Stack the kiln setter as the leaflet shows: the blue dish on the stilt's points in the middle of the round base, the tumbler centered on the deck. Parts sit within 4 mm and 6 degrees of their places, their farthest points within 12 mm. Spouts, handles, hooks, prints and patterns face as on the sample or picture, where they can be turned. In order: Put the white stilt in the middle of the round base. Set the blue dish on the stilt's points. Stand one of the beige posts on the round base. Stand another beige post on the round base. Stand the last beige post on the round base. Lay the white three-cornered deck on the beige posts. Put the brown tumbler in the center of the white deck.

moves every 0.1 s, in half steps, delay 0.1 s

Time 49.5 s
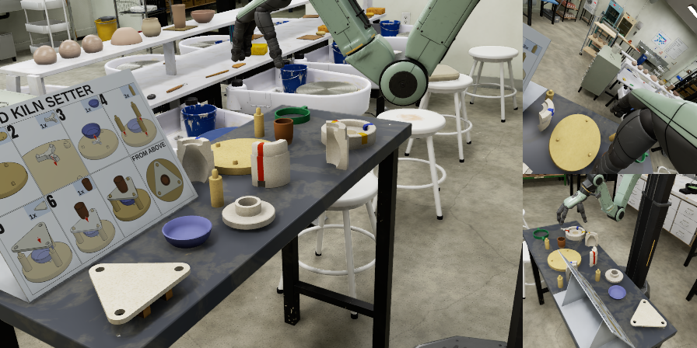C523 R495573589500600500430500571115t519487648i527625649m505626650r484626645e573581555

hold
Rm500498500
Ri497500500m500477498r500488501
Ri495500500m501448482r500451492
Ri493500499m502435455r502430465
Rm502452449r503439437
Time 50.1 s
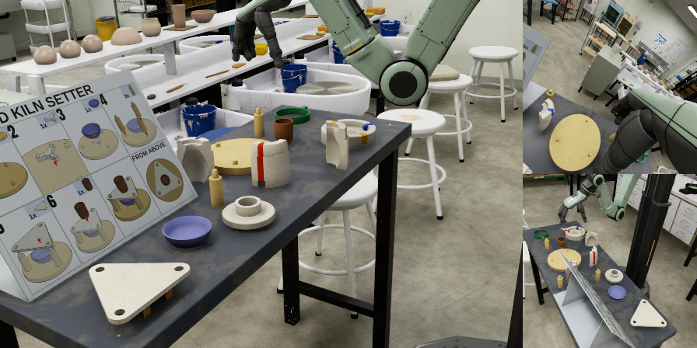C523 R495573589500600500430500571093t519487648i522624649m506574631r483578637e573581555

Rm502479463r504470444
hold
Rm501498492r500500491
Ri499500500m500499494r500500497
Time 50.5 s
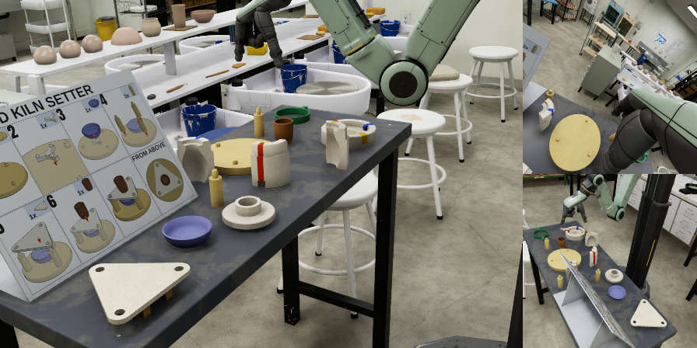C523 R495573589500600500430500571080t520487647i520621650m508552593r487548581e573581555

R507506508502498504500t500503501i500497500
R516516521507492510500t500507501i500494500
R529528536511486517500t500510501i500491500
R540538551516482523500t500511501i500491500
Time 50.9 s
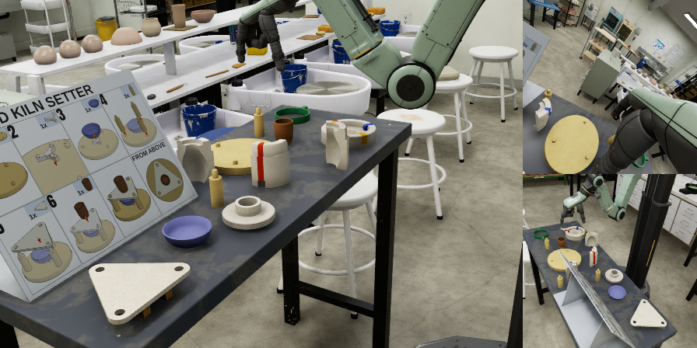C523 R497576593493600505426492567070t520494649i520614650m508552589r487548580e582584555

R549546561520480525500t500510500i500490500
R553552564522478522500t500511500i500489498
R557556566524476520500t500510500i500489492
R559556568525476516500t500508497i501489486
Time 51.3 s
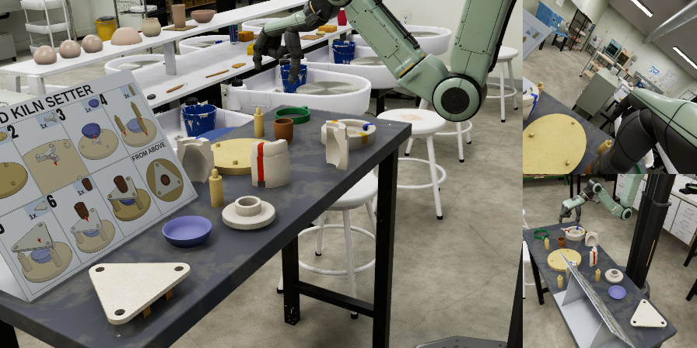C523 R508587608475595517419470551050t520507649i520599648m508552589r487548580e608590548

R559558568527478510500t500509491i502491483
R557556568522478504500t501510485i502491488
R555556568518478499500t502510483i502491494
R557556568516478493500t501509488i501490499
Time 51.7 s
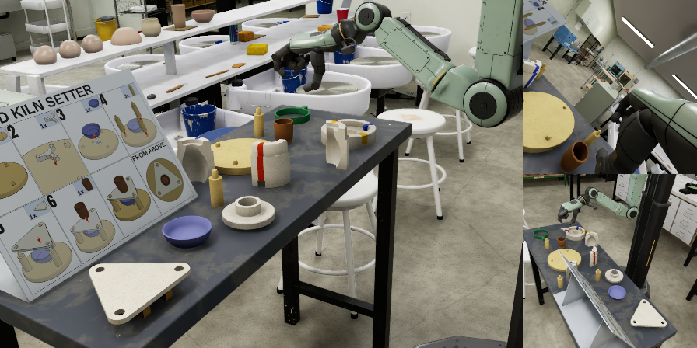C523 R520599623468591527413460530031t521520635i522587631m508552589r487548580e617591542

R559556568509478487500t501509494i501490500
R559554568505478482500t500510498i500495500
R559554568500478476500i501496500
R561552568494476472500t500505500
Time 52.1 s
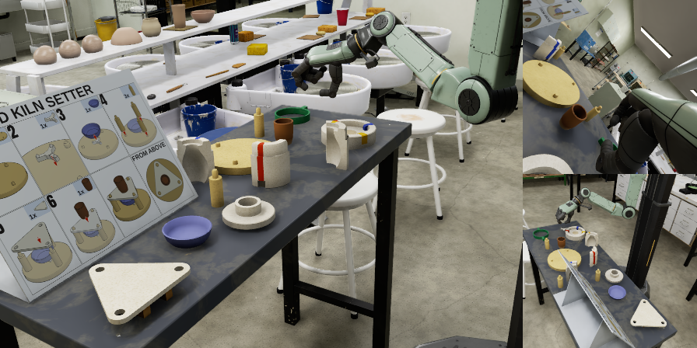C523 R533611638474593526405470513015t522531629i523578631m508552589r487548580e613591550

R561552568488476471500t500501500i500498500
R561552566484476471500t501502500
R557550562480476473500t501503500
R550542552478480478500t500500499i500499499
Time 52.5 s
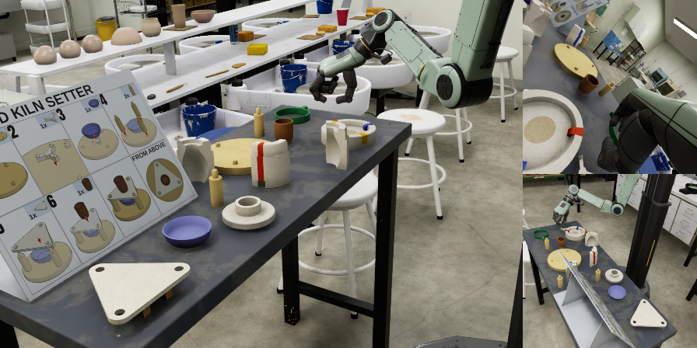C523 R549625653491599509400492494011t523534629i523577631m508552589r487548580e608587571

R539530539483486481500t500503498i501496498m500500498r500501499
R526520526489490485500t500502500i500499500m500501500r500501500
R513510515493494490500t500501500i500499500
R504504506t500501501i500502501r500500501
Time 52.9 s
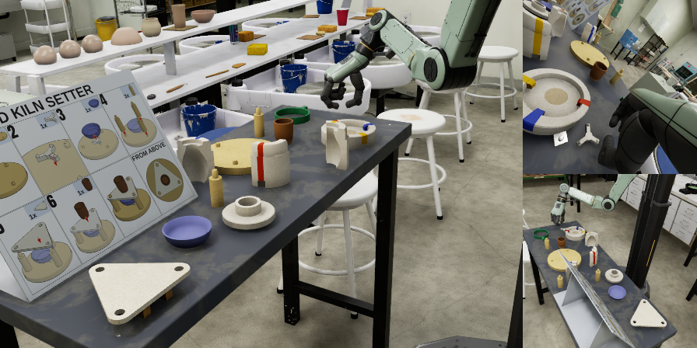C523 R554628658500600500401500488009t522536628i524575630m508553589r487549579e605582584

Ri500501500m500500501
hold
hold
hold
R502512498
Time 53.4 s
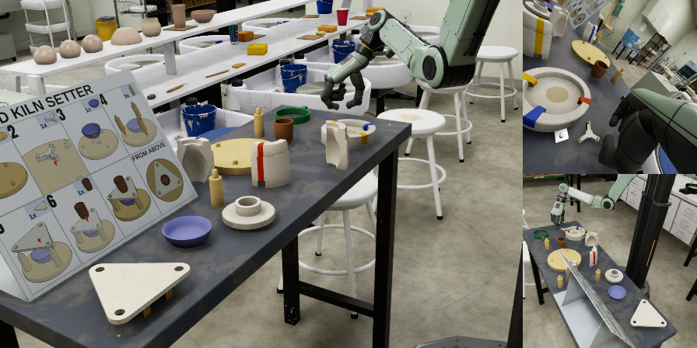C523 R554629658500600500401500488009t522536629i524576630m508553590r487549580e605582584

R504526496
R506538494
R505542492500498500500
R503536490
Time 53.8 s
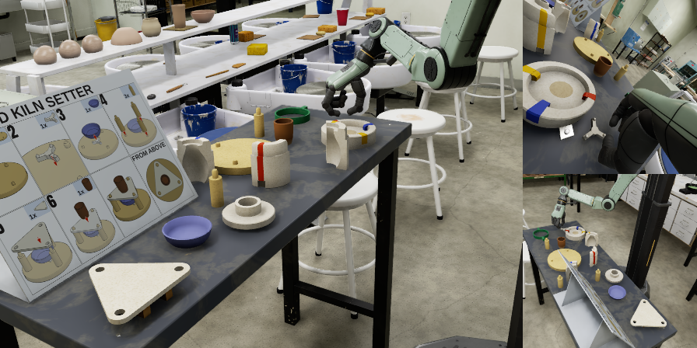C523 R555636656500600500401500487009t522536629i524576630m508553590r487549580e606583582

R501526492
R500514494
R500504498
hold
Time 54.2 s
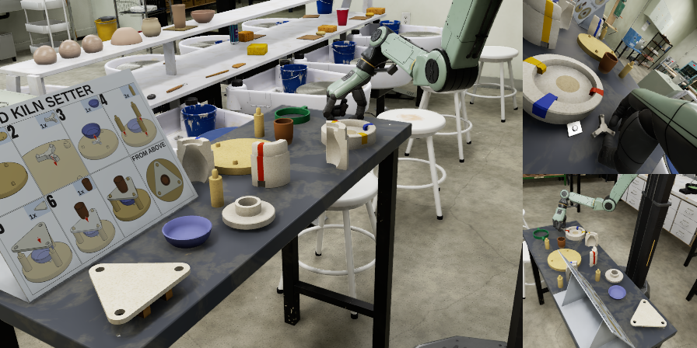C523 R556640655500600500401500487009t522536629i524576630m508553590r487549580e606583581

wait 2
R500500500
R500502500t500501500i500499500
Rt500505500i500495500
hold
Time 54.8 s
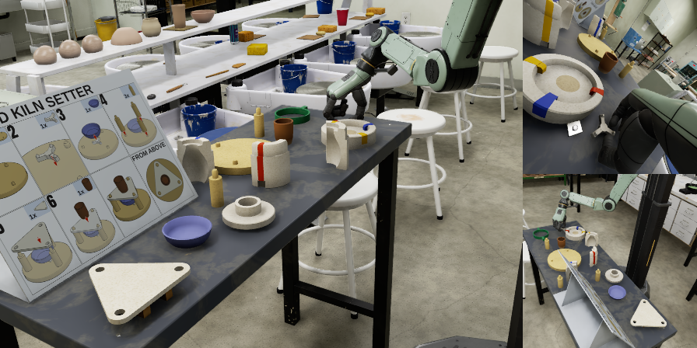C523 R556640655500600500401500487007t523538629i524575630m508553590r487549580e606583581

Ri501495500
R500500500t500502500i501495500
Rt500502500i501495500
Rt500503500i500495500
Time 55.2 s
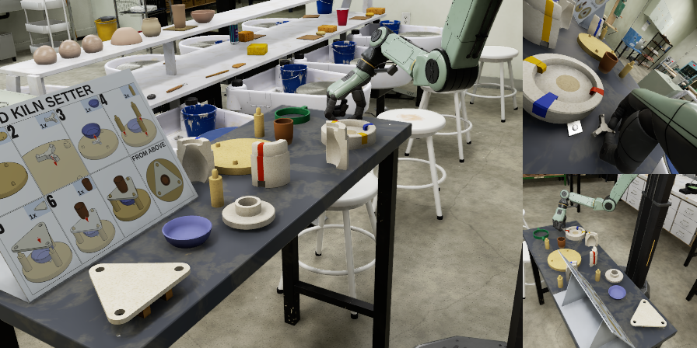C523 R556640655500600500401500487000t523542629i525568631m508553590r487549580e606583581

Rt500504500i500495500
R500502500t500501499i500499499
Rt500502498i500498498m500500496r500500497
R500504500r500500496
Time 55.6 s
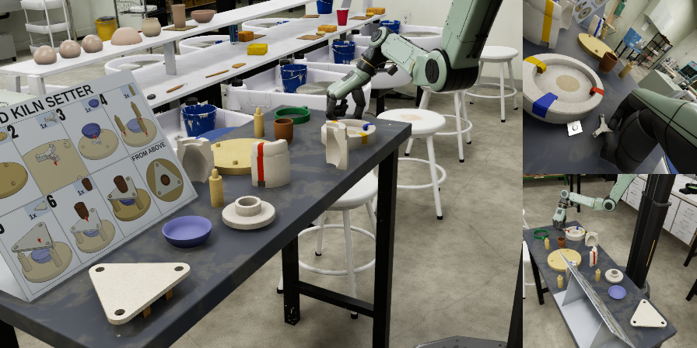C523 R556640655500600500401500487000t522543629i525567630m508553589r487549579e606583581

R500504500t501504498i501496498
R500504500i501496499m500500496r500500497
Rt500504499m500500496r500500497
Rr500500497
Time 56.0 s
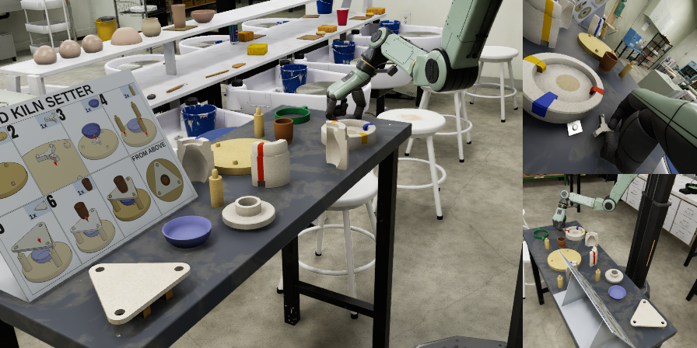C523 R555640655500600500401500487000t523543628i525566630m508553583r487549574e606583581

Rm500500496r500500497
Rr500501497
hold
Rm500501498r500501498
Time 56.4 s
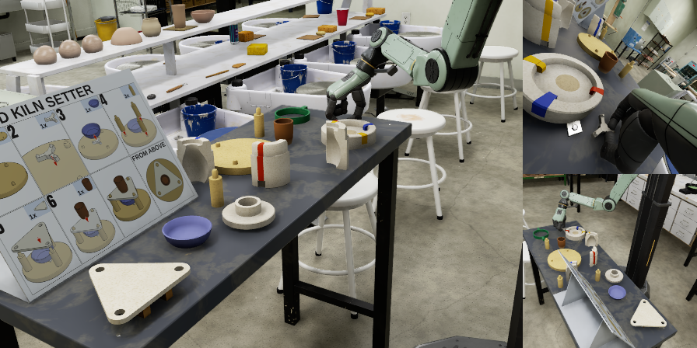C523 R555640655500600500401500487000t522543629i525566630m508553579r487550571e606583581

R500498500
R500484500
R498466498500502500500
R491446493504506504500
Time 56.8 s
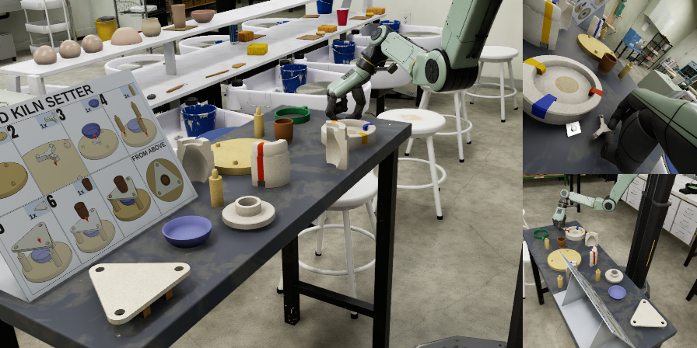C523 R555635655500600500401500488000t522543629i525566631m508554578r487550570e606583581

R483432485509510507500
R470430476513516513500
R460434471515522517500
R453442465515526519500
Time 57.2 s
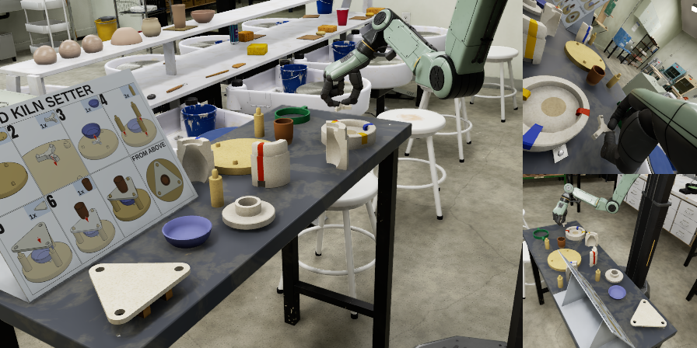C523 R549622651492599510400492499000t522543629i525566631m508554578r487550570e608587571

R451450464516526521500
R449460462514526521500
R447470460510528521500
R445482458506530524500
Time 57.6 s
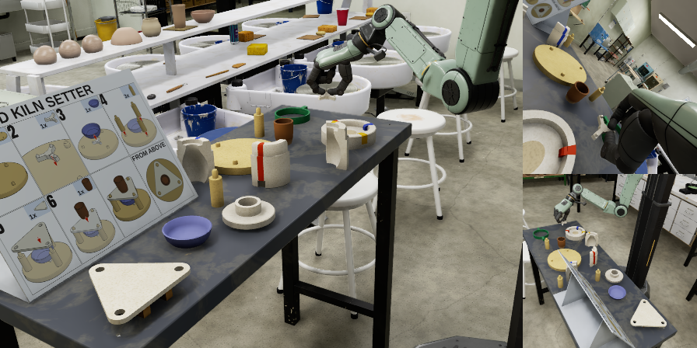C523 R537612644481596522404477518000t522543629i525566631m508554578r487550570e611590555

R445490458504530526500
R445496458500528524500
R445500456498528522500
R445504456495528518500
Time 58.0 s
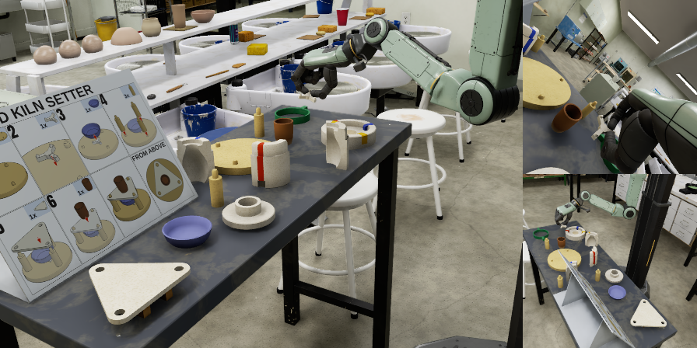C523 R523611633470591528418460541000t522543629i525566631m508554578r487550570e616591543

R447502456493528515500
R449500458491526511500
R451500460486524507500
R451500460484524503500
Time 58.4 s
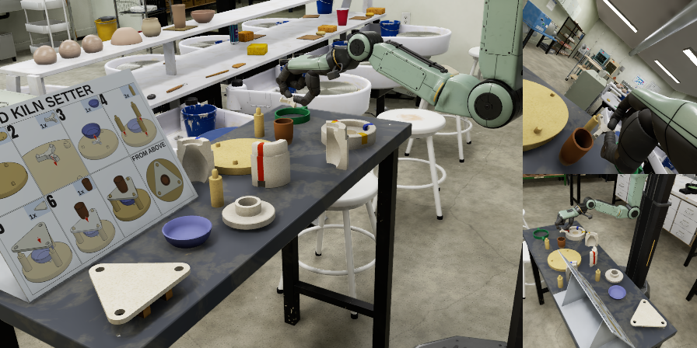C523 R514611625469591527429459557000t522543629i525566631m508554578r487550570e618591541

R447502458480526501500
R445504458478528500500
R445506456478528496500
R447510456477528492500
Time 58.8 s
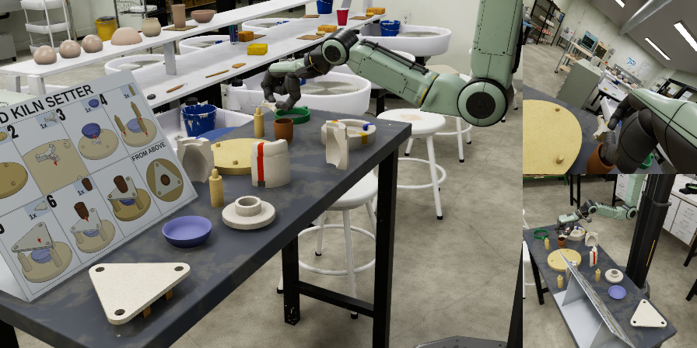C523 R501612614476596518444472578000t522543629i525566631m508554578r487550570e610591546

R449518456479528488500
R451526458481528485500t502503499r499501499
R453534459481526483500
R457536461483524481500
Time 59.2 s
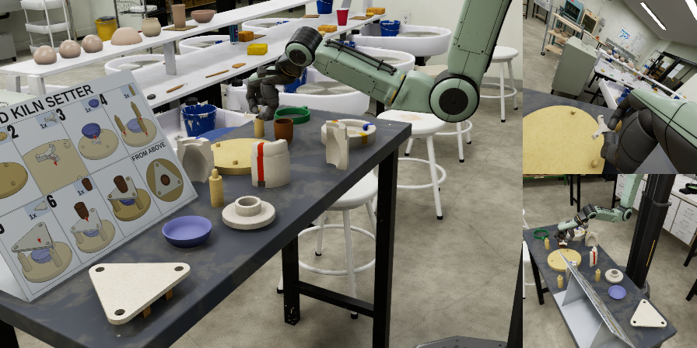C523 R492618606488599508458487590000t523543629i525566631m508554578r486551569e594588550

R463534467485520483500
R472532474489516487500
R483526483493510490500
R491518493496504494500
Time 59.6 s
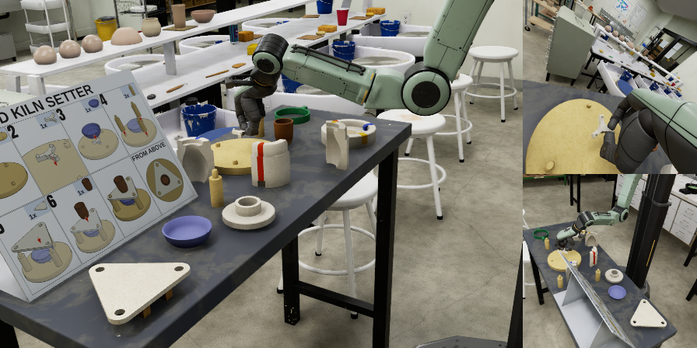C523 R486625599500600501470499595000t523543629i525566631m508554578r486551569e582585551

R498508498
R500502500
hold
hold
hold
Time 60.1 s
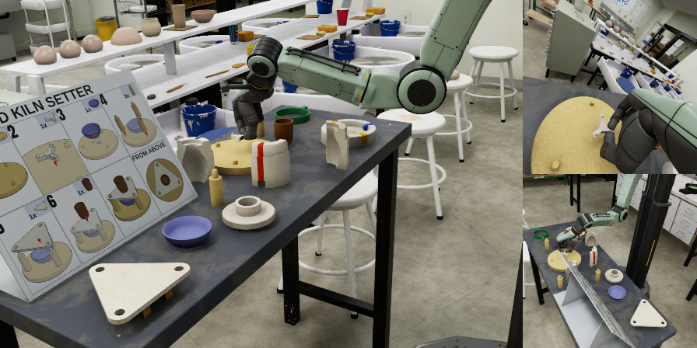C523 R486626599500600500470500595000t523543629i525566631m508554578r486551569e581584552

R500514500500502500500
R500528500
R500532500500502500500
R500530500
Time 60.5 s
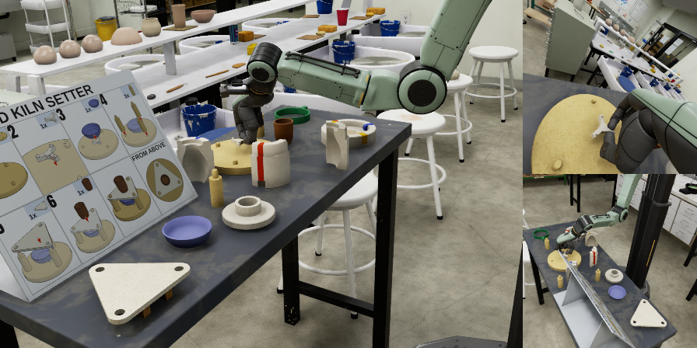C523 R485632599500600500471500596000t523543629i525566631m508554578r486551569e581585551

R500524498500502500500
R500514500
R500506500
Rt500503499i500497498
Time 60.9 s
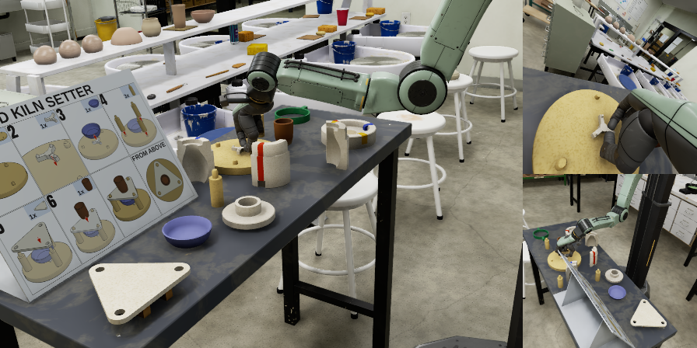C523 R485635599500600500472500596000t523543629i525566631m508554578r486551569e581585551

Rt500501500i500499500
Rt500499500i500501500
hold
Rt500499500i500501500
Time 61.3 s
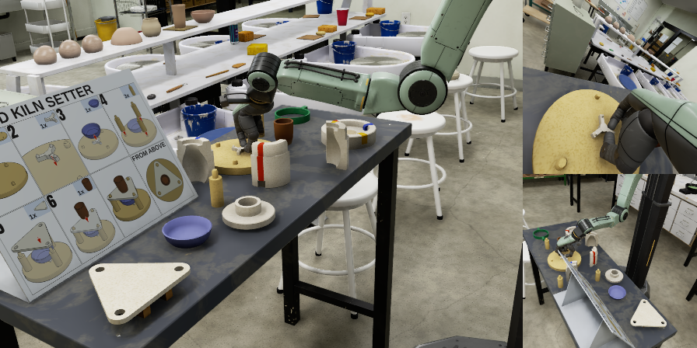C523 R485635599500600500472500596000t523542629i525567631m508554578r486551569e581585551

Rt500499500i500501500
Rt501497500i500503500
Rt500495500i499506500m500499503r500499503
Rt500497500m500499506r500499506
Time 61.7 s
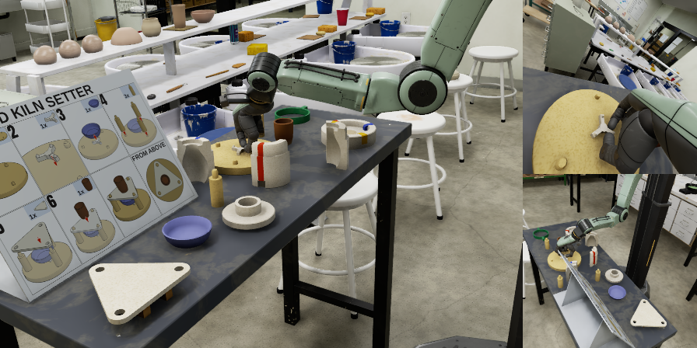C523 R485635599500600500472500596005t523538629i524572631m508553580r486550570e582585551

Rt499499500m500500507r500499506
Rt499501500m500500507r501499506
Rm500500506r501499505
hold
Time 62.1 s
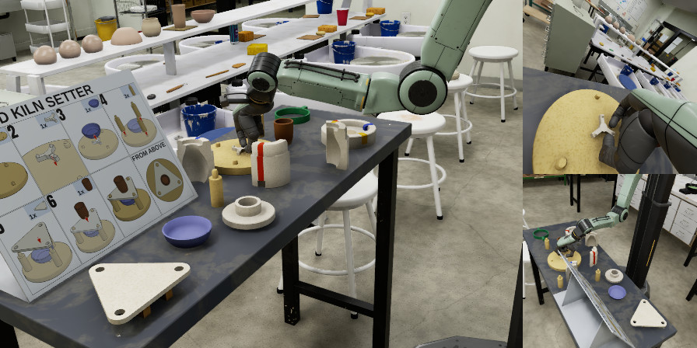C523 R485635599500600500472500596006t522538629i524574631m508553587r487549577e582585551

hold
R506482502r500500501
R510462501500500502500
R510440495500500506500
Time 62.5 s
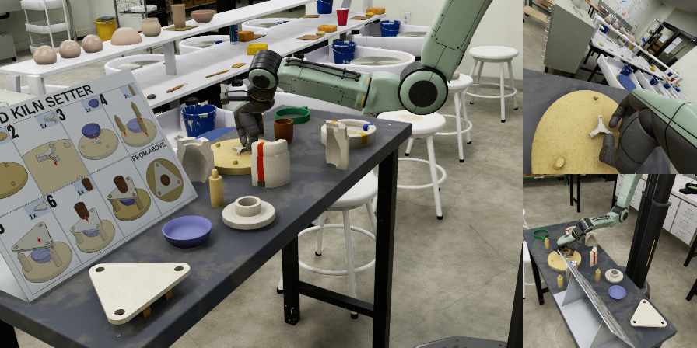C523 R487629599499600500472500596006t522539629i524574631m508553589r487549579e582585551

R507426485501498512500t500499500i500502500
R498416468501498520500t500495499i499505499
R488416451502498526500t500492499i499508499
R483422437502498530500t500489500i498510500
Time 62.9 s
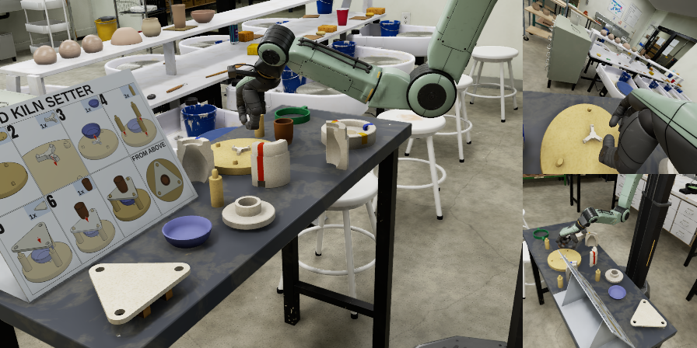C523 R486613593485599501471494596012t522535628i523578630m508553589r487549579e587587549

R479430427501496534500t500490500i499511500
R478448417499496536500t499489505i498511504
R475466410497496538500t496489511i497511510
R475484404493494539500t496489515i498509514
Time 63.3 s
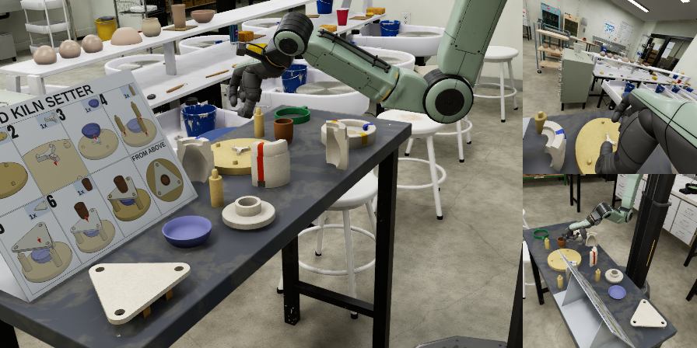C523 R480601575459591501471486595033t521521633i521593635m508553589r487549579e594589544

R474496400491494537500t499490515i499509515
R476500399490494531500t502489510i500506509
R476502399490492525500t503490504i500509504
R476504397489492517500t502488501i500511501
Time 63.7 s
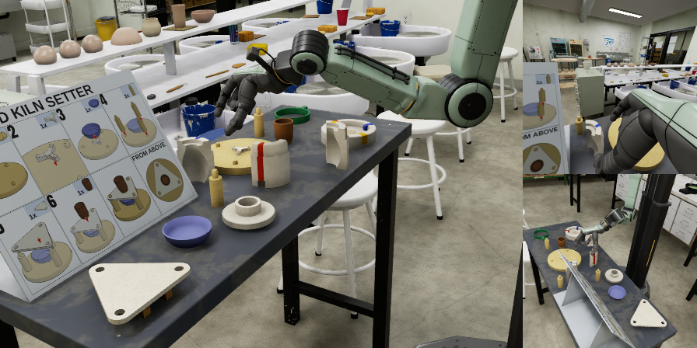C523 R473599553439579493470486594052t521507648i520604650m508553589r487549579e601590541

R478504397491494511500t501489500i500513500
R480502397490494505500t501487500i500510500
R480508399488494499500t498490500i500511499
R481518401490494495500t498493499
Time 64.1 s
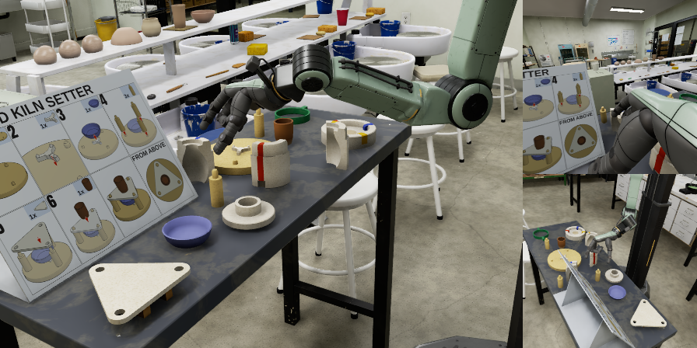C523 R468601527437576484467492594077t521491649i519622649m508553589r487549579e596589537

R485532405493494492500
R487544411495494490500
R488552419495496488500t500499500
R491552432497496488500
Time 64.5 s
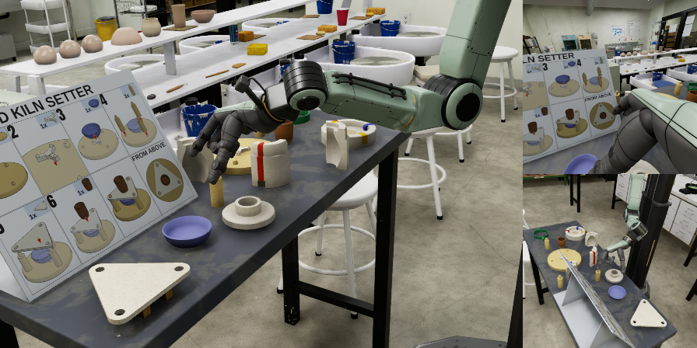C523 R466610510442579480464497593080t520489648i519624649m508553589r487549579e589586530

R494546448497496490500
R495532466497498492500
R499518482
R499508492
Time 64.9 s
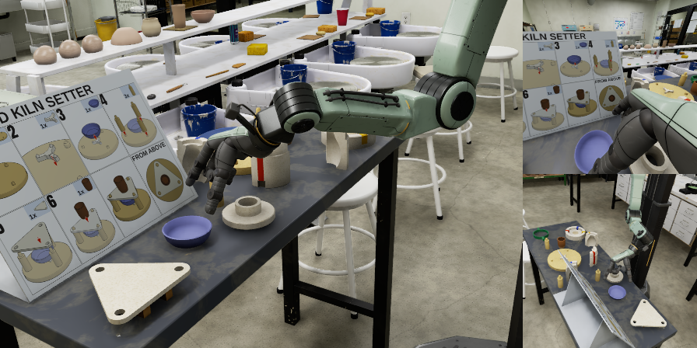C523 R465617501447582479463500593080t520489648i519623649m508553589r487549579e585585527

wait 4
Rt500499500
Ri500501500
Rt500498500
Ri500502500
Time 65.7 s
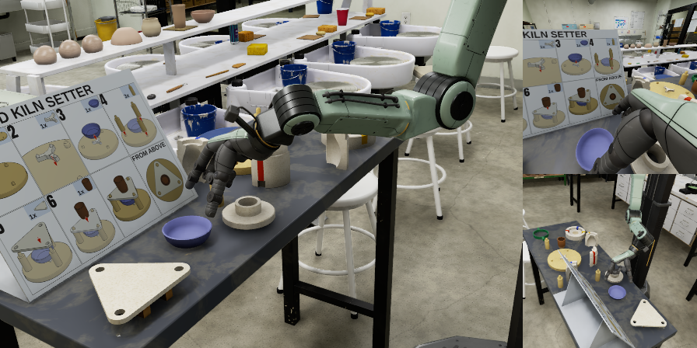C523 R465618501447582478463500593082t520487648i519624649m508553589r487549579e585585527

hold
hold
hold
hold
R494514496502500498500t500502501i500499500
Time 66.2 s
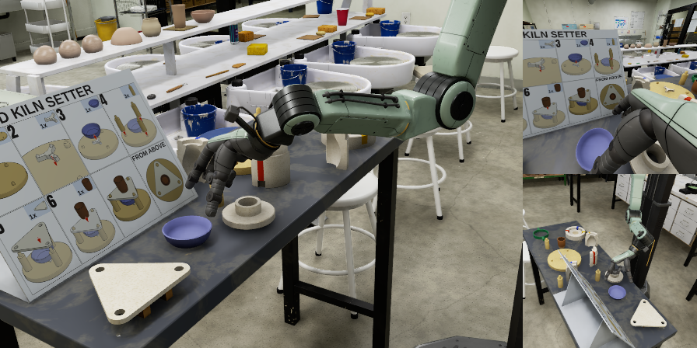C523 R465618501447582478463500593082t520487647i519624649m508553589r487549579e585585527

R488530495
R481540491
R479542492
R479542492
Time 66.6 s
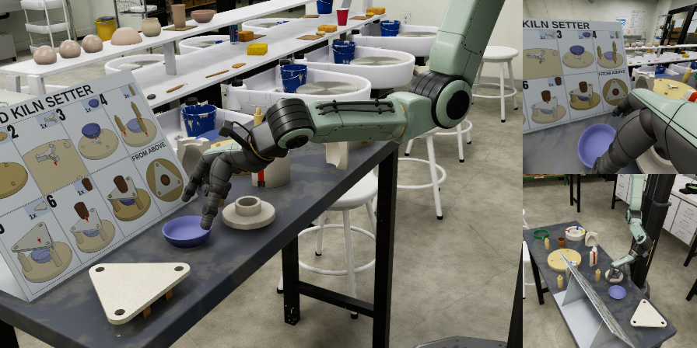C523 R461627499448583479463500593077t520489648i520618650m508553589r487549579e582583525

R481540491t500501500i500502499
R483532493t500505501i500498500
R488526495t500505500i500499499
Rt500506500
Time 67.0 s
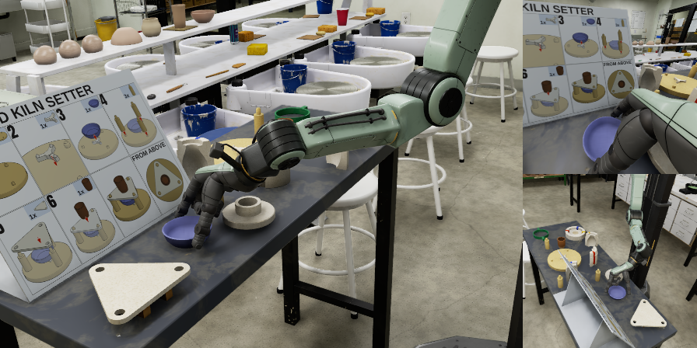C523 R457634498448583479463500593069t520494649i520612652m508553589r487549579e578582523

Rt500504500i500508498
Rt500501500i500507498
R500500500t500507501i499500500m500500498r500500499
Rt500511501i500492501m500500496r500500496
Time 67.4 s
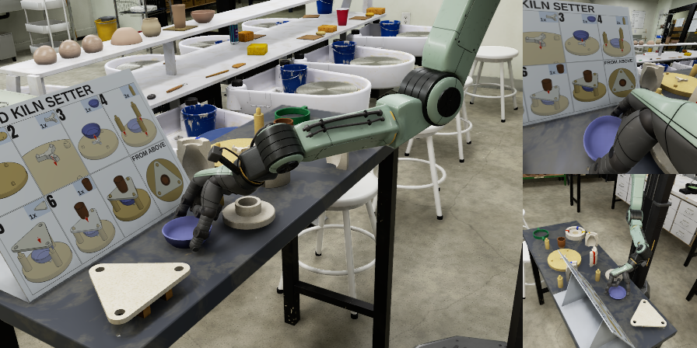C523 R457634498448582479462500593065t520499649i519614652m508553588r487549579e578581523

Rt500501500i500506498m500500501r500499500
Rt499499500i500505499m500500502
Rt500503500i500500501m500499500r500500501
Rt500513500i500489502m500500496r500500496
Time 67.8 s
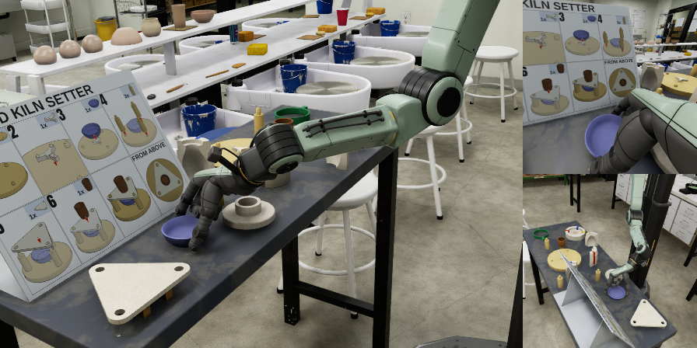C523 R457634498448582479463500593066t519500649i520618651m508553589r487548579e578581523

Ri500487502r500500496
Rt500511501m500500496r500500496
Rt500513501i500494501m500500496r500500497
Rt500513501i500496500r500500497
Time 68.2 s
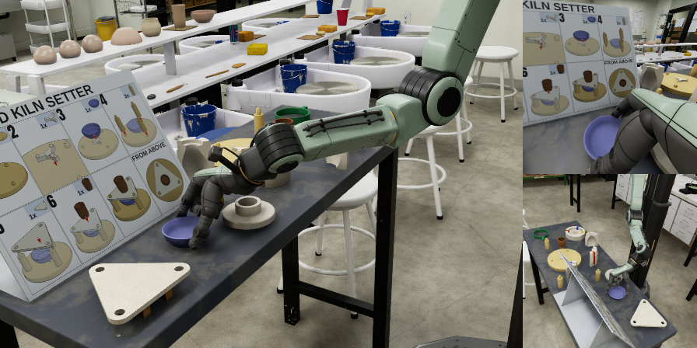C523 R457634498447582479462500593061t519501649i520611652m508553583r487548573e578581523

R500502500500500498500m500500496r500501497
Rt501513501m500500496r500501497
hold
R500498500m500500497r500501497
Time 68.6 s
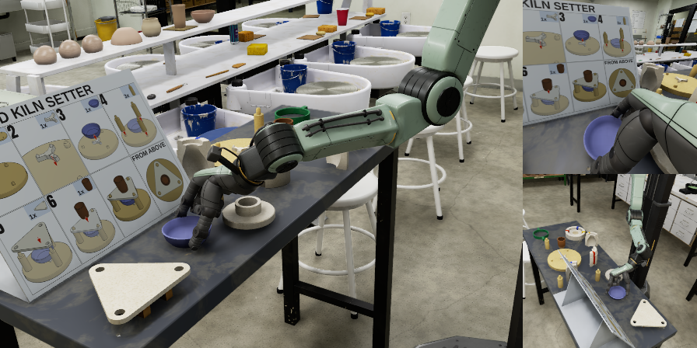C523 R457634498448583479463500593061t520501649i520611652m508553579r487549570e577581523

R500482502
R500462502m500501498r499501498
R501442510500500502500
R502428522500502504500m500501499r499502499
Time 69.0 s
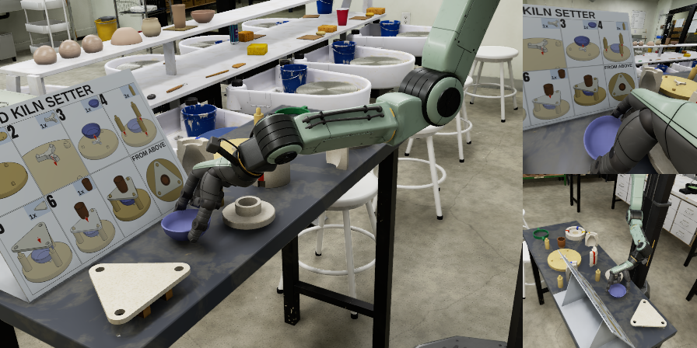C523 R457626499448583479462500593062t520502649i520611652m508553576r486550568e578582524

R505418540498504504500
R506414556498506506500
R507420568498506506500
R510428577499508508500
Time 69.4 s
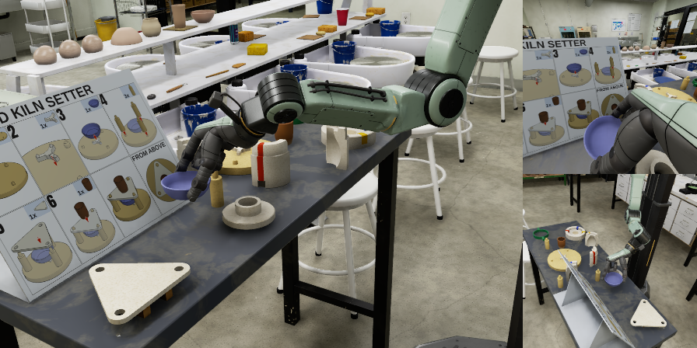C523 R459608510444580480466499594062t520502649i520611652m508554576r486552567e581584528

R515444589501510508500
R517462597501510508500
R518480603500510506500
R520494605500510506500
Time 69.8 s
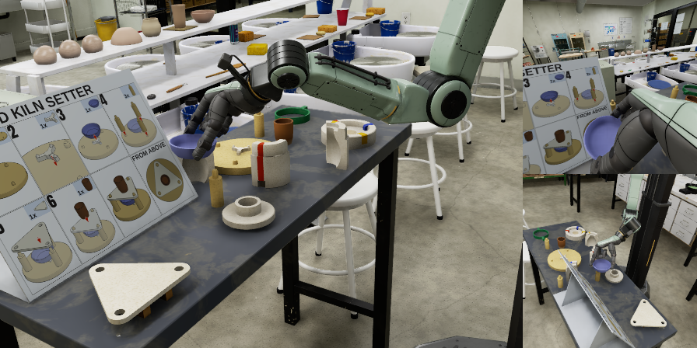C523 R462599531438577484473498596062t520502649i520611652m508554576r486552567e587586535

R522500607502512504500
R524500605502512502500
R526498602502512502500
R528500604502512500500
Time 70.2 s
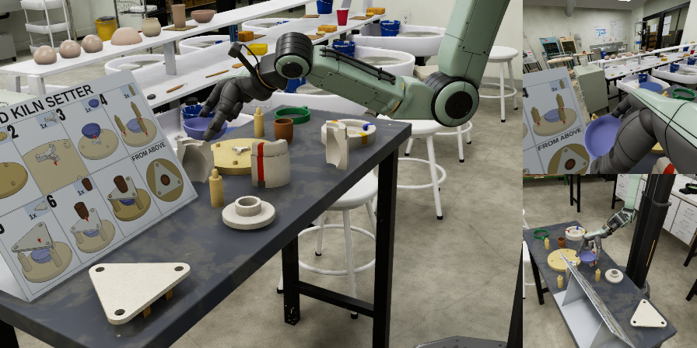C523 R467599555436576490480497598062t520502649i520611652m508554576r486552567e593588541

R530500604502512496500
R532506604500512494500
R529516600500512494500
R531528596501510492500
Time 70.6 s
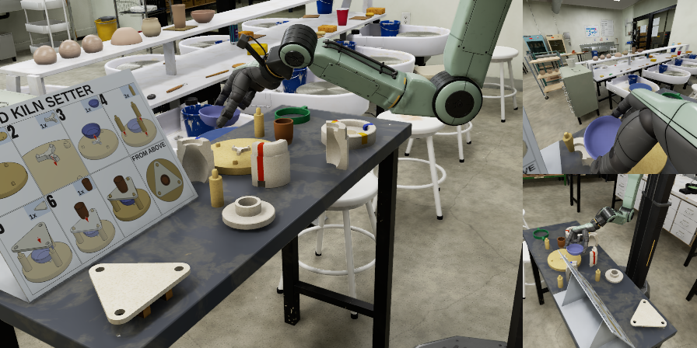C523 R474602580439579495489498599062t520502649i520611652m508554576r486552567e596589545

R531544588499510490500
R530558578499510492500
R525562562500508494500
R517558543500506494500
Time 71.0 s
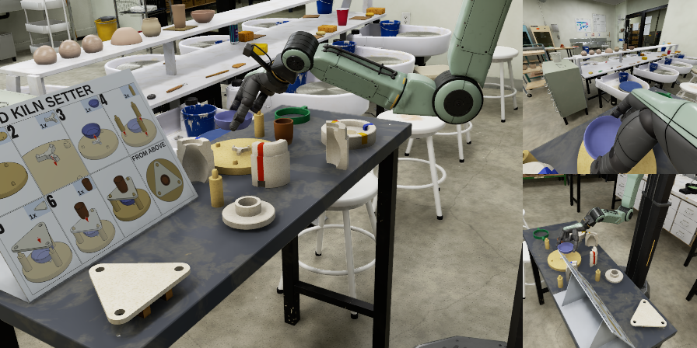C523 R480614596443582497495500600062t520502649i520611652m508554576r486552567e599589547

R508542521
R503528508
hold
hold
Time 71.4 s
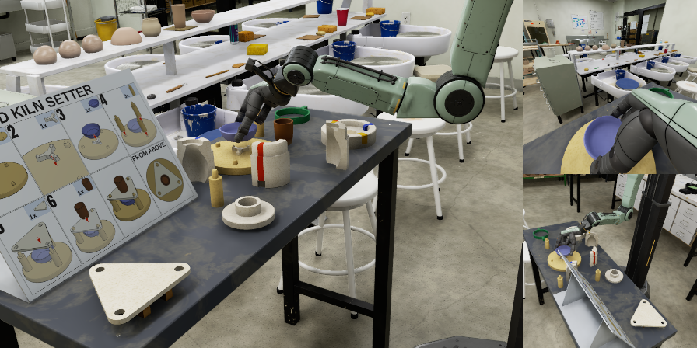C523 R481619598444583498496500600062t520502649i520611652m508554576r486552567e600590547

R500498498
hold
hold
R500500500
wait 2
R502512498502500494500
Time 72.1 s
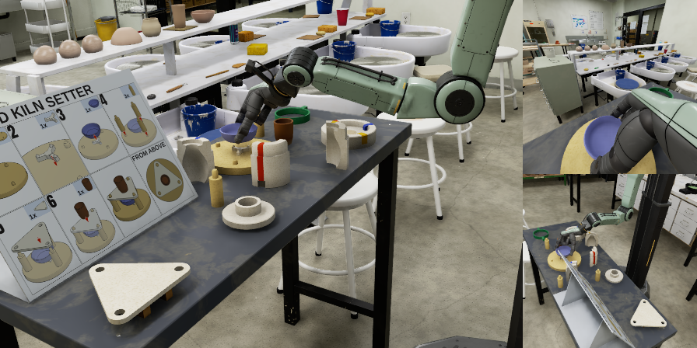C523 R481619598444583498496500600062t520502649i520611652m508554576r486552567e600590547

R504526496503500490500
R502526496t501514501i500497500
R500518498
R502510500500500498500
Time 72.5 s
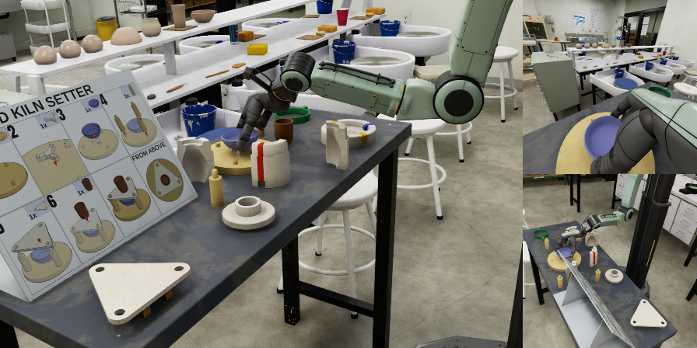C523 R481625597448585499496498600062t520502649i520611652m508554576r486552567e599589547

Rt501510501
Rt500503500i500499500
Rt500499500i500501500
hold
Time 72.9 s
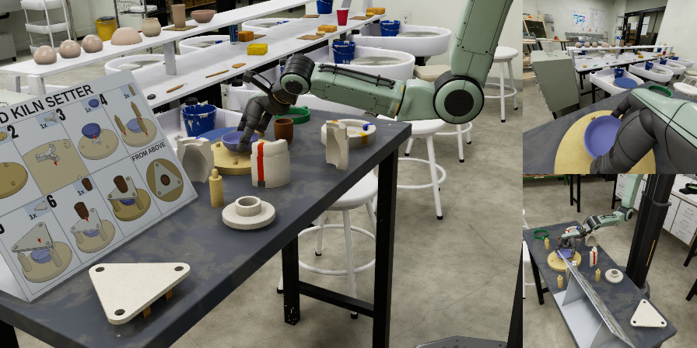C523 R482625597448586499496498600063t520500649i520611652m508554576r486552567e599589547

Rt500500501
Rt500499500i500502499
Rt500497500i500503499
Rt500497500
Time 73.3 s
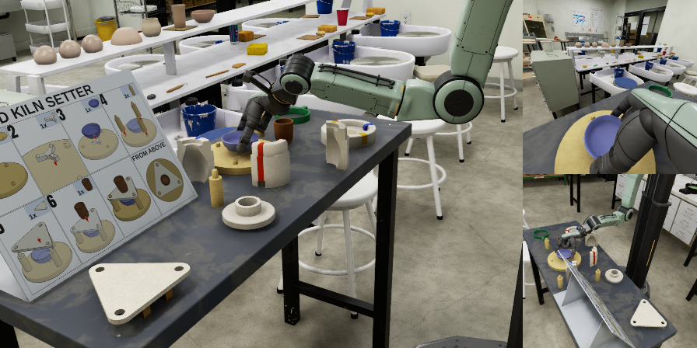C523 R482625597448586499496498600065t520499649i520612652m508554576r486552567e599589547

Rt500498500i500505499
Ri500506498
Rm500500501r500500501
Rt500496500i500506498m500499506r500498505
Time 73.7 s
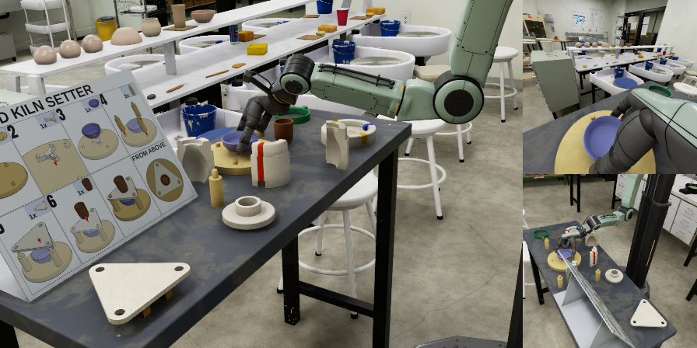C523 R482625597448586499496498600069t520496649i520614652m508554576r486552567e599589547

Rt500495500i500508498m500498509r500499506
Ri500509498m500498509r501499506
Rm500500507r501499506
Rm500501505r500499505
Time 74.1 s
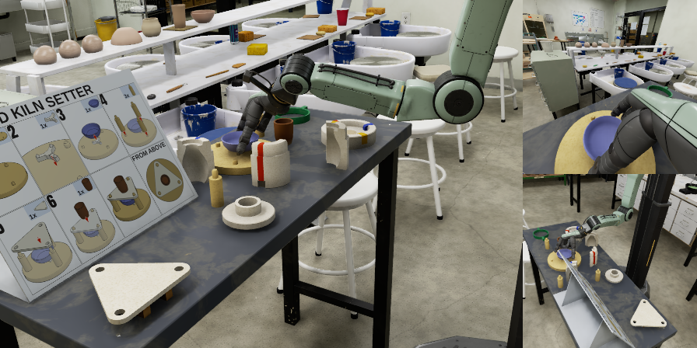C523 R482625597449586499496498600076t520491649i520621650m508552586r487550575e599589547

Rt500499500r500498505
hold
Rm500500501
Rt500501500i500497500
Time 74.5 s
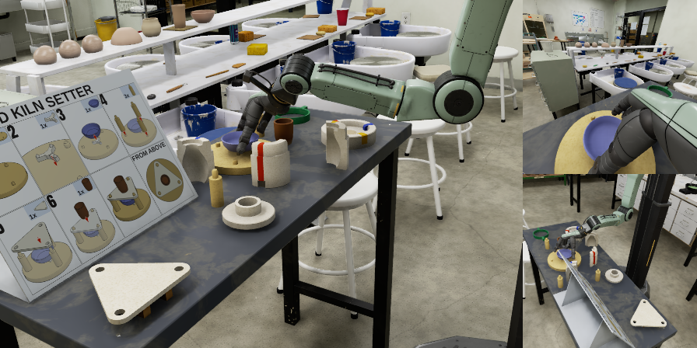C523 R482625597449586499496498600078t520491649i520622650m508553589r487548579e599589547

Rt500504500i500494500
Rt500505500i500494500
Rt500505500i500494500
Rt500505500i500494500
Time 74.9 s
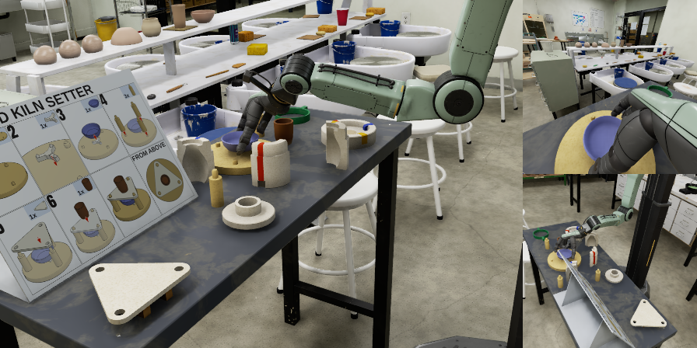C523 R482625597449586499496498600069t520496649i520614650m508553590r487548579e599589547

Rt500505500i500494500
Rt500505500i500494500
Rt500504500i500494500
Rt499500500i500498500
Rt500505501i500495501m500500499r500500499
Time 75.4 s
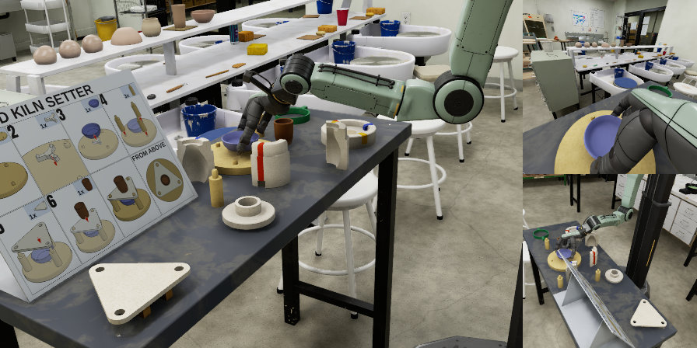C523 R482625597448586499496498600060t519501649i520607650m508553589r487548579e599589547

Rt500510501i500490501m500500496r500500497
Rt501514501i501487501r500500496
Rm500500496
Ri501487500m500500496r500500497
Rm500500496r500500497
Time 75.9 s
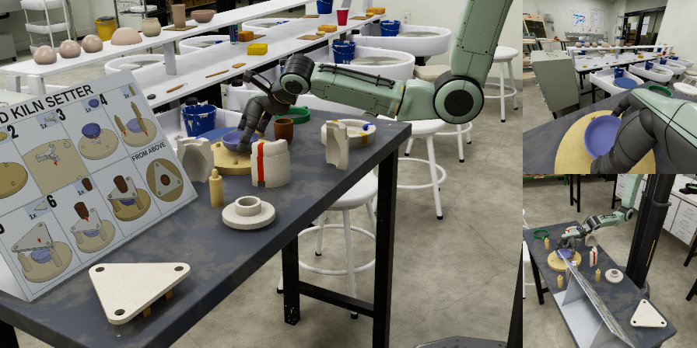C523 R482625597449586499496498600058t520502649i520606650m508553584r487548575e599589547

Rm500500496r500500497
Ri500488500m500500496r500501497
Rm500500496r500501497
R498496500
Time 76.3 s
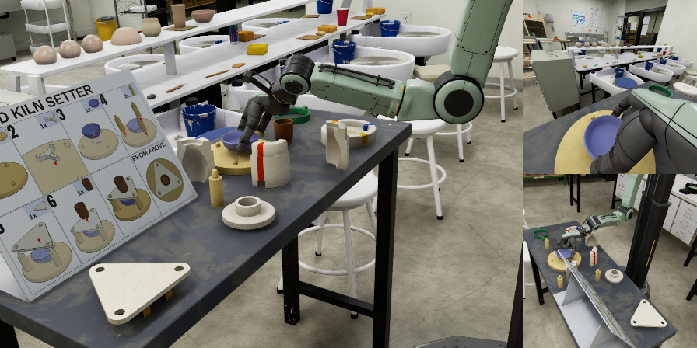C523 R482625597449586499496498600058t520502649i520605650m508553579r487549571e599589547

R498492500m500501497r500501497
R500492502
R500496504
R500500504r500502499
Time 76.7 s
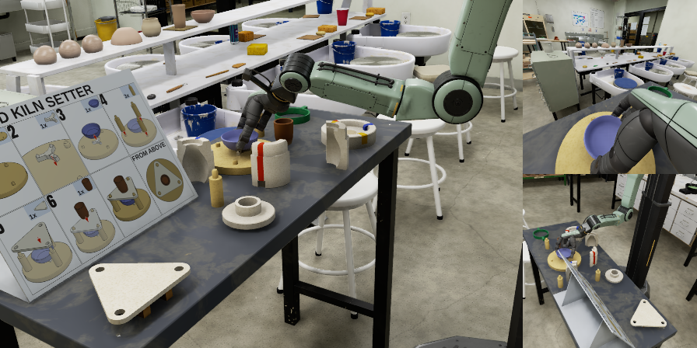C523 R482624598448586499496498600058t520502649i519605650m508554576r487550568e599589547

hold
hold
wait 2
R500504500
R500506498
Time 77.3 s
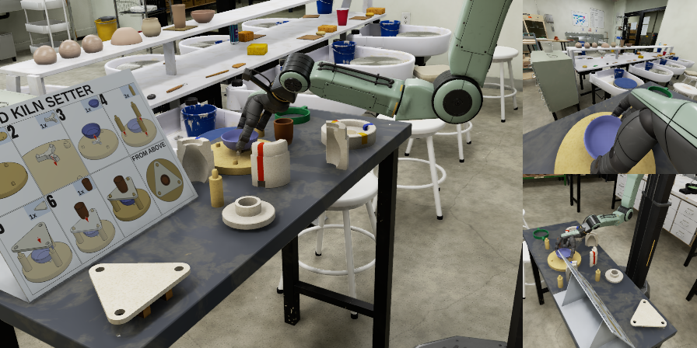C523 R482624598449586499496498600058t520502649i519605650m508554576r486552568e599589547

R500504498
Rt500509500i501491500
Rt500503500i500497500
Rt500499500i500501500
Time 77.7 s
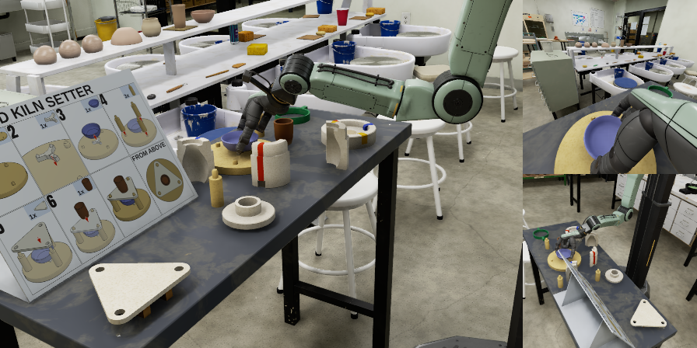C523 R481625598449586499496498600060t520501649i519606650m508554576r486552568e599589547

hold
Ri500501500
Rt500500501i500501500
Rt500498500i500503500
Rt500493500i500509500m500499504r500499503
Rt500490499i500511501m500499508r500499506
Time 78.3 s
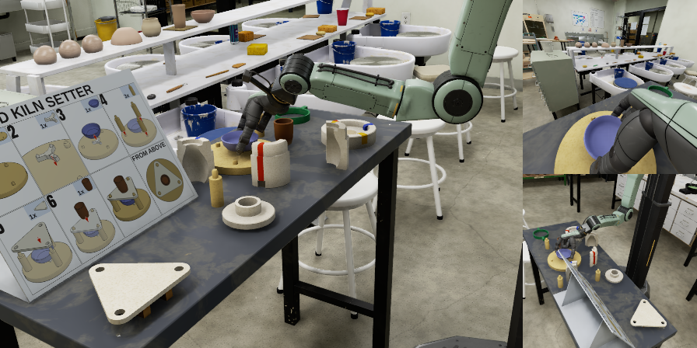C523 R481625598448586499496498600066t519497649i519611650m508553577r487552568e599589547

Rt500491499i500511500m500498509r500499506
Rt500496500m500500507r500499506
Rt500501500m500500505r500498505
Ri500499500m500501504r500498505
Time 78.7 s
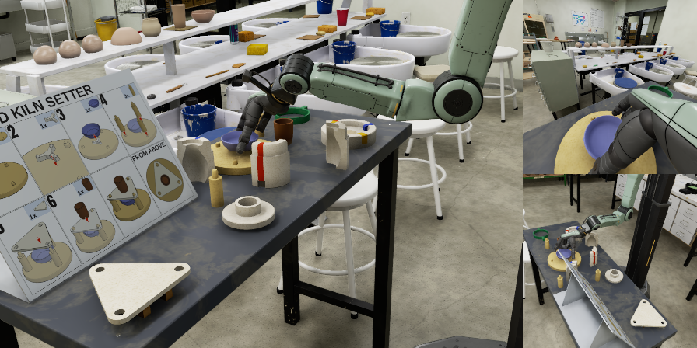C523 R481625598448586499496498600079t519489648i519621650m508552586r487550575e599589547

hold
hold
R514486501r500500501
R528472502
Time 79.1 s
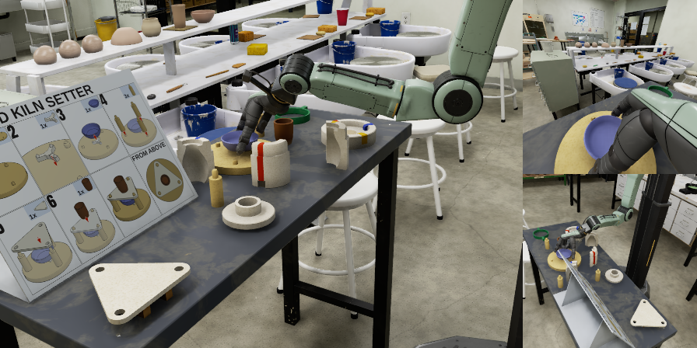C523 R482625598449586499496498600075t519491648i519617651m508553589r487548579e600590547

R540462503
R549456506500502502500t500503500i500503499
R550460526503506508500t500507500i500500499
R550470550503510516500t500510500i500497499
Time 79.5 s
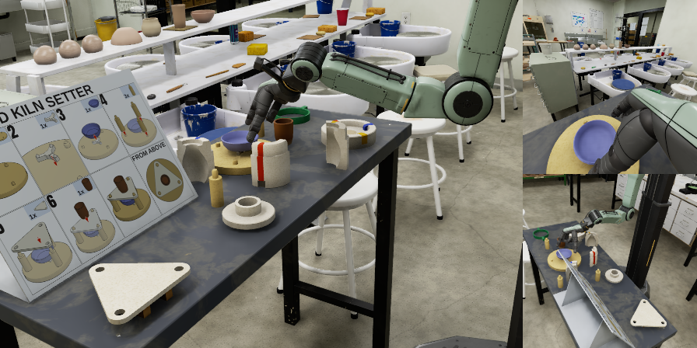C523 R491616599447585500497498600073t520493648i519616651m508553589r487548580e607591546

R544484575504516522500t500510500i500495499
R537496592506522524500t500510500
R535502598503522518500t500511500i500495499
R535504594499522510500t500512500i500493499
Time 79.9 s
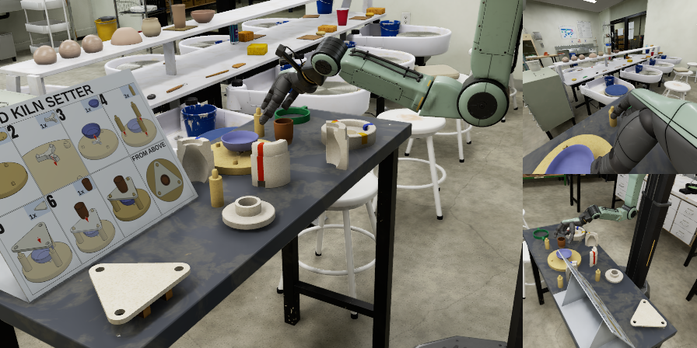C523 R500612617435576510510496599057t520505649i519610650m508553589r487549580e613591545

R530500582496520504500t500512500i500490500
R525500566496516502500t500511500i500490500
R518500547498512500500t500510500i500489500
R510500527498506498500i500489500
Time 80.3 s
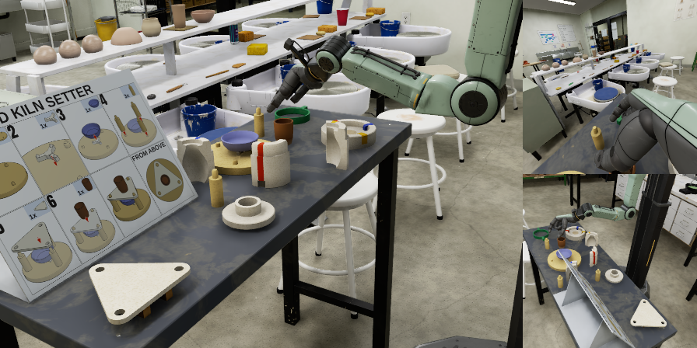C523 R506613634434574516523499597037t520519649i519598650m508553589r487549580e610591547

R505500514t500501500i500495500
R500500504500502500500t500501500i500495500
hold
Rt501506499i501493499m500500498r500500498
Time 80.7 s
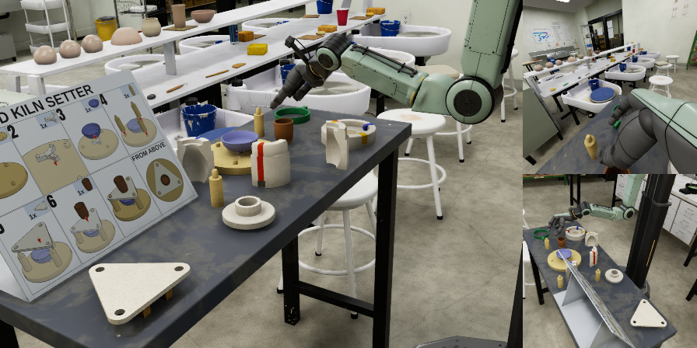C523 R507613636435574517525500597029t519523649i520590650m508553589r487549580e609591548

Rt500501500i500499500m500500501r500499500
Rt500503500i500496500m500499500r500500499
Rt499498500i499502500m500500501r500500501
Rt500499500
R498502500
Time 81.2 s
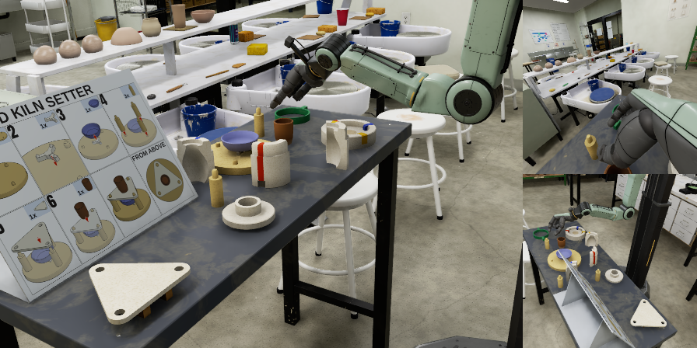C523 R507613636435574517525500597026t519525648i519587650m508553589r487548579e609591548

R490510503
R480520505
R470530506500500498500
R467534509
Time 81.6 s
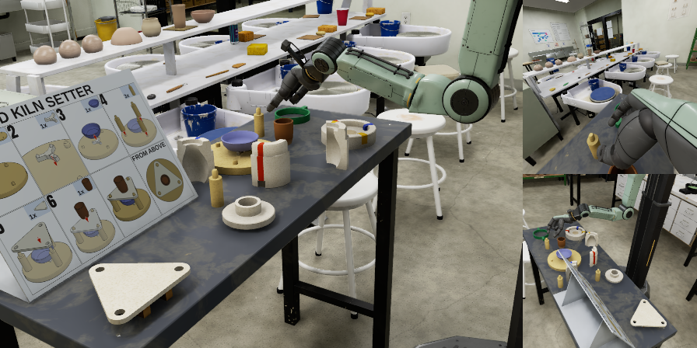C523 R503617637435574517525500597026t520525648i519588650m508553589r487548580e606590550

R465534509
R469532508t500501500i500499500
R476524506t500504500i500496500
R482518503
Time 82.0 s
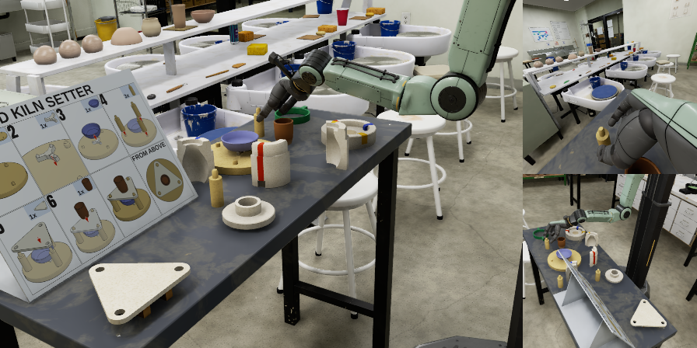C523 R496624639436575516525500597023t520527648i520586650m508553589r487548580e601589553

R490510503t500504500i500496500
Rt500503500i501496500
Rt500503500
Ri500496500
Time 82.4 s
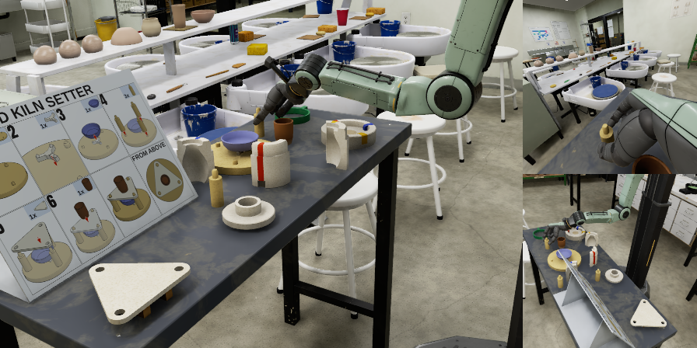C523 R495625639435575517525500597018t520530648i520582650m508553589r487548580e600589553

Rt500503500i500496500
Rt500503500
Rt499503500i500496500
Rt499503500i500496500
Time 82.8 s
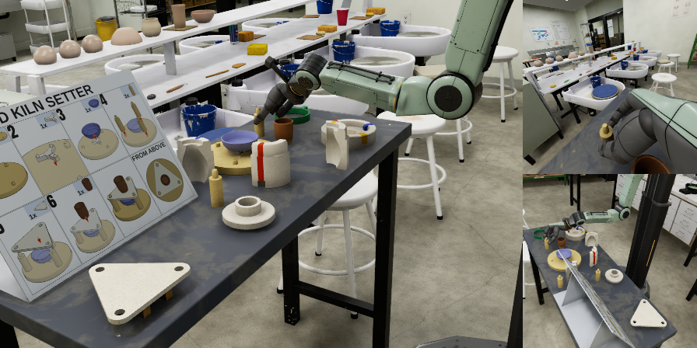C523 R495625639436575517525500597013t520533648i520579650m508553589r487548580e600589553

Rt499499500
Rt500502499i500498499
Rt501506498i501495498m500500497r500500497
Rt501511498i501492498m500500496r500500496
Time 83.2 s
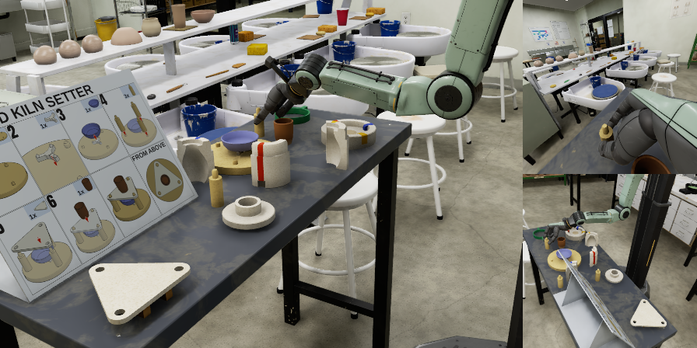C523 R495625639436575517525500597012t519534648i521577649m508553588r487548578e600589553

hold
Rt501509498m500500496r500500497
Ri501491498m500500496r500500497
Rm500500496r500500497
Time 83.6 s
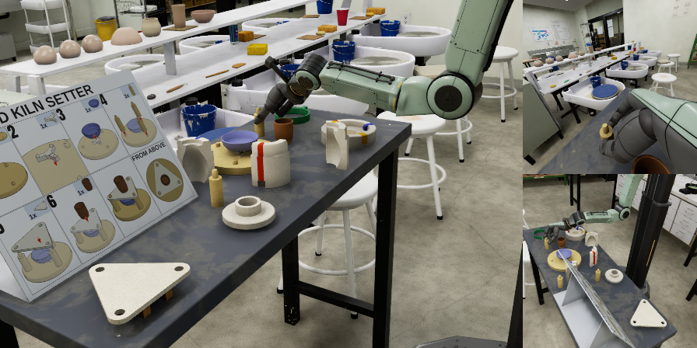C523 R495625639436575517525500597011t520535648i521577650m508553583r487548574e600589553

R500498500m500500496r500501497
R500484500m500500496r500501497
R498466498
R489454489m500500497r500501497
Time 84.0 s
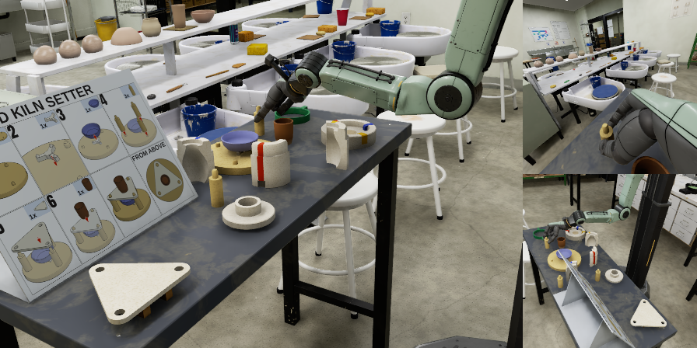C523 R494620639436575517525500597011t519535648i521577650m508553578r487549571e600589553

R478450476500498500500
R459460457m500501498r500501498
R441476440500496500500
R433484433m500501499r500502499
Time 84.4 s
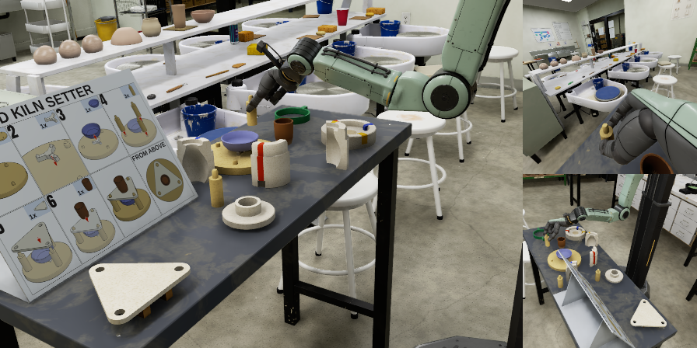C523 R486613630435575516523500597011t520535648i521577650m508554576r487551568e595588553

R435486431500498500500
R437484429500496500500
R443488432
R452498443
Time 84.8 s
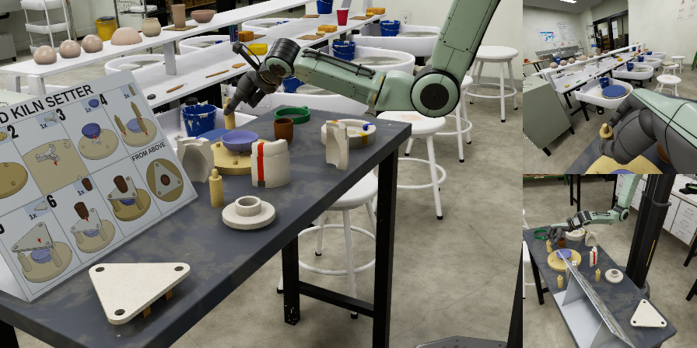C523 R472610615435575515522499598011t520535648i521577650m508554576r487552568e587586552

R465508457498498500500
R480514477
R496516494
R500510500
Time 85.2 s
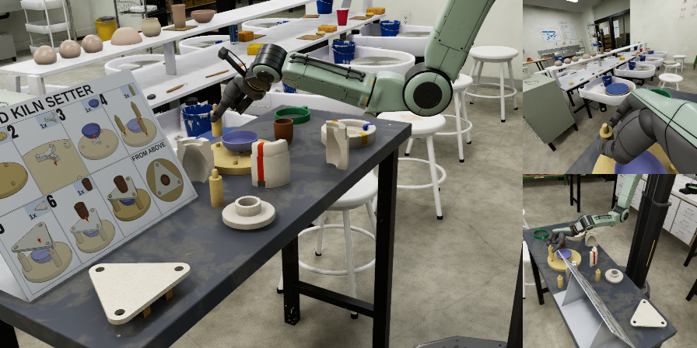C523 R467613609435575514521500598011t520535648i521577650m508554576r487552568e584586551

R502504500500498500500
hold
R500500500
hold
hold
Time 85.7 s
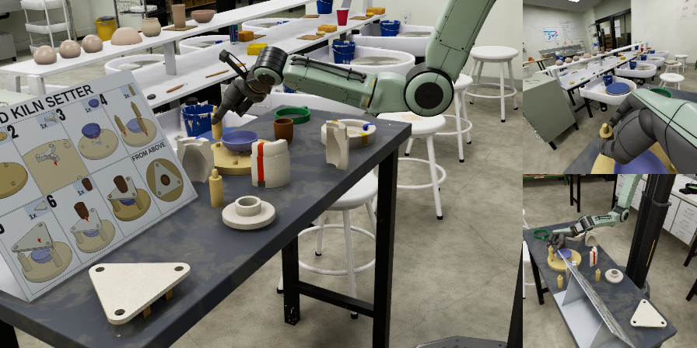C523 R467613609435575514520500598011t520535648i521577650m508554576r487552568e584586551

hold
R500502500
R500506500
R500508500
R500510500
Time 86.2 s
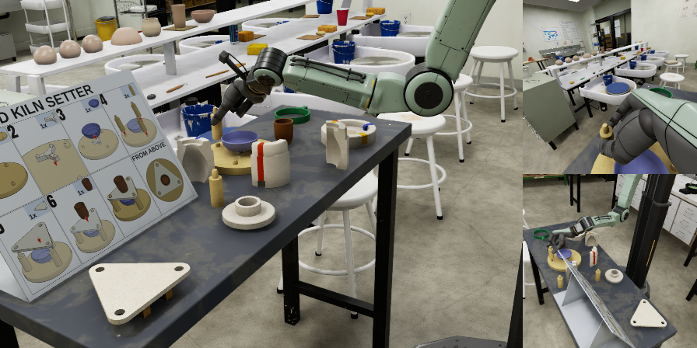C523 R467615609435575514520500598011t520535648i521577650m508554576r487552568e585586551

R500510500
R500510498
R500510498500502500500
R500510500
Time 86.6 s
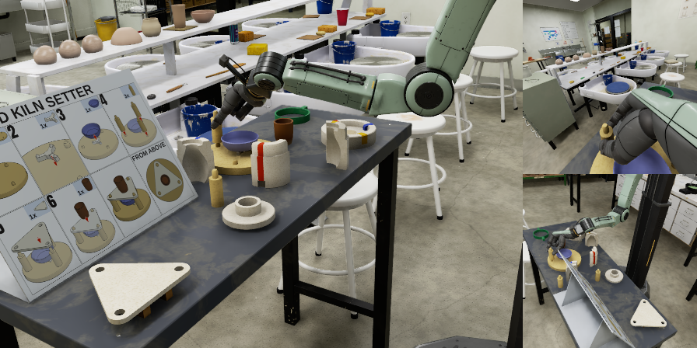C523 R467617609435575514521500598011t520535648i521577650m508554576r487552568e585586551

R500510500t502508498
R500510500
R500510500
R500510500
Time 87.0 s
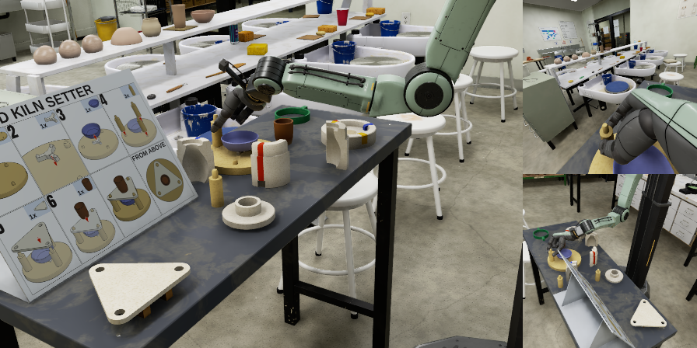C523 R467620609435575514521500598012t520535648i521577650m508554576r487552568e585586550

hold
R500502500
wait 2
Rt501504499i501496499
R500502500t500501500i500500501
Rt500499500i500501500
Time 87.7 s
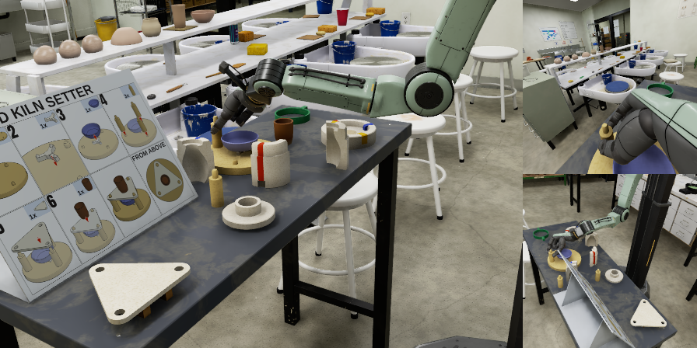C523 R467620609435575514521500598013t520534648i521577650m508554576r487552568e585586550

hold
Rt500499500i500501499
Rt500499500
Rt500495500i499506500m500500501r500500501
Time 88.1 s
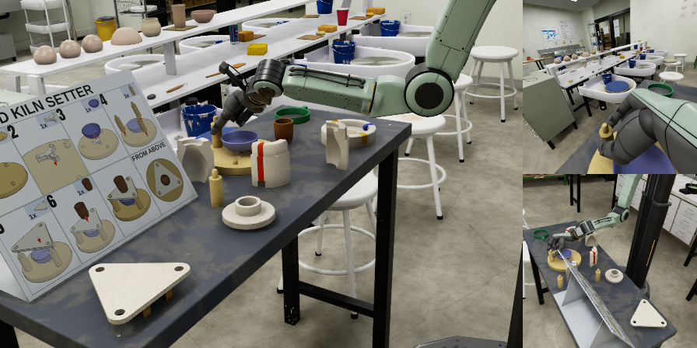C523 R467620609435575514521500598015t520533648i521579650m508554576r487552568e585586550

Rt500493500i499507500m500499506r500498505
Rt499494500m500498509r500499506
Rt499497500m500498509r500499506
Rm499500507r500499506
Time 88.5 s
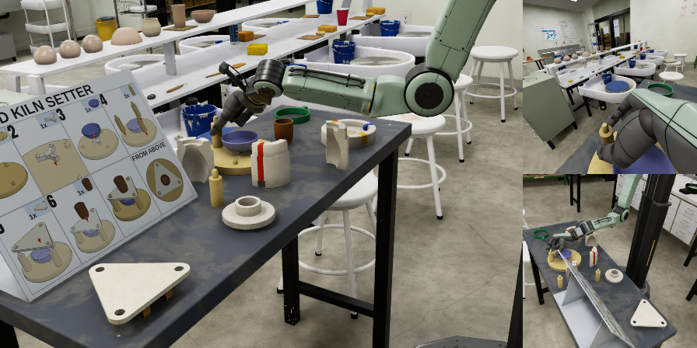C523 R467620609435575514521500598023t520526648i520585650m508552584r487551573e585586550

Rm499499504r500498505
R508492499m500500503r500498504
R520480497
R534468493
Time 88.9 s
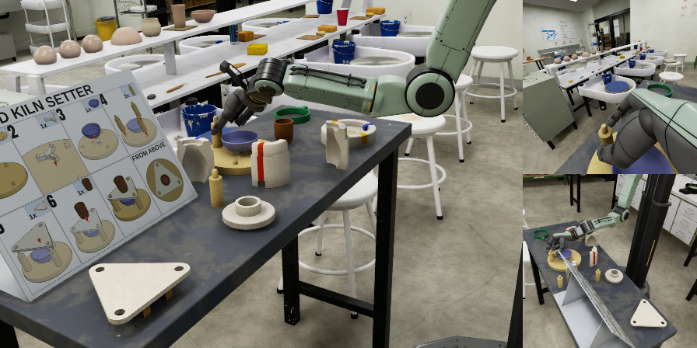C523 R469618608435575514521500598024t519526648i520586650m508552589r487549579e586586550

R541458491m500501501r500500501
R540454477500498500500t500498500i500502500
R533454455500496500500
R521464432500492500500
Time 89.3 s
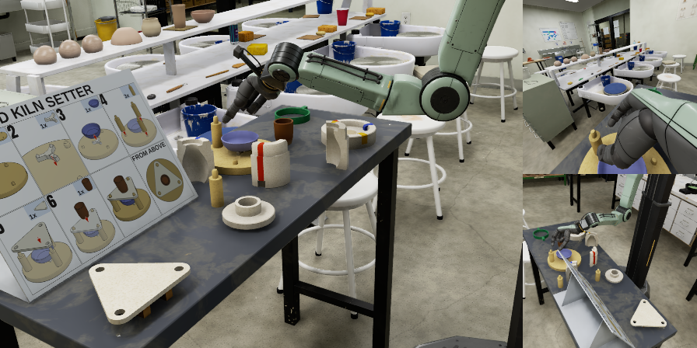C523 R478607601435575513519500598026t519525648i520588650m508552590r487549580e594588548

R503476412500490502500
R495486400500488500500
R492494396500488500500
R494498396500488500500
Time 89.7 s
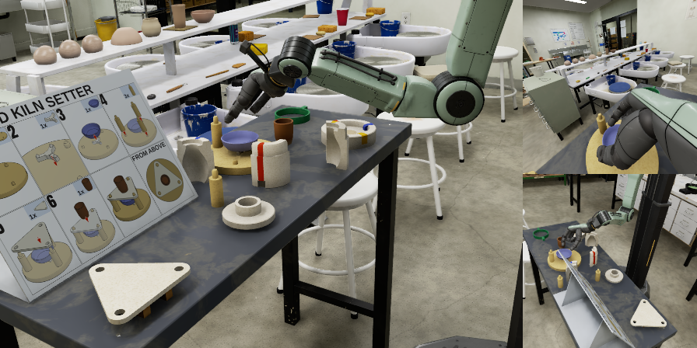C523 R478605579434574508511499599027t519524648i520588650m508552590r487549580e598589544

R496498394500488498500
R498500394500488496500
R500502396498486494500
R502506398498486494500
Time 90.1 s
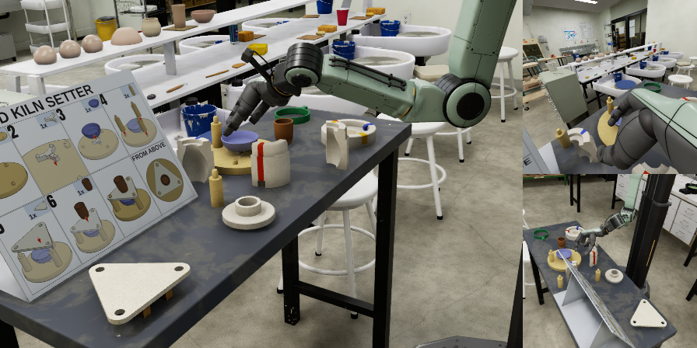C523 R478605556435576502502499600027t519524648i520588650m508552590r487549580e599589540

R502512398498488494500
R503518408497488492500
R504518423499490492500
R504516444500492494500
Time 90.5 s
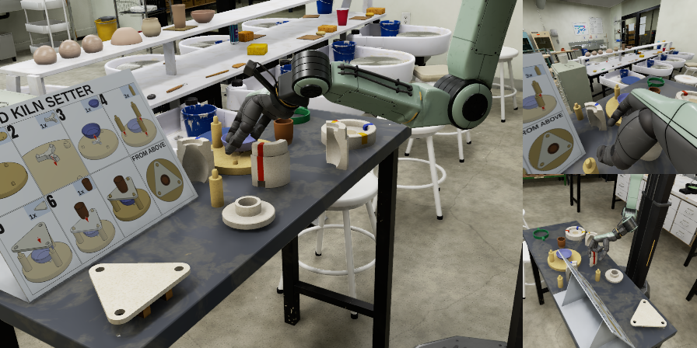C523 R479608539439579498495499600027t519524648i520588650m508552590r487549580e597589537

R503510464
R501504482498496498500
hold
R500500498
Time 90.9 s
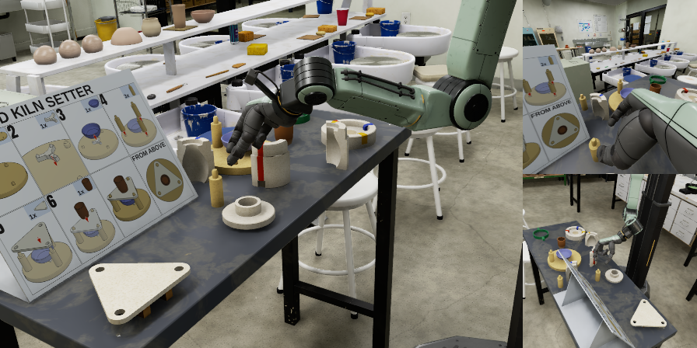C523 R480609534440580495493500600027t519524648i520588650m508552590r487549580e597589536

hold
R500500500
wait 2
R492514501
R484528499
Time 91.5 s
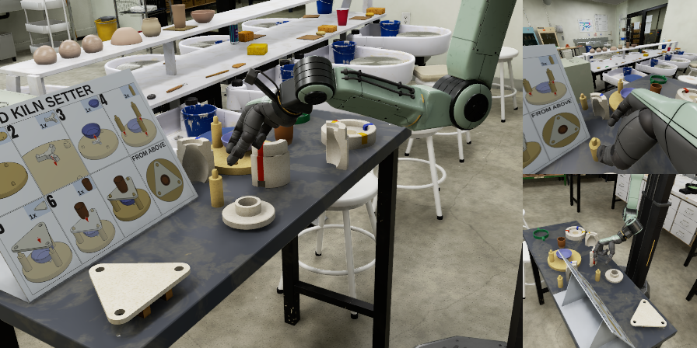C523 R478612534440580495493500600027t519524648i520588650m508552590r487549580e597589536

R478536498500502500500
R476542498
R476542500
R478538500t500502500i500499500
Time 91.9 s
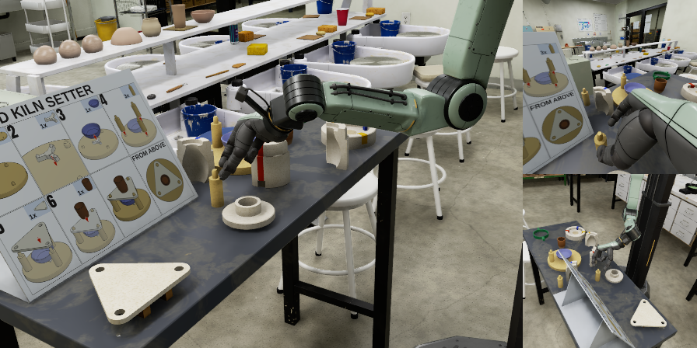C523 R474620534440580496493500600027t519524648i520588650m508552590r487549580e593588535

R484530499t500505500i500496500
R490524501
R494512500i500496500
Rt500503500i500496500
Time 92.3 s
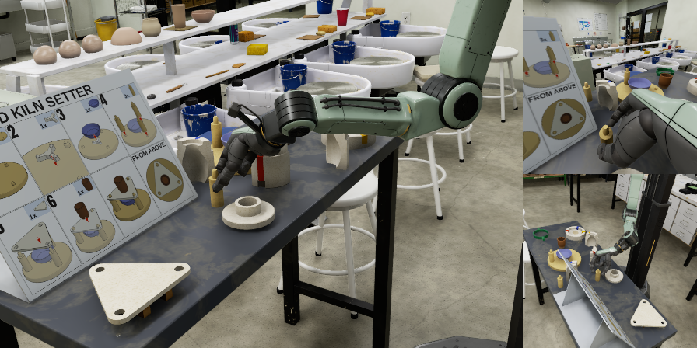C523 R471625533440580496493500600020t520529648i520584650m508552590r487549580e591588534

R500500500t500503500i500496500
Ri500495500
Rt500503500i501495500
Rt500503500i501495500
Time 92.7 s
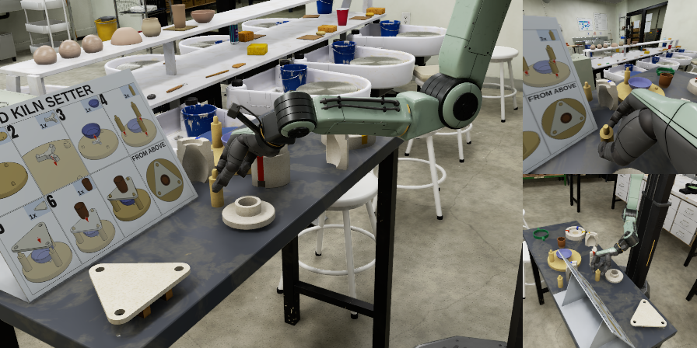C523 R471625533440580496493500600015t520531648i520579650m508552590r487549580e591588534

Rt500503500i501495500
Rt500500501i500498500
Rt500502499i500497499m500500499r500500499
Rt500507498i500494498m500500497r500500497
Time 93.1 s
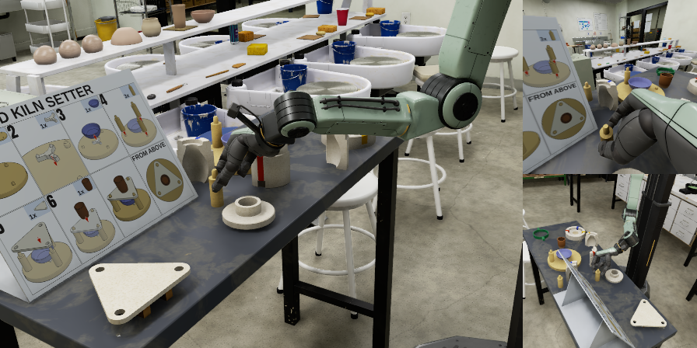C523 R471625533440580496493500600013t520532649i521577650m508553589r487549580e591588534

Rt501510497i501491497m500499496r500500496
Rm500500496
Rt501509498i501491498m500500496r500500497
Rm500500496r500500497
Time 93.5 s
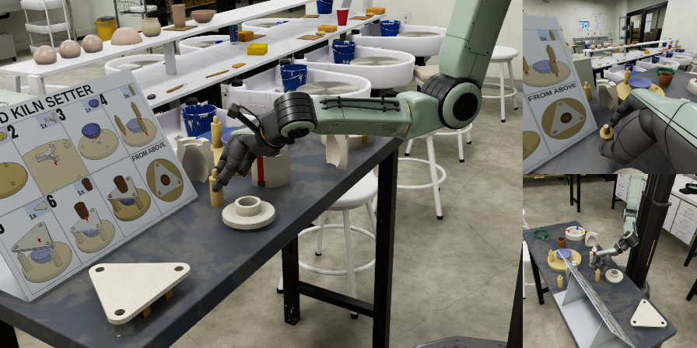C523 R471625533440580496493500600011t520534648i521576650m508553584r487549575e591588534

Rm500500496r500500497
Rt501509498m500500496r500501497
R500496500m500500496r500501497
R500480500
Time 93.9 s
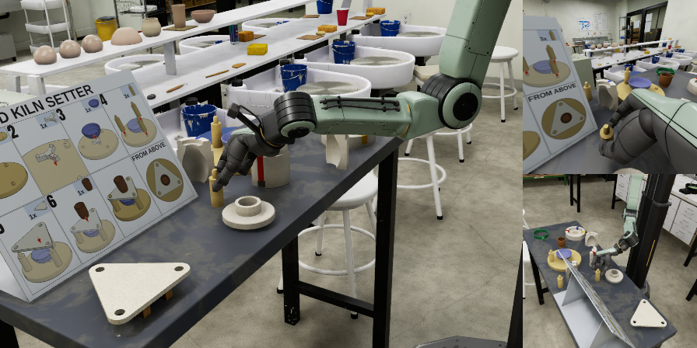C523 R471624533440580496493500600011t520534648i521576650m508553579r487550571e591588534

R500462502500498502500m500500497r500501497
R503444508500496502500
R503430518500494502500m500501498r500501498
R504418532500486504500
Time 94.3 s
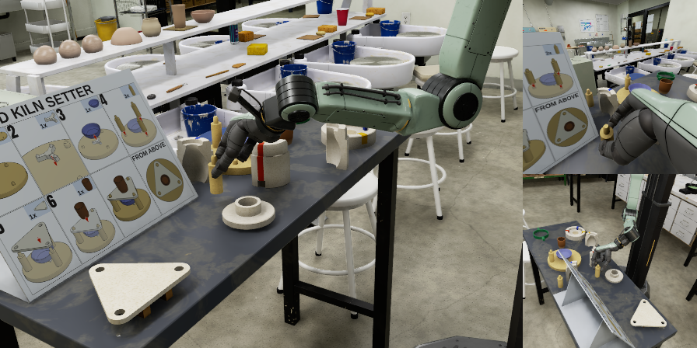C523 R471613535439579494491500600012t520534648i521576650m509553577r487550569e592588535

R507412546503480508500m500501499r500501499
R508410558503476510500
R509416564503472508500
R509444570502468506500
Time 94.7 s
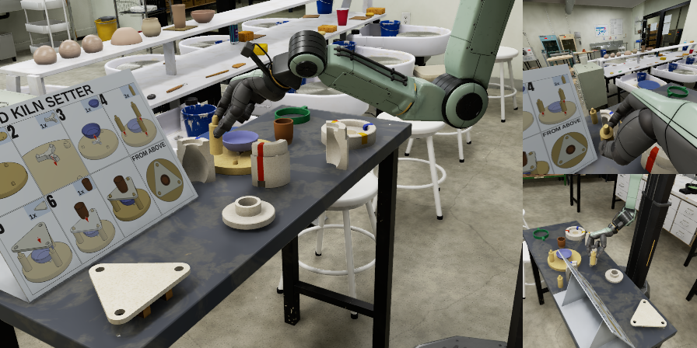C523 R473592548438576482469498595012t520534648i521576650m509554576r487551568e597589540

R510474575504466504500
R512494579504466502500
R514514577502466500500
R512530575502468496500
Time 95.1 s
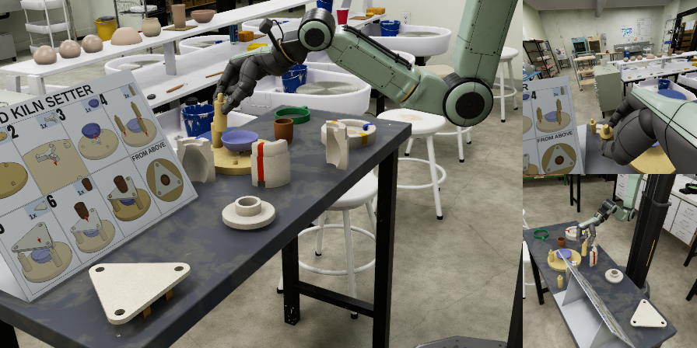C523 R475592563443576469448496585012t520534648i521576650m509554576r487551568e603590545

R511552571502470494500
R511570565501470492500
R508574552501476492500
R505564538502484496500
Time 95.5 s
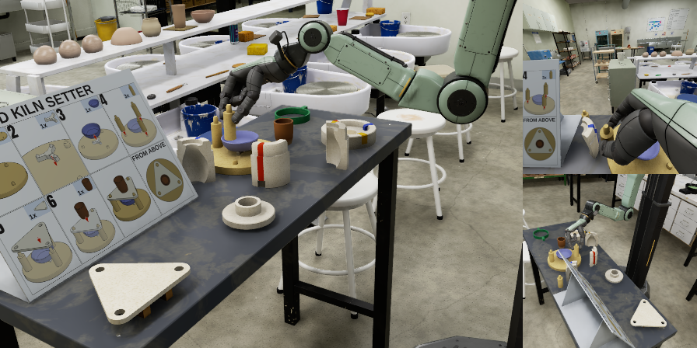C523 R478606576456579458431499572012t519534648i521576650m509554576r487551568e602590549

R503548520502492498500
R502530506
R502514500500500500500
hold
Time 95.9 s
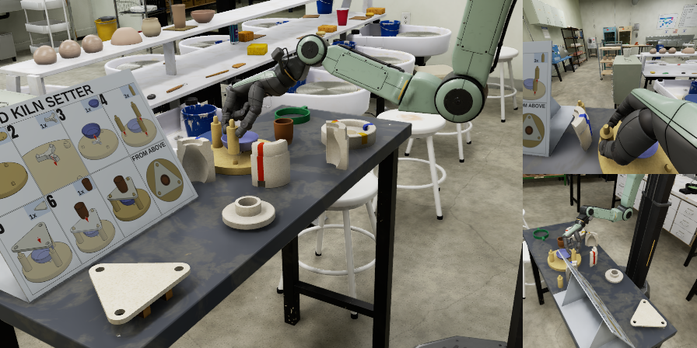C523 R478613579458580457428500569012t519534648i521576650m509554576r487551568e603590549

hold
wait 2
R500502500
R500506500500500498500
R500508498
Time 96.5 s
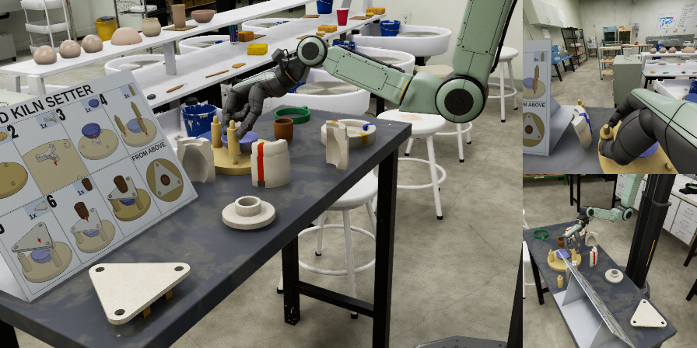C523 R479614579458580457428500569012t519534648i521576650m509554576r487551568e603590549

R500510498
R500510500
R500510500500502498500
R500510500
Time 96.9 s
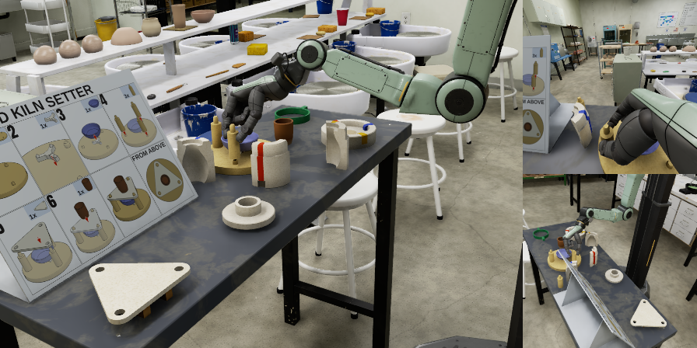C523 R478616579459580457428500569012t519534648i521576650m509554576r487551568e603590549

R500510500
R500510500
R500510500
R500510500
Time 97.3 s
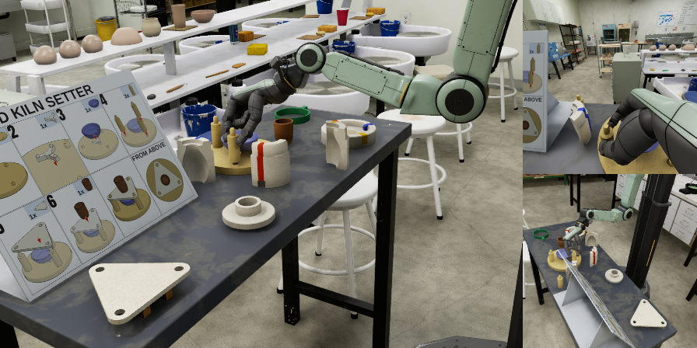C523 R478619579459581457428501570012t519534648i521576650m509554576r487551568e603590549

R500510500
R500508500
hold
R502502500
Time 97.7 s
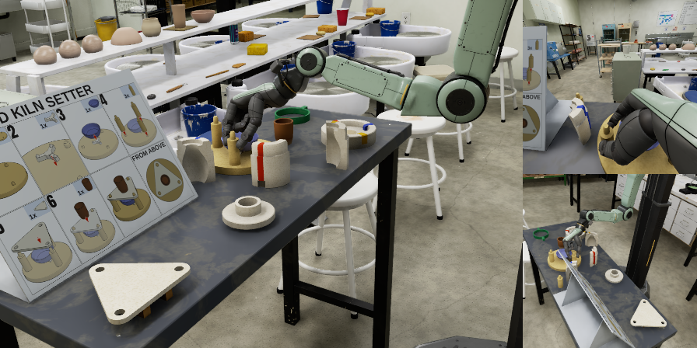C523 R478620579459580457428501570012t520534648i521575650m509554576r487551568e603590549

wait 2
Rt501505499i501495499
Rt500501500i500499500
Rt500499500i500501500
hold
Rt500499500i500501500
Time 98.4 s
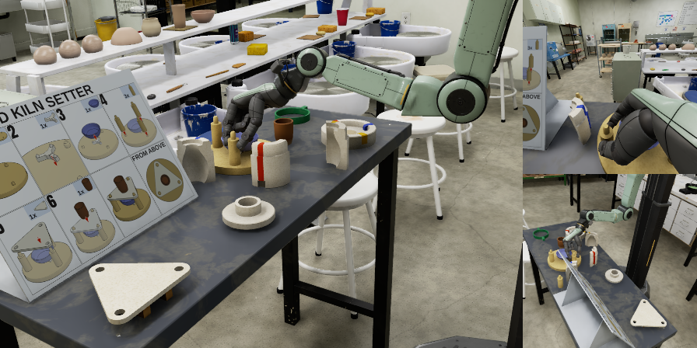C523 R479620579459581457428501570015t520532648i521577650m509554576r487551568e603590549

Rt500499500i500501500
Rt500495500i499505500
Rt500493500i499509500m500499506r500498505
Rm500499507r500497508
Rt500498500m499501508r500498509
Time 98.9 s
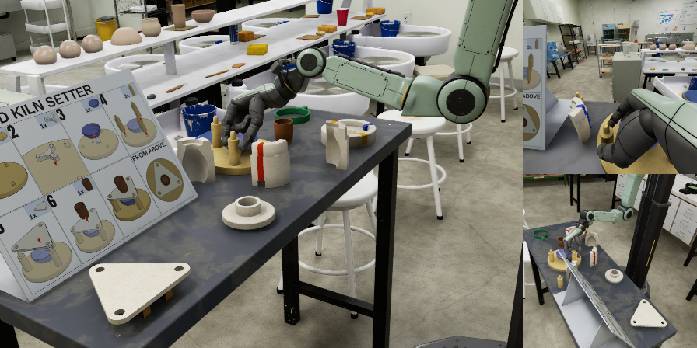C523 R479620579459581457428501570024t520526648i520585650m509553580r487549572e603590549

Rt500501500i500501500m499500507r500499507
Rm500499506
R504494504
R513482513m500500502r500500501
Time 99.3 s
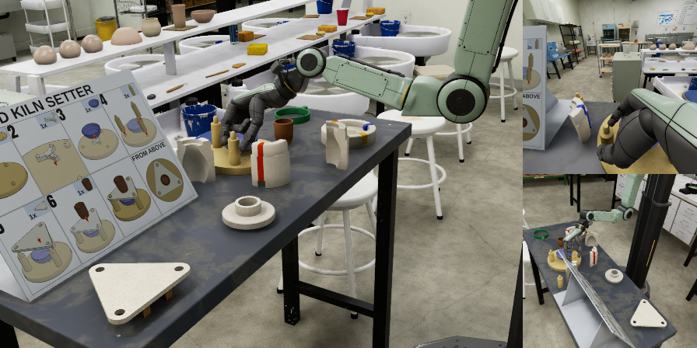C523 R479619579459581457428501570024t520526648i520586650m508552588r487548579e603590549

R522468522m500501502
R528456530
R516450533500496502500t500498501i500502500m500500501
R484446527502488506500
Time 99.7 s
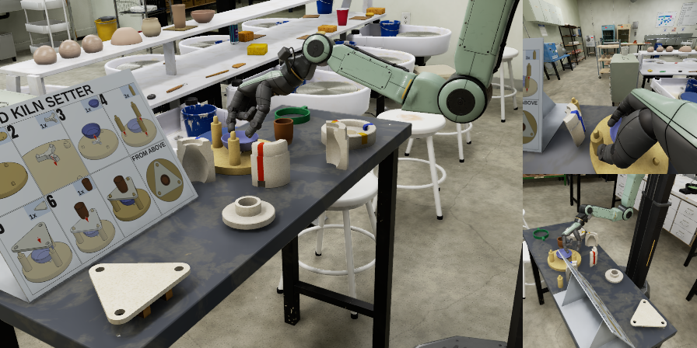C523 R484611585459580457428500569024t520526649i520587650m508553590r487548579e604590550

R447450518505482510500t500498500
R416466506505478510500
R400480497503476508500
R393492496500476506500
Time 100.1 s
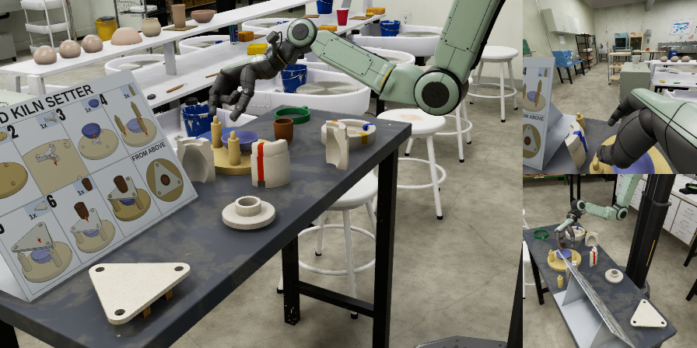C523 R467603587461579452418494557027t519524649i520588650m508552590r487548579e588586559

R399504493500476502500
R411518493500480496500
R419530494500482494500
R429534493499486492500
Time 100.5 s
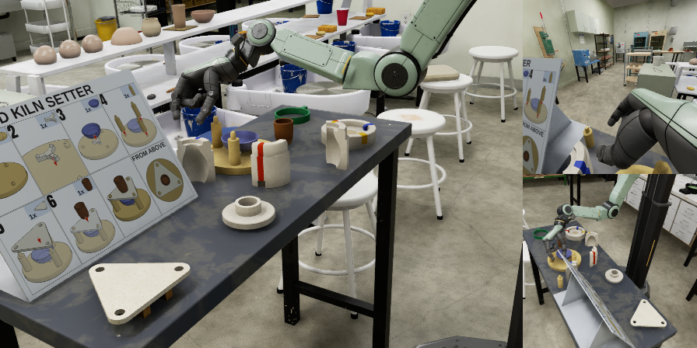C523 R448606585471579446409496542027t519524649i520588650m508552590r487548579e569576568

R439534492499488492500
R458528495500492496500
R476520498500496498500
R490510499
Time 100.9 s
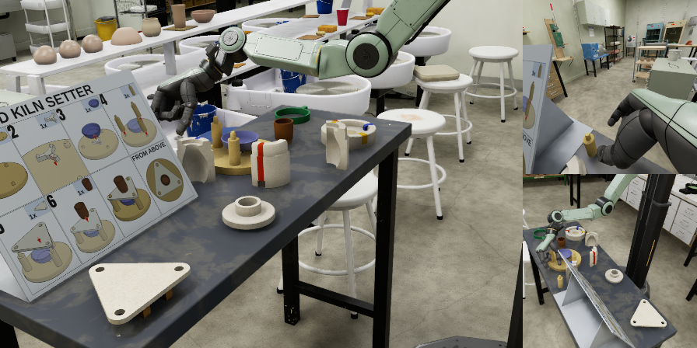C523 R438612584479580443406500535027t519524649i520588650m508552590r487548579e557567572

R498502498502500500500
hold
hold
hold
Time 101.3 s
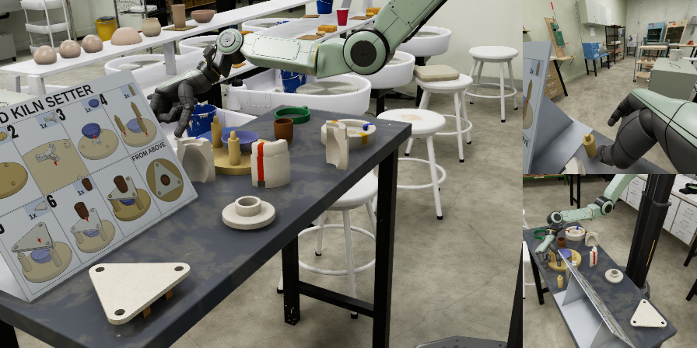C523 R438613584479580444406500535027t519524649i520588650m508552590r487548579e557567572

R497512490
R495522480
R492532471
R489534467
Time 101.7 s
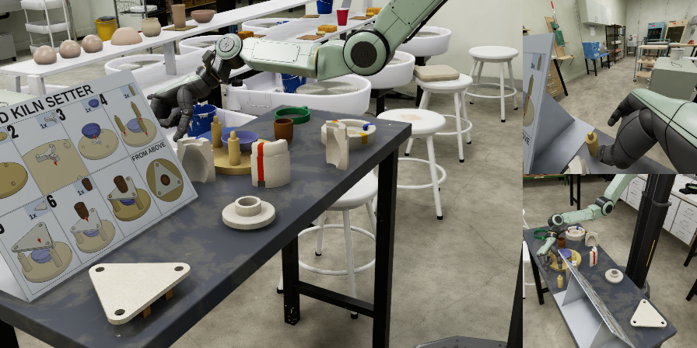C523 R436617580479580444406500535027t519524649i520588650m508552590r487548579e556567570

R488536467
R488532471t500502500i500497500
R490524477t500505500i500494500
R495518482
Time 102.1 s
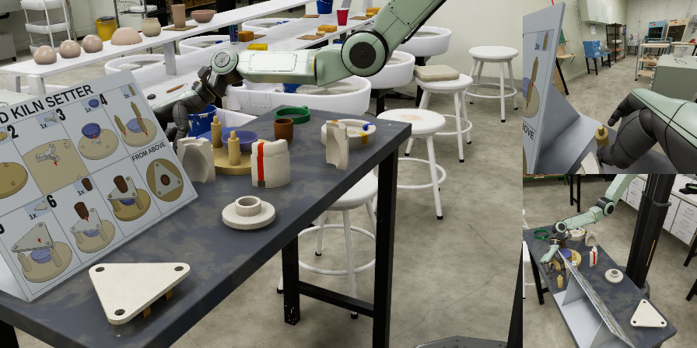C523 R434624573479580444406500535024t519526649i520586650m508552590r487548579e555567567

R497510490t500504500i500494500
Rt500504500
hold
Rt500501500i500496499
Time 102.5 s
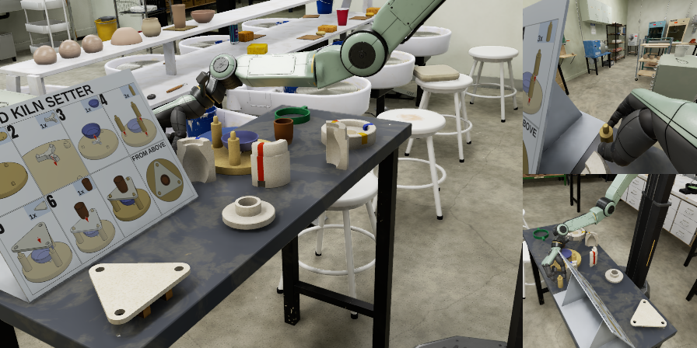C523 R434625572479580444406500535016t520531649i520580650m508552590r487548579e554567567

Rt500505499i501492498m500500498r500500498
Rt500502500i501496500m499500500r500500501
Rt500504500i500497500r500500501
Rt500502500i500499500m500500501r500500501
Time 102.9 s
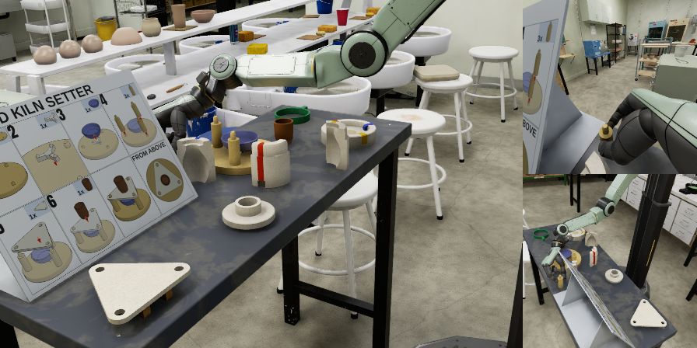C523 R434625572479580444406500535013t520533649i521577650m507552589r487548580e554567567

Rt500505499i500495499m500500498r500500497
Rt501508498i501492498m501500496
Rr500500496
Rt501510498i502490498m500500496r500500496
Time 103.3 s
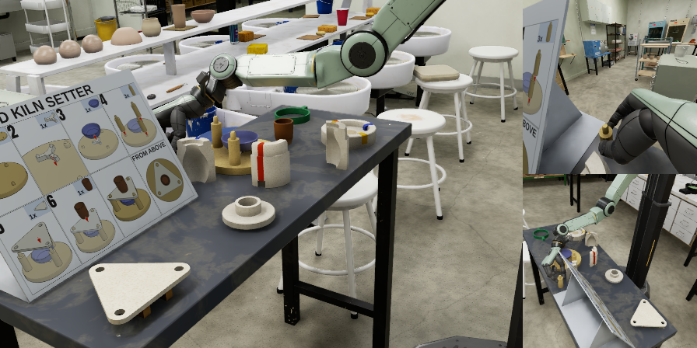C523 R434625572479580444406500535011t520534648i521576650m508552586r487548577e554567567

Rm500500496
Ri501490497m500500496r500500497
R500496500m500500496r500501497
R502480500
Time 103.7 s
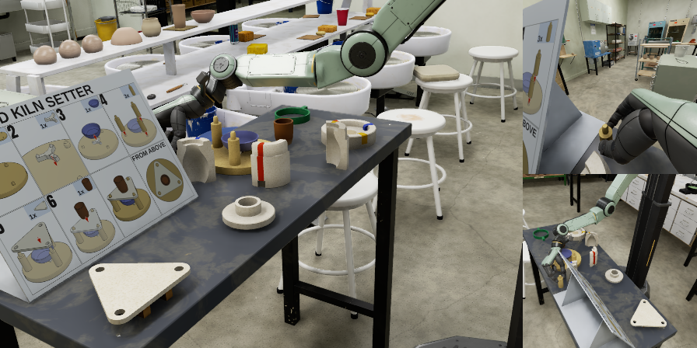C523 R434625572479580444406500535011t520534649i521575650m508552581r487549572e554567567

R504462502500502500500m500500496r500501497
R513448507500508502500
R523438512498514502500m500501497r500501497
R536440519498520504500
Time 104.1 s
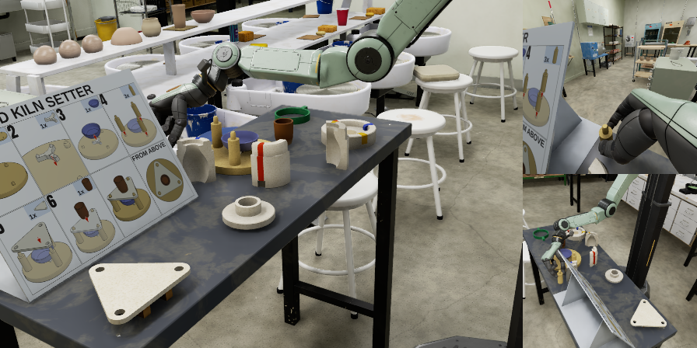C523 R437612574473580446410499543011t520534649i521575650m508553577r487550569e560572565

R546450525500526504500
R552456526500530504500m500501499r500501499
R560458530498536506500
R571464533498542506500
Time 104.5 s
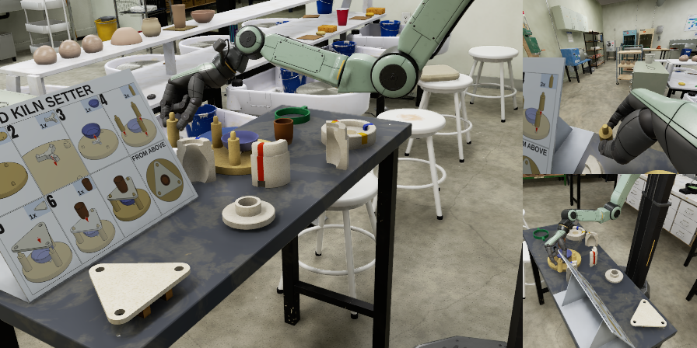C523 R447604580459578453421495561012t520534649i521575650m508554576r487551567e574581560

R577476534498546504500
R579488534498548504500
R579498534498548502500
R579502532498548502500
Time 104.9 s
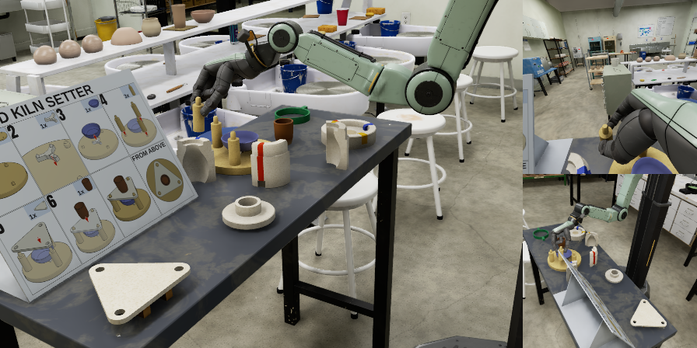C523 R465600590441576472451494587012t520534649i521575650m508554576r487551567e591587553

R576504530498548500500
R576504530496548498500
R576508528496548496500
R576514526496550494500
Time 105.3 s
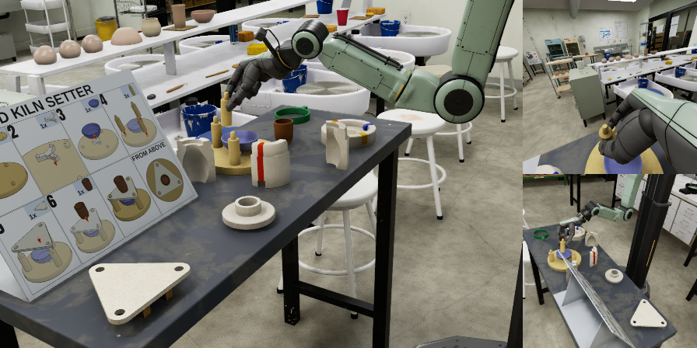C523 R480600596436576490481497598012t520534649i521575650m508554576r487551567e603590547

R574522525495550492500
R574532525495548492500
R564540521497542492500
R551546516497534492500
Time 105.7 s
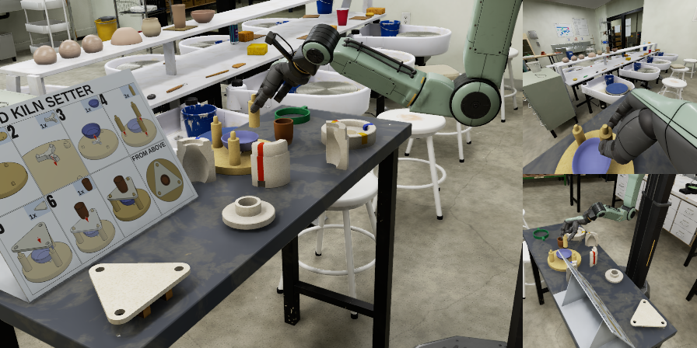C523 R496606602439578510516500599012t520534649i521575650m508554576r487551567e609591545

R533542510498522494500
R514534505500510496500
R504520502500504498500
hold
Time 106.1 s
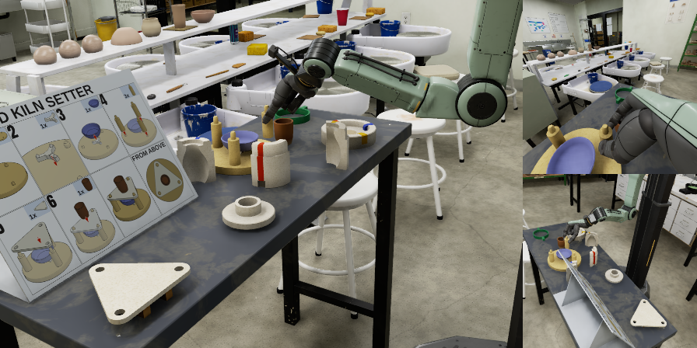C523 R501613604442580516527500596012t520534649i521575650m508554576r487551567e610591545

hold
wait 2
R500502500
R500506500
R500510498500500502500
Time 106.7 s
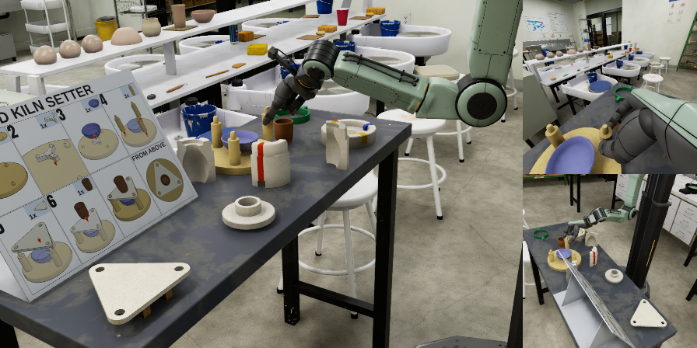C523 R501614604442580516527500596012t520534649i521575650m508554576r487551567e610591545

R500510498
R500508500500500502500
R500508500
R502510500
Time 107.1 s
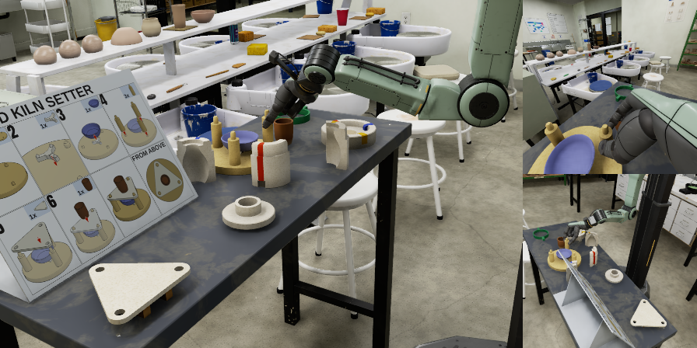C523 R501616604441579516527501596012t520534649i521575650m508554576r487551567e611591544

R500510500
R500510500
R500510500
R500510498
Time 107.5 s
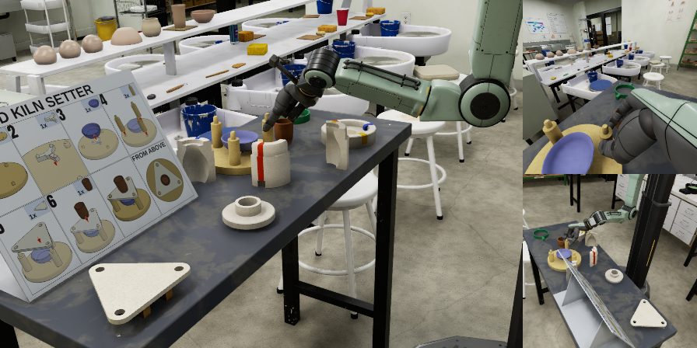C523 R501619604441579516527501596012t520534649i521575650m508554576r487551567e612591544

R500510498
R502510500
hold
R500504500
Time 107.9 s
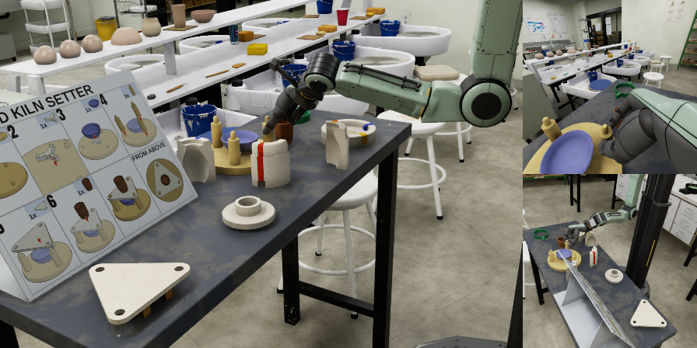C523 R501620604441579516527500596012t520534649i521575650m508554576r487551567e612591544

hold
hold
R500500500
hold
hold
hold
R500500500
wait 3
Rt501509498i501493498
Rt500504499i500497499
Rt500499500i500501500
hold
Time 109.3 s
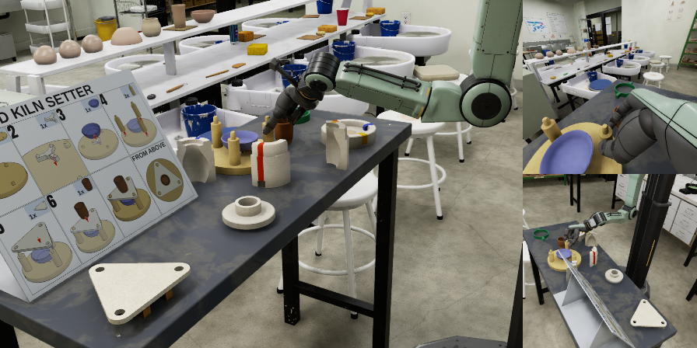C523 R501620604441579516527501596014t520532649i521577650m508554576r487551567e612591544

Rt500499500
Rt500499500i500501500
Rt500498500i500502500
Rt500494500i499507500m500500502r500499502
Rt500494500i499508500m500498508r500499506
Rt500496500m500498509r500497508
Rm500498509r500498508
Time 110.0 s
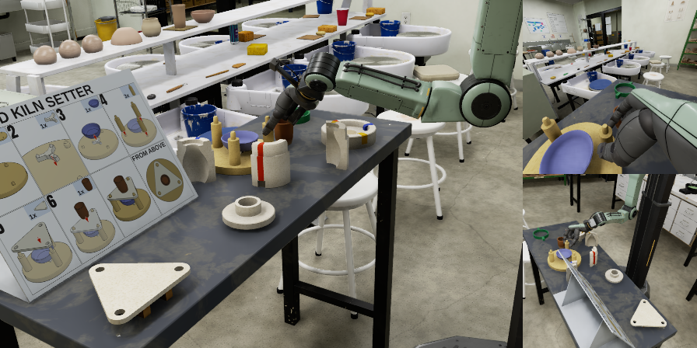C523 R501620604441579516527501596023t520526649i520584650m508553581r487550571e612591544

Rm500500503r500499506
Rm500500503r500500504
R510492497m500500503
R522480494
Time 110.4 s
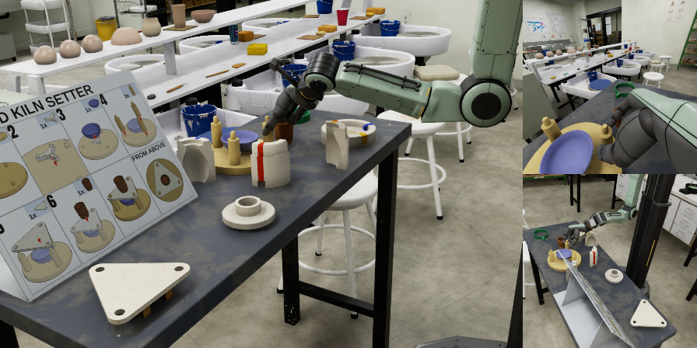C523 R502619604441579516527501596024t520526649i520586650m508552587r487548579e613591544

R533468489m499501502r500500501
R541456489
R541444489
R535434491
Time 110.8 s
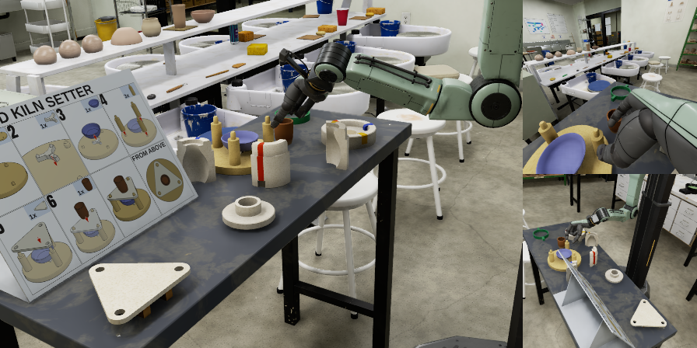C523 R510610601441579516527501596024t520526649i520586650m508552589r487548580e619591542

R522420494
R508406497
R500402500500498500500
R498402500
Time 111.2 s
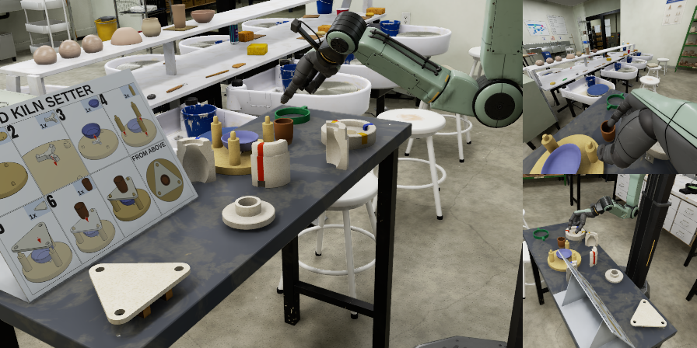C523 R513590600441579516526501596024t520526649i520586650m508552589r487548580e614591543

R498414500500500500500
R498430500
R498450502
R500468502
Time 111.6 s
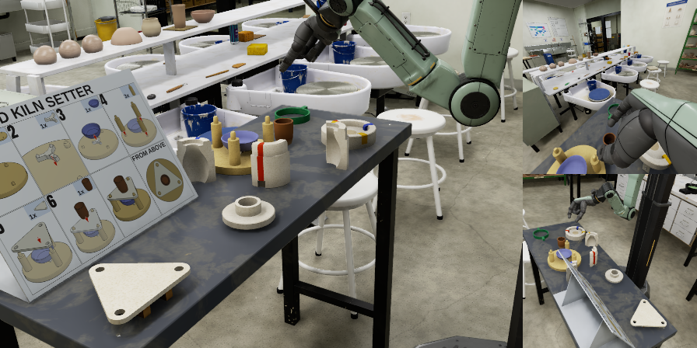C523 R513576600441579516526501596024t520526649i520586650m508552589r487548580e604590546

R500484500
hold
hold
hold
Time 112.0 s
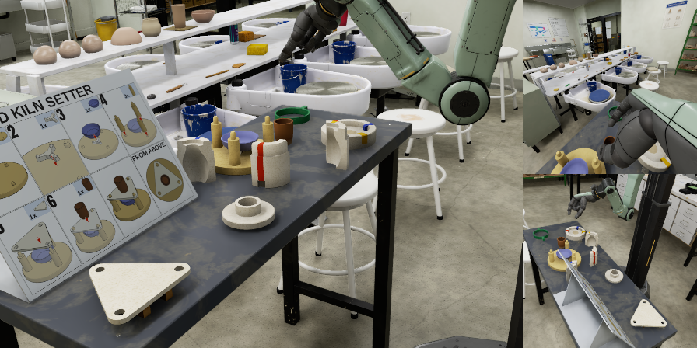C523 R513573600441579516526501596024t520526649i520586650m508552589r487548580e602590546

R500502500
R500510500e500510500
R500522500e500522500
R500532500e498534500
R500542500e502540500
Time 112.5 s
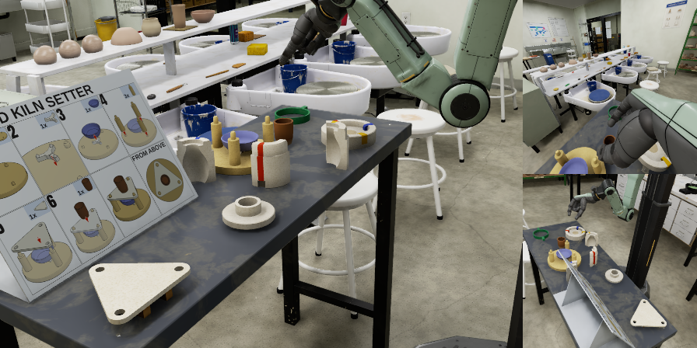C523 R513576600441579516526501596024t520526649i520586650m508552589r487548580e602594546

R500552500e508544497
R500550500e508542497
R500544500e504540500
R500538500e498540500
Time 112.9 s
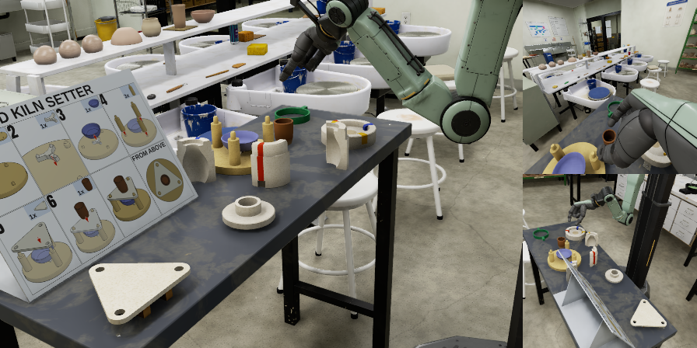C523 R513587600441579516526501596024t520526649i520586650m508552589r487548580e604603546

R500540500e500542500
R500538500e498542500
R500538500e498540500
R500540500e500540500
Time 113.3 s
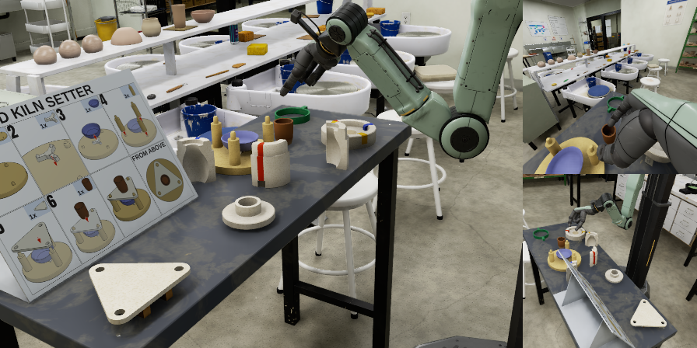C523 R513597600441579516526501596024t520526649i520586650m508552589r487548580e603612546

R500540500e500540500
R502540500e500540500
R500540500e500540500
R500540500e500540500
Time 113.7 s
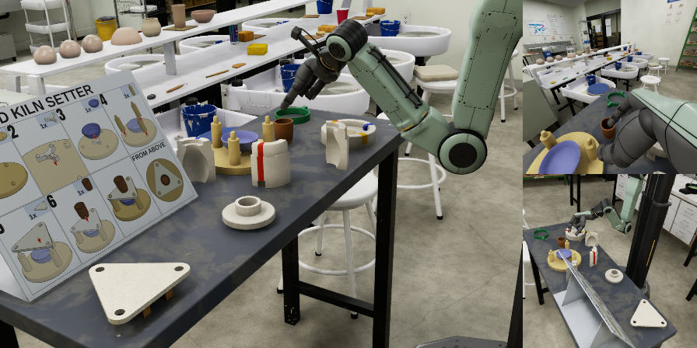C523 R513605600441579516526501596024t520526649i520586650m508552589r487548580e604621546

R500538500e500540500
R500534500e496540500
R500524500e488538503
R500512500e490522503
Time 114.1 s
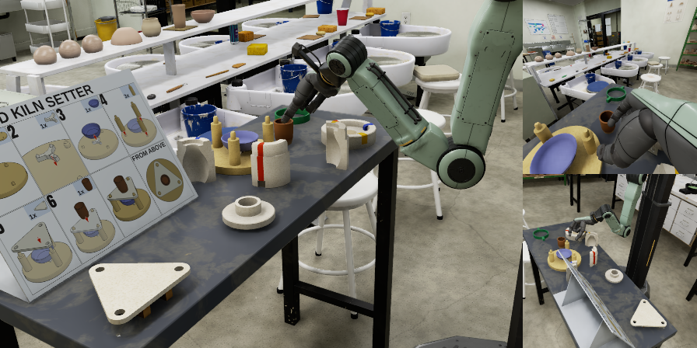C523 R513613600441579516526501596024t520526649i520586650m508552589r487548580e602630546

hold
hold
hold
hold
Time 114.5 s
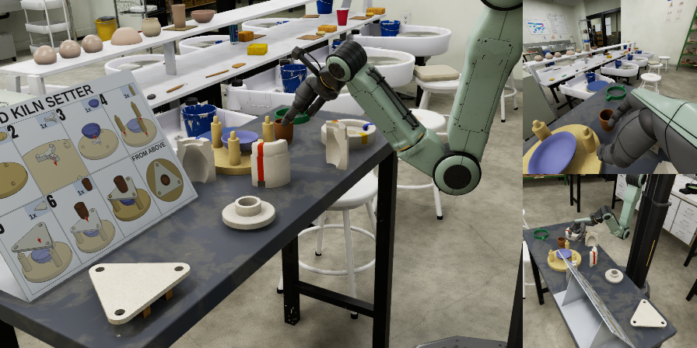C523 R513613600441579516526501596024t520526649i520586650m508552589r487548580e602631546

hold
Rt500498501i500503501m500500503
Rt499489502i501511502m500499516
Rt499475502i504526502m499518543
Rt500470499i508533499m498556555
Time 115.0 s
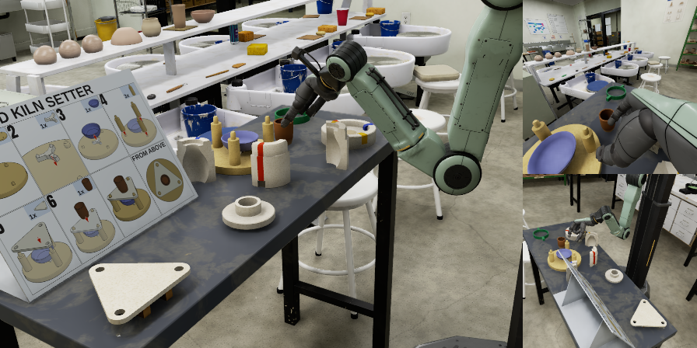C523 R513613600441579516526501596054t519509651i522605653m506558620r487548580e602631546

Rt501472497i507523498m498570542
Ri507514497m502548519
Rm502525501
Rm502510499
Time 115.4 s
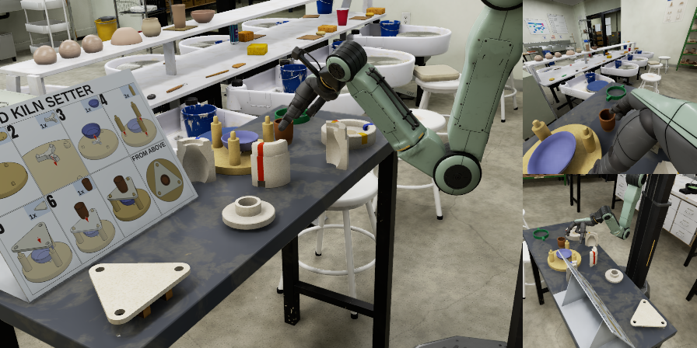C523 R513613600441579516526501596115t520488647i530625649m508620650r487548580e602631546

Rt499501501i501500500m501502499
R496490498500500502500t499509502i500495501m500495500
R485476493500498504500t499513501i500492500m500490500
R472460480498494506500t500514501i500490500m500489500
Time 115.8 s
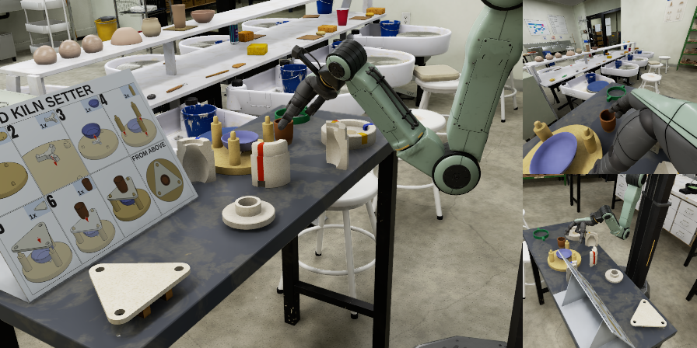C523 R511611600439578515526501597104t519495649i530619650m508618650r487548580e600630547

R459448465497490508500t500511500i500490500m500489500
R448448450493486509500t500509500i500490500m500489500
R441458434488484507500t500510500i500490500m500489500
R438472424486482503500t500511500i500489500m500489500
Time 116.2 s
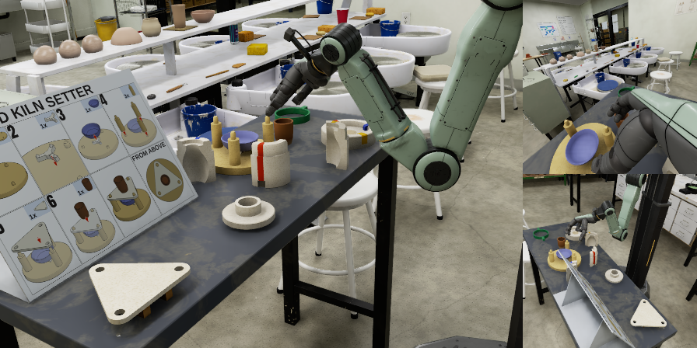C523 R500600589434575506517507598078t519508649i530607650m508604650r487548580e587627547

R440484420486480501500t500510500i500489500m500489500
R440490416486478501500t500509500i500489500m500488500
R440492416484478501500t500509500i500489500m500488500
R440494416484478501500t500509500i500489500m500489500
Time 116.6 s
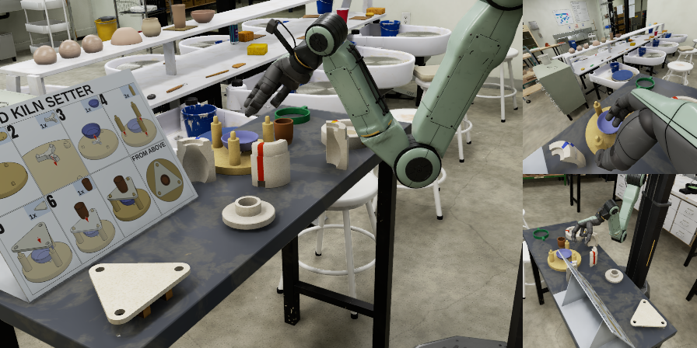C523 R485597567434574485500519598049t519521649i530591650m508587650r487548580e576623544

R440494416484478501500t500509500i500489500m500495500
R441494414484480501500t500509500i500495500m500495500
R441496414484480501500t500503500i500495500
R441500414484482499500t500504500
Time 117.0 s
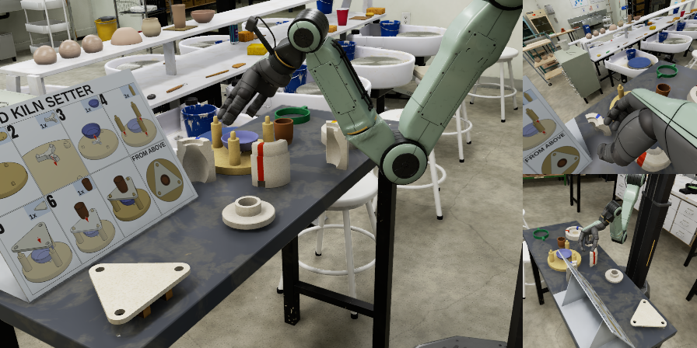C523 R472596547438571467485530594033t519529649i530583650m508581650r487548580e567619540

R443504414484484495500t500503499i500496499m500498499r500500499
R447510412483488491500t500502500i500499500m501500500r500499500
R451516407485492489500r500500501
R455524407485496487500r500500501
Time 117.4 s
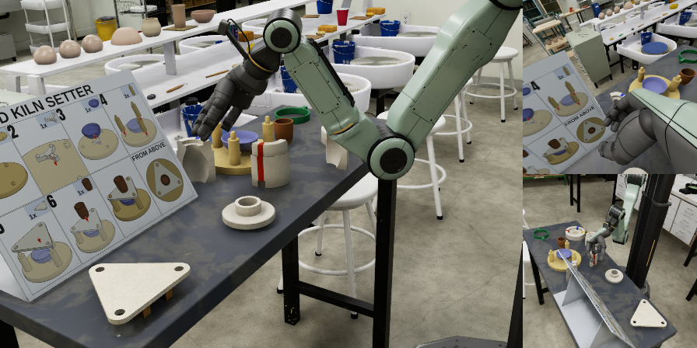C523 R461599527446571455481542589030t519532649i530581650m509581650r487548580e558613535

R459530407485498483500
R461534407484500479500m499500500
R463536408484504477500
R463536406486504477500
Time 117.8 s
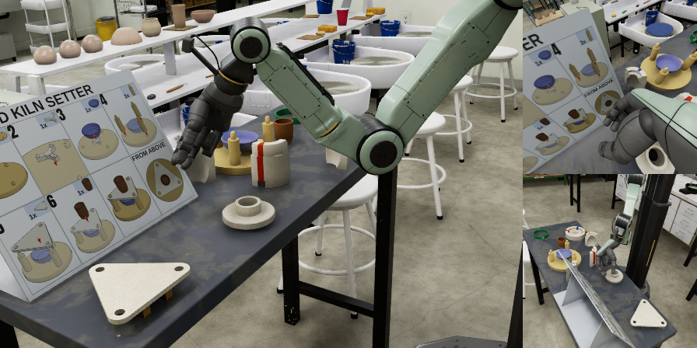C523 R454605508455573448488553584030t519531649i530581650m508581650r487548580e550606527

R465536406488502477500
R469534410488502475500
R474532418490500475500
R476530426494498476500
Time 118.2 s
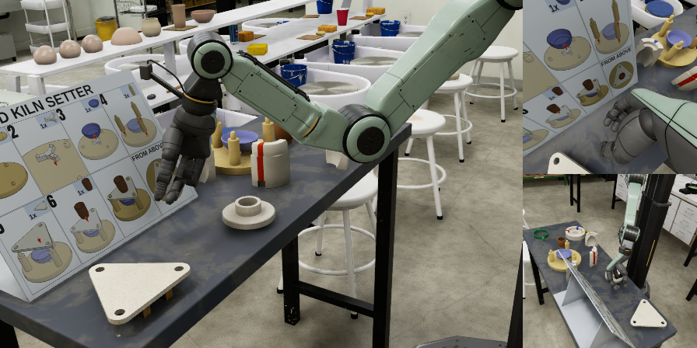C523 R448613488469576443500560580030t519531649i530581650m508581650r487548580e541595519

R481526437496496478500
R486522445499496480500
R488520451499496480500
R491524457499496482500
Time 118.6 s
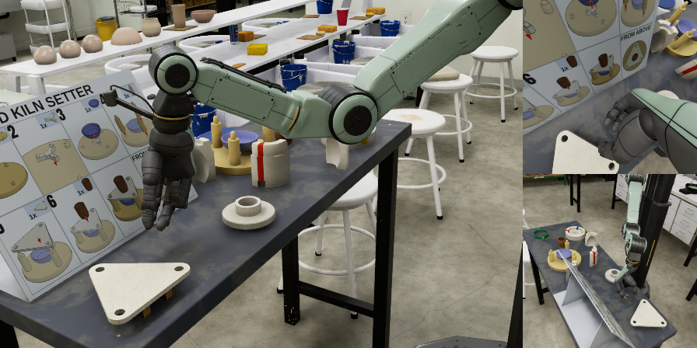C523 R445618474483579441507561579030t519531649i530581650m508581650r487548580e533581512

R491536463501496484500
R494544468501498488500
R499536484500498494500
R500524498
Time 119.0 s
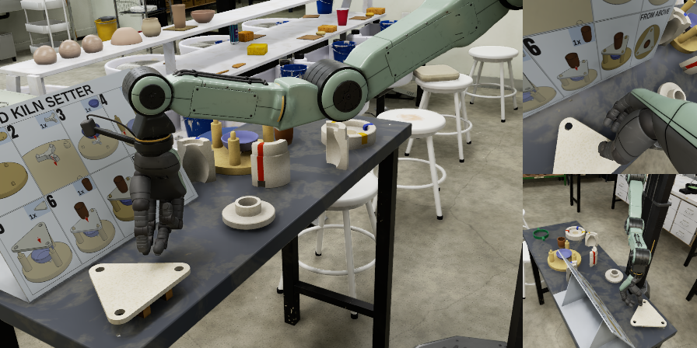C523 R444627468493580440511560579030t519531649i530581650m508581650r487548580e529571509

R500512502
hold
hold
hold
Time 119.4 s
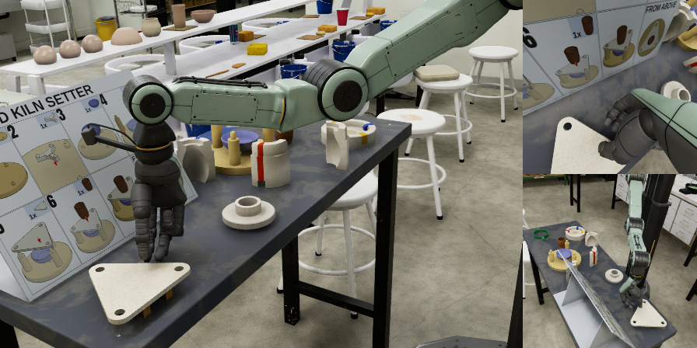C523 R444628468492580440511560579030t519531649i530581650m508581650r487548580e529572509

hold
R499512490500502500500
R499522480
R498518472
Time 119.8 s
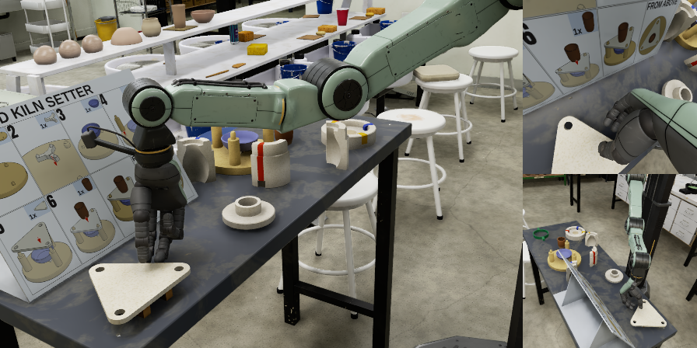C523 R444631465492580440512560579030t519531649i530581650m508581650r487548580e529570508

R496508472
R496500474
R496498478
hold
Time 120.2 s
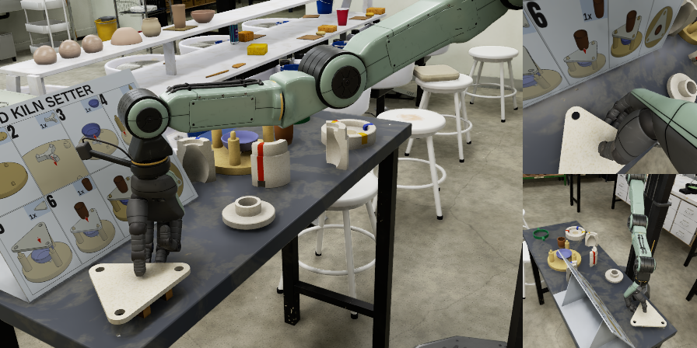C523 R443631460492580440511560579030t519531649i530581650m508581650r487548580e527562504

R500500496
hold
Rt500503500i500497500m500498500
Rt500506500i500494500m500495500
Rt500506500
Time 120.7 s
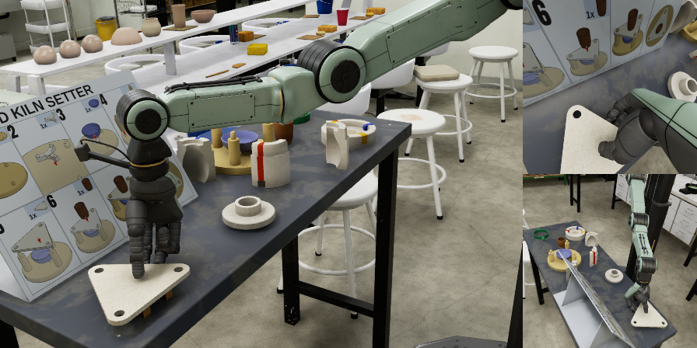C523 R443631459492580440511560579028t519533649i531580650m508580650r487548580e527562504

Rt500505500i500500499m500495500
Rt500501499i500498499m500500499
Rt501514496i499491498m500494498r500500498
Rt503526491i498484496m500489495r500500496
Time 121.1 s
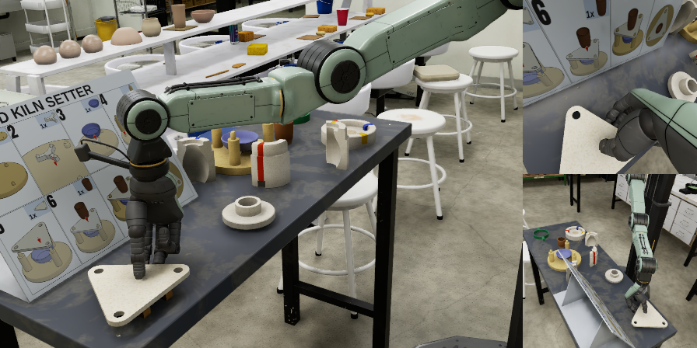C523 R443631459492580440511560579021t519537649i531578650m508577650r487548580e527562504

Rt504535486i497480494m499484493
R500498500t504532487i497480493r500500496
R500498502490500503500t504532487m499485493r500500497
R500498506482500503500m500486494r500500497
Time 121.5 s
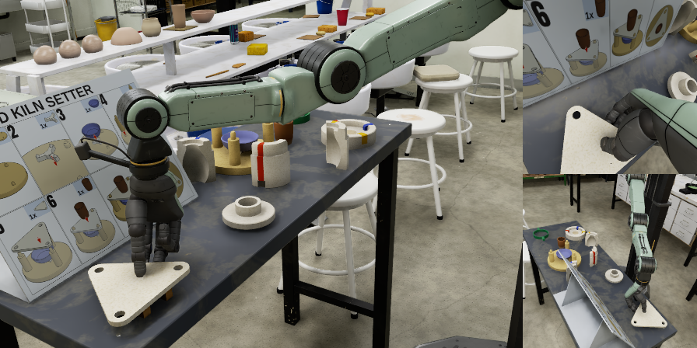C523 R443631460491576436511564576013t519542648i530575649m507573648r487548574e528566505

R501498508476500504500t504529488i498481494m500486494r500500497
R501494508470500504500t504530487r500501497
R501492508464498507500
R500490506462498507500i499484494m499486494r500501497
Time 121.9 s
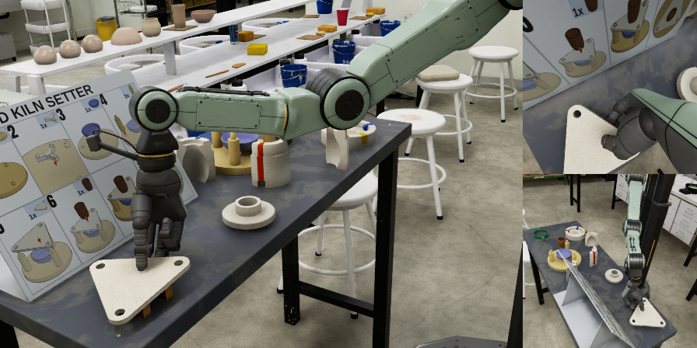C523 R444629462488560421509580559005t520547646i529571649m508571647r487549571e532580514

R500488504462500507500
R500486504462500507500t502525489i498483494m499487495r500501497
R500490506464498507500t502526489i498485495
R501490508464498505500t501528488m499491497r500502498
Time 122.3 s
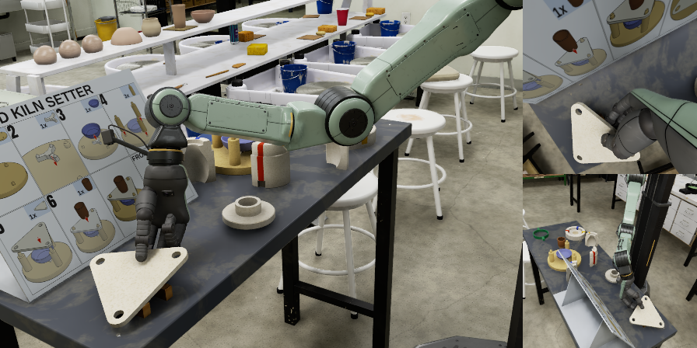C523 R444627462486539409505592539003t521545647i530568648m508566646r487550568e536590523

R501490508468500504500t502530487
R500492506476500504500m500492498
R502494504484500503500
hold
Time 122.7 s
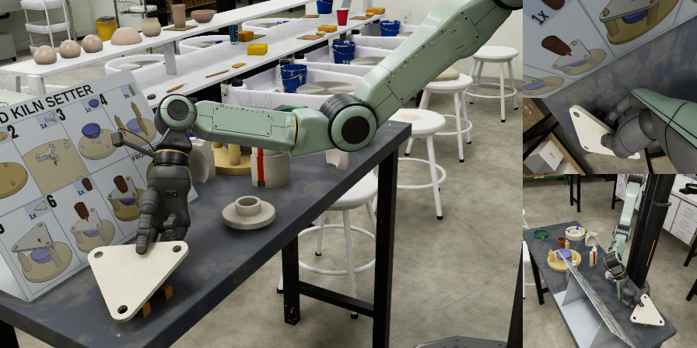C523 R444624463486522403503598522002t520545648i530567648m508566646r487552567e538594528

hold
R500498502
Rt502531486
hold
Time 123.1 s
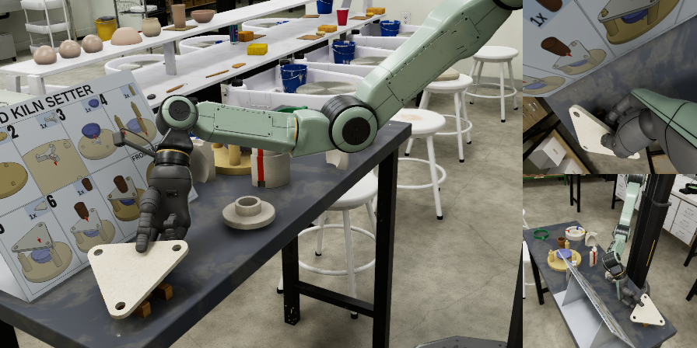C523 R444624463486521403503598521002t520545648i530567648m508566646r487552567e539595528

hold
R502490500496500500500
R502480500494500500500
R500474502492500503500
R500470502492500503500
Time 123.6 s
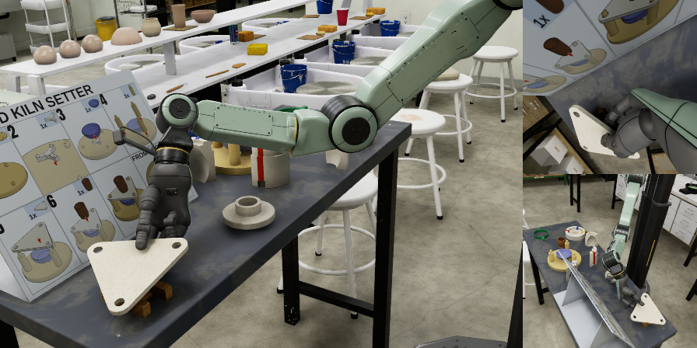C523 R444621463486518403502598518002t520545648i530567648m508566646r487552567e539595528

R500468502492500501500t501531485m499493498
R500466500492498501500
R500472500
R502480500496500502500
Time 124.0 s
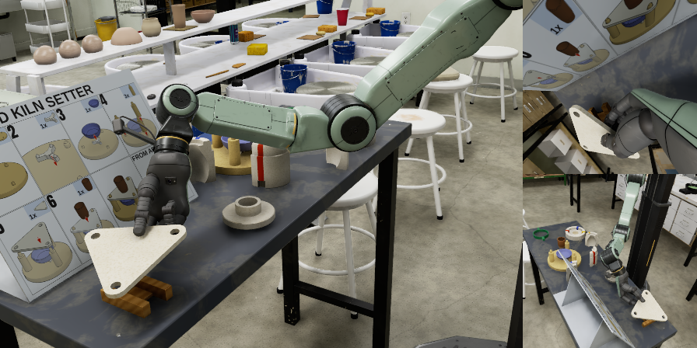C523 R443615463486514402502599514002t520545648i530567648m508566647r487552567e538594529

hold
R502496500498500500500
hold
hold
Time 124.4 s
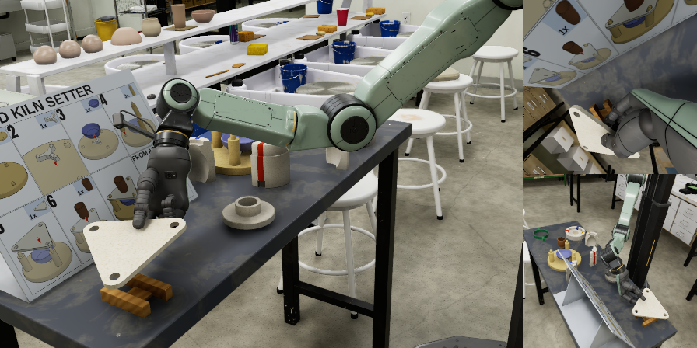C523 R444613463486513402502599513002t520545648i530567648m508566647r487552567e538595529

hold
R500494502
R500486502e500488500
R500474500e500474500
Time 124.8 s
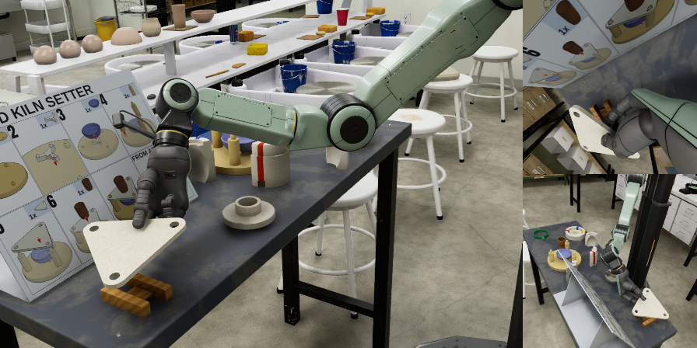C523 R443612463486513402502599513002t520545648i530567648m508566647r487552567e538594529

R502462500e500464500
R502454500e500460500
R502448500e498458500
R502448500t501532485m500494499e498458500
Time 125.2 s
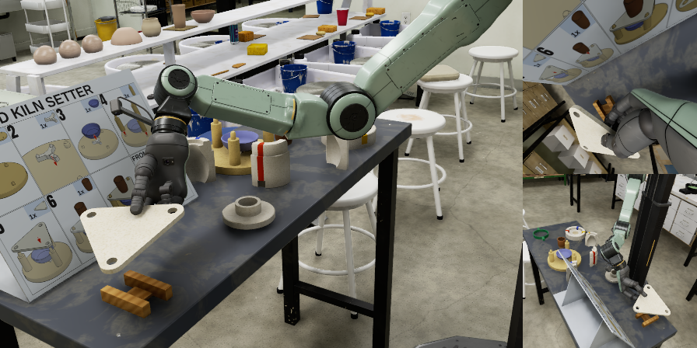C523 R444604463486513402502599513002t520545648i530567648m508566647r487552567e538585529

R500454500e500458500
R500458502e500458500
R502458502e500458500
R502454500e500456500
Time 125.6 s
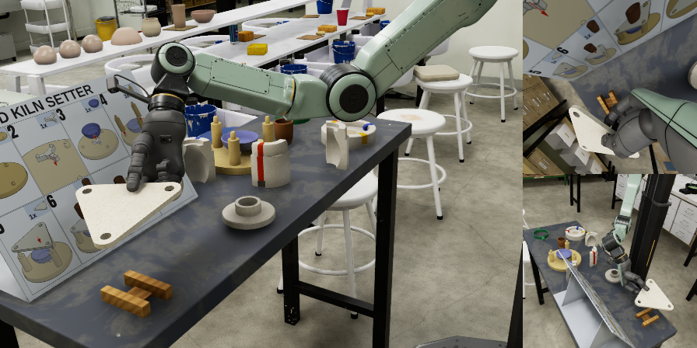C523 R444594463486513402502599513002t520545648i530567648m508567647r487552567e538575529

R500454500e500456500
R500454500e500458500
R500456502e500460500
R502458502e500460500
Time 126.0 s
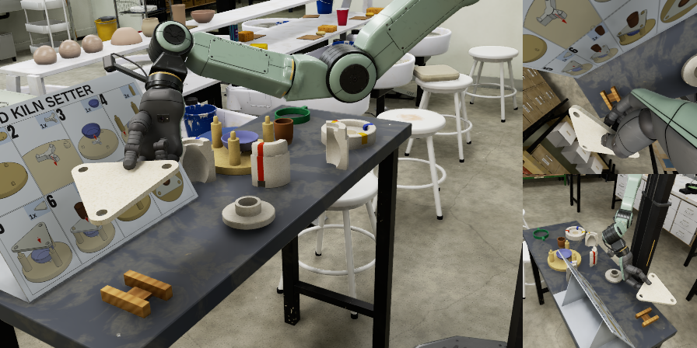C523 R444583463486513402502599513002t520545648i530567648m508567647r487552567e538566529

R502458500e500458500
R502456500e500458500
R500460500e500458500
R500470502e502462500
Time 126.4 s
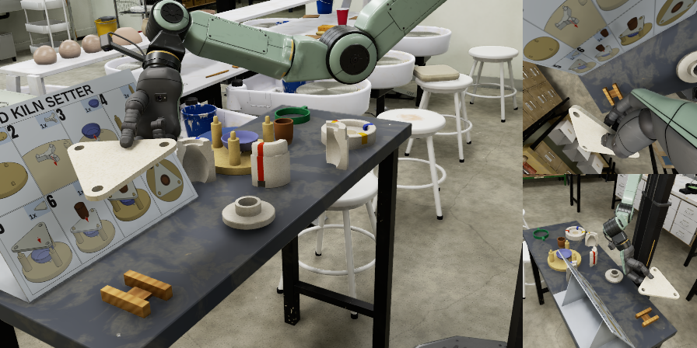C523 R444575463486513402502599513002t520545648i530567648m508567647r487552567e538557529

R502482502i498489496e502476500
Re502494500
hold
hold
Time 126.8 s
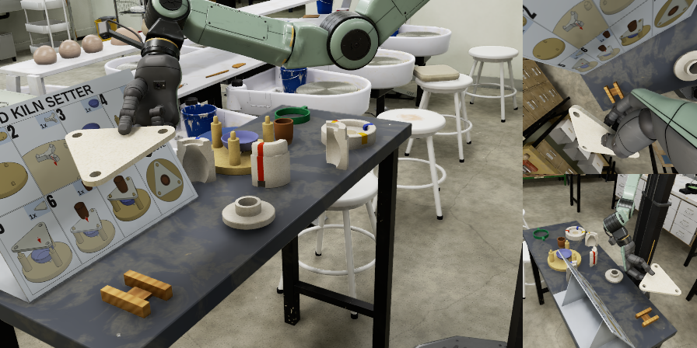C523 R444573463486513402502599513002t520545648i530567648m508567647r487552567e538554529

R500496500
hold
R502492502496500502500
R502484504492500507500
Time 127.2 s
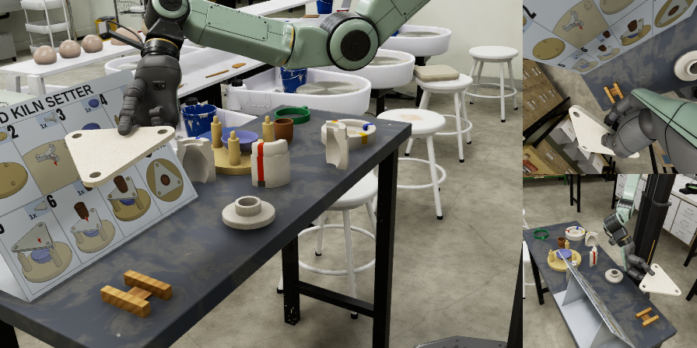C523 R444572463486511402501599511002t520545648i530567648m508567647r487552567e538554530

R506484522489500509500
R514492555490500507500
R520502587494502504500
R528508602
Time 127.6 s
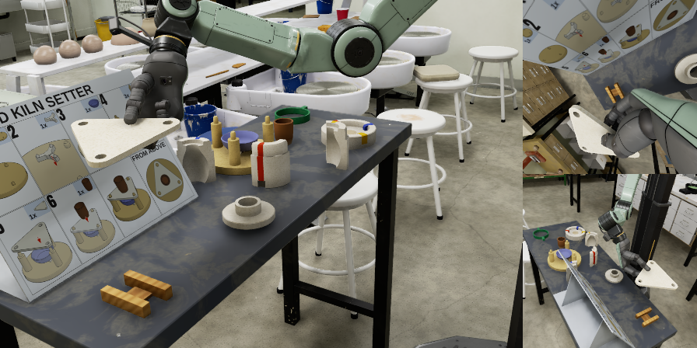C523 R447571476484506401496600507002t520546648i530567648m508567647r487552567e543560536

R530510606498502500500t500532484
R532510606498502500500
R534508604498502500500
R534508604498502500500
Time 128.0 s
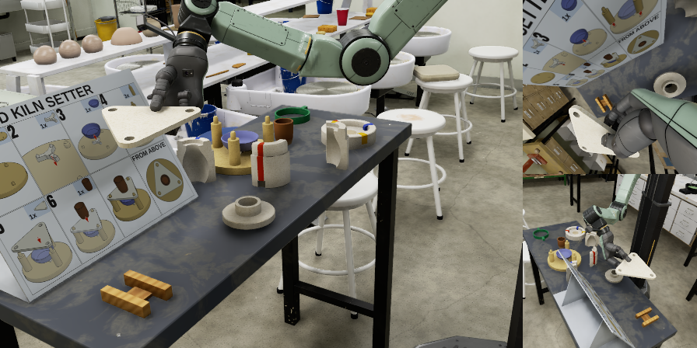C523 R454573500482506402497600506002t520546648i530567648m508567647r487552567e550567546

R532508606498502500500
R532510606498502500500
R532512606500502500500
R532516604500502500500
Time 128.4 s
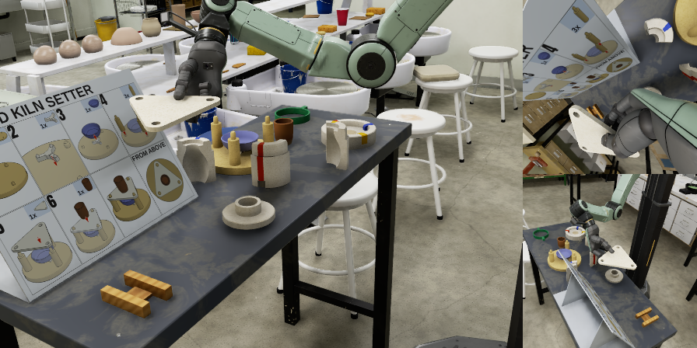C523 R460576520480506402497600506002t520546648i530567648m508567647r487552567e556570556

R530520602
R530524604498502500500
R528526604
R528528602500502500500
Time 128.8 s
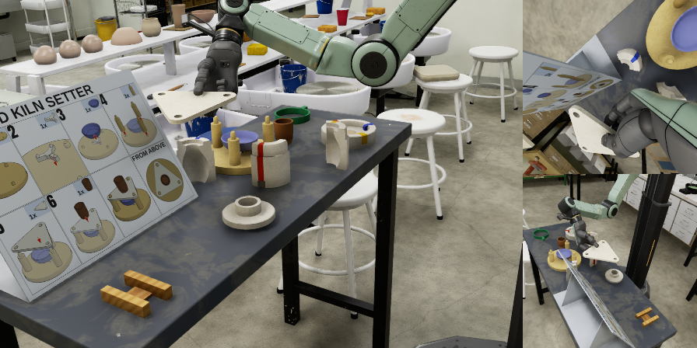C523 R467582546478505403497600506002t520546648i530567648m508567647r487552567e560572565

R528530602
R528532600
R526530600500502502500
R526530600
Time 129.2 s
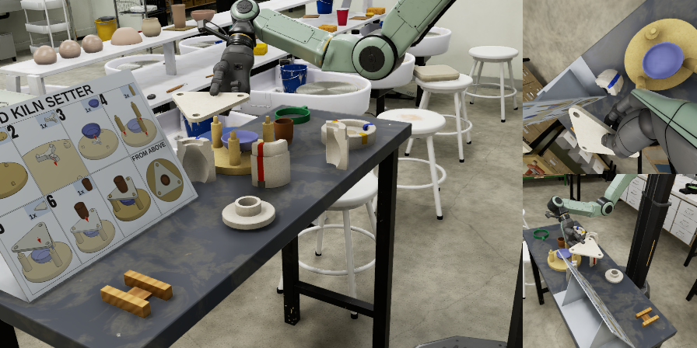C523 R472589568477505403496600506002t520546648i530567648m508567647r487552567e563570575

R528530602500502500500
R528530602
R528528600
R529528598
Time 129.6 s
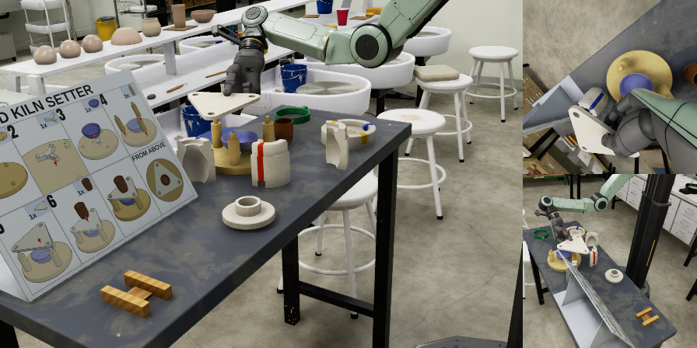C523 R478595588477505403497600506002t520546648i530567648m508567647r487552567e563565586

R531526592
R532522578502498500500
R528518554500496500500i498489496m499494499
R516516529
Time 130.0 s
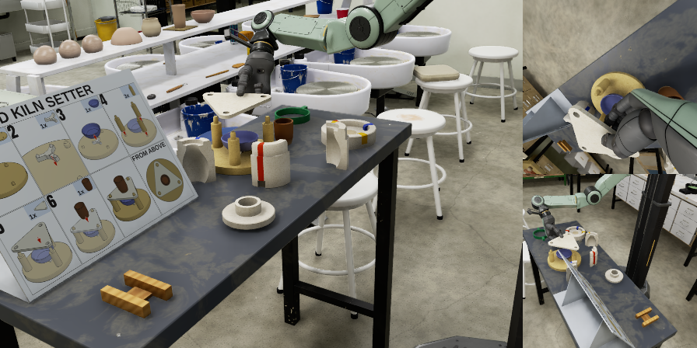C523 R485601605478505403496600505002t519546648i530567648m508567647r487552567e562557598

R507514512
R502506502502500500500
hold
hold
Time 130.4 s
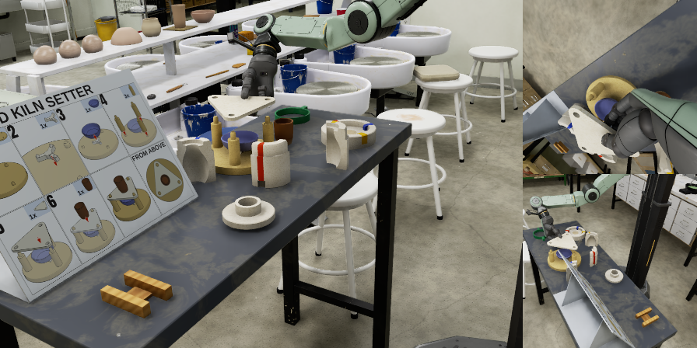C523 R485602607479506402497600506002t519546647i530567648m508567648r487552567e562556599

hold
hold
R500500500
R500506500502498498500
R500508502
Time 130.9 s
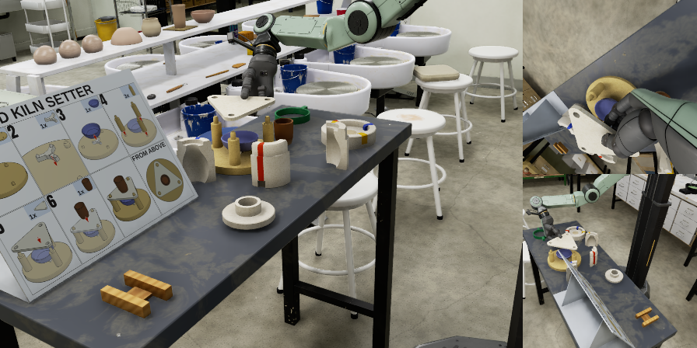C523 R485603607479506402497600507002t519546647i530567648m508567648r487552567e562555599

R500508502502498498500
R500508502502500496500
R498508500504500496500
R500508500504498498500
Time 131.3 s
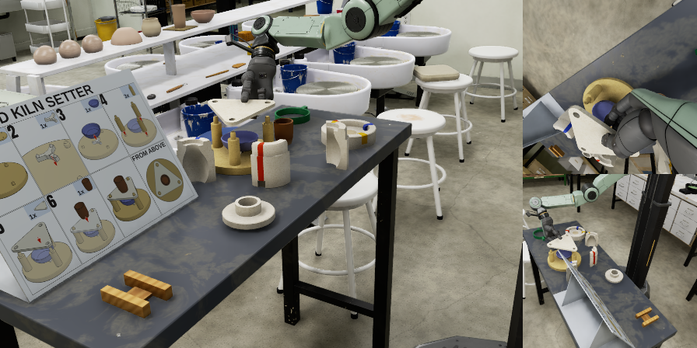C523 R485606607480510402500600510002t519546647i530567648m508567648r487552567e561554599

R500508500502498498500
R500510500
R500508500
R500508500
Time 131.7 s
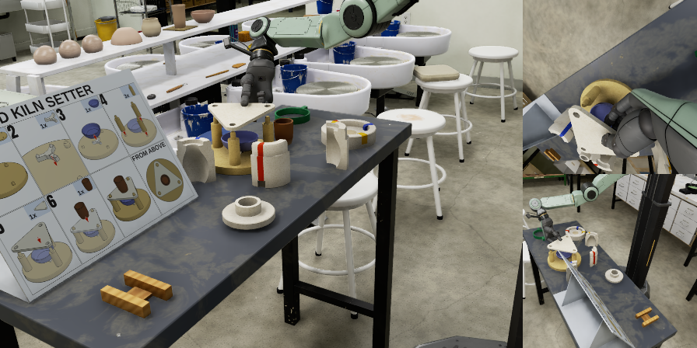C523 R485608607481510402501599510002t519546647i530567648m508567648r487552567e560552600

R500508500
R500508500
R500508500
R502508500
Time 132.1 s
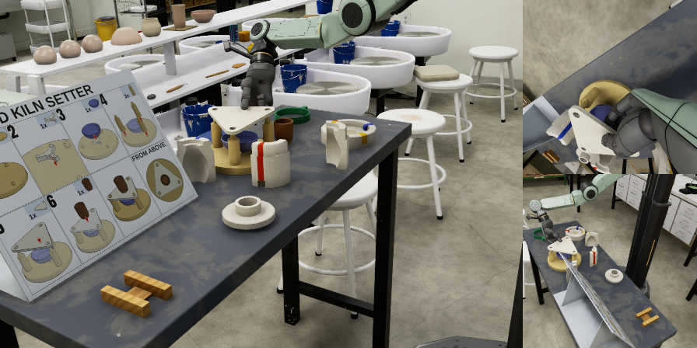C523 R485610607481511402501599511002t519546647i530567648m508567648r487552567e559551600

R502508500
R500508500
R500508500
R500508500
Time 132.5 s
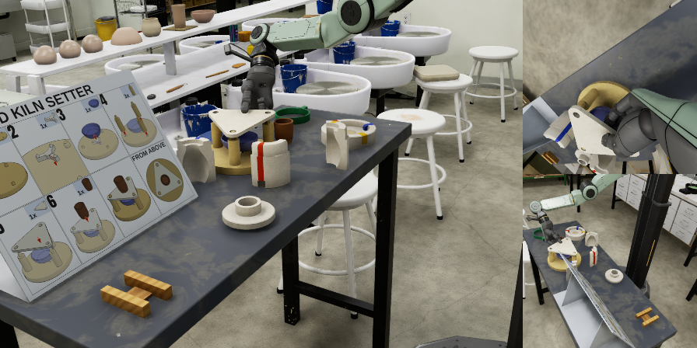C523 R485612607481510402501599510002t519546647i530567648m508567648r487552567e558550601

R500508500504500500500
R500504500512500499500
R502502498520500497500
R502500498516500497500
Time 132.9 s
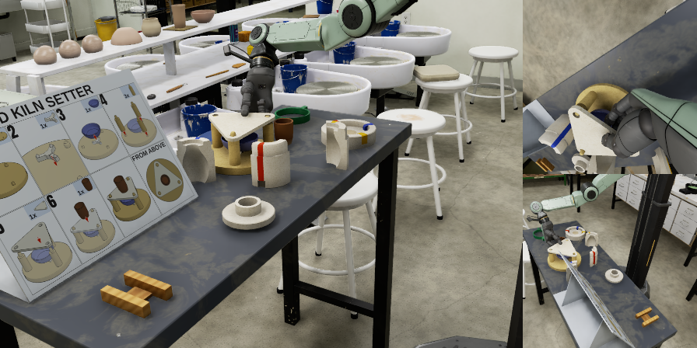C523 R485614607481519404503598519002t519546647i531568649m508568648r487552567e560555597

hold
R500500500500500500500
R500500500m499491497
hold
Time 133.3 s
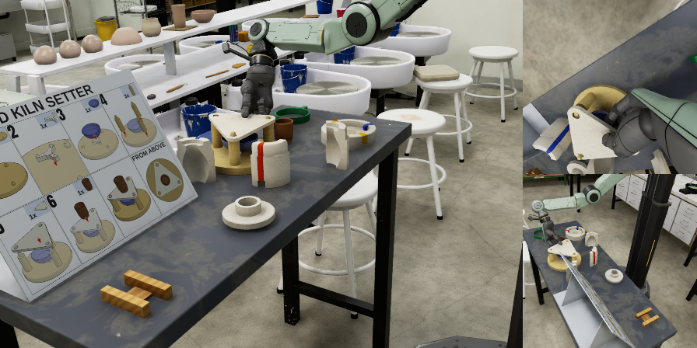C523 R485615607481522404503597522003t519547647i531568649m508569649r487552567e561556596

hold
hold
R502498500500500500500t501524490i499491497m500493498
Rt500508497i500497499m500498499
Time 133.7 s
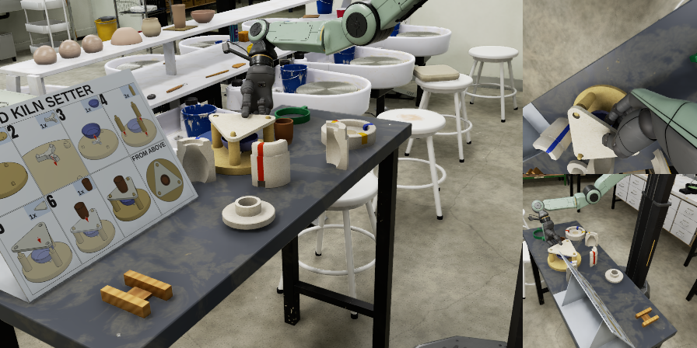C523 R485615607481523404503597522003t519546647i531568649m508569649r487552567e561557596

R500500500t500499500i500501500m500501500
hold
hold
R500496498504500500500
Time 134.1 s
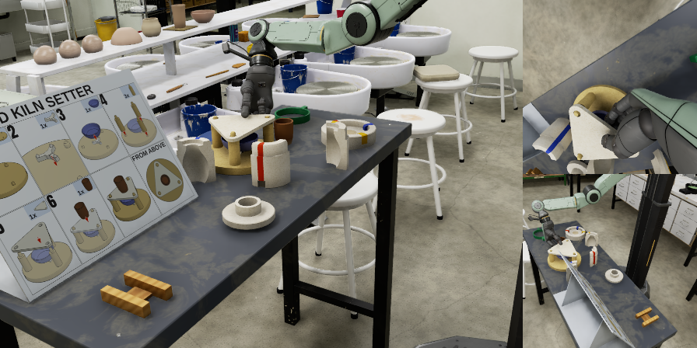C523 R485615607481522404503597522007t519545647i531571649m507571649r487552567e561556596

R500494498508500499500t500498500i500500499m500502500
R502494496514500497500t500492500i500505499m500506500r500499502
R502494496520500495500t500490501i499508500m500509500r500499506
R500496494522500494500i499508500m500509500r500499506
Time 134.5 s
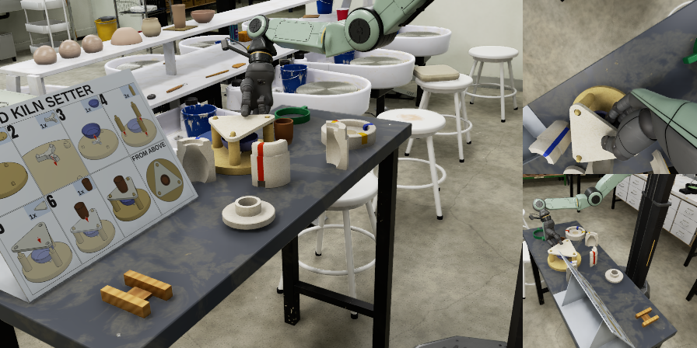C523 R485614607482535408506594534022t519537648i531579649m508579649r487551571e562561592

R498498494522500496500i499505500m501506500r500499506
R500500496516500497500r500499506
R500502498510500497500i500500501m501498501r500499505
R500504498506500498500i500497501m500496501r500499504
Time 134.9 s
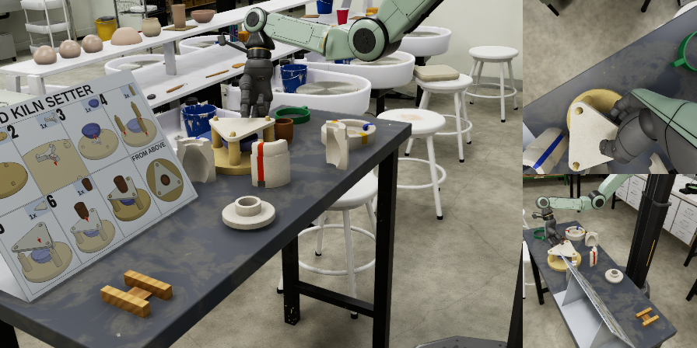C523 R485615606483545412508589544028t519535648i530582650m508582650r487549577e563564587

Ri500496500m500496500
R500500500
Rm500499500
R500500504r500500501
R503502516
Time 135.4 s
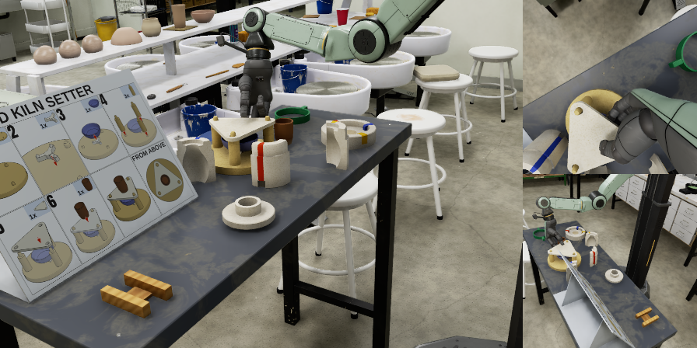C523 R485615606483546413509589545024t519535648i530578650m508578650r487549579e563564587

R506502528502500500500
R507500538
R509492541
R513470537506504502500
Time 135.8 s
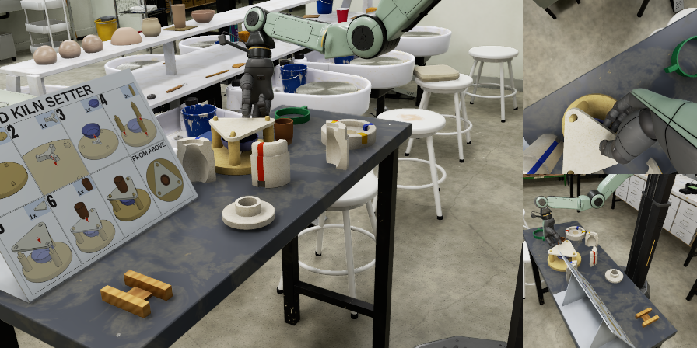C523 R487615614483546413509589546024t519535648i530578650m508578650r487549580e562561592

R516452529512508501500t501497500i501502500m500502499
R521464512520510503500t501494500i501506500m500506499
R522484502526514504500t500490500i500509500m500509500
R524498494528516504500t500489500i500511500m500511500
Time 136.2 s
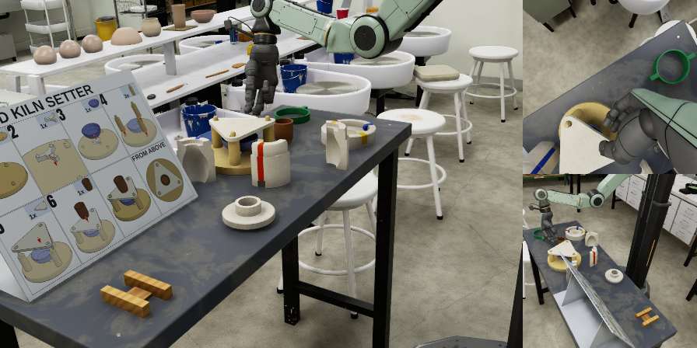C523 R490608618477556421511583555032t520531648i531582650m508582649r487549580e568567587

R526500494530516504500t500488500i500511500m500511500
R530502494533518506500t500489500i500511500m500511500
R531504492535518509500t500489500i500510500m500511500
R537506489541520511500
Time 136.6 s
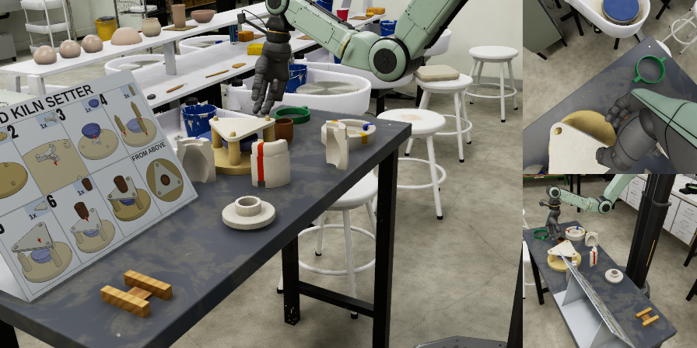C523 R496609618462574444517565574062t519516648i531597650m509597650r487549580e578578575

R543506489547522511500
R549508488549522512500
R553510488549524512500
R559514486549526508500
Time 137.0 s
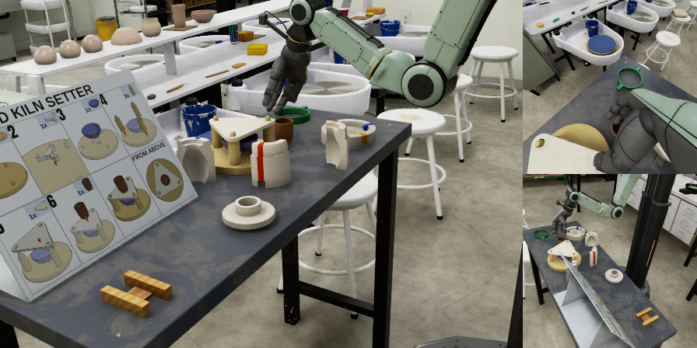C523 R505610618450583476525540588070t519512648i531600650m509601649r487549580e596588556

R563516485550530504500
R559516486544530503500
R549514486536528503500
R535512491526522502500
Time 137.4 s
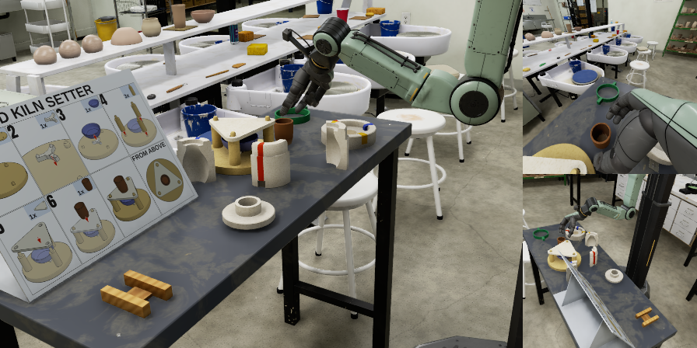C523 R518613616446583517543510590070t519512648i531600650m509601649r487549580e615591544

R522510494516514501500
R510506497508508499500
hold
hold
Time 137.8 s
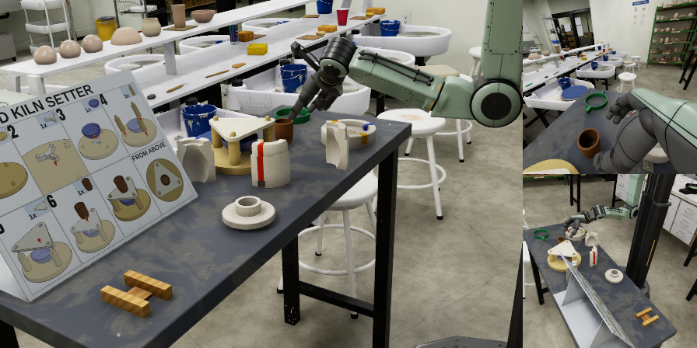C523 R522614616448580531552500586070t519512648i531600650m509601649r487549580e618591542

R500500500i500501500
Rt500497501i498505501m499492498
Rt500489501i495513501m498471485
Rt500481500i492518500m498457464
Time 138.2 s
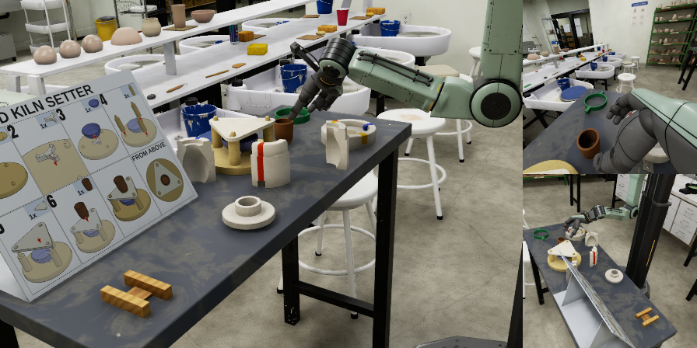C523 R522614616448580531552500586072t519505649i528610651m507582641r487549580e618591543

Rt500481499i493515499m500462447
Rt500486498i493511498m501480458
Ri497506498m501494477
Ri498503499m501499492
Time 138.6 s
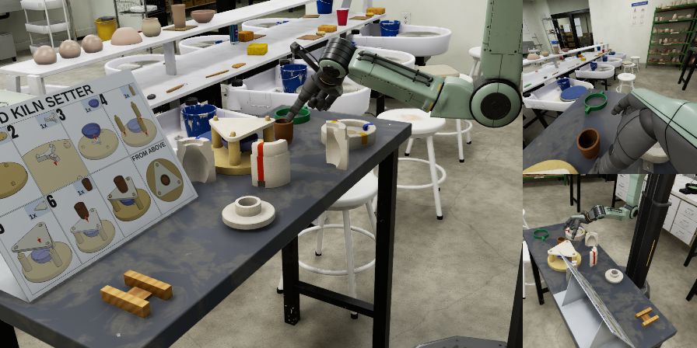C523 R522614616448580531552500586081t519488648i520623649m508552592r487549580e618591543

hold
hold
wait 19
Rt500505501i500499500
Rt500509501i499496501
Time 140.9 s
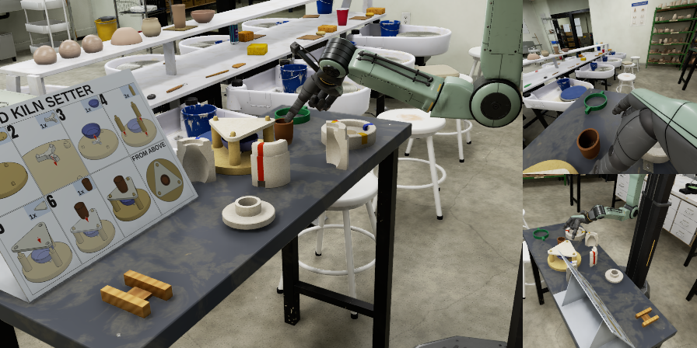C523 R522614616448580531552500586081t519488648i520624649m508552590r487549580e618591543

Rt500511501i499493501
Rt500511500i500493500
Rt500511500i500493499
Rt500511500
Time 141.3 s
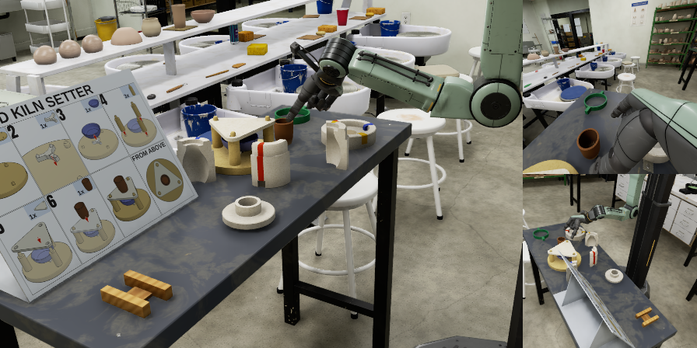C523 R522614616448580531552500586063t519501649i519613651m508552590r487549580e618591543

Rt500506500i500495499
Rt500505500i500496500
Rt500503500i500495500
Ri500495500
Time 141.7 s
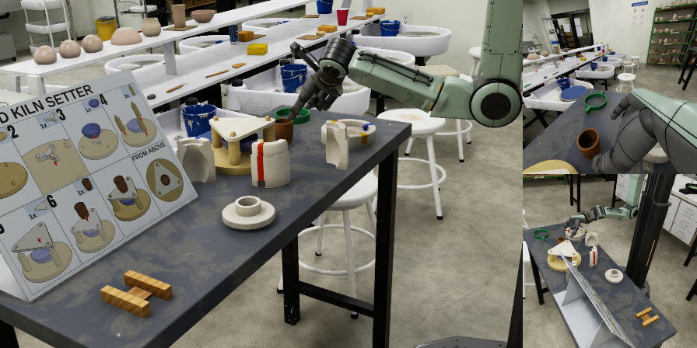C523 R522614616448580531552500586051t519509649i519607650m508552590r487549580e618591543

Ri500495500
Rt500504500i500496500r500500499
Rt500499500i500499500r500499500
Rt500499500
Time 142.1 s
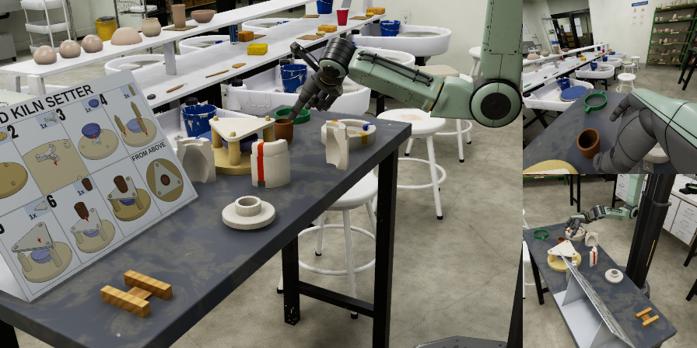C523 R522614616448580531552500586047t520511649i519601650m508552590r487548580e618591543

Rt500499500i500499500
Ri500499500
Rr500501500
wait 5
R490510507
R481522513
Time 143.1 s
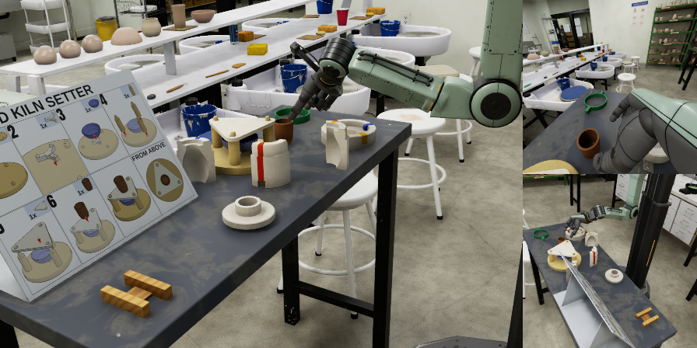C523 R521615616448580531552500586046t519511649i520601650m508552590r487549580e617591543

R473530518
R471534518
R471534518
R473532516t500502500i500498500
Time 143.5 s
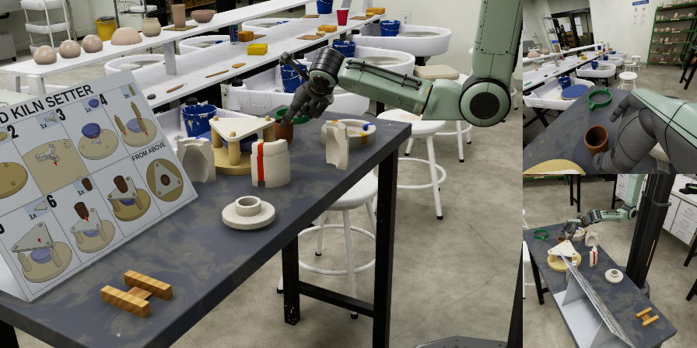C523 R515622620448580531552500586046t519511649i520601650m508552590r487549580e611591545

R477526514t500505500i500495500
R485518509t500505500i500495500
R492510505t500505500i500495500
Rt500504500i500495500
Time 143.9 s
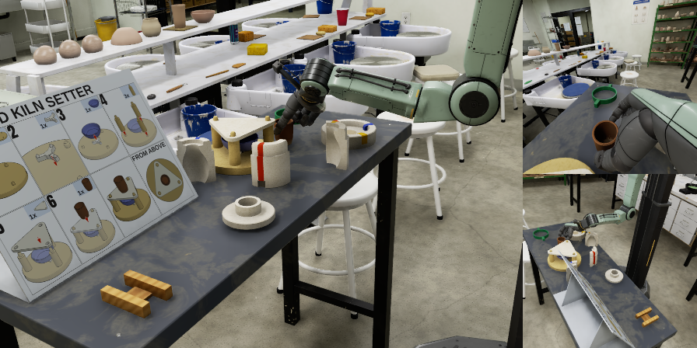C523 R511626623448580531552500586038t519516649i520595650m508552590r487549580e608590546

Rt500504500
Rt500502500r500500499
Rt500506499i500494499m500500497r500500497
Rt500501500i500497500m500501500r500499500
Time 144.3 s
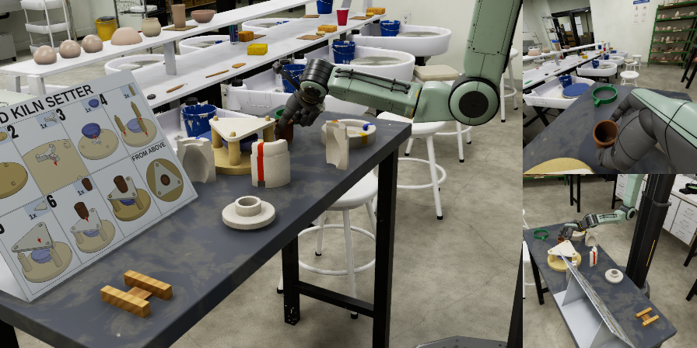C523 R511626623448580531552500586033t519520649i520591650m508552589r487549579e608590546

Rt500504500i500496500m500500501
Rt500501500i500499500m500500501r500500501
Rt501506499i501495499m500500498r500501498
Rt501509499i501491499m500500496r500500496
Rt501509499r500500496
Rt501510499i501490499m500500496r500500497
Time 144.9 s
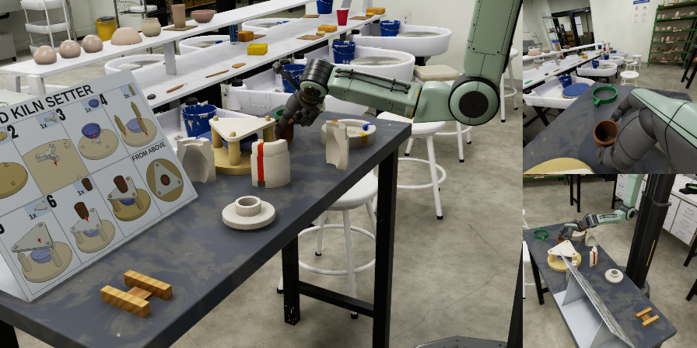C523 R511626623448580531552500586030t519522648i520589650m508553586r487548577e608590546

Rt501511499m500500496r500500497
Rm500500496r500500497
Ri501490499m500500496r500501497
Rm500500496r500501497
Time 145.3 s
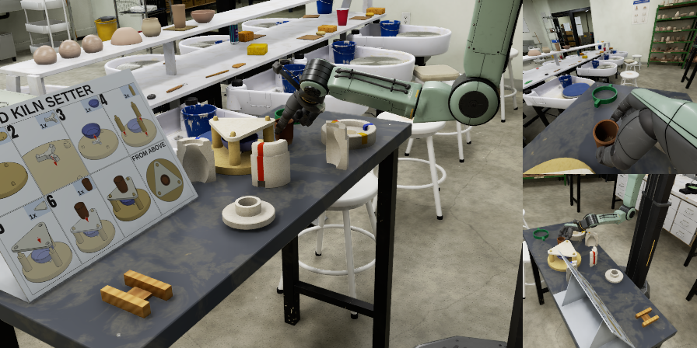C523 R511626623448580531552500586029t520522649i520589650m508553582r487549573e608590546

R500496500
R500484500i501489498m500500497r500501497
R498466500
R496450496502498500500m500501498r500501498
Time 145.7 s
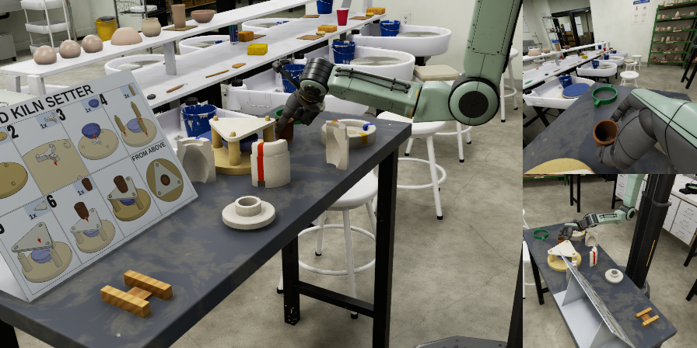C523 R511624623448580531552500586029t520522649i519588650m508553578r487550569e608590546

R491440491502494502500r500501498
R483430485502490504500
R472422478502488506500
R464420471504484506500
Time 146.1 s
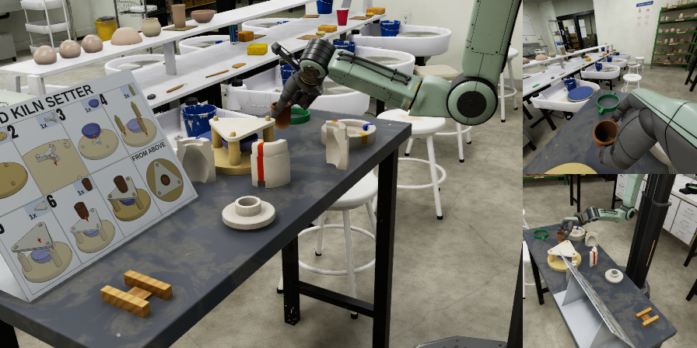C523 R507607619444578529546500589030t520522649i519588650m508554576r487551567e606590547

R457428465506480506500
R444452454504472506500
R436476447502468504500
R434484443500468498500
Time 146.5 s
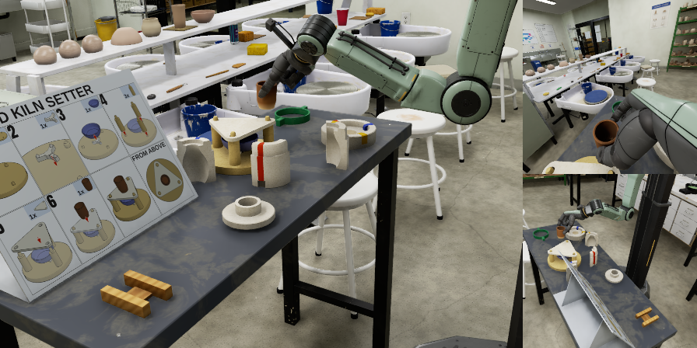C523 R495596609437575520528498596030t520522649i519588650m508554576r487551567e602590547

R436484443495468492500
R444490452495472490500
R459500463495480492500
R478510480498488496500
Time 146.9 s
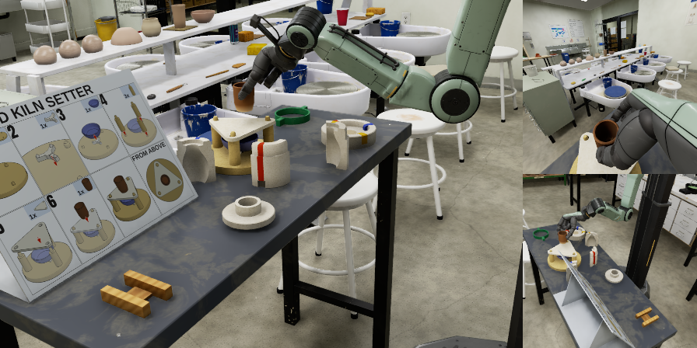C523 R484595599439579507510499600030t520522649i519588650m508554576r487551567e595589548

R494512494
R502510500t500511498r500501500
R502504500498500500500
R500500500
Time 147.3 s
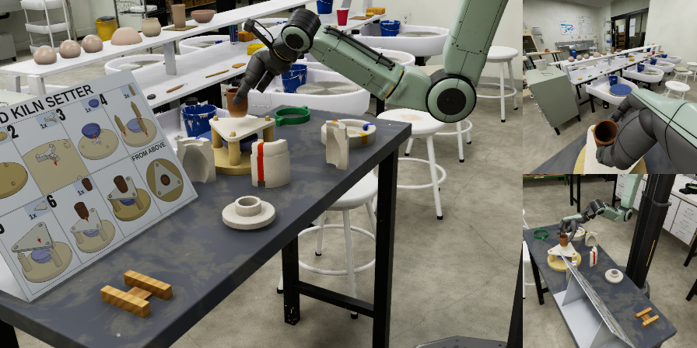C523 R483597597440580504506500600030t519522649i519588650m508554576r487552567e595589548

hold
hold
hold
R500510502
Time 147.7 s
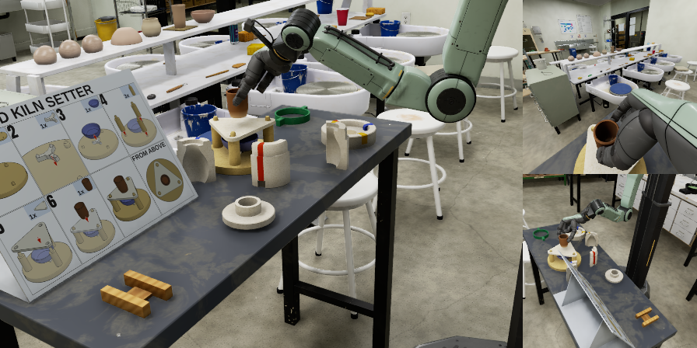C523 R482597597440580504506500600030t519522648i519588650m508554576r487552567e595589548

R498522502502500500500
R500526500
R500522500
R500516500500502502500
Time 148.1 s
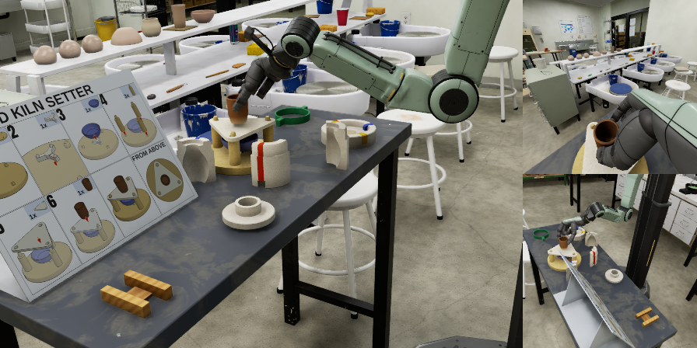C523 R482602597440580504506499600030t519522648i519588650m508554576r487552567e597589547

R500510500
hold
R500502500t500508499i501492499
Rt500503500i500497500
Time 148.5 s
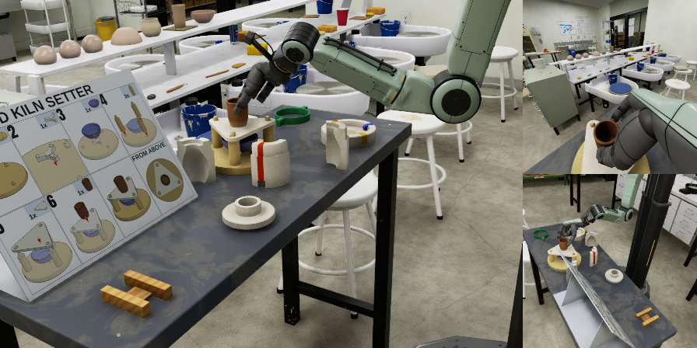C523 R482603597439579505507499600032t519521649i519590650m508554576r487552567e597589547

Rt500499500i500501500
hold
Rt500499500i500501500
Rt500499500i500501500
Rt500497500i500503500
Rt500494500i500507500m500499504r500498504
Rt500493500i500508500m500499508r500497507
Rt500495500m500498509r500497508
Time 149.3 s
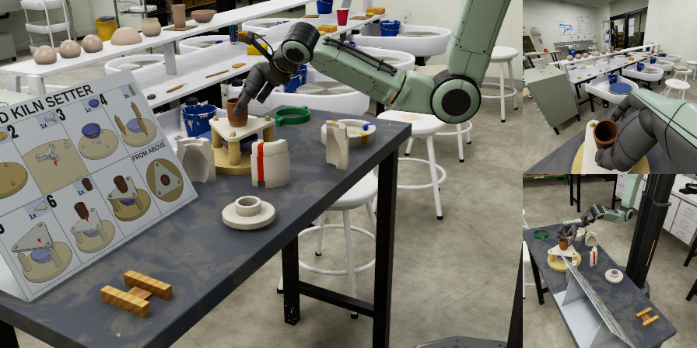C523 R482603597440580505507499600042t519514649i519597650m508552582r487549572e597589547

Rm500500507r500498507
Rm500500505r500499506
Rm500501504r500500504
hold
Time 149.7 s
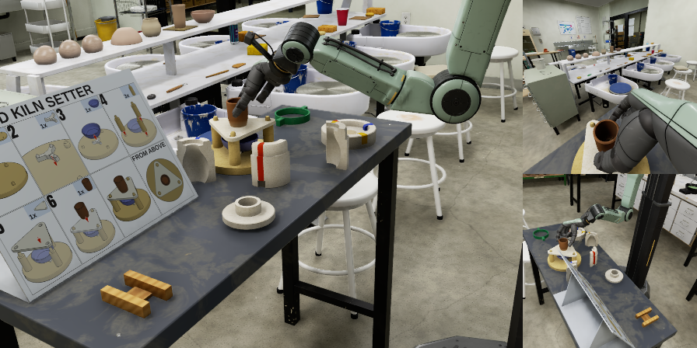C523 R482603597440580505507499600044t519513649i519599650m508552589r487548579e597589547

hold
R514488499t500501500
R528474498
R538460497
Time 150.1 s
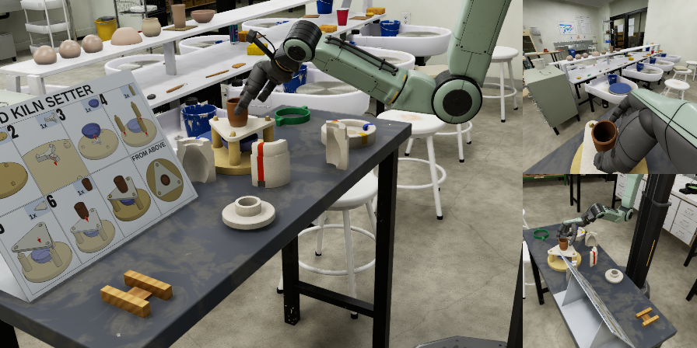C523 R486599597440580505507499600044t519513649i519599650m508553589r487548579e599589547

R546454499
R554452498
R560450496t500498500i500502500
R570448495t500495500i500505500
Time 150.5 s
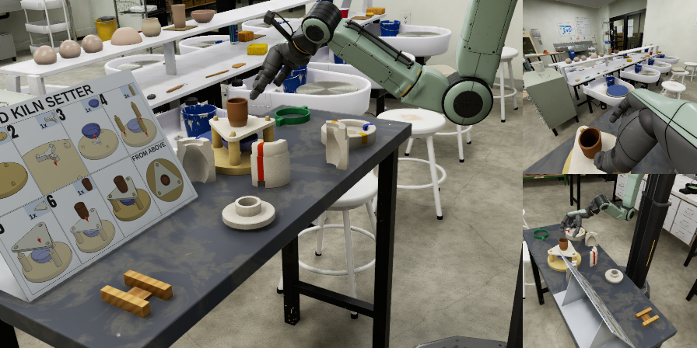C523 R497590596439579505507499600044t519513649i519599650m508553589r487548579e605590546

R576448494t500491500i500508500
R570456495t500489500i500510500
R556464496t501489500i501511500
R538476499t500489500i500511500
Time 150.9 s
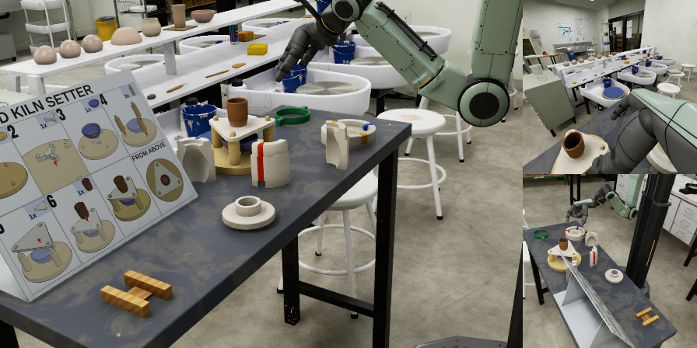C523 R512580595439579505507499600061t519502649i519610650m508553589r487548579e613591544

R522486498t500489500i500509500
R508494499t500489499i500510498
Ri501507498
hold
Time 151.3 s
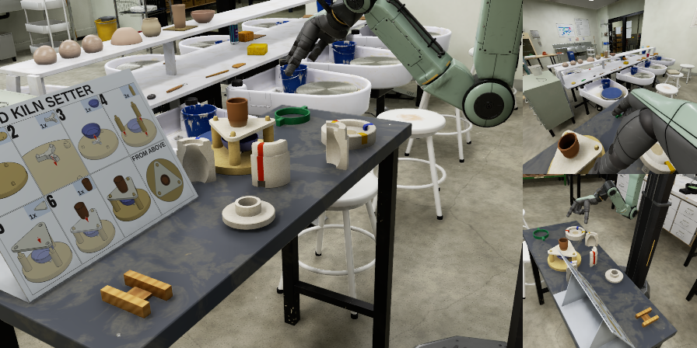C523 R514578595439579505507499600079t519488648i519621650m508553589r487548579e614591544

hold
Rt500499500
hold
hold
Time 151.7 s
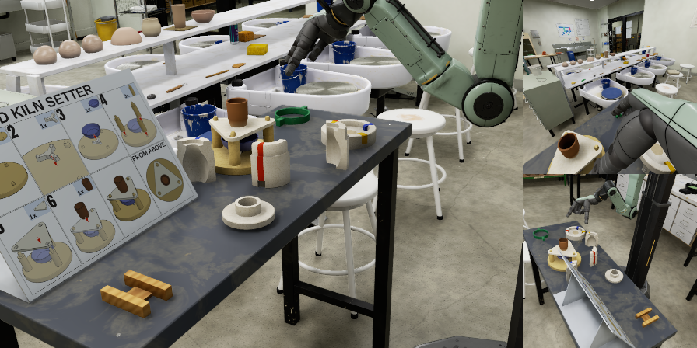C523 R514578595440580505507499600081t519487647i520621650m508553589r487548579e614591544

hold
hold
hold
hold
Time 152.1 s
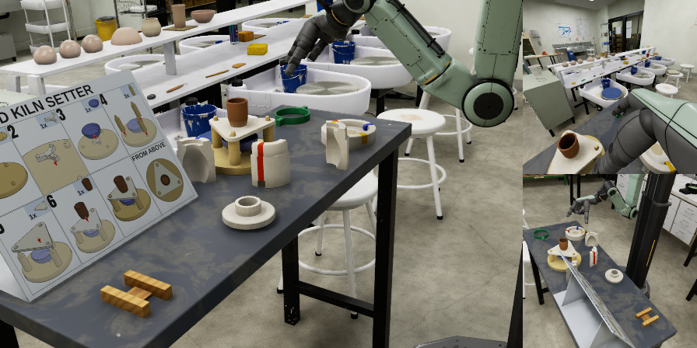C523 R514578595440580505507499600081t519487647i520621650m508553589r487548579e614591544

done
